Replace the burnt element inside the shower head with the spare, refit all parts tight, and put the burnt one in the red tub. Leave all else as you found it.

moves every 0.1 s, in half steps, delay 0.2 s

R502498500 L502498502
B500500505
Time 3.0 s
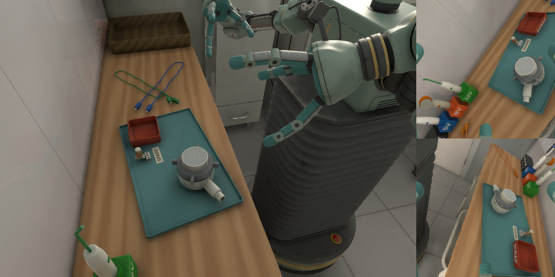C546 R512582433516540410401502483142t500418647i571541647m429541647e531610524 L522563335414548518529515595142t500582647i571459647m429459647e596572269

B499500518
B499501535
B498501552
B498502564
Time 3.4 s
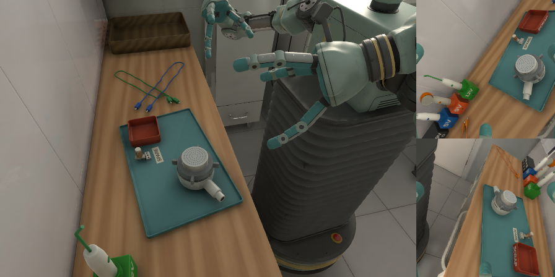C546 R511582430519540410402502480142t500418647i571541647m429541647e529610523 L524564332414548515526515595142t500582647i571459647m429459647e598571269

B498502571
B498502572
L502498500 B498501568
B498501559
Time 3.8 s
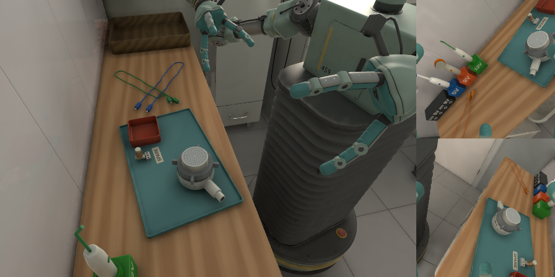C546 R511582411535540415407502463142t500418647i571541647m429541647e513610507 L541563317412548500508515598142t500582647i571459647m429459647e623571268

B498501546
R501498504 B499501529
hold
hold
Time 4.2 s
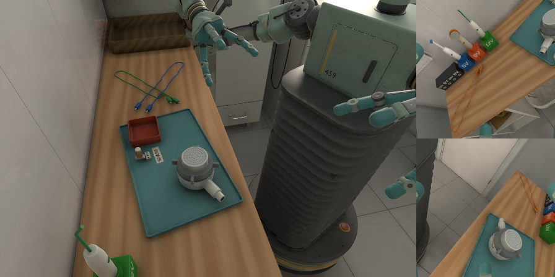C546 R513582395548540422414502449142t500418647i571541647m429541647e499610488 L558563307413548486493515599142t500582647i571459647m429459647e649571271

hold
hold
hold
hold
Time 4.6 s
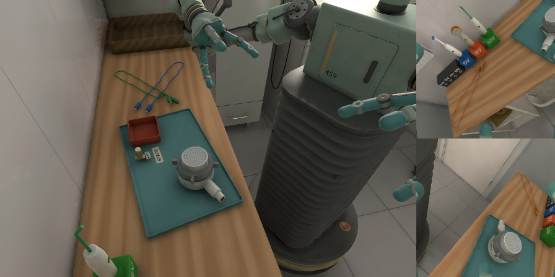C546 R513582394548540422415502448142t500418647i571541647m429541647e498610486 L559564306413548485492515598142t500582647i571459647m429459647e652572272

hold
hold
R502496500506504487500t500506500i495497500m505497500 L506506497502504500500t500494500i495503500m505503500
R502494498516506470500t500512500i490494500m510494500 L511514490502510502500t500488500i489506500m511506500
R503490495529512446500t500511500i490494500m510494500 L520526481506514503500t500488500i490506500m510506500
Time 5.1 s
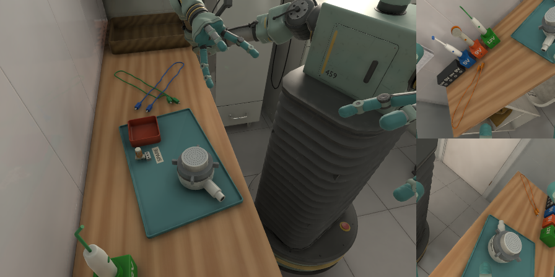C546 R513582394548540422415502448142t500418647i571541647m429541647e498610486 L559563306413548485492515598142t500582647i571459647m429459647e652571272

R505488493541516428500t500509499i491495499m509495499 L526534472511518505500t500491500i491505500m509505500
R505488489549520417500t500506500i491495500m509495500 L528540470515518506500t500494500i490506500m509506500
R503490490553520414500t500505500i496498500m504498500 L528542468517518506500t500495500i490506500m510506500
R502490488557520414500t500506500i496498500m504498500 L523542473521516507500t500495500i491506500m510505500
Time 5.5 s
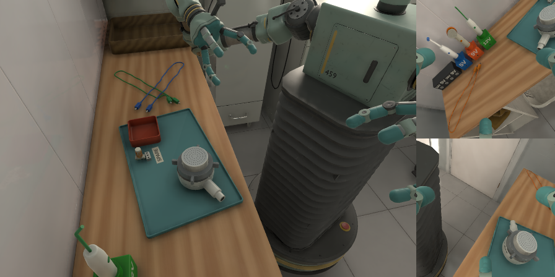C546 R514581394553537424415527454121t500431647i559534647m441534647e497610484 L561567304412547492498512599122t500569647i560465647m440465647e660576274

R500490488559520413500t500498500i495497500m505497500 L519542475525514509500t500493500i490505500m510505500
R500492484561520415500t500510501i480488499m520488499e490504471 L513542478528510510500t500493500i490506500m510506500
R498494482561520417500t500502500i499499500m501499500 L509540481532506514500t500492500i490505500m510506500
R499496480564522419500t500508500i494496500m506496500 L506540483534502515500t500492500i490506500m510506500
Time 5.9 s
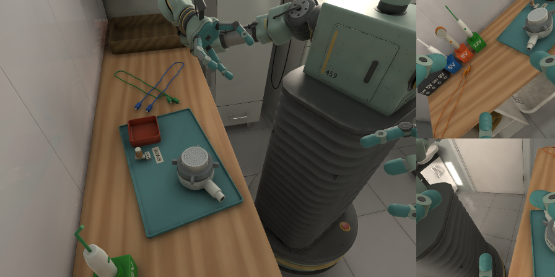C546 R514580392562532428436574478108t500437647i553531647m447531647e495610481 L564574300411545506507502600100t500562647i548472647m452472647e678578280

R497498480566522420500t500498499i509505500m491505500 L500542484539498519500t500491500i490506500m510506500
R497500478568524422500 L494544487541494523500t500491500i489506500m511506500
R495502476570524424500 L486546490546492524500t500490500i489506500m511506500
R494504473571526426500 L475548493550488525500t500488500i490506500m510506500
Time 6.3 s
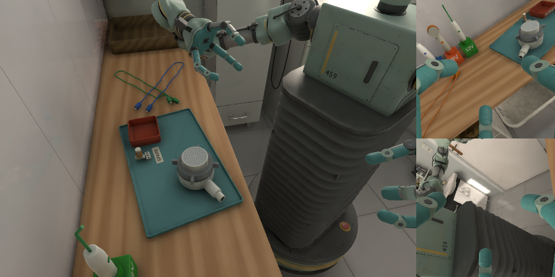C546 R514579389567527431475596514093t500442647i546526647m454526647e494610477 L565581297408536515510484598075t500552647i537479647m463479647e689573286

R494504473571526430500 L465548497552486527500t500488500i495503500m505503500
R494504475562526439500i501501500m499501500 L460546499550486523500t500487500i496502500m504502500
R495506478554522450500e495494495 L460538505545488518500t500496499i495503498m505503498e460546475
R496506482547520459500e494492487 L463534507538490513500t500488496i483510493m517510493e456540476
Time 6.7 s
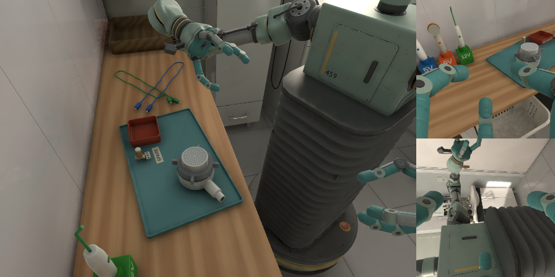C546 R513580385569525432518585550104t500439647i552530647m448530647e493609475 L562588296403519518509460591048t500538647i525485647m475485647e689574286

R493506481549520459500 L453532512540490511500t500497499i498501499m502501499
R493508477558526454500 L436542521550492509500t500488497i489506495m511506495
R490514469568532448500 L421548525557492504500t500500502i509495503m491495503
R487516467575538445500 L414552532561494500500
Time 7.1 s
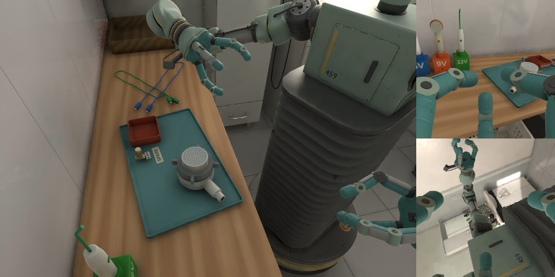C546 R512581381568527432544560567105t500439646i552530647m448530647e492607473 L555594296401506514508441580025t500527645i515491643m485491643e683581282

R487520465577540445500 L410550537560494494500t500504502
R485522466578544447500 L413550542557494488500
R485524466578546451500 L415548546554494483500
R483526464581550455500 L420548549553494477500
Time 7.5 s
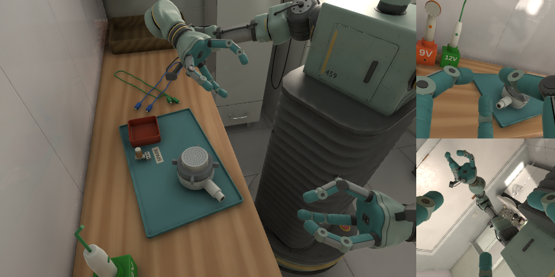C546 R510584376564535432568516572105t500439646i552530647m448530647e490603471 L542602300401500512507419558036t500526646i522487646m478487646e668590277

R483528464581554457500 L424546551551494471500
R483532464579556461500 L431546554548492467500
R483534464580560463500 L439544555542490464500
R481536464578562467500 L447542556537486461500
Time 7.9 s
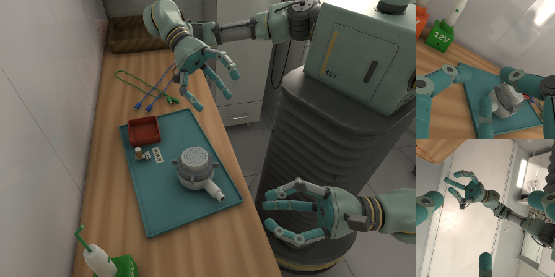C546 R507588371559546433581474553105t500439646i552530647m448530647e487598467 L530609306401506510498406535038t500527646i524486646m477486646e651595274

R479538465579566471500 L453538557531484457500
R479540465577568475500e488460429 L461534556526482454500
R479542466578572481500e490456427 L467532553518480453500
R479544466577574485500 L475528552512480452500e379440517
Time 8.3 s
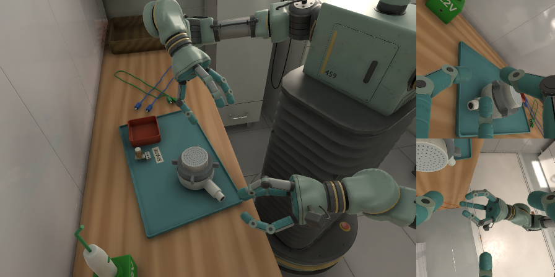C546 R503595364548565441581442501105t500439646i552530647m448530647e485591459 L519617315404525507475404509038t500527646i524486646m476486646e634592273

R480546468574576492500 L483528551503478451500e378436523
R478546469572580498500 L491524550497478452500e375426533
R480548470569582505500e504462439 L497522549491476451500e373426544
R478548473568584511500e511452406 L503522548485476452500e374422554
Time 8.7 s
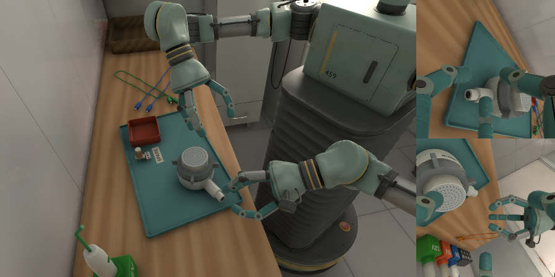C546 R499603359535583457565445447105t500439646i552530647m448530647e483584448 L514623323413549500451413497038t500527646i524486646m476486646e615584275

R480546474561580518500 L506520546481476452500
R483542476555574521500 L507518539478478457500
R485534482544562524500 L509514533479482465500
R490526487533550522500 L510510527480484472500
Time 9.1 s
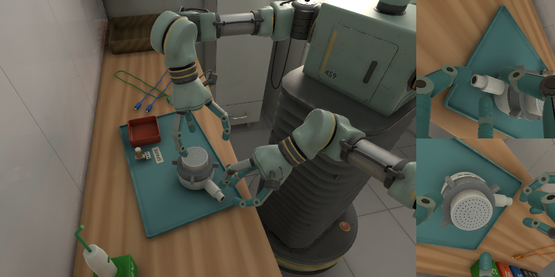C546 R495612355517596479533475409105t500439646i552530647m448530647e484576434 L514628330429569487431428495038t500527646i524486646m476486646e595572282

R495518491523534517500 L509506519485488480500
R497510496512520511500 L506502511
hold
hold
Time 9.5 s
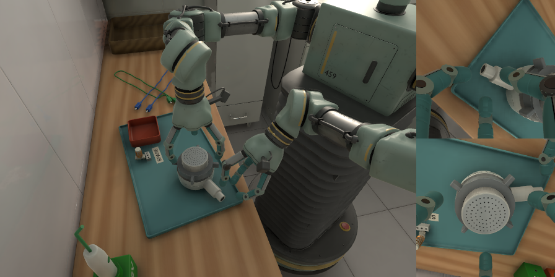C546 R492617353503600496507496400105t500439646i552530647m448530647e487571423 L515630334442577474421439495038t500527646i524486646m476486646e581563293

hold
hold
hold
hold
R504496501 L505496503
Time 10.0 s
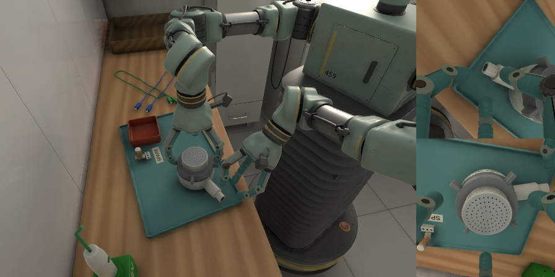C546 R492618353500600500501500400105t500439646i552530647m448530647e488571422 L516631335446579471419442495038t500527646i524486646m476486646e580562294

R504494501
hold
L502496502
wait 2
R502508498500516500500 L494508497
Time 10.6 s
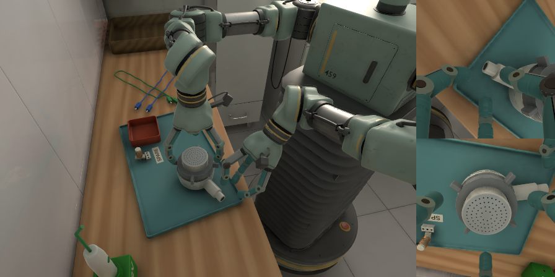C546 R492618353500600500502500400105t500439646i552530647m448530647e488571422 L516630335446579471419442495038t500527646i524486646m476486646e580561294

R499520496500532500500 L487520492500498500500
R499530496500546500500 L478532487
R500534498500550500500 L475534483
R502536500500548500500 L478530487
R502540502500540500500 L485524490
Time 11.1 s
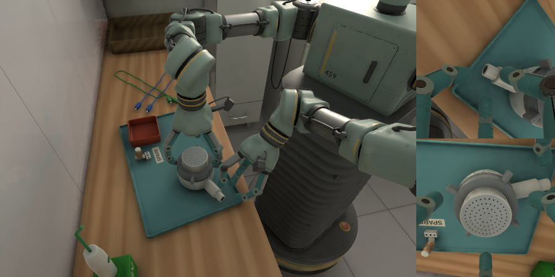C546 R492620352500600500489500401105t500439646i552530647m448530647e488573421 L514633334446579470419442494038t500527646i524486646m476486646e579564294

R502538502500526500500
R502534502 L498506498
R502522502
hold
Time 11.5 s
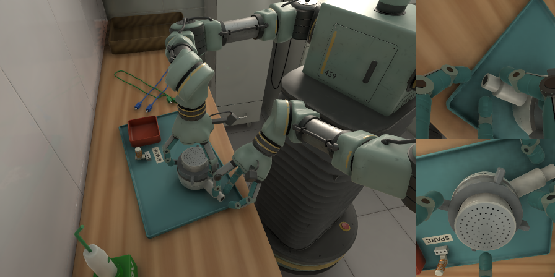C546 R492627352500600500466500406105t500439646i552530647m448530647e488579421 L511638332446579470419442494038t500527646i524486646m476486646e579568294

hold
hold
hold
Rt500509500i493496500m507496500 Lt500495500i497502500m503502500
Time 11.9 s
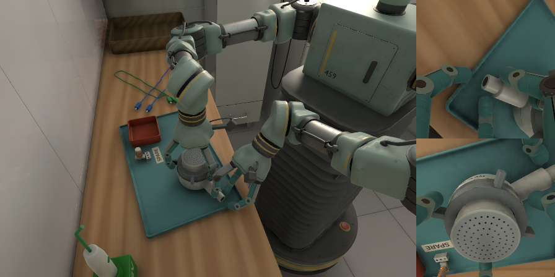C546 R492630352500600500464500407105t500439646i552530647m448530647e488581422 L510638332446579470419442494038t500527646i524486646m476486646e579569294

Rt500513500i490494500m510494500
Ri490494500m510494500 Lt500495500i497502500m503502500
Rt500502500i496498500m504498500 Lt500496500i496502500m504502500
Ri492495499m508495499 Lt500497500
Rt500515498i475486495m525485495 Li496502500m504502500
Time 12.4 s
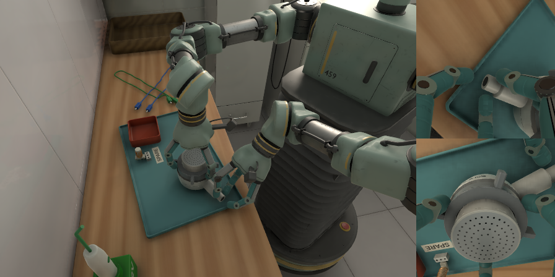C546 R492630352500600500465500407090t500448647i546527647m454527647e488581422 L510638332446579470419442494030t500522646i521488646m479488646e579569294

Rt500529494i460477487m540477487 Lt500493498i492505497m508505497
Rt500532493i458476484m542476484 Lt500499500i498501500m502501500
R502496502500488500500 Lt500494498i493504497m507504497
R502496502500466500500 Lt500503501i502499502m498499502
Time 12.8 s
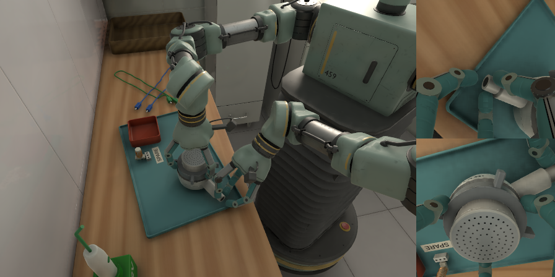C546 R492630352500600500465500406086t500448646i544525647m455525647e488581421 L510638332446579470419442494018t500517646i515491645m485491645e579569294

R502496502500434500500 Lm497499502
R502496502500400500500i459477485 Lt500504501i504498502
R502496502500374500500 Lm497499501
R502496502500362500500
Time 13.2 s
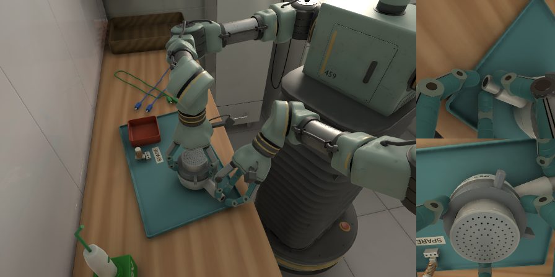C546 R492630352500600500484500401086t500449646i544525646m455525646e488580422 L511638332446579470419442494020t500519646i515491646m484491647e579569294

R502496502500356500500 Lt500499500
R502496500500356500500 Lt500499500
R502496500500354500500
R502496500500354500500 Lm501501500
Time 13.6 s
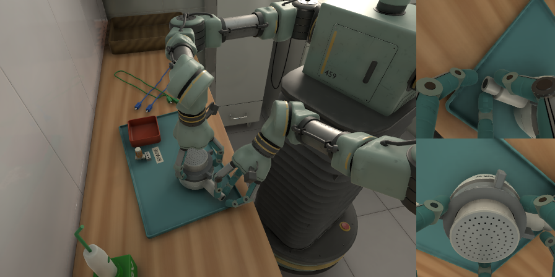C546 R492630352500600500546500411086t500449646i544525646m455525646e487575422 L511638332446579470419442494023t500520647i517491647m482490647e579569294

R502496502500354500500
R502496502500354500500 Lm501501499
R502496502500354500500 Lm501501499
R504496499500356500500 Lm501501499
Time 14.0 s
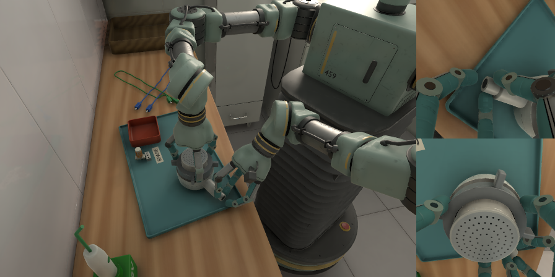C546 R491630352500600500595500470086t500448646i544525646m455525646e487570422 L510638332446579470419442494023t500519647i517491647m482490647e579569294

R504496499500356500500
R504496499500356500500
R504496501500354500500 Lm502502499
R504496501500354500500
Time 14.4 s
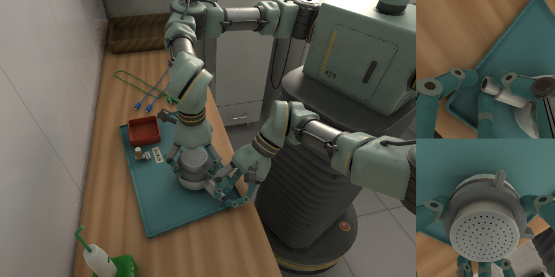C546 R491630352500600500584500555086t500448646i544525646m455525646e488566422 L510638332446579470419442494023t500519647i517491647m483490647e579569294

R504496501500354500500
R504496501500354500500
R504496501500354500500
R502496502500354500500 Lm501502500
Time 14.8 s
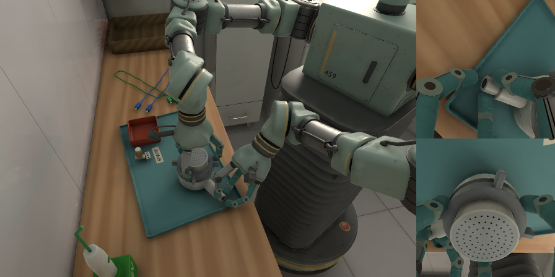C546 R491629352500600500530500595086t500448646i544525646m455525646e488562422 L510638332446579470419442494022t500519647i517491647m483490647e579569294

R502496502500354500500
R502496502500354500500
R502496502500354500500 Lm501502499
R502496502500354500500
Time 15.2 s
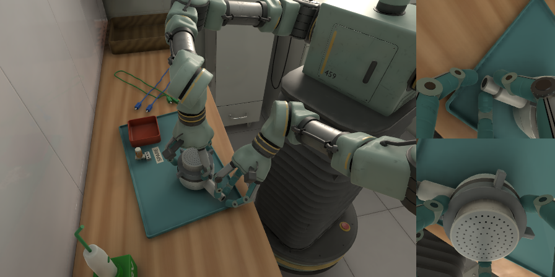C546 R491629352500600500453500588086t500448646i544525646m455525646e489559422 L510638332446579470419442494022t500519647i517491647m483490647e579569294

R502496502500354500500 Lm501502499
R502496502500356500500
R502496502500356500500
R502496502500356500500
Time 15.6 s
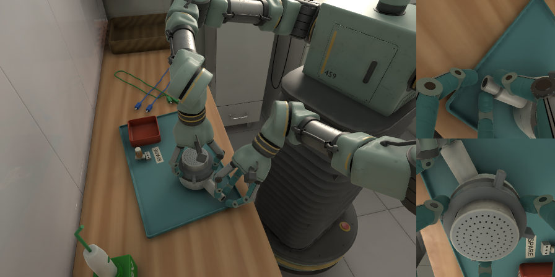C546 R491629352500600500402500519086t500448646i544525646m455525646e490557421 L511638332446579470419442494022t500519647i517491647m484491646e579569294

R502496502500354500500
R502496502500354500500
R502496502500378500500i460476485
R502496502500420500500 Lm501501500
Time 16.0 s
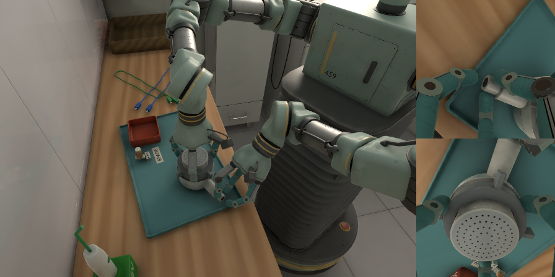C546 R492629352500600500417500444086t500448646i544525646m455525646e490555421 L511638332446579470419442494022t500519647i517491647m483491646e579569294

hold
R502496502500486500500
hold
hold
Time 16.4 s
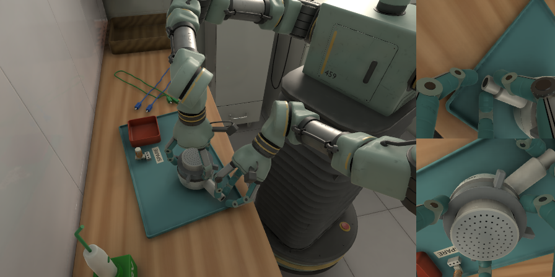C546 R492629352500600500448500415086t500448646i544524646m455525646e491553421 L511638332446579470419442494022t500519647i517491647m483491647e579569294

Rt500524496i468482491m533482491
Rt500508499i489493499m512493499
Rt500499500i501500500m499500500
Rt500498500i502501500m498501500 Lm501500499
Rt500497500i502501500m498502500
Rt500497500i503501500m497502500
Rt500497500i503501500
Ri502501500 Lm499500500
R502494502t500497500i503503500m497502500
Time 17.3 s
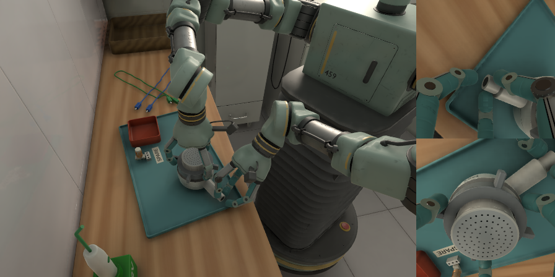C546 R492629352500600500450500414096t500444646i548526647m451527647e491553421 L510638332446579470419442494021t500519647i517491647m484491646e579569294

R502482502t500496500i504503500m497503500
R502466502500502500500i503503500
R502462502500516500500
R500466502500536500500 Lm500500501
R500480502500574502500
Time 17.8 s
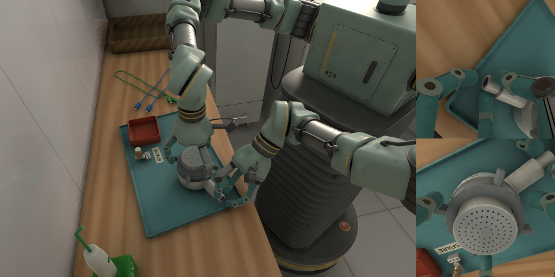C546 R492626352500600500449500414104t500439646i552530647m448530647e491552421 L510638332446579470419442494022t500519647i517491647m483491646e579569294

R500488502500608502500e498510498
R502494502500636500500
R502498502500648500500
R502498502500652500500
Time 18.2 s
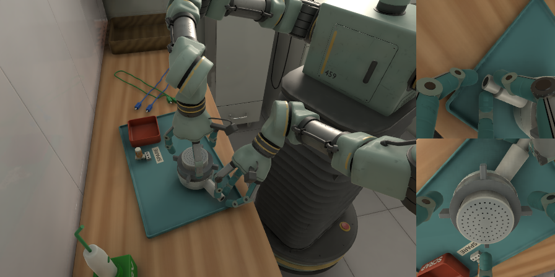C546 R491623352500600500420500441105t500439646i552530647m448530647e492550421 L511638332446579470419442494022t500519647i517491647m483491647e579569294

R502498502500652500500
R504496499500652500500
R502496502500654500500
R502498502500654500500
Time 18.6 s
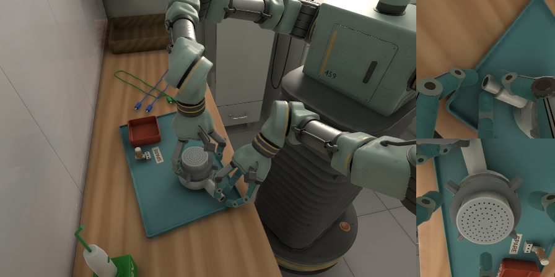C546 R491623352500600500400500508105t500439646i552530647m448530647e491553422 L510638332446579470419442494022t500519647i517491647m483491647e579569294

R502498502500654502500
R502498502500652502500
R502498502500652502500
R502496500500652500500
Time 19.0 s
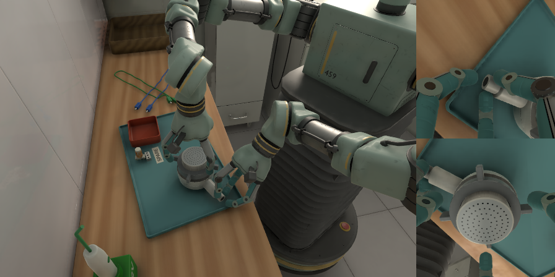C546 R491623352500600500439500579105t500439646i552530647m448530647e490555422 L510638332446579470419442494022t500519647i517491647m483491647e579569294

R502498502500654500500
R502496500500654500500
R502498502500654502500e495528497
R502496502500654502500
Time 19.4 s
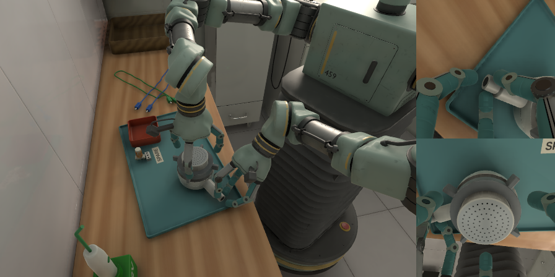C546 R491623352500600500527500596105t500439646i552530647m448530647e490557422 L510638332446579470419442494022t500519647i517491647m483491647e579569294

R502498502500654500500
R502496500498654500500
R502498500498652500500
R504498501500652500500
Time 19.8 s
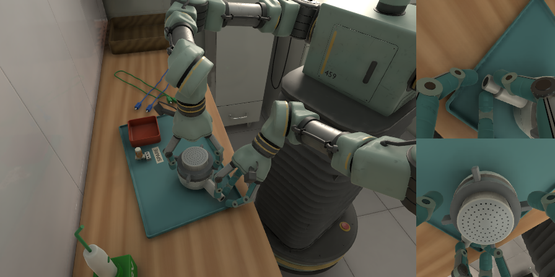C546 R491623352500600500589500545105t500439646i552530647m448530647e489561423 L510638332446579470419442494022t500519647i517491647m483491647e579569294

R504498501500652500500
R502498502500654500500
R502496502500654500500
R502496500500654500500
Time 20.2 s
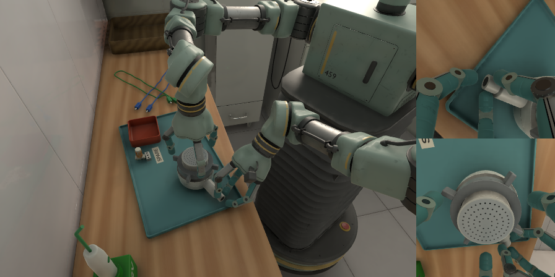C546 R492623352500600500593500464105t500439646i552530647m448530647e488564423 L510638332446579470419442494022t500519647i517491647m483491647e579569294

R502496500500650500500
R502498500500628500500
R502500502500600500500
R502506502500566500500
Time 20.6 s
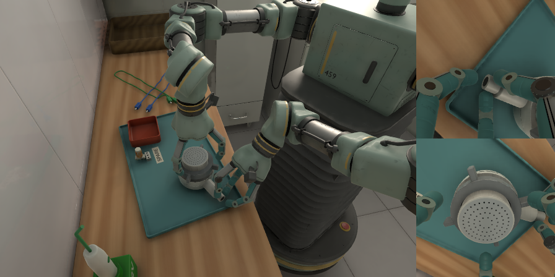C546 R491623352500600500546500411105t500439646i552530647m448530647e488568422 L510638332446579470419442494022t500519647i517491647m483491647e579569294

R502514502500540500500
R502522502
R502528502
R502526502
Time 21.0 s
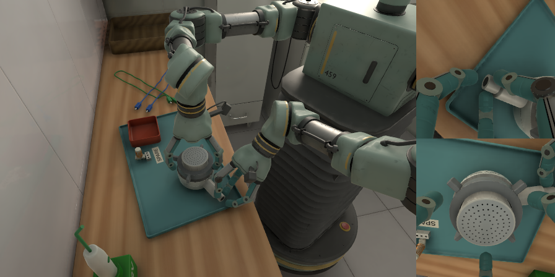C546 R491624352500600500500500400105t500439646i552530647m448530647e487572422 L510638332446579470419442494022t500519647i517491647m483491647e579569294

R502520500
hold
hold
hold
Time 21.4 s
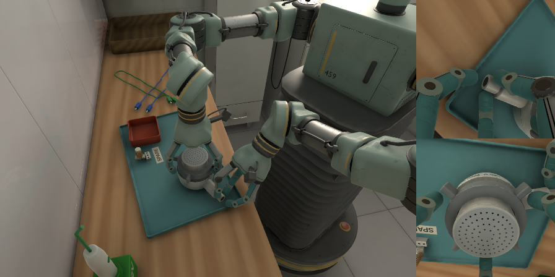C546 R491629352500600500498500400105t500439646i552530647m448530647e487575422 L510638332446579470419442494022t500519647i517491647m483491647e579569294

R502498502
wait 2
Rt500511500i493496500m507496500
Rt500514500i490494500m510494500
Ri490494500m510494500
Rt500504500i492496500m508495500
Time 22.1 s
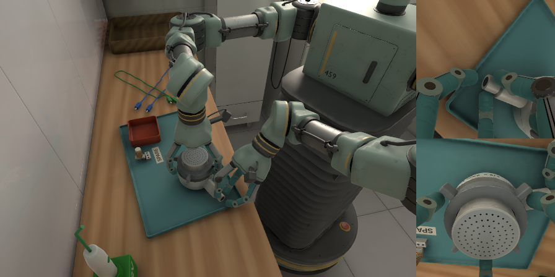C546 R491629352500600500498500400102t500441646i551530647m449530647e487575422 L510638332446579470419442494022t500519647i517491647m483491647e579569294

Rt500517498i476486496m523486496
Rt500530493i462478488m538478488
R502496502500476500500t500533492i459476486m540477486
R502496502500432500500
R502496502500390500500
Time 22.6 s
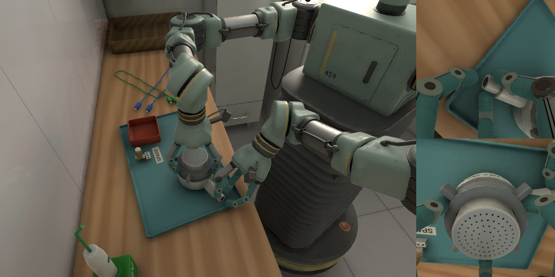C546 R491629352500600500498500400087t500449646i545526647m456525647e487575422 L510638332446579470419442494022t500519647i517491647m483491647e579569294

R502496500500362500500
R502496502500352500500
R502496502500348500500
R502496502500348500500 Lm500500499
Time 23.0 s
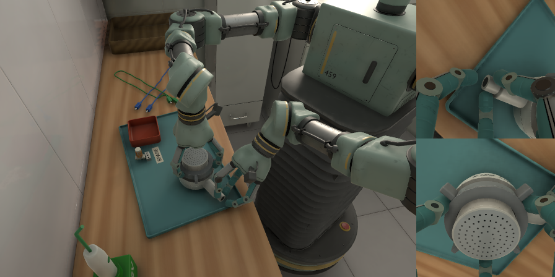C546 R491629352500600500543500410086t500450646i544526647m455525646e487572423 L510638332446579470419442494022t500519647i517491647m483491647e579569294

R502496502500348500500
R502496502500348502500i461475486m540478486
R502496502500348502500 Lm501500500
R502496502500348500500
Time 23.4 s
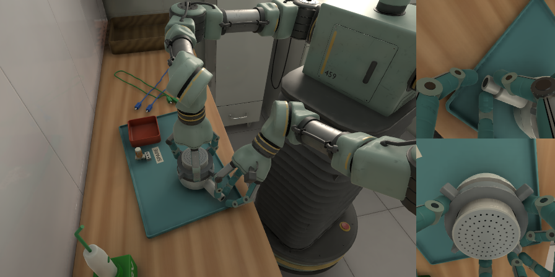C546 R491629352500600500595499470086t500450646i544527647m455525646e488568423 L510638332446579470419442494022t500519647i517491647m483491647e579569294

R502496502500348500500 Lm501500500
R502496502500348500500
R502496502500346500500
R502496502500346500500
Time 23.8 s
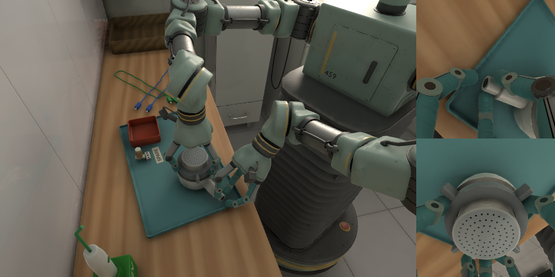C546 R491629352500600500592500540086t500450646i544526647m456526646e488563422 L511638332446579470419442494022t500519647i517491647m483490647e579569294

R502496502500346500500
R502496502500348500500 Lm501500499
R502496502500348500500
R502496502500348500500 Lm501500500
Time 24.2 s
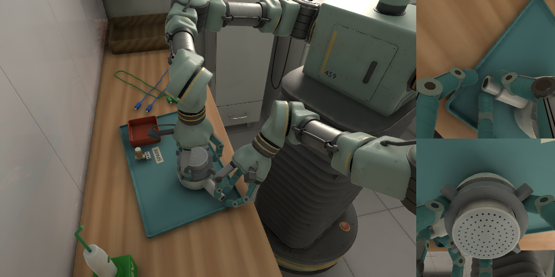C546 R491629352500600500522500598086t500450646i545526647m456526646e489560422 L511638332446579470419442494022t500519647i517491647m483490647e579569294

R502496500500348500500 Lm500500501
R502496502500348500500
R502496500500348500500
R502496502500348500500
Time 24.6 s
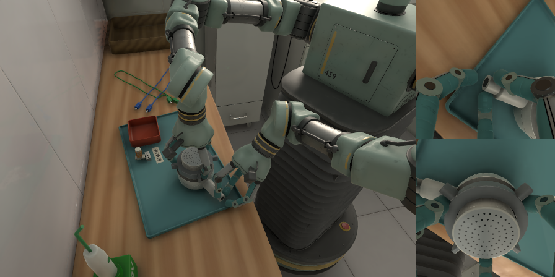C546 R491629352500600500452500588086t500450646i545526647m456526646e490557422 L510638332446579470419442494022t500519647i517491647m484490646e579569294

R502496500500348500500
R502496502500348500500i461474486
R502494500500348500500
R502494500500348498500
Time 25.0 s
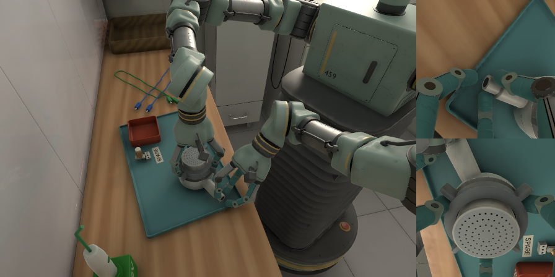C546 R491628352500600500401500514086t500450646i545526647m456526646e490555421 L510638332446579470419442494022t500519647i517491647m484490647e579569294

R502492500500348498500
R502494502500374500500
R502494502500418500500
hold
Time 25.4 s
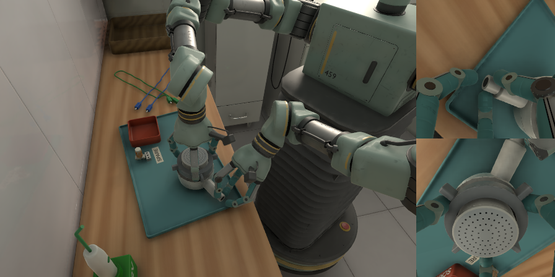C546 R491628352500600500416500445086t500449646i545525647m456526646e491553421 L510638332446579470419442494022t500519647i517491647m484490647e579569294

R502496502500486500500
hold
hold
hold
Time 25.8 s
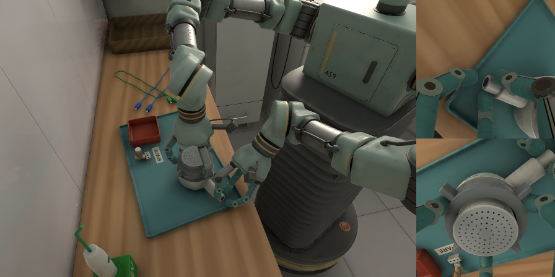C546 R491628352500600500449500414086t500449646i545525647m456526646e491552421 L510638332446579470419442494022t500519647i517491647m484490647e579569294

R502480502 Lt500504500i503498500m496499500
R502460502500502500500 Lt500509500i508495500m492496500
R501436504500514500500
R499422510500530500500i460476486
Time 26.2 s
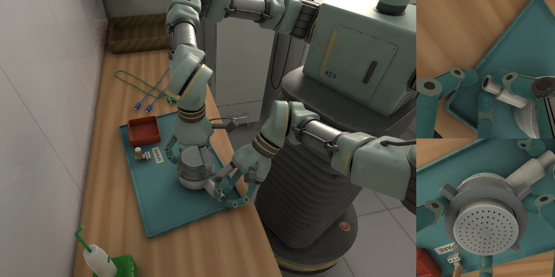C546 R491627352500600500450500414086t500449646i545525647m456526646e491552421 L510638332446579470419442494025t500521647i518490647m482490647e579569294

R496428529500552500500i458478485
R490444548500566500500
R485470569500578500500
R479490582500584500500
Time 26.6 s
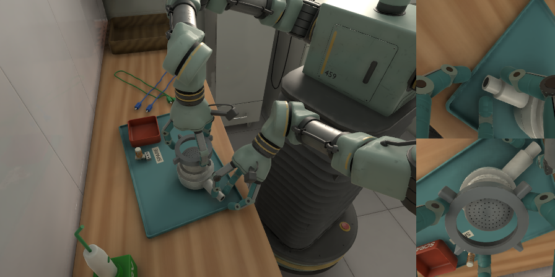C546 R491616354500600500436500423086t500450646i546524647m455524646e493546423 L511638332446579470419442494040t500528647i524486647m476486647e579569294

R478506588500586500500t500530493i459478486m541481487
R478514588502588500500
R481526581502588500500
R482540575502588500500
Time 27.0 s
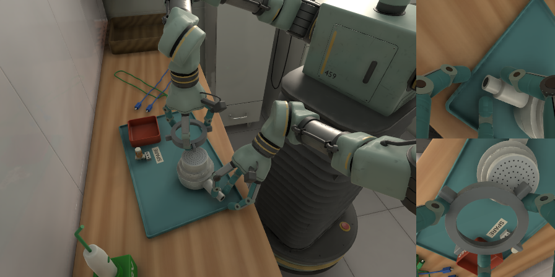C546 R487614367500600500409500459086t500450646i546525647m455524646e490544435 L510638332446579470419442494040t500528647i525486647m476486647e579569294

R486556562500588500500m541482487
R489570550500586502500
R495580535500576502500
R497586523500564502500
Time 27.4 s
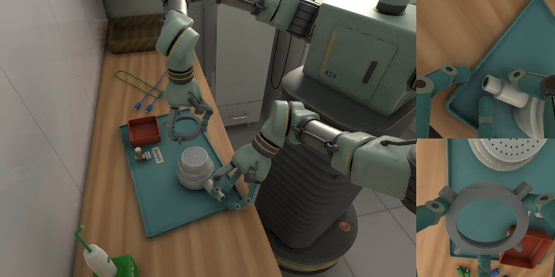C546 R484621378500600500400500506086t500450646i546525647m455524646e488548446 L510638332446579470419442494040t500528647i525486647m476486647e579569294

R500584512500542500500m542483487
R503578506
R504562501
R504546501t500528494i459479487m541483487
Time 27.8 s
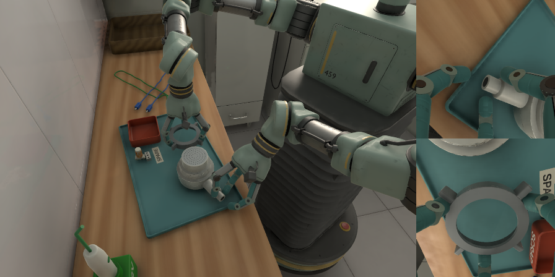C546 R483635382500600500408500538086t500451646i546525647m455524646e485557450 L510638332446579470419442494040t500528647i525486647m476486647e579569294

hold
hold
R502502500i459480488m540483488
hold
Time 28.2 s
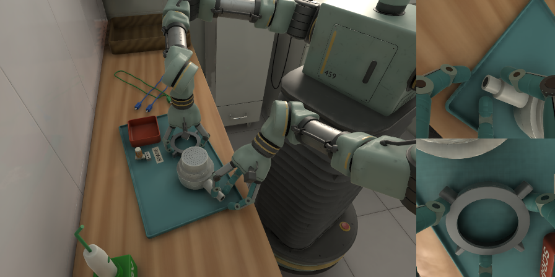C546 R483642382500600500408500540086t500451646i547525646m456525646e484562449 L510638332446579470419442494040t500528647i525486647m476486647e579569294

Rt500526494i459481488m539483488
hold
R502498500500500500500
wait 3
Rt500516498i475488496m524490496
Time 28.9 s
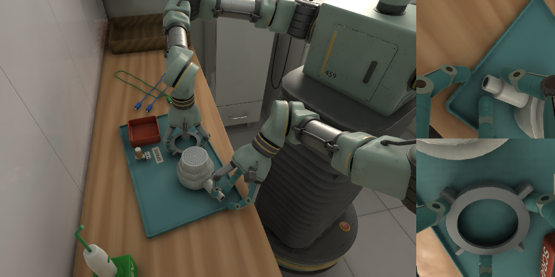C546 R483642382499600500408499540086t500451646i547526646m456525646e484562449 L510638332446579470419442494040t500528647i525486647m476486647e579569294

Rt500503500i495498500m504498500
Rt500499500i501500500m499500500
Rt500498500i502501500m498501500
Rt500497499i502501500m498502500
Rt500494500i503502500m497502500
Ri503503500m497502500
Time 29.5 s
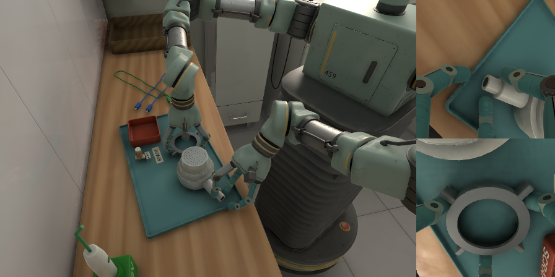C546 R483643382499600500408499540091t500449646i549527646m453526646e484562449 L510638332446579470419442494040t500528647i525486647m476486647e579569294

Ri501502500m498501500
Ri498500500
hold
R502488500t500496500i501501500m497502500 L506492501
R503468495500498500500 L515478508
R506444483500494500500t500506500i495497500m505497500 L524464513
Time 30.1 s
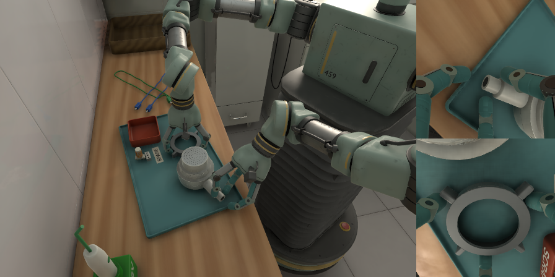C546 R483643382500600500408500540098t500443646i550529646m451528646e484562449 L510638332446579470419442494040t500528647i525486647m476486647e579569294

R515420460500486500500t500507500i490495500m509495500 L530454516
R521406433500480500500i491495500m509495500 L528458516
R528400407500474500500i496497500
R532406393500472500500i498499500 L511486505
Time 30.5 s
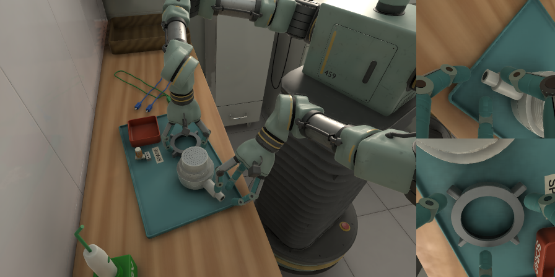C546 R483638381500600500408500538097t500444646i549528646m451528646e485559448 L512635333446579470419442494040t500528647i525486647m476486647e579565294

R533424388500472500500i499499500
R531446399500476500500t500505500
R527472416500480500500t500507500i492495499m508495499
R520488439500486500500t500502500i499500500m501500500
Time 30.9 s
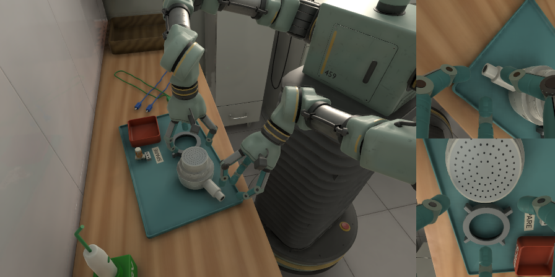C546 R488622365500600500403500524084t500447646i542524646m458524646e488550434 L515631335446579470419442494040t500528647i525486647m476486647e579562295

R513498464t500501500i501501500
L502496502
hold
hold
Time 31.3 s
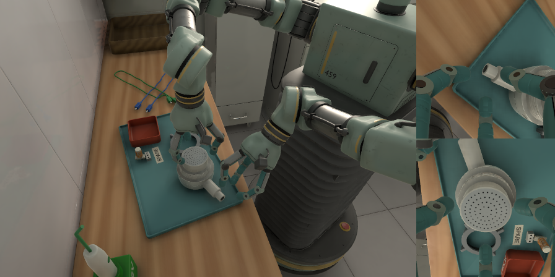C546 R491618353500600500401500515076t500452646i539522646m461522646e492548423 L515631335446579470419442494040t500528647i525486647m476486647e579561295

Rm499500500
R502500502
R502512502
R503528504
R503536504
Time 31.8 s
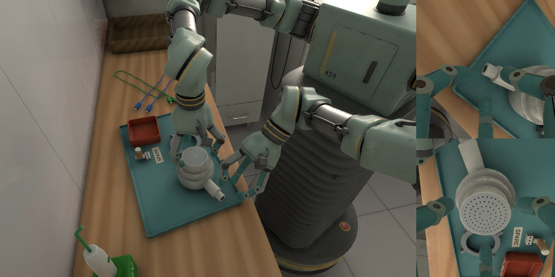C546 R491619352500600500401500514080t500452646i541524646m459524646e492549422 L515631335446579470419442494040t500528647i525486647m476486647e579561295

R503534504
R502522502 L502498502
hold
hold
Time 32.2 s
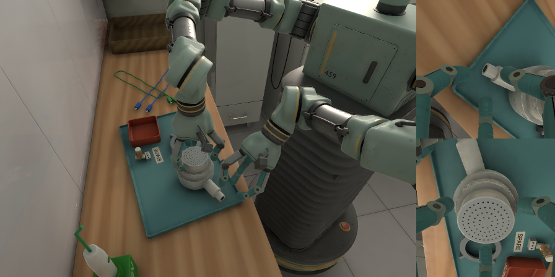C546 R491624352500600500401500514080t500452646i541524646m459524646e491552422 L515631335446579470419442494040t500528647i525486647m476486647e579561295

hold
hold
Rt500507500i494497500m506497500
Rt500512500i490494500m510494500
Rt500502500i497498500m503498500
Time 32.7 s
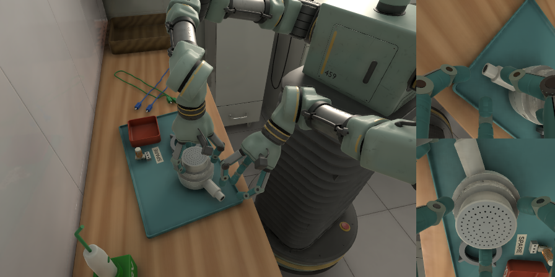C546 R491625353500600500401500514080t500452646i541524646m459524646e491553422 L515631335446579470419442494040t500528647i525486647m476486647e579561295

Rt500512498i485491497m516491497
Rt500523493i471483489m528484489
Rt500534487i460477479m539478479
R502490500t500532487
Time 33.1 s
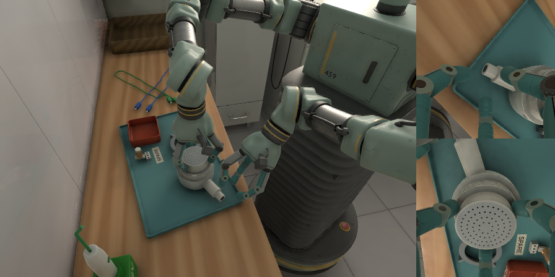C546 R491625353500600500401500514066t500459646i536521646m465520647e491553422 L515631335446579470419442494040t500528647i525486647m476486647e579561295

R502472500
R501450504t500530488i463477480
R499432510500496500500
R494432527500494500500
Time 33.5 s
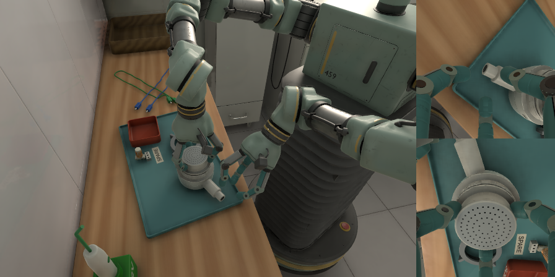C546 R491624352500600500401500514060t500462646i533520646m468519646e491552422 L515631335446579470419442494040t500528647i525486647m476486647e579561295

R485452551500490500500
R474482578500488500500 L499496506504496501500t500507500i505497500m494497500
R464512604500486500500 L494490515515486506500t500508500i506496500m494496500
R458532621500484500500 L487486526528478512500
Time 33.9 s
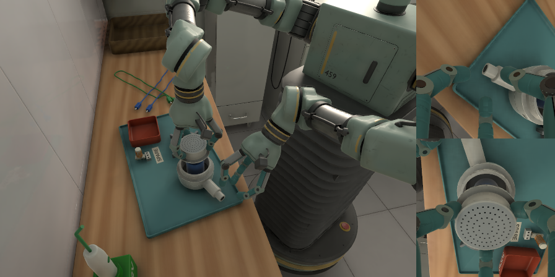C546 R490615355500600500401500512060t500462646i533520646m468519646e492546425 L515631335446579470419442494040t500528647i525486647m476486647e579561295

R455544629500482500500 L482482533536470515500
R456550633500482500500 L481480535541468519500
R455554631500482500500 L481478535541466519500
R457554629502482500500 L481478535543466518500
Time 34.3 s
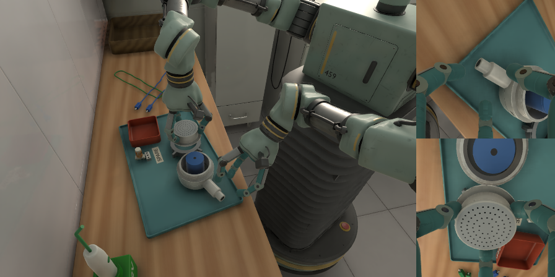C546 R484618373500600500400500503060t500462646i533520646m468519646e488548442 L513629338445579474423440480054t500536647i530482647m470482647e579562295

R458554623502482500500 L481478535543466518500
R463556610502484500500 L481480537543466518500
R471558587500488500500 L483480537543466518500
R482558561500492500500 L481482537543468520500
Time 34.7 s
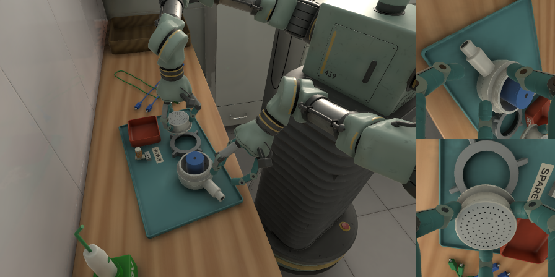C546 R476627393500600500400500493060t500462646i533520646m468519646e487553461 L510626344441579482435441452055t500536647i530482647m470482647e578564295

R493552535 L478490533543468520500
R498538516 L476500532543468520500
R501520504 L477514523543466518500
R502508502 L480524517539470517500
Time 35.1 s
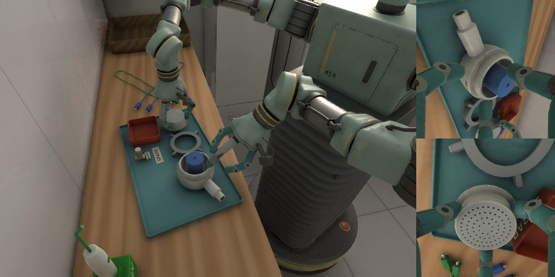C546 R472636404501600500401501488060t500462646i533520646m468519646e487559471 L507624349437576488450447432055t500536647i530482647m470482647e577568295

R502500500 L483528508528478512500
L488524504515486508500
L494514501
L498506500502498502500
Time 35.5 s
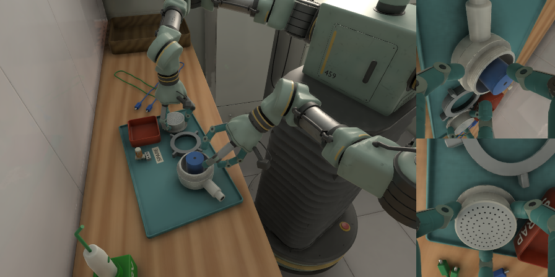C546 R472640405500600500401500487060t500462646i533520646m468519646e487560471 L502626353431572493468461414055t500536647i530482647m470482647e576577296

hold
hold
hold
hold
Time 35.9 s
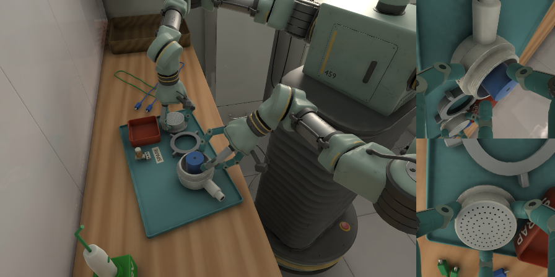C546 R472640406500600500401500487060t500462646i533520646m468519646e487560471 L501629353430571494472464411055t500536647i530482647m470482647e576580296

R502496500i463477479m536477480
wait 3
Rt500529489i465478481m536479481
R504498499t500515496i482488494m519489494
Rt500499500i500500501m500500501
Rt500498500i501501500m499501500
Rt500498500i502501500m498501500
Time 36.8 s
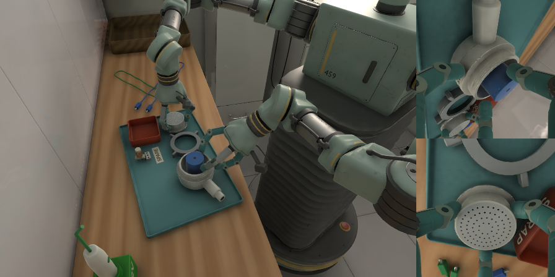C546 R472640406500600500401500488060t500462646i533520646m467519646e487560471 L501629353430571494472464411055t500536647i530482647m470482647e576580296

Rt500497500i502502500m497501500
Ri502501500m498501500
hold
Rt500500501m499501500
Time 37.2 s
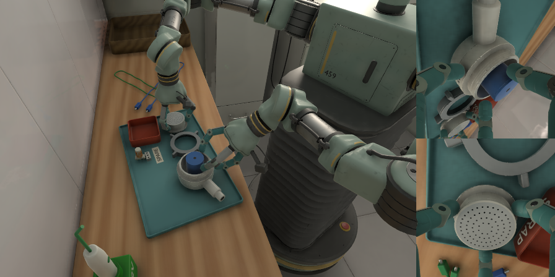C546 R472640406500600500401500488066t500459646i535521646m465520646e487560471 L501629353430571494472464411055t500536647i530482647m470482647e576580296

R504484499t500496500i505502500m495503500
R504464497t500500501i501500500m499501500
R508440487t500505500i496497500m504498500 L504502499
R514420470t500505500i496497500m504498500 L504508499
R523412444500498502500t500505500i496497500m504498500 L504516499
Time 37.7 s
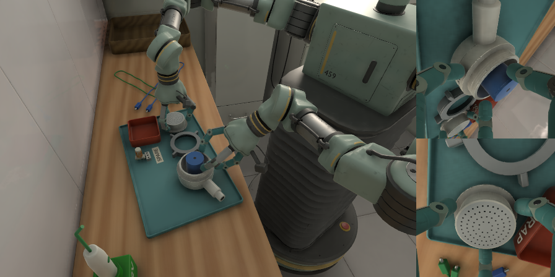C546 R472638405500600500401500488074t500455646i539523646m461522646e487560471 L501629353430571494472464411055t500536647i530482647m470482647e576580296

R533414417t500505499i495497499m505497499 L504520499
R540420396t500514497i483490495m517490495 L504522499
R547422383500498500500t500505499i493496499m507496499 L504522499
R548424378t500497501i503502501m497502501 L504526499
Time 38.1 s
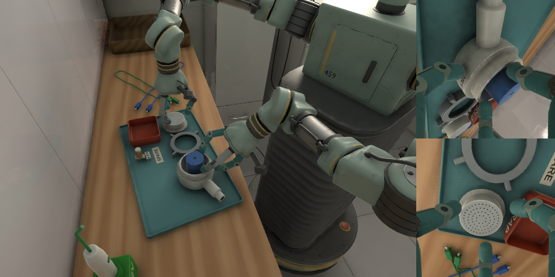C546 R474626399500600500401500487062t500461646i534519646m466520646e488553466 L501631353430571494472464411055t500536647i530482647m469483647e576582296

R548424376 L504532499502500498500
R544432381500498500500 L504534499t500499501m501497500
R541440387 Lt500498501m501495500
R538464396 Lt500499500i498502499m503497499
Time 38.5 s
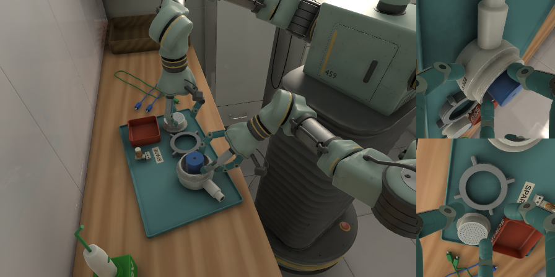C546 R481614380500600500401500486055t500464646i530517646m470517646e488546449 L501632353428569493473462411055t500537646i530482647m469485647e576583296

R533494405 Lt500494499i493505498m508500498
R529530417500498500500 Lt500490498i488507496m513503497
R524558428 Lt500487497i486508495m517505495
R519572447 Lt500492499i492505498m509500499
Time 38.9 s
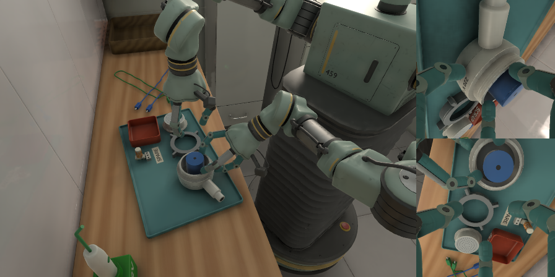C546 R487607365500600500401500486059t500462647i533519646m467519646e492542433 L501632353427568492473461412055t500538646i530483646m469487646e576584296

R513570464 Lt500494500i495504499m502497501
R508552483
R503530494
hold
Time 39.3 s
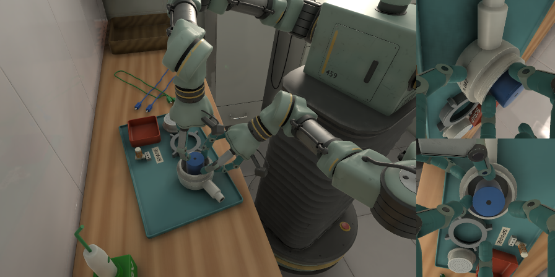C546 R491615354500600501401500485059t500462647i533519646m467519646e492548423 L501632353427568492473460412046t500538646i527483646m478492644e576584296

R500504498
Lt500495500i497502499m499494501
Lt500496500i499502500m498494501
Lt500497500i500501500m497493502
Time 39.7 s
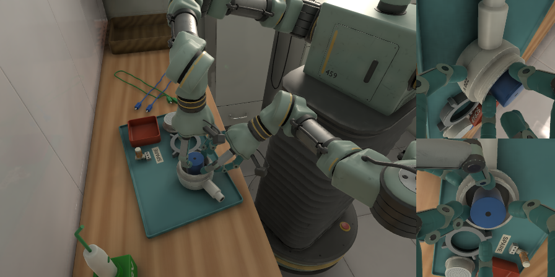C546 R492621353500600500401500485059t500462647i533519646m467519646e492550422 L501632353427568492473460412047t500538646i527483646m477492644e576584296

R500498500 Lt500498500m497493502
R498498500
R498500498 Lt500497500m499494501
Lt500495500i497502499m501495500
Lt500493500i495503499m502496500
hold
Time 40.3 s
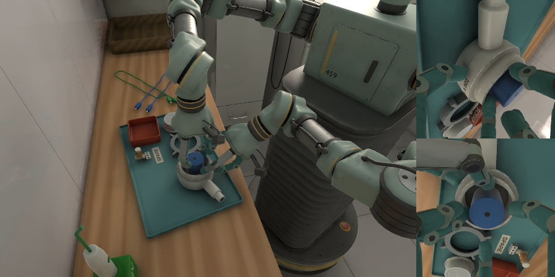C546 R491621353500600500401500485059t500462647i533519646m467519646e492550421 L501632353427568492473460412049t500539645i528483646m475491645e576584296

hold
R500514498
R499528496
R499536496 Lt500494500
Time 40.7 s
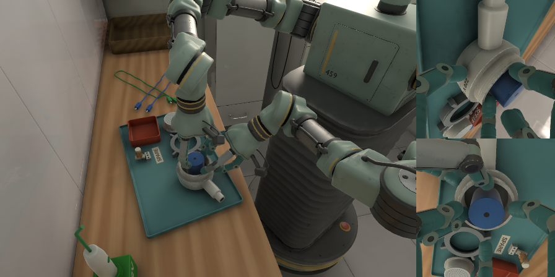C546 R491621352500600500401500485059t500462647i533519646m467519646e492550421 L501632353427568492473460412048t500538646i527483646m476491644e576584296

R500534498 Li496503499m501495501
Lt500495500i497503499
R500510500 Lm500495501
Li497502499
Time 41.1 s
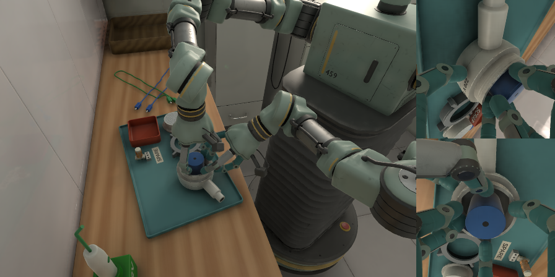C546 R491626352500600500401500485059t500462647i533519646m467519646e491553420 L501632353427568492473460412048t500538646i527483646m476491644e576584296

Lt500496500i498502499
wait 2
Rt500508500i493496500m507496500 Lt500495500i497503499
Rt500512500i490494500m510494500 Li496503499m501496500
Rt500511500i490494500m510494500 Lt500494500
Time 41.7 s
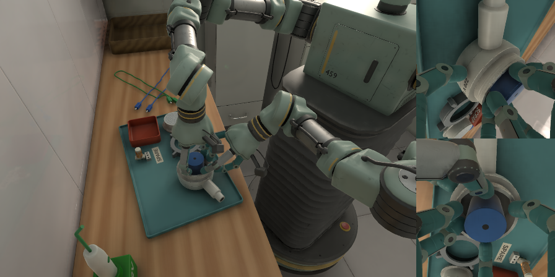C546 R491627352500600500401500485059t500462647i533519646m467519646e491554420 L501632353427568492473460412048t500538646i528483646m476491645e576584296

Rt500504499i495497499m505497499
Rt500514494i482490492m517490492
Rt500526487i469482481m530483482 Lm502496501
Rt500530484i464479475m534480476 Li495503499
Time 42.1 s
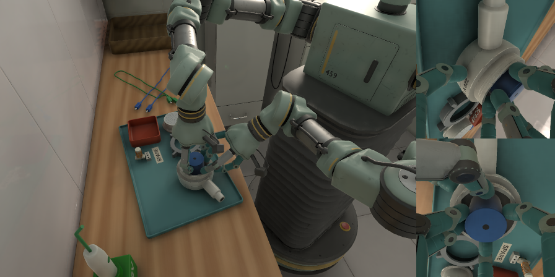C546 R491627352500600500401500485043t500470647i526515647m475514647e491554420 L501632353427568492473460412048t500538646i528483646m476491644e576584296

hold
R500494500m533481477
R500486500 Lt500495500i497503499m501495500
R500478500m533482478 Lt500496500i498502499m500495500
R500470500 Li499502500m499494501
R500466500
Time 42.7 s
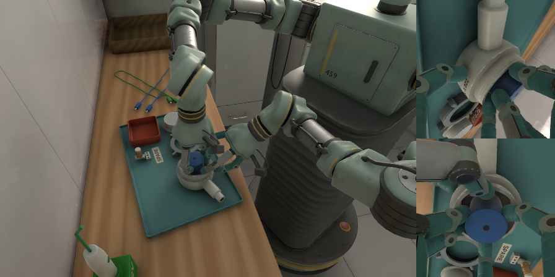C546 R491627352500600500401500485039t500472646i525514646m476513645e491554420 L501632353427568492473460412048t500538646i527483646m476491645e576584296

R500470500 Lt500494500i496503499m501495501
R500476498 Lm502496500
R500484500
Lt500495500i497503499m501495501
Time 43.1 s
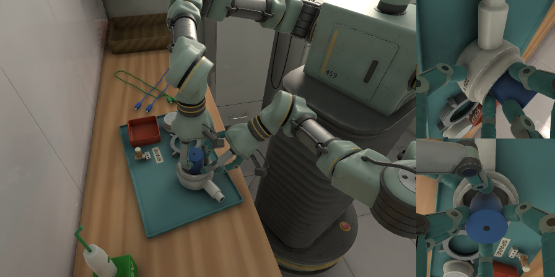C546 R491623352500600500401500485039t500473645i525514646m477514645e491551421 L501632353427568492473460412048t500539646i528484646m475491645e576584296

hold
Li497502499
hold
R500496498 Li498502499m500495500
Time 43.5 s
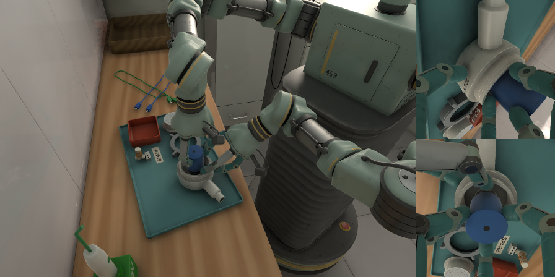C546 R491621352500600500401500485039t500473645i525514646m477514645e492550421 L501632353427568492473460412048t500539646i527484646m476491645e576584296

R500478498 Lt500496500m500494501
R498458502
R496436515 Lt500494500i496503499m501495501
R492430533 Li495503499m502496500
R484450561
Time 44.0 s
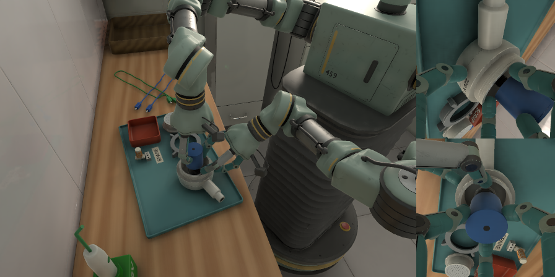C546 R491617352500600500401500485039t500473645i525514646m477514645e492549421 L501632353427568492473460412048t500539646i528484646m475491645e576584296

R475482586
R468526607
R465558616 Li496503499
R470580609
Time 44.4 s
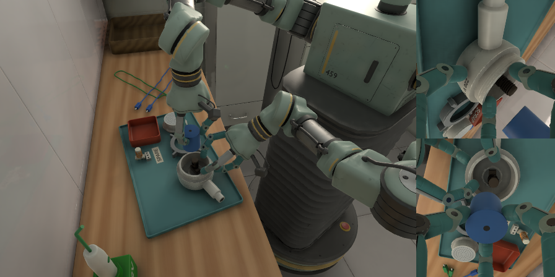C546 R489610359500600500401500485039t500473645i525514646m477514645e492543429 L501632353427568492473460412048t500539646i527484646m476492644e576584296

R475590594 Lm501495501
R483590567 Li497502499
R489586540
R496572519 Lt500495500
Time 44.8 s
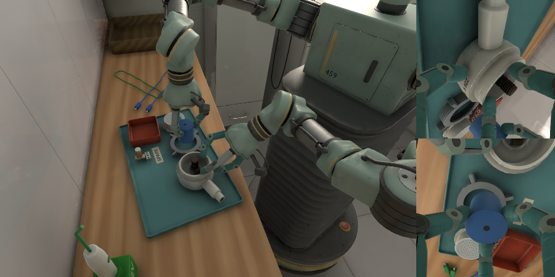C546 R484620377500600500401500485039t500473645i525514646m477514645e487549446 L501632353427568491473460412048t500539646i527484646m476491644e576584296

R499554506
R500532502
hold
hold
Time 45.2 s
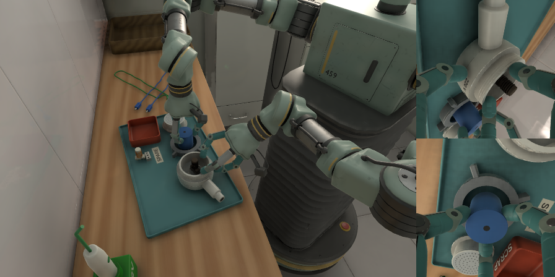C546 R483633382500600500401500485039t500473645i525514646m477514645e485556450 L501632353427568491473460412048t500539646i527484646m476491645e576584296

hold
Rt500521490i472483483m526485485
Rt500507497i490494496m510495496
Rt500499500i501500500m499500500
Rt500498500i502501500m499501500
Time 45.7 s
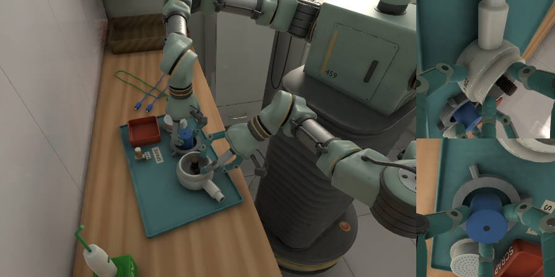C546 R483635382500600500401500485040t500473645i525514646m476514645e485557450 L501632353427568492473460412048t500539646i528484646m476491645e576584296

Rt500498500i502501500m498501500
hold
R502496498t500496500i503502500m496502500
R501476496t500494501i505503501m494503501
R503452490t500502501i498499501m502499501
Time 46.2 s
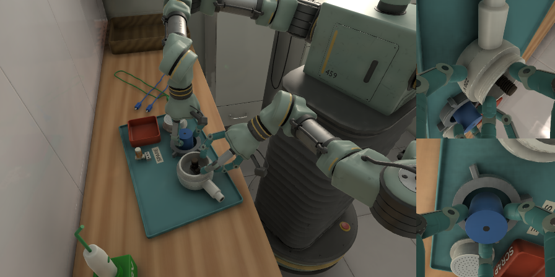C546 R483635382500600500401500485046t500469646i528516646m474515646e485557450 L501632353427568491473460412048t500539646i528484646m476491645e576584296

R508424469t500505501i496498501
R515406447500502500500t500508498i489494497m511494497
R520398425t500502500i497499500m502499500
R525404414500504500500t500504500i496498500m503498500
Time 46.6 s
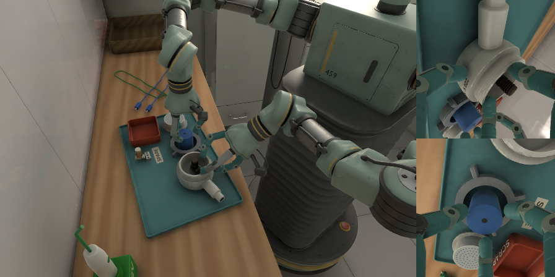C546 R483628380500600500401500485045t500470647i527516647m474515647e486554449 L501632353427568491473460412048t500539646i528484646m476491645e576584296

R526428408t500502501i498499501m501499501
R528460409t500504501m503498501
R527504414500502500500t500508497i490494496m510494496
R523538420500504500500t500520491i476486487m524486487
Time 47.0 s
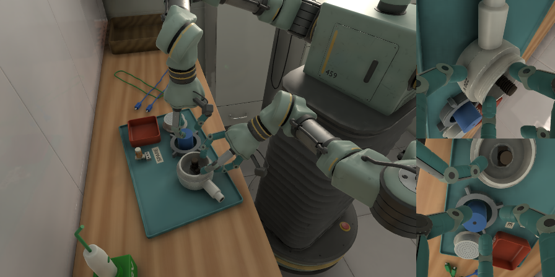C546 R486614369500600500401500486036t500474646i523514646m477513646e489546438 L501632353427568492473460412048t500539646i527484646m476491645e576584296

R519556433t500504498i495497498m505497498
R515556447t500494503i507504504m493504504
R510540466
hold
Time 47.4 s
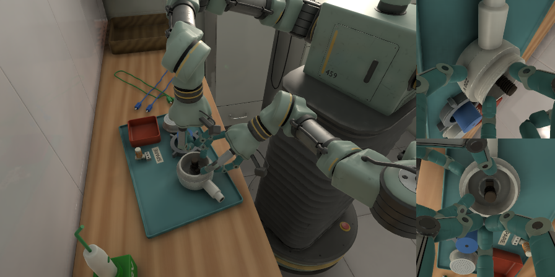C546 R490618355500600500401500488007t500486642i509505641m491505641e491548425 L501632353427568492473460412048t500539646i527484646m476491645e576584296

hold
hold
Rm499501500
hold
R500508500
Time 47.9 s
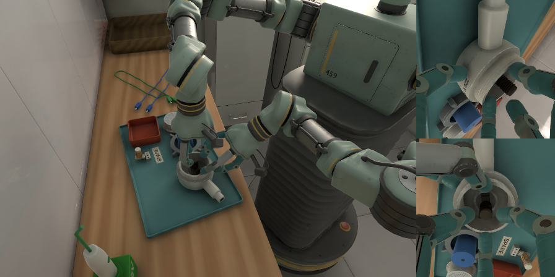C546 R491622352500600500401500488030t500477646i520512647m480511646e491551421 L501632353427568492473460412048t500539646i527484646m476491645e576584296

R498524500
R498536500500500498500
R500538500
R500528500
hold
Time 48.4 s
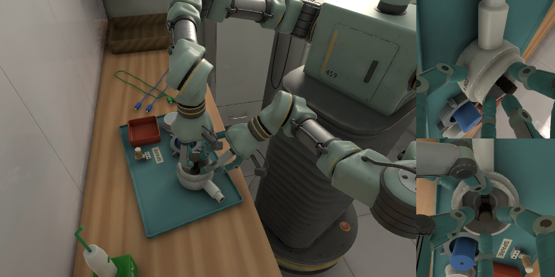C546 R491625352500600500401500488030t500477646i520512647m480512646e491553421 L501632353427568492473460412048t500539646i527484646m476491645e576584296

R500508500
hold
hold
hold
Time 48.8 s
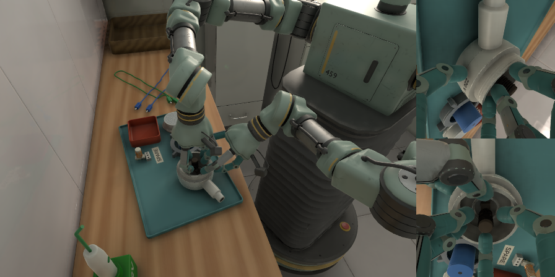C546 R491629352500600500401500488030t500477646i520512647m480512646e490555421 L501632353427568492473460412048t500539646i527484646m476491645e576584296

Rt500504500i497498500m503498500
Ri496497500m504498500
Rt500504500i496497500m504498500
Rt500504500i496497500m504498500
Rt500504500i495498500m504498500
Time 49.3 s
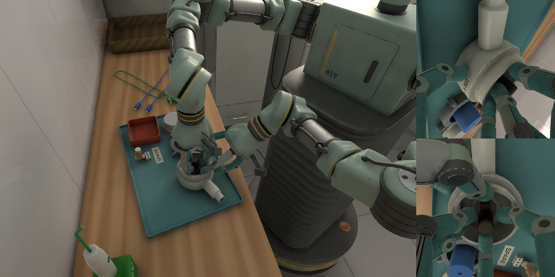C546 R491629352500600500401500488026t500480646i518510647m482511646e490556421 L501632353427568492473460412048t500539646i527484646m476491645e576584296

Rt500504500i495498500m504498500
Rt500505500i497499500m504498500
Rt500499500i500500499m504497500
Rm504497500
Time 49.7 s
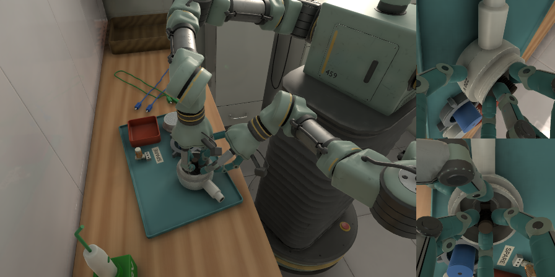C546 R491629352500600500401500488017t500483647i514508647m486508647e490556421 L501632353427568492473460412048t500539646i527484646m476491645e576584296

Rt500507497i491494495m507496496
Rt500519491i477487486m520489486
Rt500525487i471483480m526485479
Rt500523487
R500492498m525486481
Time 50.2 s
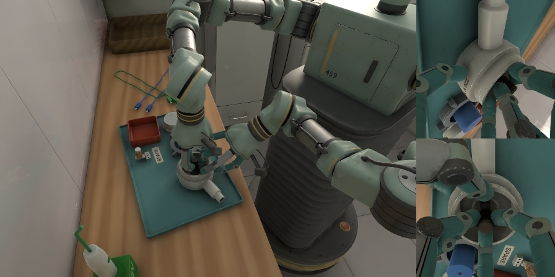C546 R491629352500600500401500488012t500485646i513508646m489506646e490556421 L501632353427568492473460412048t500539646i527484646m476491645e576584296

R500486498
R500478498
R500472500t500524485i469481476m527484478
R500474500t500522487i472483479m524486481
R500476500
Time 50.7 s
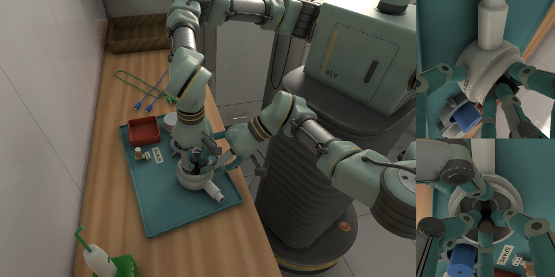C546 R491628352500600500401500488011t500486646i512508646m490506646e491555421 L501632353427568492473460412048t500539646i527484646m475492645e576584296

R500482500
hold
hold
R500498500
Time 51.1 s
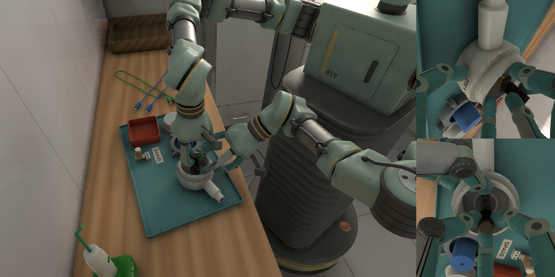C546 R491624352500600500401500488011t500486646i512508646m490506645e491553421 L501632353427568492473460412048t500539646i527484646m475492645e576584296

hold
Ri473482479m525487482
R496490503500502502500 L504524499
R491476509499504504500 L504518499
R474468528493510509500 L504510499
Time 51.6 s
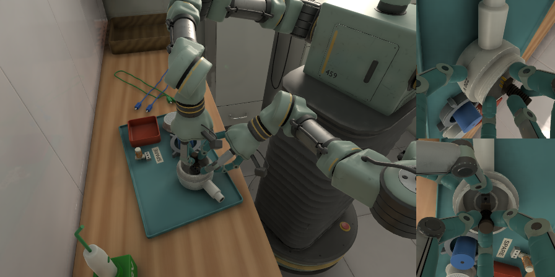C546 R491623352500600500401500488011t500486646i512508646m490506646e491552421 L501632353427568492473460412048t500539646i527484646m475492645e576584296

R453472553486520514500 L504504499
R430482578479530521500 L502502502
R414494597475538526500 Li498502500m499495501
R406500608474542528500 Lt500498500i499501500m498495501
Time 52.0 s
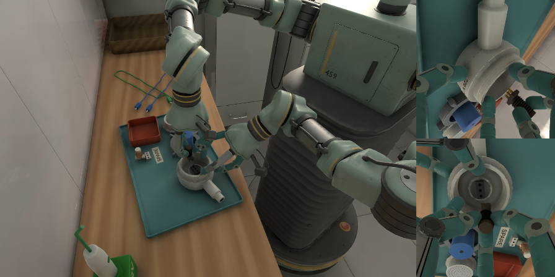C546 R486620356495600496400495495011t500486646i512508646m490506646e490550426 L501632353428569492473462412047t500537646i527484646m476490645e576583296

R402504610472544528500 L504506501t500499500i500501500
R404508608472542528500i472482479m524488483 Lm498496501
R407518606472542530500 Lt500498500m499497501
R414536597474540530500
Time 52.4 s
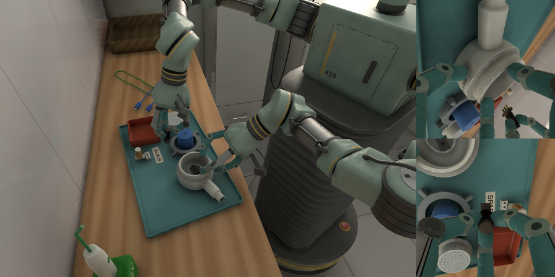C546 R470620372478596484404481519011t500486646i512508646m490506646e487551448 L501632353429570493473463411049t500537646i528484646m475488645e576583296

R425558585476540528500
R437570569477536525500
R451574555479532521500 Lt500498500i502499500m497496500
R465564541482526519500
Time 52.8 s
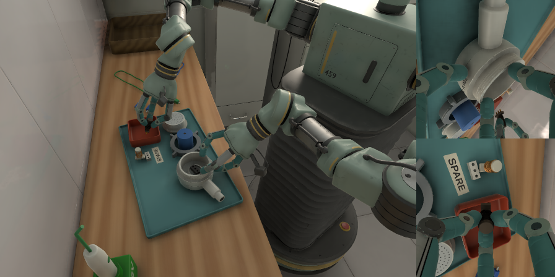C546 R456626387460589478414472543011t500486646i512508646m490506646e487558468 L501632353429570493473463411049t500537646i528484646m474487646e576583296

R478550529488520514500
R486532518491512509500 Li499500500
Lt500495499i495502499m504500499
Lt500491498i491505497m508502498
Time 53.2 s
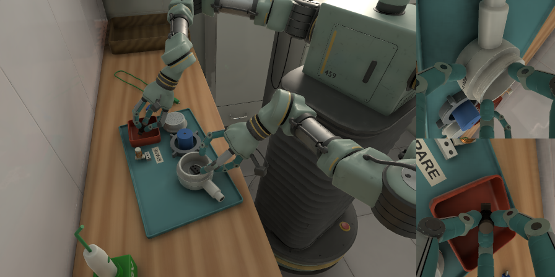C546 R450636394448582476424469557011t500486646i512508646m490506646e487567475 L501632353429570493473463411053t500537646i530483646m471486646e576583296

Li492505498
Lt500494499i494504499m506502499
Li495503499
Rt500517491i478486485m518491489 Lt500496500i498502500m501498501
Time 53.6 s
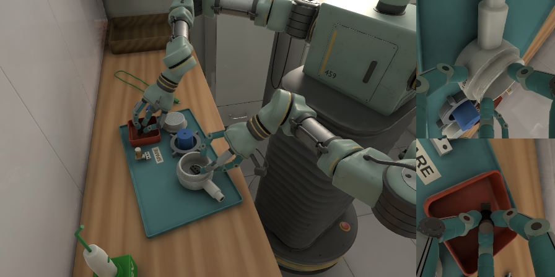C546 R449637395447581476426469559011t500486646i512508646m490506646e487569476 L501632353429570493473463411047t500536646i527484645m476488644e576583296

Rt500506497i492495496m507497497 Lt500497500i499501500m499497501
Rt500499500i501500500m499500500 Lt500498500
Rt500498500i502501500m498501500 Li500500501m498497501
R502500500t500497500i502501500m497501500 Li501500500
Rt500497500i502501500m498501500 Lt500499500
Rm498501500
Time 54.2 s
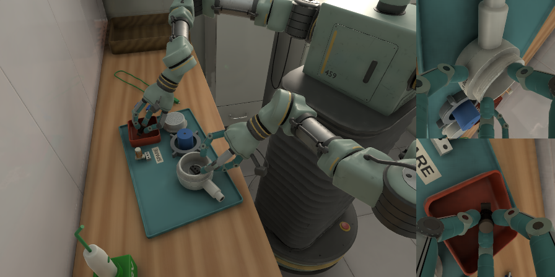C546 R449637395447581476426469559014t500484647i514509647m489507646e487569476 L501632353429570493473463411047t500537646i526485646m475488645e576583296

Lt500498500i502499500m496496501
R502494498500502500500t500497500i502502500m496502500
R500480488503504492500t500496500i504502500m494503500
R500464470505508481500t500496500
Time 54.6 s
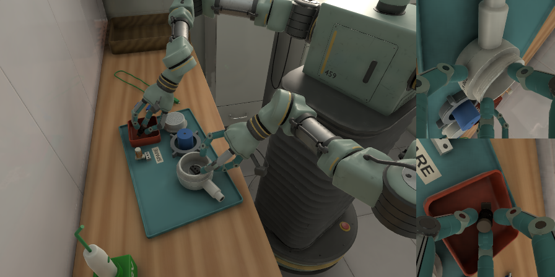C546 R449638395447581476425469559020t500481647i516510647m486508646e487569476 L501632353429570493473463411049t500537646i527484646m474487646e576583296

R496458440513514460500 Li501499500
R498462409516520443500m498501501
R498472395519524435500
R501476391519524435500
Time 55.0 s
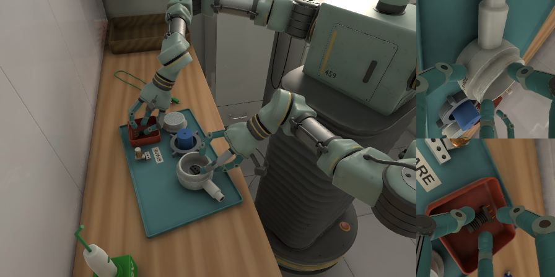C546 R448634392453586480425473561029t500477647i519512647m481511646e486566471 L501632353429570493473463411052t500537646i529483646m471486646e576583296

R503482403518522441500 Li499501500m500498500
R502486415515520449500 Lt500497500i498501500m501499500
R503490435511514462500
R505494461
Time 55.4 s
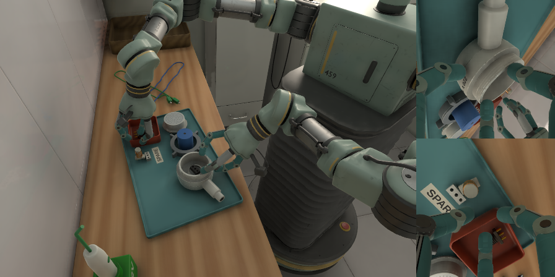C546 R448631376484599495427492568031t500477647i520512647m480511647e484561444 L501632353429570493473463411052t500536646i529483646m471485646e576583296

Lt500498500i501500500m500498500
hold
hold
Lt500499500
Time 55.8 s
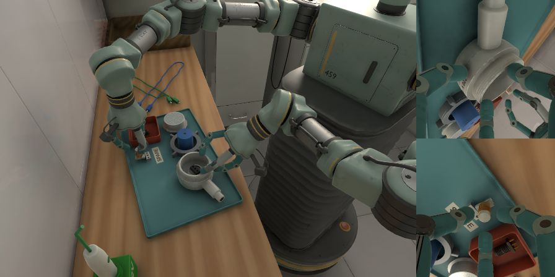C546 R449630368500600500431500572031t500477647i520512647m480511647e487563428 L501632353429570493473463411051t500536646i528484646m471485646e576582296

Lm499498501
Li501499500
hold
R504496501
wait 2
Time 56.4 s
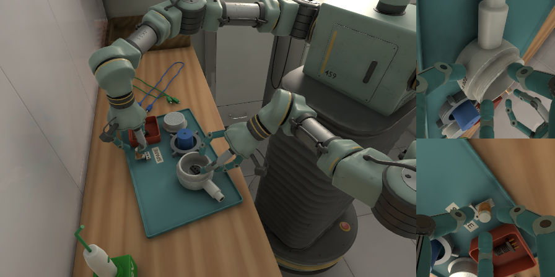C546 R449630368500600500431500572031t500477647i520512647m480511647e487563428 L501632353429570493473463411053t500536647i530483646m471485646e576583296

R502498502
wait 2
R504514501500502500500
R505530503
R505538503
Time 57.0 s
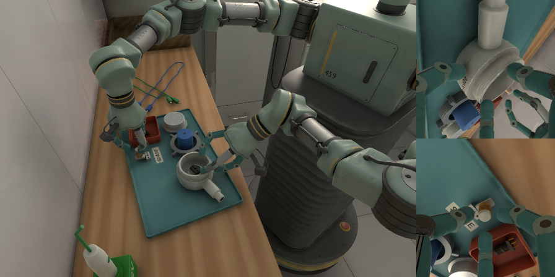C546 R449630368500600500431500572031t500477647i520512647m480511647e487563428 L501632353429570493473463411053t500537647i530483646m471485646e576583296

R504534501500502500500
R504520499
R504510499 Li499500500m500498500
Lt500498500
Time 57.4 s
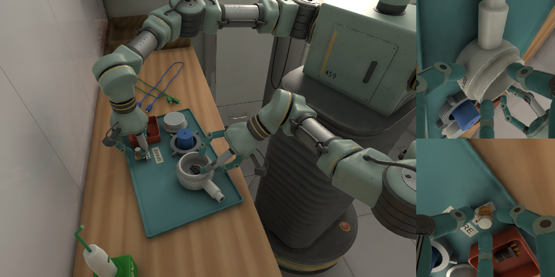C546 R450635369500600500432500573031t500477647i520512647m480511647e486565428 L501632353429570493473463411053t500537647i530483646m471485646e576583296

hold
hold
Rt500505500i495497500m505497500
hold
Rt500505500i495497500m505497500 Li501500500
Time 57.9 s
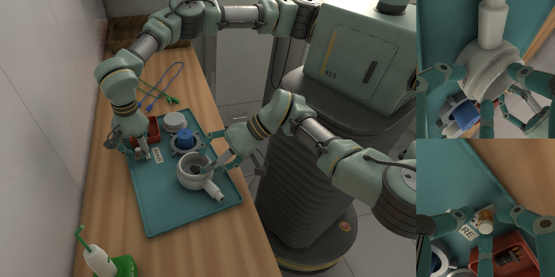C546 R450637369500600500432500574031t500477647i520512647m480511647e486566428 L501632353429570493473463411052t500537647i529483646m471485646e576583296

Rt500505500i495497500m506497500 Lt500499500
Rt500505500i495497500m505497500
Rt500505500i495497500m506497500
Rt500501500i498498499m502499499 Lt500498500i499501500m501498500
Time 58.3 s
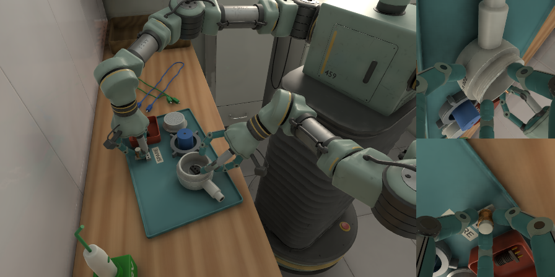C546 R450637369500600500432500574018t500482647i515509647m485508647e486566428 L501632353429570493473463411053t500537647i529483646m471485646e576583296

Rt500512494i484490490m516491490 Lt500497500i498501500m502499500
Rt500523486i471483477m529483477 Li497502500
Rt500531478i464479466m536479466 Li498501500
R502488500500502500500t500530479i465479467m535480468 Li499500500m501498500
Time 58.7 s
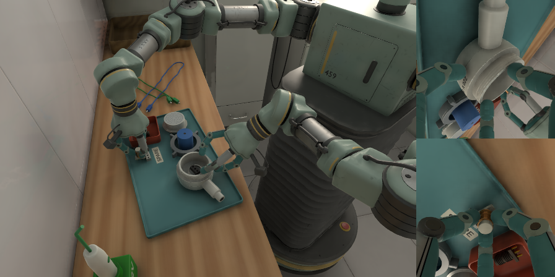C546 R450637369500600500432500574015t500484648i513508648m487507648e486566428 L501632353429570493473463411053t500537647i529483646m471485646e576583296

R502470502500506500500t500529480 Lt500498500i501499500m500498500
R508448499500516500500t500523485i470481475m529483476
R519430493500532500500t500520488i474483480m526485481
R540428484500550500500 Li501500500
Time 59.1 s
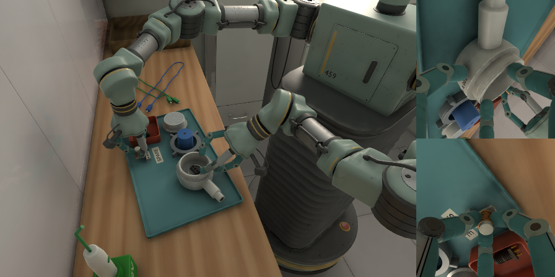C546 R450636369500600500433500574010t500487646i511508646m489506646e486566428 L501632353429570493473463411051t500536647i527484646m471485646e576583296

R567436475500564500500m526486481 Lm499498500
R592450465500572500500 Lt500499500i501500500
R611460459500580500500
R621466453502584500500
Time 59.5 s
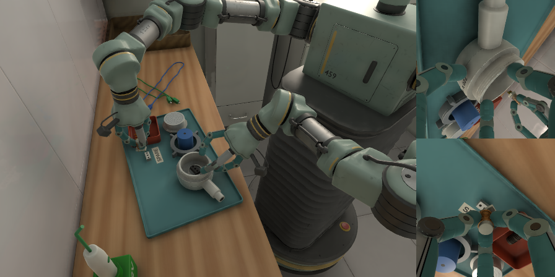C546 R454625367500600500451501587011t500486646i512508646m489506646e487559429 L501632353429570493473463411052t500536647i529483646m471485646e576583296

R626472450502586500500t500522487i472482478m527485479
R621478453500582500500t500525484i469480473m530483475
R609486457500576500500t500527482i467478470m533482472 Lt500498500m500498501
R592494465500564500500t500529480i466478467m534481469 Li499500500
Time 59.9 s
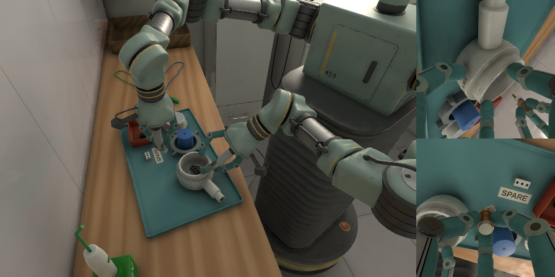C546 R472620360500600500492500600011t500486646i512508646m489506646e488555428 L501632353429570493473463411053t500537647i529483646m471485646e576583296

R575500472500552498500
R552502481500536500500t500524485i471480475m529484477
Rt500520488i474482480m525486482
R514500496500510500500 Li501500500
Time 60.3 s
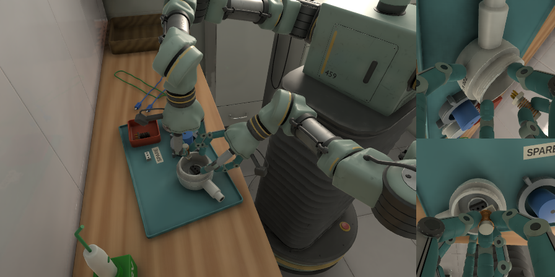C546 R488619353500600500529500596010t500486646i512508646m489506646e490555424 L501632353429570493473463411052t500537647i529483646m471485646e576583296

hold
hold
hold
R504512501 Lt500499500
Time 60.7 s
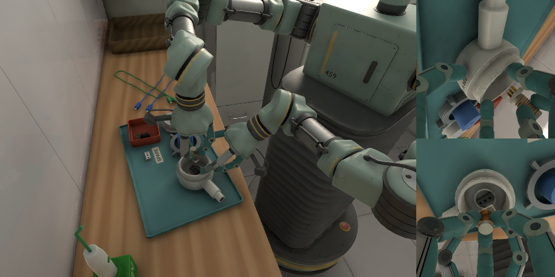C546 R491619352500600500538500593011t500486646i512507646m489506646e490555422 L501632353429570493473463411052t500537647i529483646m471485646e576583296

R504528501
R504540501502498502500
R504542499
R502536500
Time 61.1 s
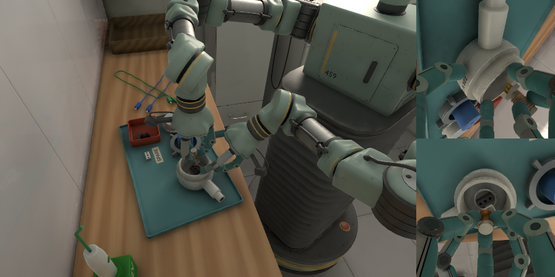C546 R491621352500600500538500592011t500486646i512507646m489506646e490556422 L501632353429570493473463411053t500537647i529483646m471485646e576583296

R502530500
R502526502
R502522502
R502522502
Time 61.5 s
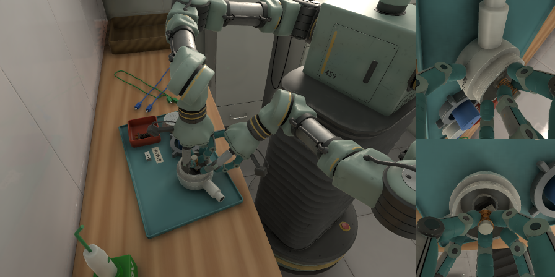C546 R492628352499600501537499593011t500486646i512507646m489506646e489560421 L501632353429570493473463411053t500537647i529483646m471485646e576583296

R502522500
R502524502t500523486i473481477m527486480
R502528502t500525484i470479473m530484476
R502530502t500527482i466480470m533481471
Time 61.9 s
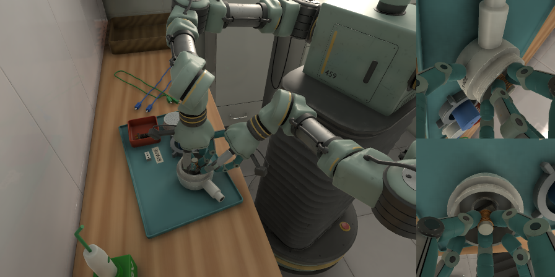C546 R492630352499600500537500593011t500486646i512507646m489506646e489562421 L501632353429570493473463411053t500537647i529483646m471485646e576583296

Rt500528481i465479469m534480469
hold
Rm534481470
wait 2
R503512504
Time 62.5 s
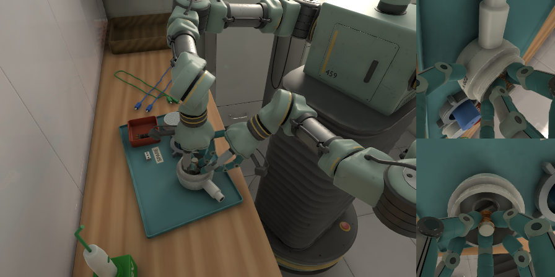C546 R492630352499600500538501593010t500487645i512508645m490506645e489562421 L501632353429570493473463411053t500537647i529483646m470486646e576583296

R503500504
R503494504
R502492502t500522487i472483479m527485479
Rt500508496i489493494m510494494
Rt500499500i501500500m500501500
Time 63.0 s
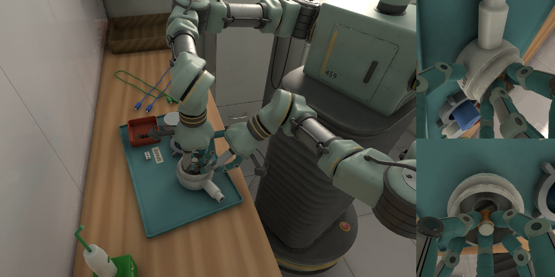C546 R492630352499600501537500593010t500487645i512508646m490506645e489562421 L501632353429570493473463411053t500536646i529483646m471485646e576583296

Rt500498500i501501500m499501500
Rt500498499i502501499m499501499
hold
Rt500500499
hold
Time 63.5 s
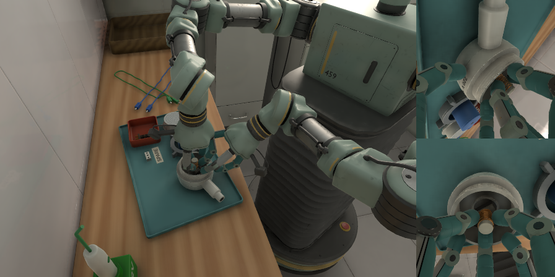C546 R492629352499600501537499593016t500483645i514509646m487507646e489561421 L501632353429570493473463411053t500537646i529483646m471485646e576583296

R500494502t500496501i504502501m494503501
R500478502t500494501i505502501m493504501
R500458502500498500500
R499430508500488500500t500497501
R496410517500476500500t500496500i505502500m495503500 L504504501
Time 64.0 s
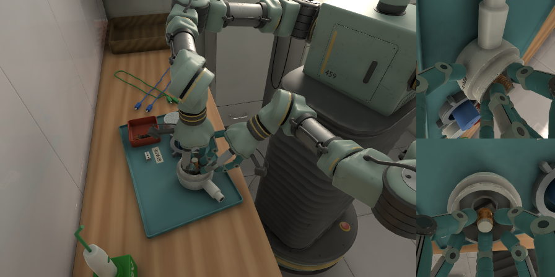C546 R492628352499600501537499593026t500478646i518511646m483510646e489561421 L501632353429570493473463411053t500537646i529483646m471485646e576583296

R491408538500462500500t500488500i511506500m489507500 L504492501i501499500m499497500
R487422554500454498500t500486500i513507500m487508500 L504478501499502496500t500501500i502498500m498497500
R481458571500448498500 L510462501489512491500i503498500m497496500
R479494582500446498500 L516452500474522487500
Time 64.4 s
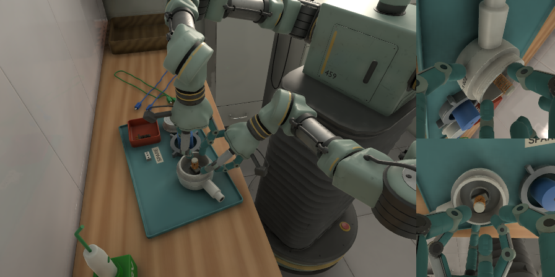C546 R491615355499600501525499597042t500470646i525514646m475514646e490553424 L501632353429570493472464411053t500536647i530483646m470485646e576582296

R476532588500440500500 L525454493462532485500
R476560590500436500500i501501500 L530464482455536482500t500496500i497502500m504502500
R477572586500436500500 L532480469455536482500t500495500m503502500
R480570577500442498500 L531496461455536480500t500491498i489506497m511506497
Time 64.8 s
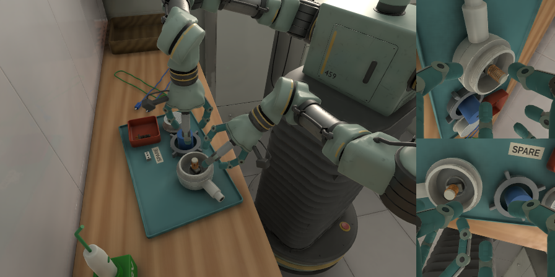C546 R487614367500600500495500600059t500462646i533519647m467519646e488550436 L503625352433574492460455420058t500537647i532481646m468481646e576573296

R485558565500452498500 L531508457455536480500t500497500i498501500m502501500
R489546550500462500500 L528514456453536480500t500496501i497502501m503502501
R494528533500474500500 L528518456453536482500t500497501i499501502m502501502
L527518458453538482500t500498500i499501500m501501500
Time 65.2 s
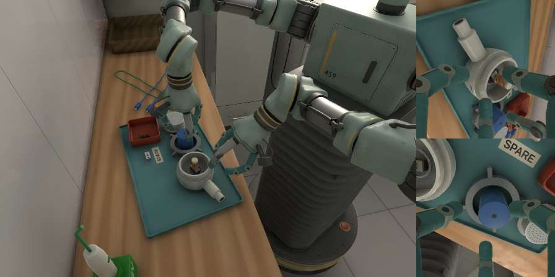C546 R484624378500600500467500594060t500462646i533519647m467519646e485556448 L507625347438577487443444440043t500530646i525485645m475485645e578565295

R501502506 L529520458455538482500t500486495i483510493m517510493
L527518458455536480500t500499500i498501500m501501500
L525516460459532483500i501499501
L522514467466528485500m493496503
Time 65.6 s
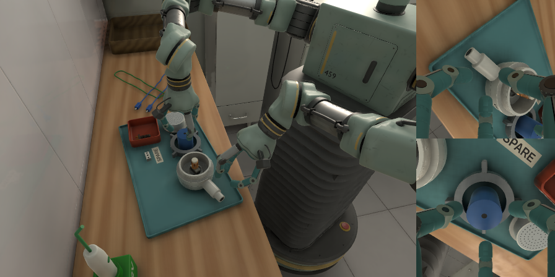C546 R482628383500600500456500590060t500462646i533519647m467519646e485557452 L512628339443579478426439472027t500522645i518489644m482490644e580562294

L515508480477518491500
hold
hold
hold
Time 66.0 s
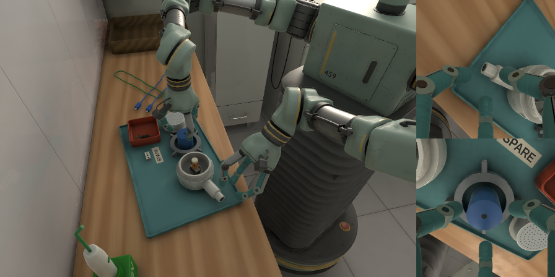C546 R482628383501600500457500590060t500462646i533519647m467519646e485558452 L515631334445579472419442495037t500527647i523487646m477487647e581560294

L502498500500500500500
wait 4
R504512499
R506526499
R506534499
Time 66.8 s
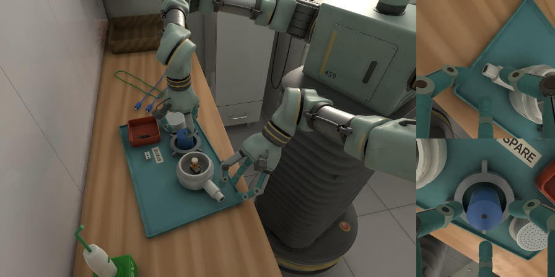C546 R482628383500600500457500590060t500462646i533519647m467519646e485557452 L515631334445579471419442496037t500527647i523487646m477487647e580560294

R504532499
R502520500
hold
hold
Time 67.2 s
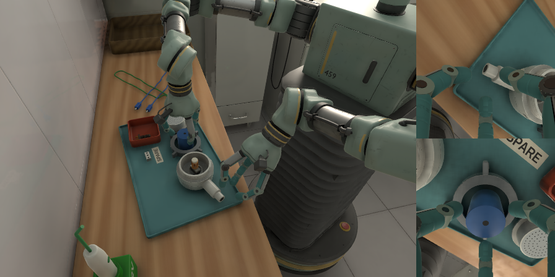C546 R483633382501600500457500590060t500462646i533519647m467519646e485560452 L515631334445579471419442496037t500527647i523487646m477487647e580560294

hold
hold
Rt500507500i493496500m507496500
Rt500511500i490494500m510494500
Rt500511500i490494500m510494500
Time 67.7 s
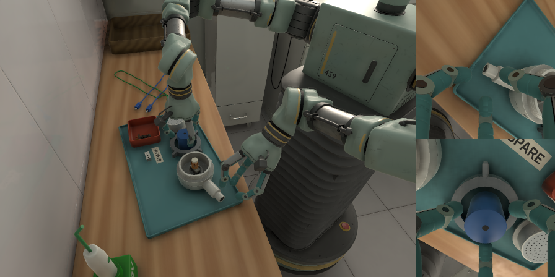C546 R483635382500600500457500590059t500462646i533519647m467519646e484561451 L515631334445579471419442496037t500527647i523487646m477487647e580560294

Rt500503499i495497498m505497499
Rt500514495i481489491m518490492
Rt500525488i468481480m531482481
Rt500530484i464479475m536480475
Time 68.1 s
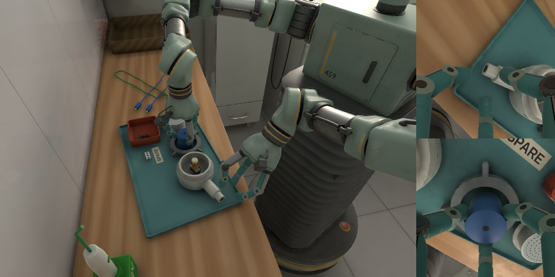C546 R483634382500600500457500590043t500470646i526515647m475514646e484561452 L515631334445579471419442496037t500527647i523487646m477487647e580560294

Rm535481477
R504488499t500528485m535481477
R504470499t500527486
R505448493500492502500
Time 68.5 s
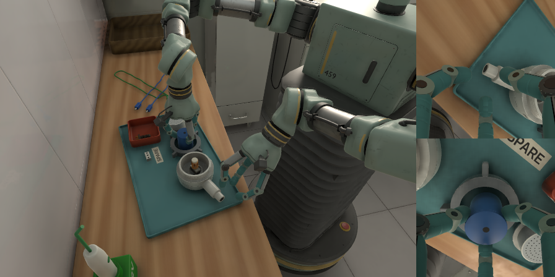C546 R483635382501600500457500590039t500473645i524514646m476514645e484561452 L515631334445579471419442496037t500527647i523487646m477487647e580560294

R509428481500480502500
R514420458500466502500
R521422433500454500500
R528428411500446500500
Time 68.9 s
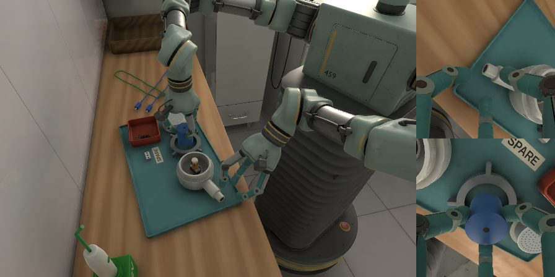C546 R483629382500600500454500589039t500473645i524514646m476514645e485558451 L515631334445579471419442496037t500527647i523487646m477487647e580560294

R533436399500442500500
R534446394500444500500
R533460401500448500500
R529478413500456500500
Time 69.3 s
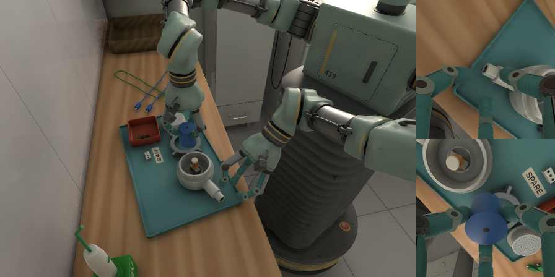C546 R486617370500600500432500573039t500473645i524514646m476514645e488550440 L515631334445579471419442496037t500527647i523487646m477487647e580560294

R523494432498464500500
R516502453498476500500
hold
hold
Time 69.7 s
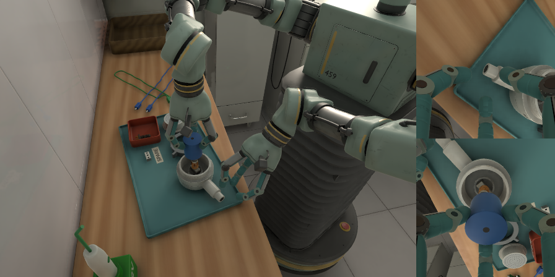C546 R491613355500600500415500553039t500473645i524514646m476514645e491547425 L515631334445579471419442496037t500527647i523487646m477487647e580560294

hold
hold
R502512500502500500500
R500528500
R500546500504500499500
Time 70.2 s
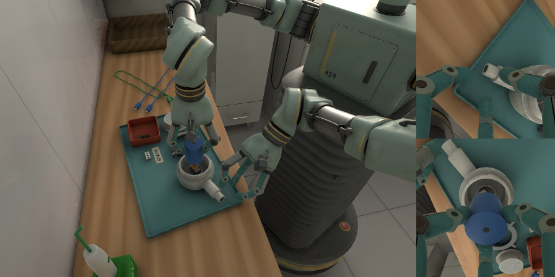C546 R492613352500600500412500548039t500473645i524514646m476514645e492547422 L515631334445579471419442496037t500527647i523487646m477487647e580560294

R502556500
R502554500
R502546502
R502536502
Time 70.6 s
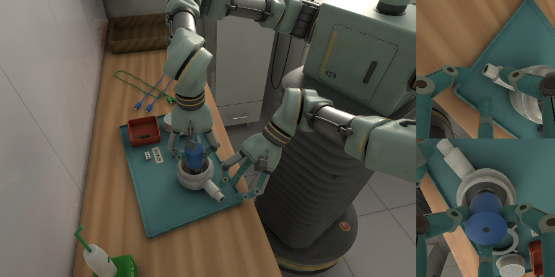C546 R491619352500600501412500548039t500473645i524514646m476514645e492551421 L515631334445579471419442496037t500527647i523487646m477487647e580560294

R502528502
R502526502
R502524502
R502524502
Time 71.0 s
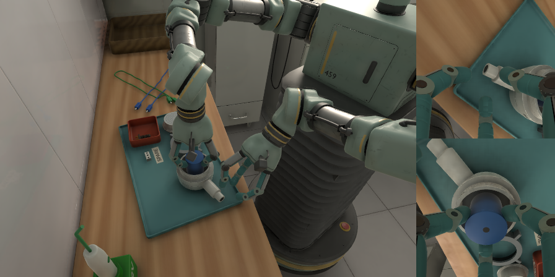C546 R491626352500600501412500548039t500473645i524514646m476514645e491555420 L515631334445579471419442496037t500527647i523487646m477487647e580560294

R502530502
R502536502502500500500
R502542502
hold
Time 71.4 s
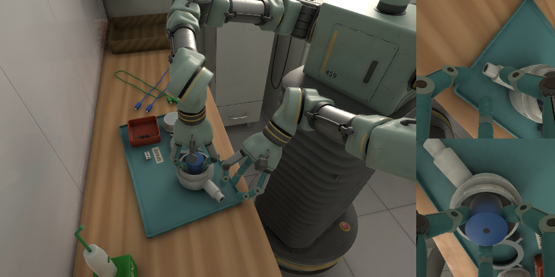C546 R491628352500600501412500548039t500474645i524515645m476514645e490556420 L515631334445579471419442496037t500527647i523487646m477487647e580560294

R500540502
hold
hold
Ri466479478
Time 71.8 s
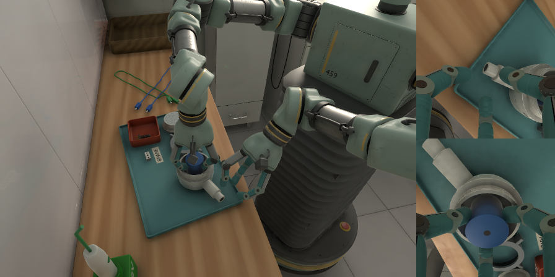C546 R492629351499600501412499548039t500475644i524515644m475515645e490557420 L515631334445578471419442496037t500527647i523487646m477487647e580561294

hold
R501524504
R501506504
R501494504
R502490502
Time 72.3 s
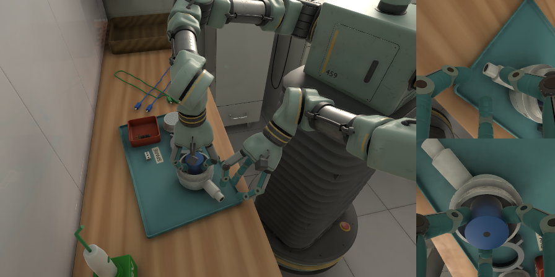C546 R492629351500600501412499548039t500474644i523515644m475514645e490557420 L515631334445579471419442496037t500527647i523487646m477487647e580561294

R502490502t500514495i481489492m520489492
Rt500501500i499500500m501500500
Rt500499500i501501500m499501500
Rt500499499
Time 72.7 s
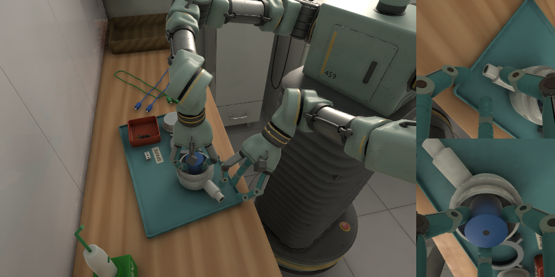C546 R491629351500600502412499548039t500474644i524515645m474514646e491556420 L515631334445579471419442496037t500527647i523487646m477487647e580560294

hold
hold
R503486504t500495500i504502500m496503499
R501468506t500491502i507503501m494504500
R498456514500496500500i507503501
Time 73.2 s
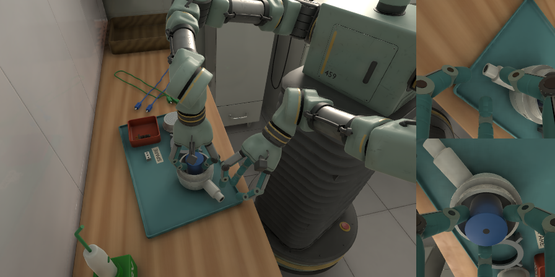C546 R491628351500600502412499548045t500471644i526516645m472515646e491556420 L515631334445579471419442496037t500527647i523487646m477487647e580560294

R492454529500490500500m497502501
R485468553500480500500t500491501i508504501m493504501
R474490578500472500500t500490501i509505501m492505501
R465510600500466500500t500491500
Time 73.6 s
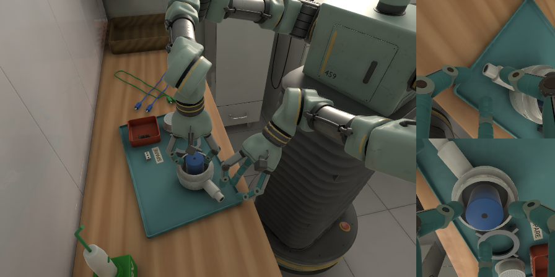C546 R491622354500600502411499546060t500462646i533519646m467519646e491553422 L515631334445579471419442496037t500527647i523487646m477487647e580560294

R459522615498462500500m496503500
R458528623498460500500
R459530627498460498500
R459530627500458500500
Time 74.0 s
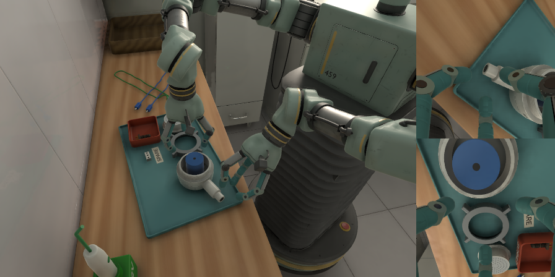C546 R485624369500600501404499529078t500452646i541524647m459523647e488552435 L515631334445579471419442496037t500527647i523487646m477487647e580560294

R459530625500460500500
R461528616500462500500
R464526606500466500500
R470522591500470500500
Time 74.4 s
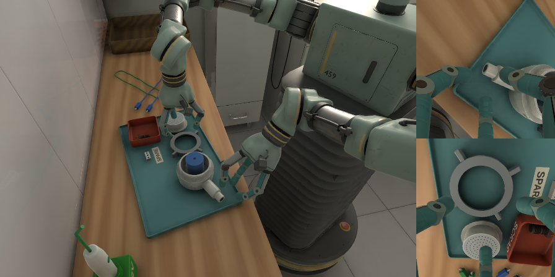C546 R479628386500600500400500509079t500452646i541524647m459524647e486554455 L515631334445579471419442496037t500527647i523487646m477487647e580560294

R478516572500476500500
R485512551500482500500
R492504529
hold
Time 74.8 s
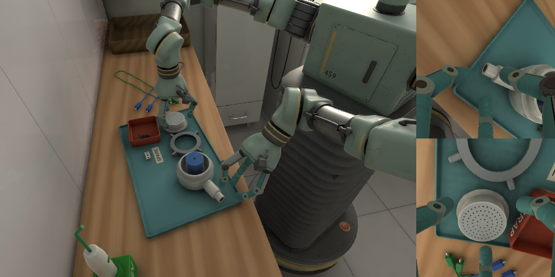C546 R473633403500600500400500491079t500452646i541524647m459524647e487557469 L515631334445579471419442496037t500527647i523487646m477487647e580560294

hold
hold
hold
hold
hold
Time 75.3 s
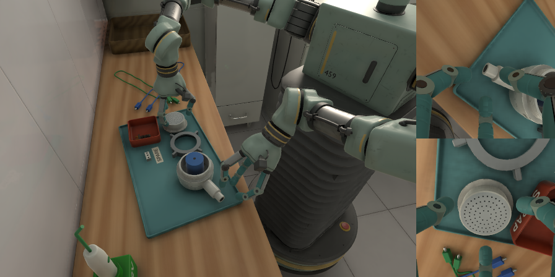C546 R472633406500600500401500487079t500452646i541524647m459524647e488558473 L515631334445579471419442496037t500527647i523487646m477487647e580560294

R504496497
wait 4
R504514499
R504528499
R504538501
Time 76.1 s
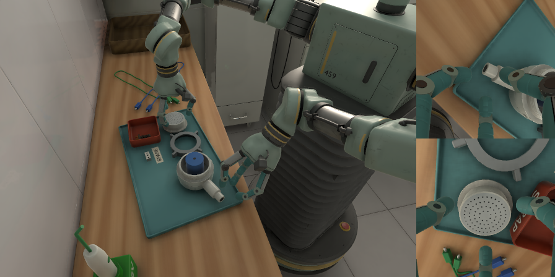C546 R472633405500600500401500487079t500452646i541524647m459524647e488558472 L515631334445579471419442496037t500527647i523487646m477487647e580560294

R504532501
R504520499
hold
hold
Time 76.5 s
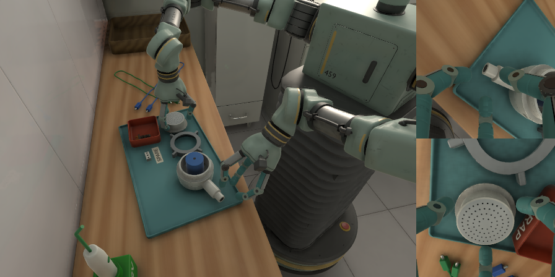C546 R472638405500600500401500487079t500452646i541524647m459524647e487560472 L515631334445579471419442496037t500527647i523487646m477487647e580560294

R502498500
hold
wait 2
Rt500504500i496498500m504498500
Rt500512500i490494500m510494500
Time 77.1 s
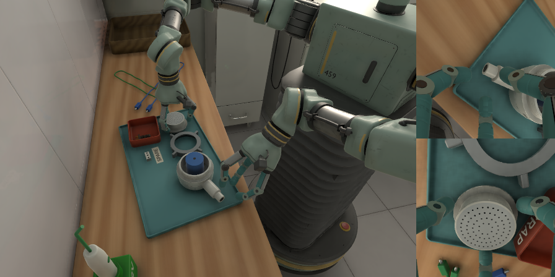C546 R472640405500600500401500487079t500452646i541524647m459524647e487561472 L515631334445579471419442496037t500527647i523487646m477487647e580560294

Rt500508499i490494498m510494498
Rt500502500i498499500m502499500
Rt500505499i493496498m506496498
Rt500519495i478487493m522488493
Rt500531489i464479482m536479483
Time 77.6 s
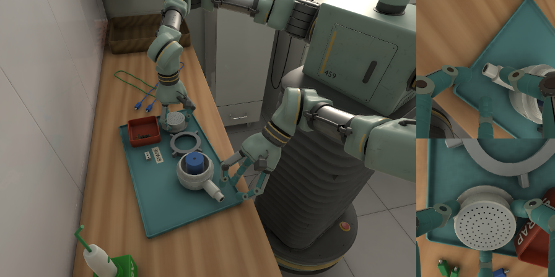C546 R472640405500600500401500487065t500459646i535520647m465520646e487561472 L515631334445579471419442496037t500527647i523487646m477487647e580560294

Rt500534487i461477479m539477479
R504494499t500533487
R506478497
R507458489t500532487
R513440466500504500500i463478479m537478480
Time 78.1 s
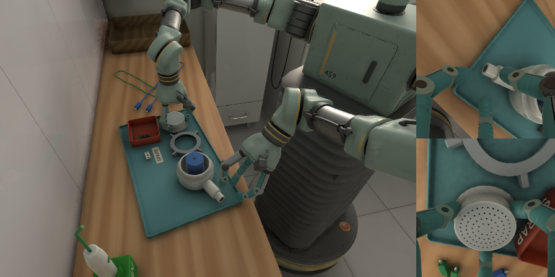C546 R472640405500600500401500487060t500462646i533519646m467519646e487561472 L515631334445579471419442496037t500527647i523487646m477487647e580560294

R524432440500510500500
R536434410500516500500
R543436387500518500500
R549442372502520500500
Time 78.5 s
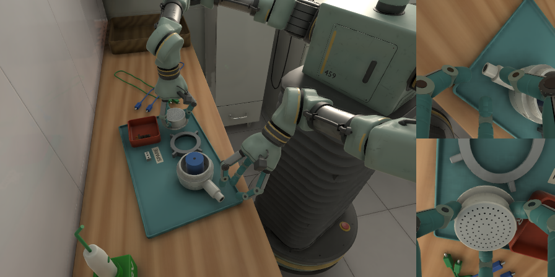C546 R474631400500600500400500490060t500462646i532519646m467519646e487557469 L515631334445579471419442496037t500527647i523487646m477487647e580560294

R550444366500520500500
R552448366500520500500
R553452370500520500500
R548464380500518500500
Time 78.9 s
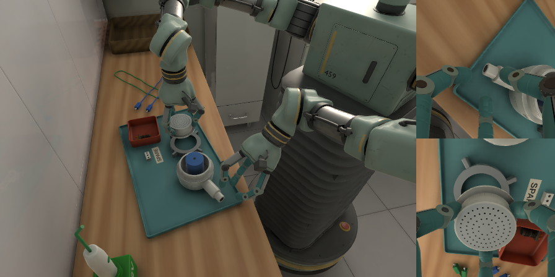C546 R481622380500600500400500501060t500462646i532519646m467519646e486552452 L515631334445579471419442496037t500527647i523487646m477487647e580560294

R544478393500516500500
R534490413498512500500
R527496432498510500500t500531488i463477480
R518498457
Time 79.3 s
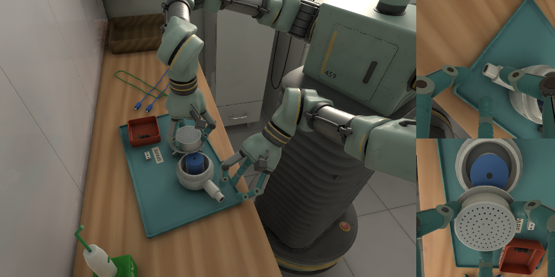C546 R488617362500600501401500511060t500462646i532519646m467519646e489549433 L515631334445579471419442496037t500527647i523487646m477487647e580560294

hold
hold
hold
hold
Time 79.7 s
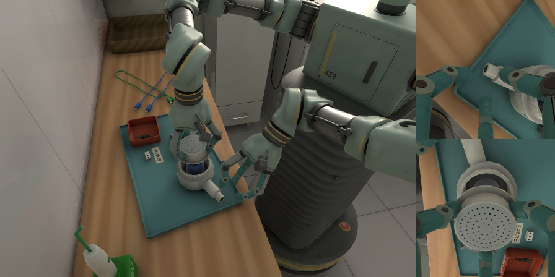C546 R491617354500600500401500514060t500462646i533519646m467519646e491549425 L515631334445579471419442496037t500527647i523487646m477487647e580560294

hold
hold
R501498504
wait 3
Ri464476480
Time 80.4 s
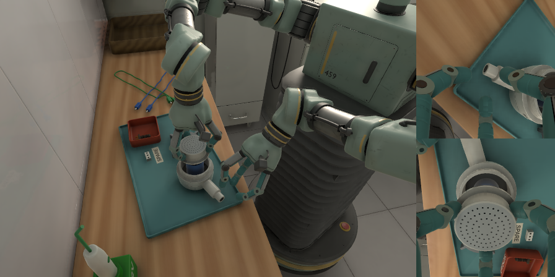C546 R490618354500600500401500514060t500462646i533519646m467519646e491549425 L515631334445579471419442496037t500527647i523487646m477487647e580560294

hold
hold
R505504491
R508512483498500498500
R508520483
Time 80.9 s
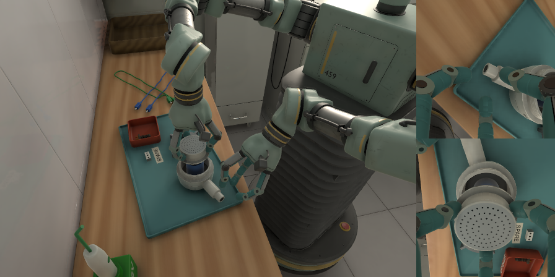C546 R490618355500600500401500514060t500462646i533519646m467519646e491549425 L515631334445579471419442496037t500527647i523487646m477487647e580560294

R507524489
R503522495
R504520499m536477480
R502518502
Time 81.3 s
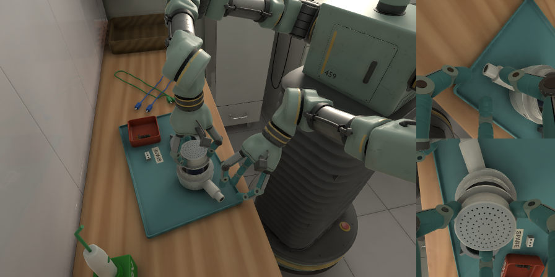C546 R491620352501600499401501514060t500462646i533519646m468519646e491551423 L515631334445579471419442496037t500527647i523487646m477487647e580560294

R502518502
R502518502
R502516502
R502510502
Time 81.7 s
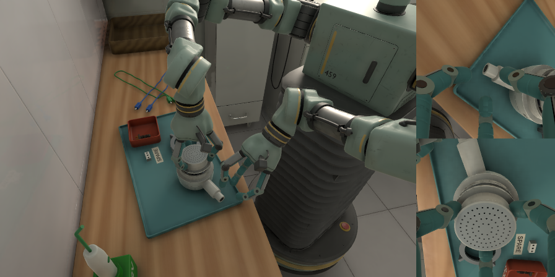C546 R491624352501600499401501514060t500462646i533519646m467519646e490554422 L515631334445579471419442496037t500527647i523487646m477487647e580560294

hold
hold
Rt500525492i471481487m528481488
Rt500509498i489493497m510493497
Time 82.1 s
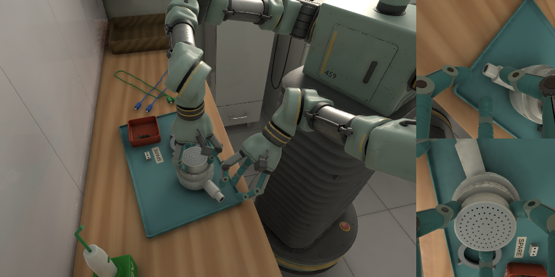C546 R491626352501600499401501514060t500462646i533519646m467519646e490555422 L515631334445579471419442496037t500527647i523487646m477487647e580560294

Rt500499500i501500500m499500500
R502502502t500498500i502501500m499501500
Rt500497500i502501500m498501500
Rt500497500i502501500m498501500
Ri502501500m498501500
Rt500499500
R502494502t500497500i504503500m496502500
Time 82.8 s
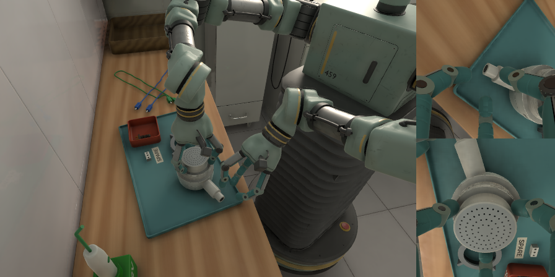C546 R491627352501600499401501514067t500458646i536520646m465521646e490555422 L515631334445579471419442496037t500527647i523487646m477487647e580560294

R502478502t500496500i505503500m495503500
R501460506m496502501
R497450521500504500500
R491454540500510502500t500496501i503502501m496502501 L502500500
R485482565500516502500t500488500i510506500m490506500 L494512499500498500500
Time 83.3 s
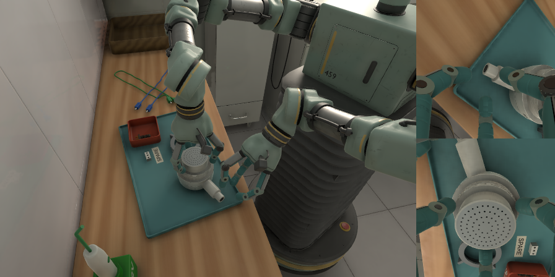C546 R491625352501600499401501514076t500454646i540523646m461523646e490554423 L515631334445579471419442496037t500527647i523487646m477487647e580560294

R479514586502520502500t500487500i511506500m489506500 L483526494500496500500
R475546598502524500500 L475538491
R473566601502526500500t500496500 L470544488500496500500
R477570594502524500500 L474540487
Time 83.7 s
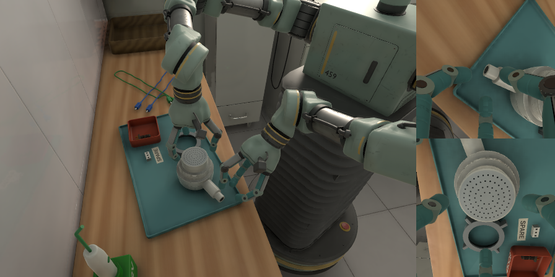C546 R489620360500600499402501521096t500443646i548528647m452528647e489551431 L514632333446579471419442495037t500527647i523487646m477487647e580562294

R479566584500522502500 L481530491
R485554569500518502500 L491516493
R489542554500514502500
R495526535
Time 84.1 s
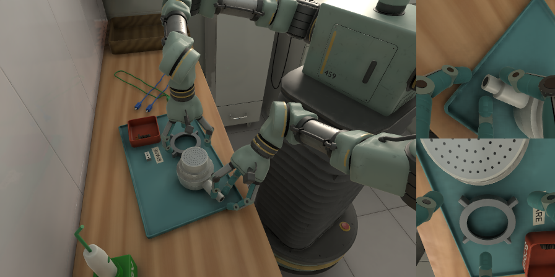C546 R484631375500600500406500534104t500439646i552530646m448530647e485557444 L509639331446579470419442493037t500527647i523487646m477487647e578568295

hold
R501504506502502500500 L502498500
hold
hold
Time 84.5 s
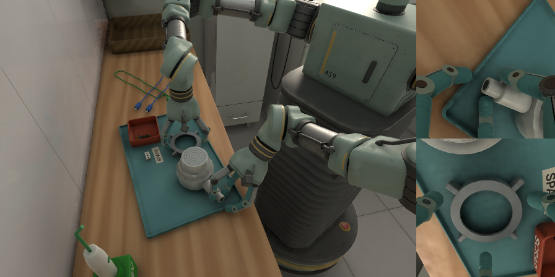C546 R483637382500600500408500539104t500439646i552530646m448530647e484560451 L509640331446579470419442494037t500527647i523487646m477487647e578569295

hold
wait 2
R504496499
hold
hold
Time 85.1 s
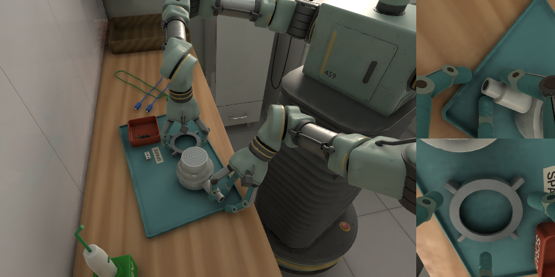C546 R483637382500600500408500540104t500439646i552530646m448530647e484561450 L509640331446579470419442494037t500527647i523487646m477487647e578569295

R502508500498494500500
R502520498498488500500
R502530500500488500500
R502530500500492500500
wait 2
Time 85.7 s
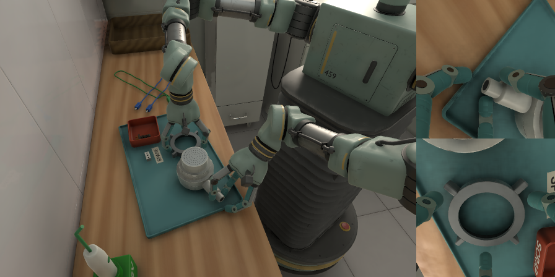C546 R483640382500600500407500536104t500439646i552530646m448530647e484562450 L509640331446579470419442494037t500527647i523487646m477487647e578569295

hold
R502498500
hold
R502498500
Rt500512500i492496500m507496500
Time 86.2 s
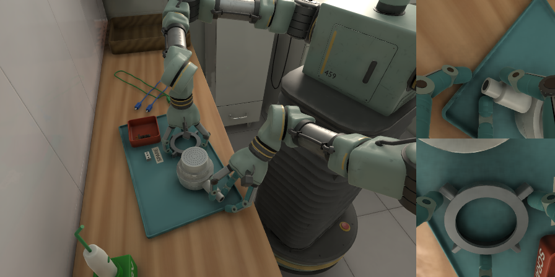C546 R483642382500600500406500534104t500439646i552530646m448530647e484564450 L509640331446579470419442494037t500527647i523487646m477487647e578569295

Rt500513500i489494500m510494500
Rt500511500m510494500
Rt500499500i497498500m503499500
Rt500513499i481488498m518490498
Rt500526495i465479491m534480491
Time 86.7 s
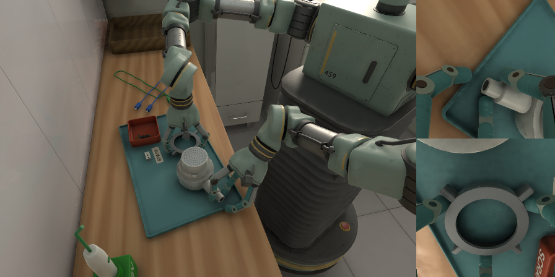C546 R483642382500600500406500534090t500448647i547527646m454526647e484564450 L509640331446579470419442494037t500527647i523487646m477487647e578569295

Rt500533492i458476486m541477486
hold
R502488500
R504472499
R504448499500498500500
R504424497500494500500
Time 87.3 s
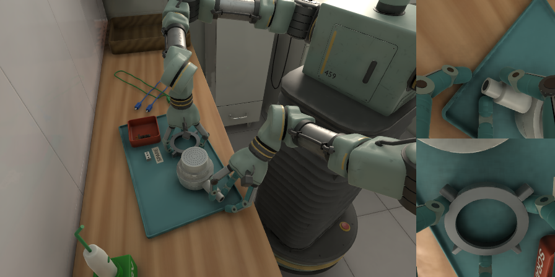C546 R483642382500600500406500535086t500450646i545526647m455525647e484564450 L509640331446579470419442494037t500527647i523487646m477487647e578569295

R505410491500480500500
R508404483500456500500
R512406472500434500500
R515410462500420500500
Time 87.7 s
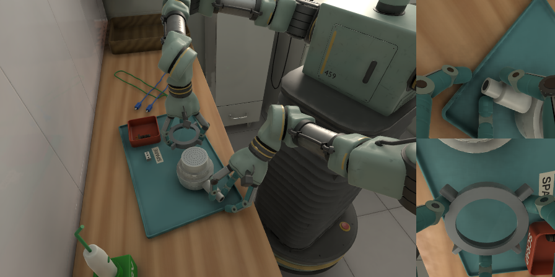C546 R483631381500600500404500529086t500450646i545526647m455525647e485558451 L509640331446579470419442494037t500527647i523487646m477487647e578569295

R517422449500416500500
R520436437500416502500
R524458426502416502500
R527482418500416502500
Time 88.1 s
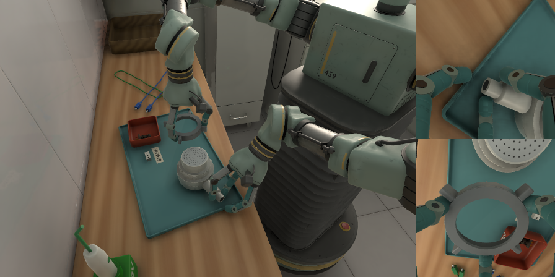C546 R485618375500600500401500488086t500450646i545526647m455525647e487549446 L509640331446579470419442494037t500527647i523487646m477487647e578569295

R529502415500416500500
R527514416500418500500
R524518424500426500500i460475486
R522516436500438500500
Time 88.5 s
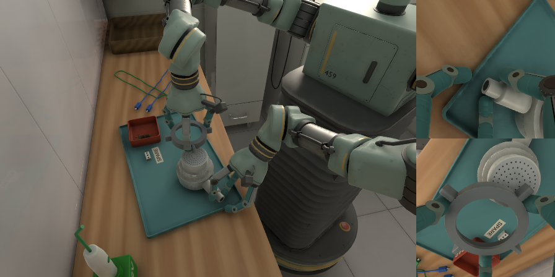C546 R488615364500600500413500450086t500450646i545526647m455525647e490545434 L509640331446579470419442493037t500527647i523487646m477487647e578569295

R516512455500454500500
R511506474
R505500489498488500500
R504498497
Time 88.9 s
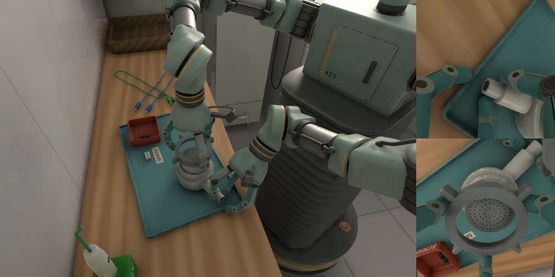C546 R491618353500600500439500421086t500450646i545526647m456525647e492547423 L509640331446579470419442493037t500527647i523487646m477487647e578569295

hold
hold
R502506502
R503514504498500500500
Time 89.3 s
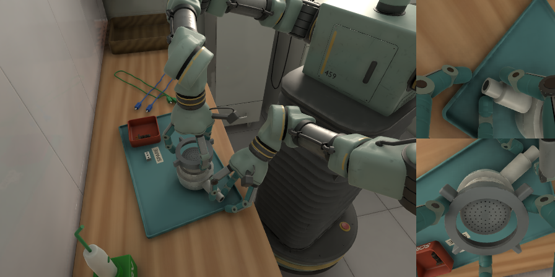C546 R491618352500600500441500419086t500450646i545526647m456525647e492548422 L509640331446579470419442494037t500527647i523487646m477487647e578569295

R503520504
R503522504496500501500
R502524502
R502526502
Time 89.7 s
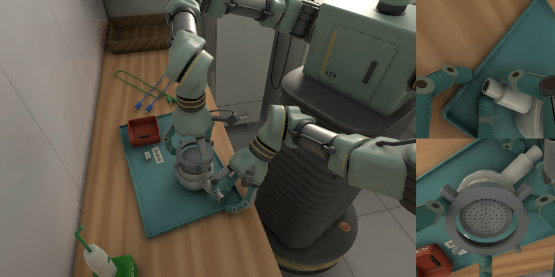C546 R491620352500600499441499419086t500450646i545526647m456525647e492549422 L509640331446579470419442493037t500527647i523487646m477487647e578569295

R502528502
R502530502
R502530502
R502528502
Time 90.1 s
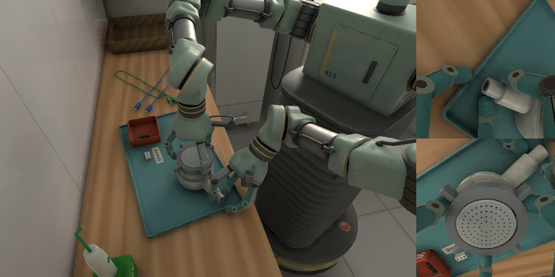C546 R491625352500600498441498419086t500450646i545526647m456525647e491551423 L509640331446579470419442493037t500527647i523487646m477487647e578569295

R502518502
hold
hold
hold
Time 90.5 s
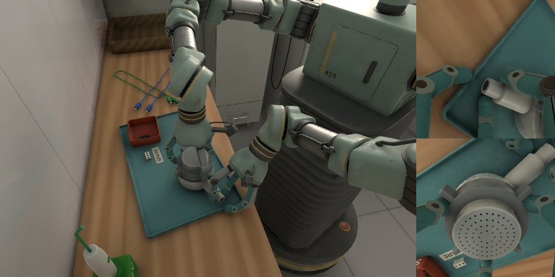C546 R491629352500600498441498419086t500450646i545526647m456526647e490554422 L509640331446579470419442493037t500527647i523487646m477487647e578569295

R502504500500546500500 Lt500496500i497502500m504502500
R502504500500592498500 Lt500495500
R504506499500632498500 Lt500495500i496502500m504502500
R504504499498646498500 Lt500495500i496502500m504503500
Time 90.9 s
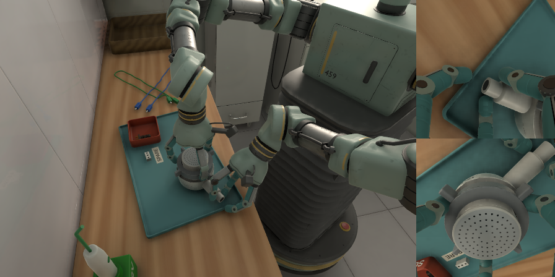C546 R491629352500600499434499425086t500450646i545526647m456526647e490554422 L509640331446579470419442494034t500525647i522487646m478487647e578569295

R502504500498652498500 Lt500497500i496502500
R502504500498654498500 Lt500493497i492505496m509505496
R502504500498654498500 Lt500485492i482510490m519510489
R500504500498654498500 Lt500499500i500500501m500500501
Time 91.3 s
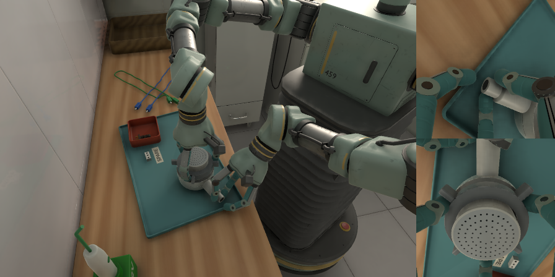C546 R492629352500600499400500492086t500450646i545526647m456526647e490556422 L509640331446579470419442494024t500520647i518490646m482490647e578569295

R500504500498652498500 Lt500498500i502499502m502502500
R500504500498650498500 Lt500493498i500500501m507507497
R500504500498648498500 Lt500490496i494504496m511508494
R498504500498648498500 Lt500496498i500500499m503503498
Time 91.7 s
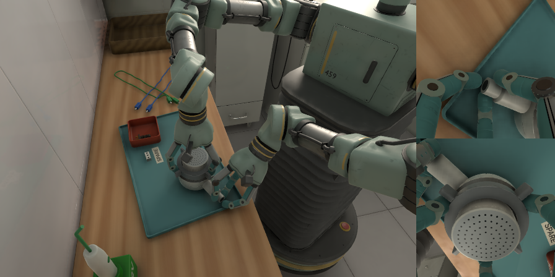C546 R492629352499600499427501568086t500450646i546525647m456526646e489558422 L509640331446579470419442493018t500519647i512493645m485491646e578569295

R498502500498646498500 Li504498501
R498502502498646498500 Lt500498499i506497503m501503499
R498502502498646498500 Lm501503499
R498502502498646498500
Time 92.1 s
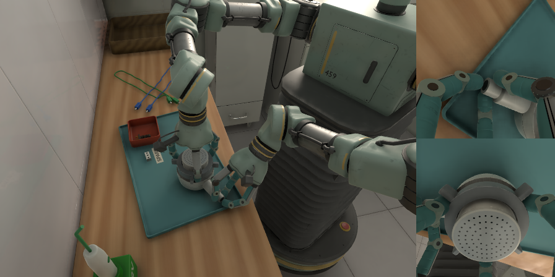C546 R492629352499600499496501600086t500450646i546525646m456526647e489561422 L509640331446579470419442493017t500519646i511493643m485491646e578569295

R498502502498646498500
R499502504498648498500
R499500504498648498500
R499500504498648498500
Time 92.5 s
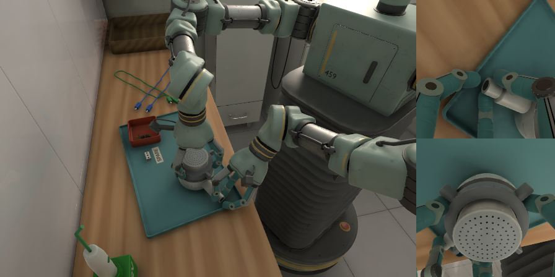C546 R491629352500600499560501580086t500450646i546525646m456526647e488563422 L509640331446579470419442493019t500519646i514492645m485491646e578569295

R501500504498646498500
R501500504498646498500i459476485m538476486
R503500504498646498500 Lt500496498i499500499m503503498
R503500504498646498500
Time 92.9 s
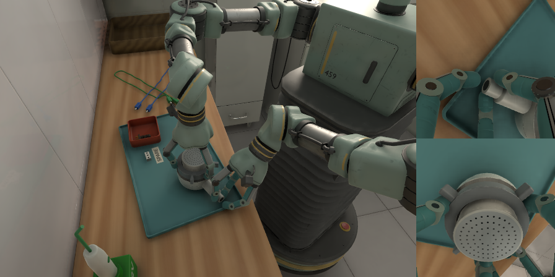C546 R491629352500600499600500504086t500450646i546525646m456526647e488567423 L509640331446579470419442493019t500520646i514492645m485491646e578569295

R503498504498646498500
R503498504498646498500 Lt500494498i497501499m505505497
R502498502498646498500 Lt500492497i494503498m508507496
R502498502498646498500 Lt500490496i493504497m510507495
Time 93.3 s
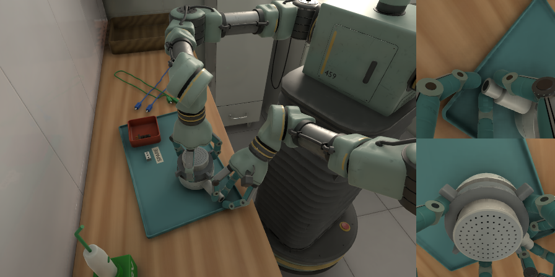C546 R491630352500600499573499432086t500450646i545526646m456525647e487571423 L509640331446579470419442494018t500519646i513493644m485491646e578569295

R502498502498644498500 Lt500491496i495503498m509507495
R502498502498638498500 Lt500492497i499501500m508507496
R502496502498602500500 Lt500495498i503499501m505506497
Lt500496499i505498502m503505498
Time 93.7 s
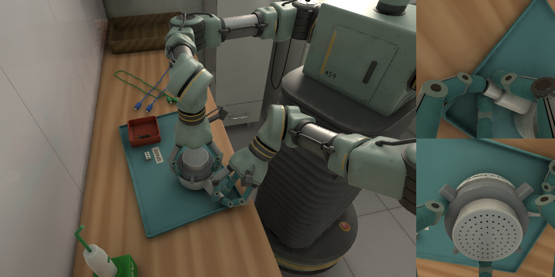C546 R491630352500600499513499401086t500450646i545526646m456525647e487576423 L509640331446579470419442494012t500518646i507496642m486491645e578569295

Lt500497499i505497503m501504499
R502496500 Lt500498499i505497502m500503499
Lt500498499i504498502m500502500
Li503498501
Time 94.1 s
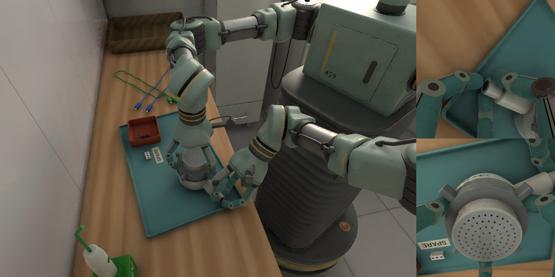C546 R491630352500600499470498405086t500450646i545526646m456525647e487578423 L509640331446579470419442493017t500519647i511493644m485491646e578569295

Rt500516498i478487496m521488496
Rt500501500i500500501m501500500 Lt500497499i499500500m502503499
Rt500499500i501501500m499501500 Li499500500
Rt500498500i502501500m498501500 Li499501500
R502498502500500500500t500497500i502502500m497501500
Rt500496500i503502500m497502500 Li501500500m501502499
Rt500496500 Lt500498499m500502499
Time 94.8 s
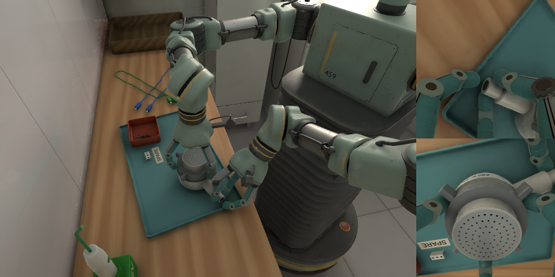C546 R491629352499600498469498405091t500448646i548527647m454526647e487578423 L509640331446579470419442493019t500519647i514492645m485491646e578569295

Ri500501500 Li502499501m500501500
R502488502t500496501i503502500m496502500
R502472502 Lt500497499i499501500m503503499
R502460500500492500500t500497500m497502500 Li498501499
R504462499500478500500
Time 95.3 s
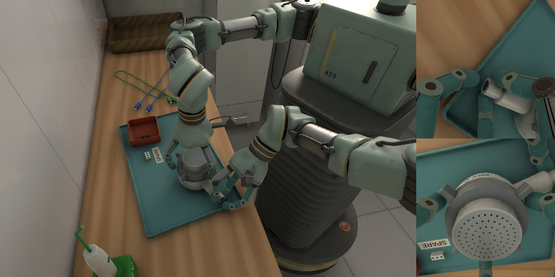C546 R491630352500600498469498405098t500443646i550529647m451528647e487578423 L509640331446579470419442493020t500519646i515492646m484491646e578569295

R504472499500448502500
R504484499500412502500 Li501499500m501503499
R502492500500380502500 Lt500498500m501502500
R502496502500364502500 Lt500499500i502499501m500502500
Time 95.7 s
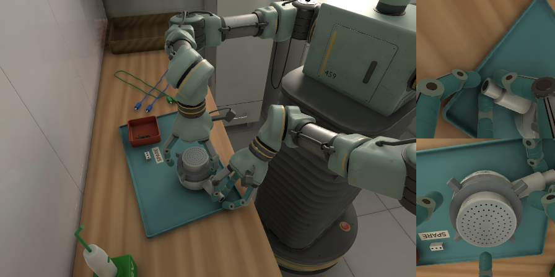C546 R491624352500600498479498402105t500439646i552530647m448530647e487574423 L509640331446579470419442493019t500519646i513492645m485491646e578569295

R502498502500356502500
R502496502500354502500 Lm500501499
R502496502501354504500
R502496500501354504500 Li501499500
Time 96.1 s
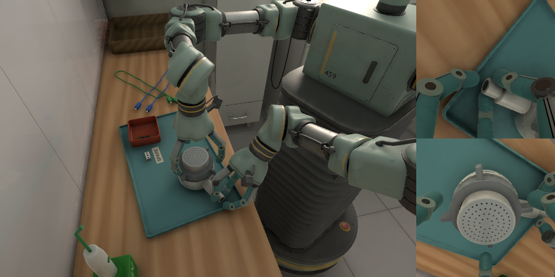C546 R492624352500600498536498407105t500439646i553530647m448530647e487569423 L509640331446579470419442494020t500519647i515491645m484491647e578569295

R502498502501354504500
R502498502500354502500
R502496502500354502500
R502496500500354502500 Lt500498499i499501500m502502499
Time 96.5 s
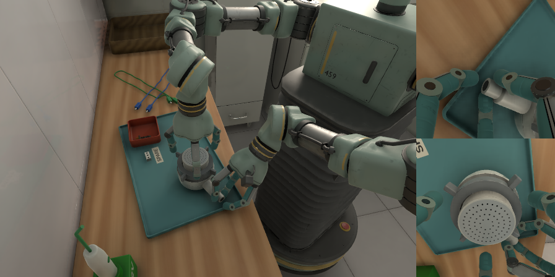C546 R492624352499600498595500469105t500439646i553530647m448530647e488565424 L509640331446579470419442493021t500519647i516491646m484491646e578569295

R502496502501354504500 Lt500497499
R502496500501354504500 Li498501499m503503499
R502498502501354504500
R502498502502354502500 Lt500498499m502502499
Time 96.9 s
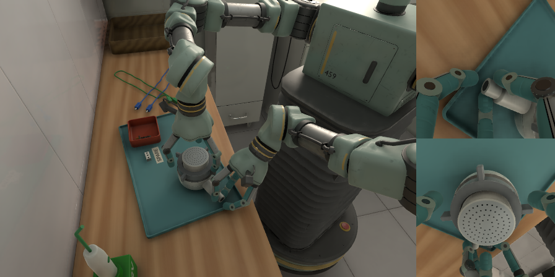C546 R491623352500600498589501546105t500439646i553530647m448530647e488561424 L509640331446579470419442493021t500519647i516491646m484491646e578569295

R502496502500354502500 Li501500500m501502499
R502498502500354502500
R502496500501354504500 Lt500499500i501499501m500502500
R502498502501354504500 Lt500498499i499500500m502503499
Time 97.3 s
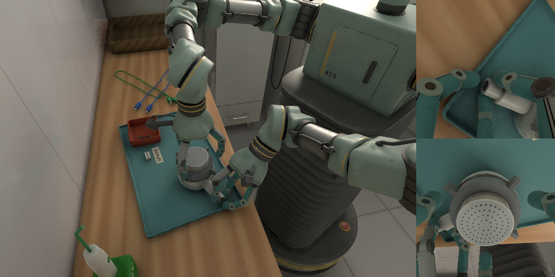C546 R491624352500600498529502596105t500439646i553530647m448530647e489558423 L509640331446579470419442493020t500519647i514492645m484491646e578569295

R504496499501354504500 Lt500497499i498501500m503504499
R502496502500354502500
R502496500500366502500 Li500501500m502503499
R502498502502388502500 Lt500498499i501500500m501502499
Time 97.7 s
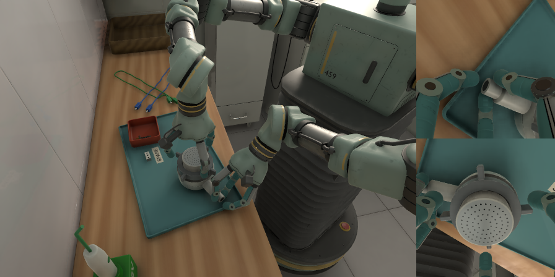C546 R492624352499600498452501588105t500439646i553530647m448530647e490555423 L509640331446579470419442493020t500519647i514491645m484491646e578569295

R502502502500418502500
R502508502500448502500 Li502499501m500501500
R502518502500472500500 Lt500499500
R502528502
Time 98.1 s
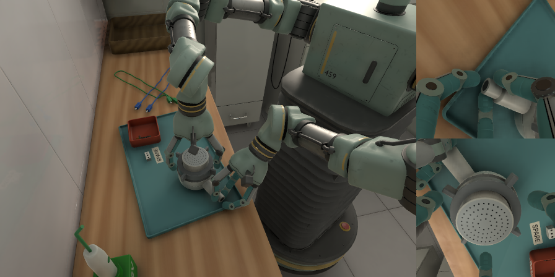C546 R492623352499600498409500541105t500439646i553530647m448530647e490553423 L509640331446579470419442493020t500519647i514492645m484491646e578569295

R502528502 Li501499500
R502524500
R502514502
hold
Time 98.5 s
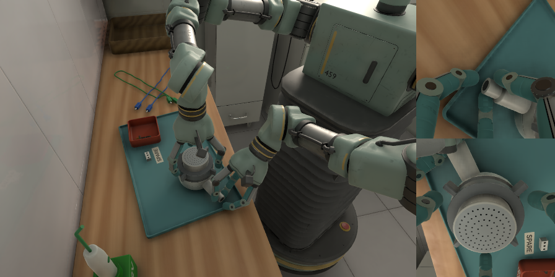C546 R492627352500600498404500529105t500439646i553530647m448530647e490555422 L509640331446579470419442493021t500520647i516491646m484491647e578569295

R502500502
hold
hold
Rt500511500i493496500m507496500
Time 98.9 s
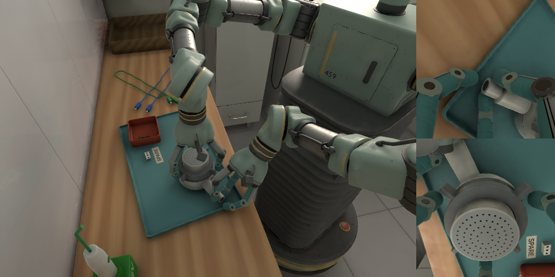C546 R492629352500600498404500529105t500439646i553530647m448530647e490556422 L509640331446579470419442493022t500519647i516491646m484491647e578569295

Rt500514500i490495500m510494500
Ri490495500m510494500
Rt500499500i498499500m503499500
Rt500512499i482489498m518490498
Rt500526495i466480491m534480491
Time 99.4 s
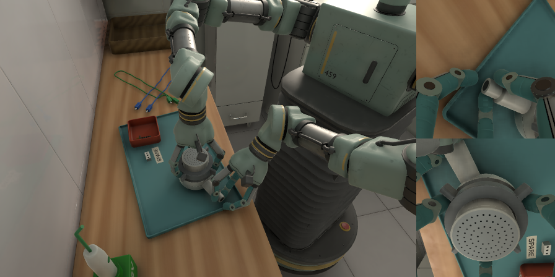C546 R492629352500600498404500529090t500448647i546527647m454527647e490556422 L509640331446579470419442493022t500520647i516491646m484491647e578569295

Rt500533492i459476485m541476485
Ri460477486m540477486
R502498500500526500500 Lt500494497i494503497m507505496
R502498500500570500500 Lt500487494i486508492m515510491
R502498500500612498500t500531493i460476486 Lt500485493i484510491m518511489
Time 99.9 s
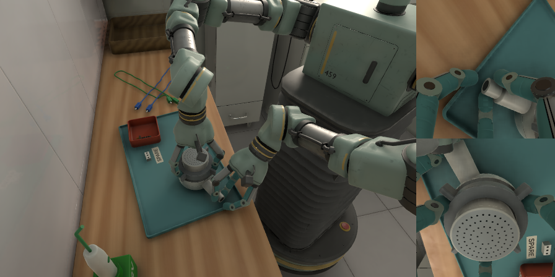C546 R492629352500600498404500529086t500449646i545526647m456525647e490556422 L509640331446579470419442493022t500519647i516491646m484491647e578569295

R502498502498638498500 Li488507493
R502498502498650498500 Lt500483492i490506495m519514487
R502498502498654498500e494528501 Lt500481489i488507491m523517483
R500498502500654498500 Lt500478488i485509489m526519480
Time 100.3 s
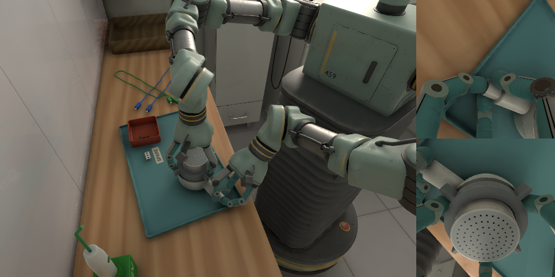C546 R492629352500600498428501569086t500449646i545526647m456525647e489558422 L509640331446579470419442493011t500517646i506497641m487491645e578569295

R500498502497654496500 Lt500479488i486508489m525518481
R500498502497654496500 Lt500480489i487507491m523518482
R502498502498654498500 Lt500478488i486508490m525519481
R502498502498654498500 Lt500476486i483510487m528521477
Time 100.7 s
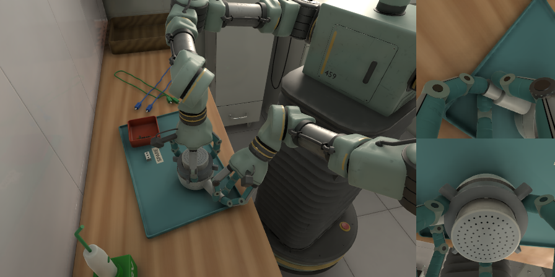C546 R492630352499600499512501599086t500449646i545526647m456525647e489561423 L509640331446579470419442493009t500517646i505497640m487491645e578569295

R502498502498654498500 Lt500473483i480511483m530522473
R502498502498640498500 Lt500472482i479512482m532523471
R502498502498614498500
R502498502498588498500 Lm531524471
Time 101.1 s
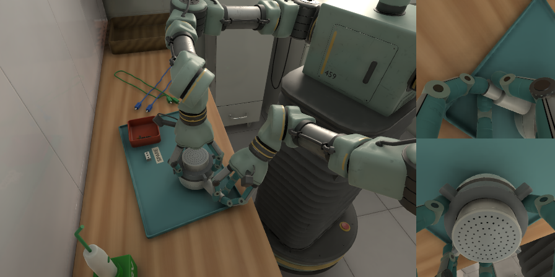C546 R492630352499600499582501558086t500449646i545526647m456525647e488564423 L509640331446579470419442493009t500516645i504497640m487491645e578569295

R502498502498570498500
R502498502498564498500 Lt500474484i482510485m529523474
R502498502498562498500 Lt500480488i488506491m523520481
R502498502498562498500 Lt500480489i488506492m522520482
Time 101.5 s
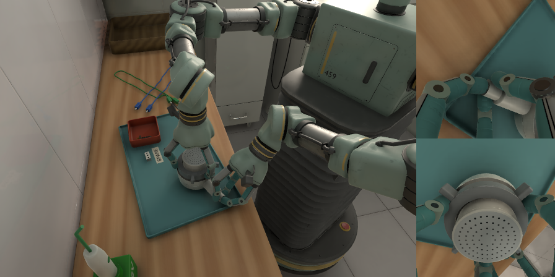C546 R492630352499600499599501511086t500449646i545526647m456525647e488567423 L509640331446579470419442493008t500516645i504497640m487491645e578569295

R502498502498562500500 Lm522521482
R502498502498562500500
R502498502498562500500 Lt500477487i485508489m525522478
R500498500498556500500i458478486m536475486 Lt500474484i481509485m528524474
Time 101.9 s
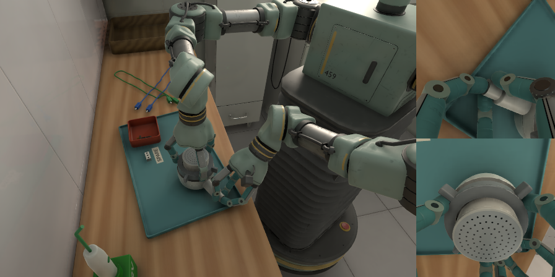C546 R492630352500600499598500478086t500449646i546525647m457526647e487568423 L509640331446579470419442494009t500517646i505497641m487491645e578569295

R500498500498544500500 Lt500471481i479511482m530525470
R500498500498534500500
R500498500498526500500 Li479510483
R502498502498524500500i457479486m536474486
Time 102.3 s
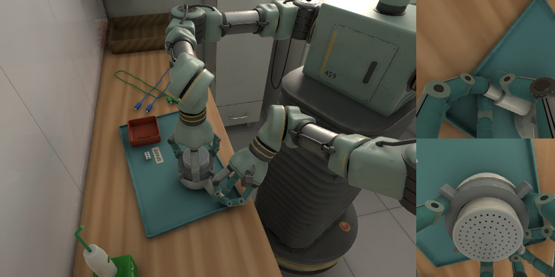C546 R492630352500600499588500452086t500449646i547524647m458526647e487570423 L509640331446579470419442494009t500516646i504498640m487491645e578569295

R502498502498524500500
R502496502500494500500i456480486m534473486 L502496502
hold
Lm530526470
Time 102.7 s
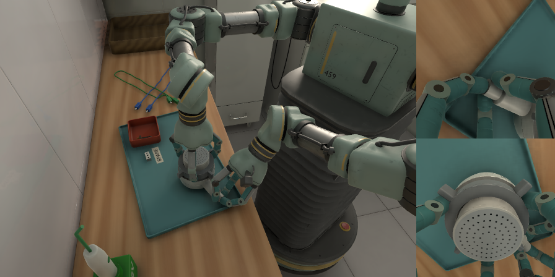C546 R492630352500600499582499442086t500449646i548524646m459527647e487571423 L508640331446579470419442494008t500517646i505498640m487491645e578569295

Li480509484
hold
Lt500484492i489505493m518514488
R502498500498498502500 Lt500501500i499500500m501500500
Rt500516498i478488496m519486496 Lt500502500i501499500m499500500
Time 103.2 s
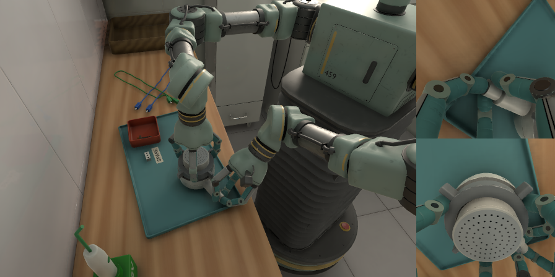C546 R492630352500600500585499448086t500449646i546526647m457525647e487570423 L509640331446579470419442494009t500516645i505497640m487491645e578569295

Rt500501500i500500501m501500500 Lt500502500i502499500m498499500
R502496500498498500500t500499500i502500500m499501500 L502498502t500502499i503498499m497499499
Rt500498500i503501500m499501500 Lt500508500i511494502m493497500
Rt500497500i503501500m498501500 Lt500509500i514492504m490496500
Rt500497500i503502500m497502500 Lt500506501i513492505m492497501
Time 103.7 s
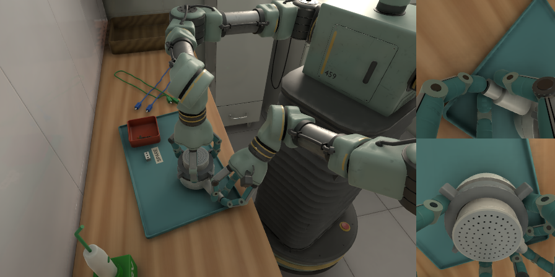C546 R492630352500600499586500449089t500448646i546526647m455526647e487570423 L509640331446579470419442493014t500520646i507496641m485489646e578569295

Rt500497500i502501500 Li509495504m496499501
Ri499500500 Li505497502
R502488502t500495500i502502500m496503500 Li503498501
R502470502m496502500
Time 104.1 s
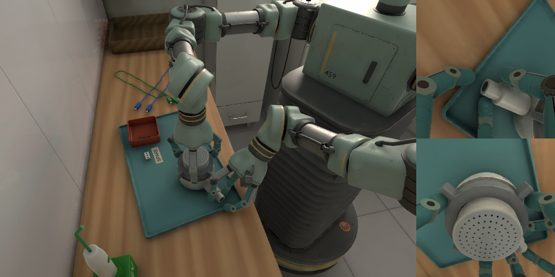C546 R492630352500600499586499449096t500444646i550528647m452528647e487570423 L509640331446579470419442494037t500528646i521488645m476486646e578569295

R502442502498500502500 L508488503
R505416503493500507500 L519472509t500501500m499499500
R516404514484500516500 L535446519
R530406530475500524500 L550418527
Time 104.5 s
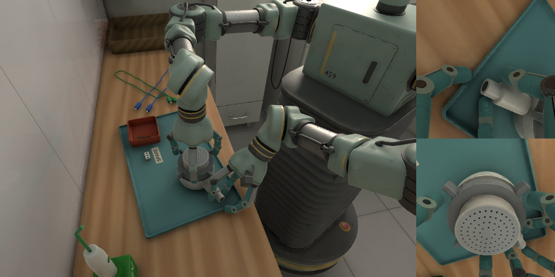C546 R491626352500600498586499449104t500440646i552530647m448530647e487568423 L509640331446579470419442493039t500528647i524486646m476486646e578569295

R547422548468500531500 L557398531
R559442563464500533500 L555390531
R561458564466500531500 L544398526
R554470557471500526500 L535416519
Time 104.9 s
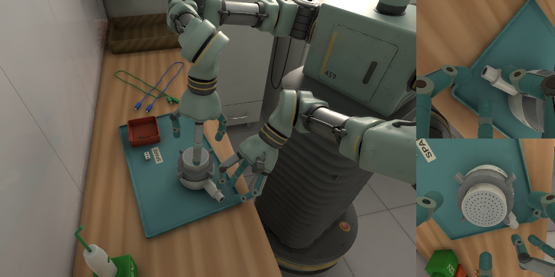C546 R494614354491599490586502449104t500439646i552530647m448530647e486561431 L514632334446579470419442493040t500529647i524486646m475486646e579559295

R540480541478500519500 L524440513
R523488523
hold
L504494499
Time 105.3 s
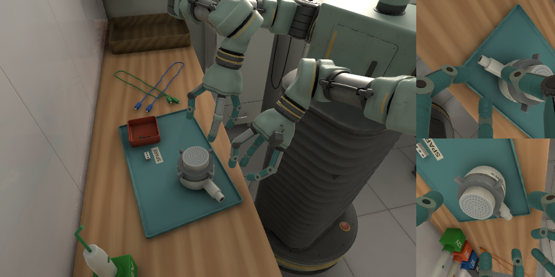C546 R503607364474592471585508448104t500439646i552530647m448530647e485559442 L521616338446579470419442494040t500529647i524486646m475485646e583545297

L502496500
hold
hold
hold
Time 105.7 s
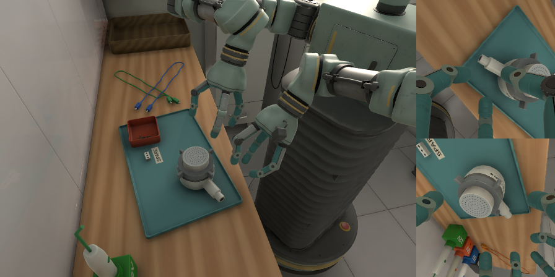C546 R503606365472591469585508448104t500439646i552530647m448530647e485559443 L522614338446579470419442493040t500529647i524486646m475485646e584543298

hold
hold
hold
hold
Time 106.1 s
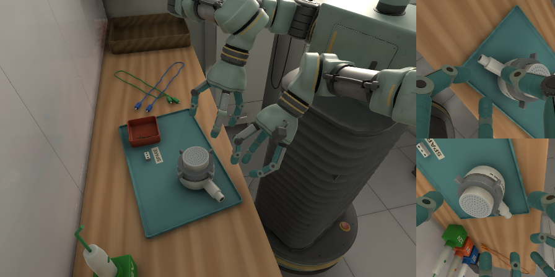C546 R504606365472591469585508448104t500439646i552530647m448530647e485559443 L522614338446579470419442494040t500529647i524486646m475485646e584543298

hold
hold
hold
hold
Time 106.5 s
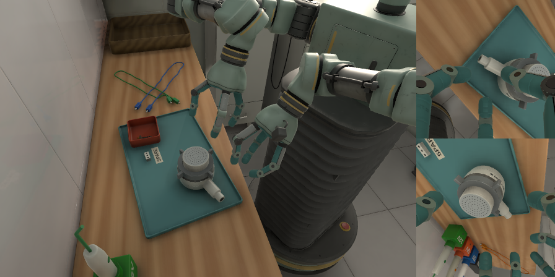C546 R503606365472591469585508448104t500439646i552530647m448530647e485559443 L522614338446579470419442494040t500529647i524486646m475485646e584543298

done
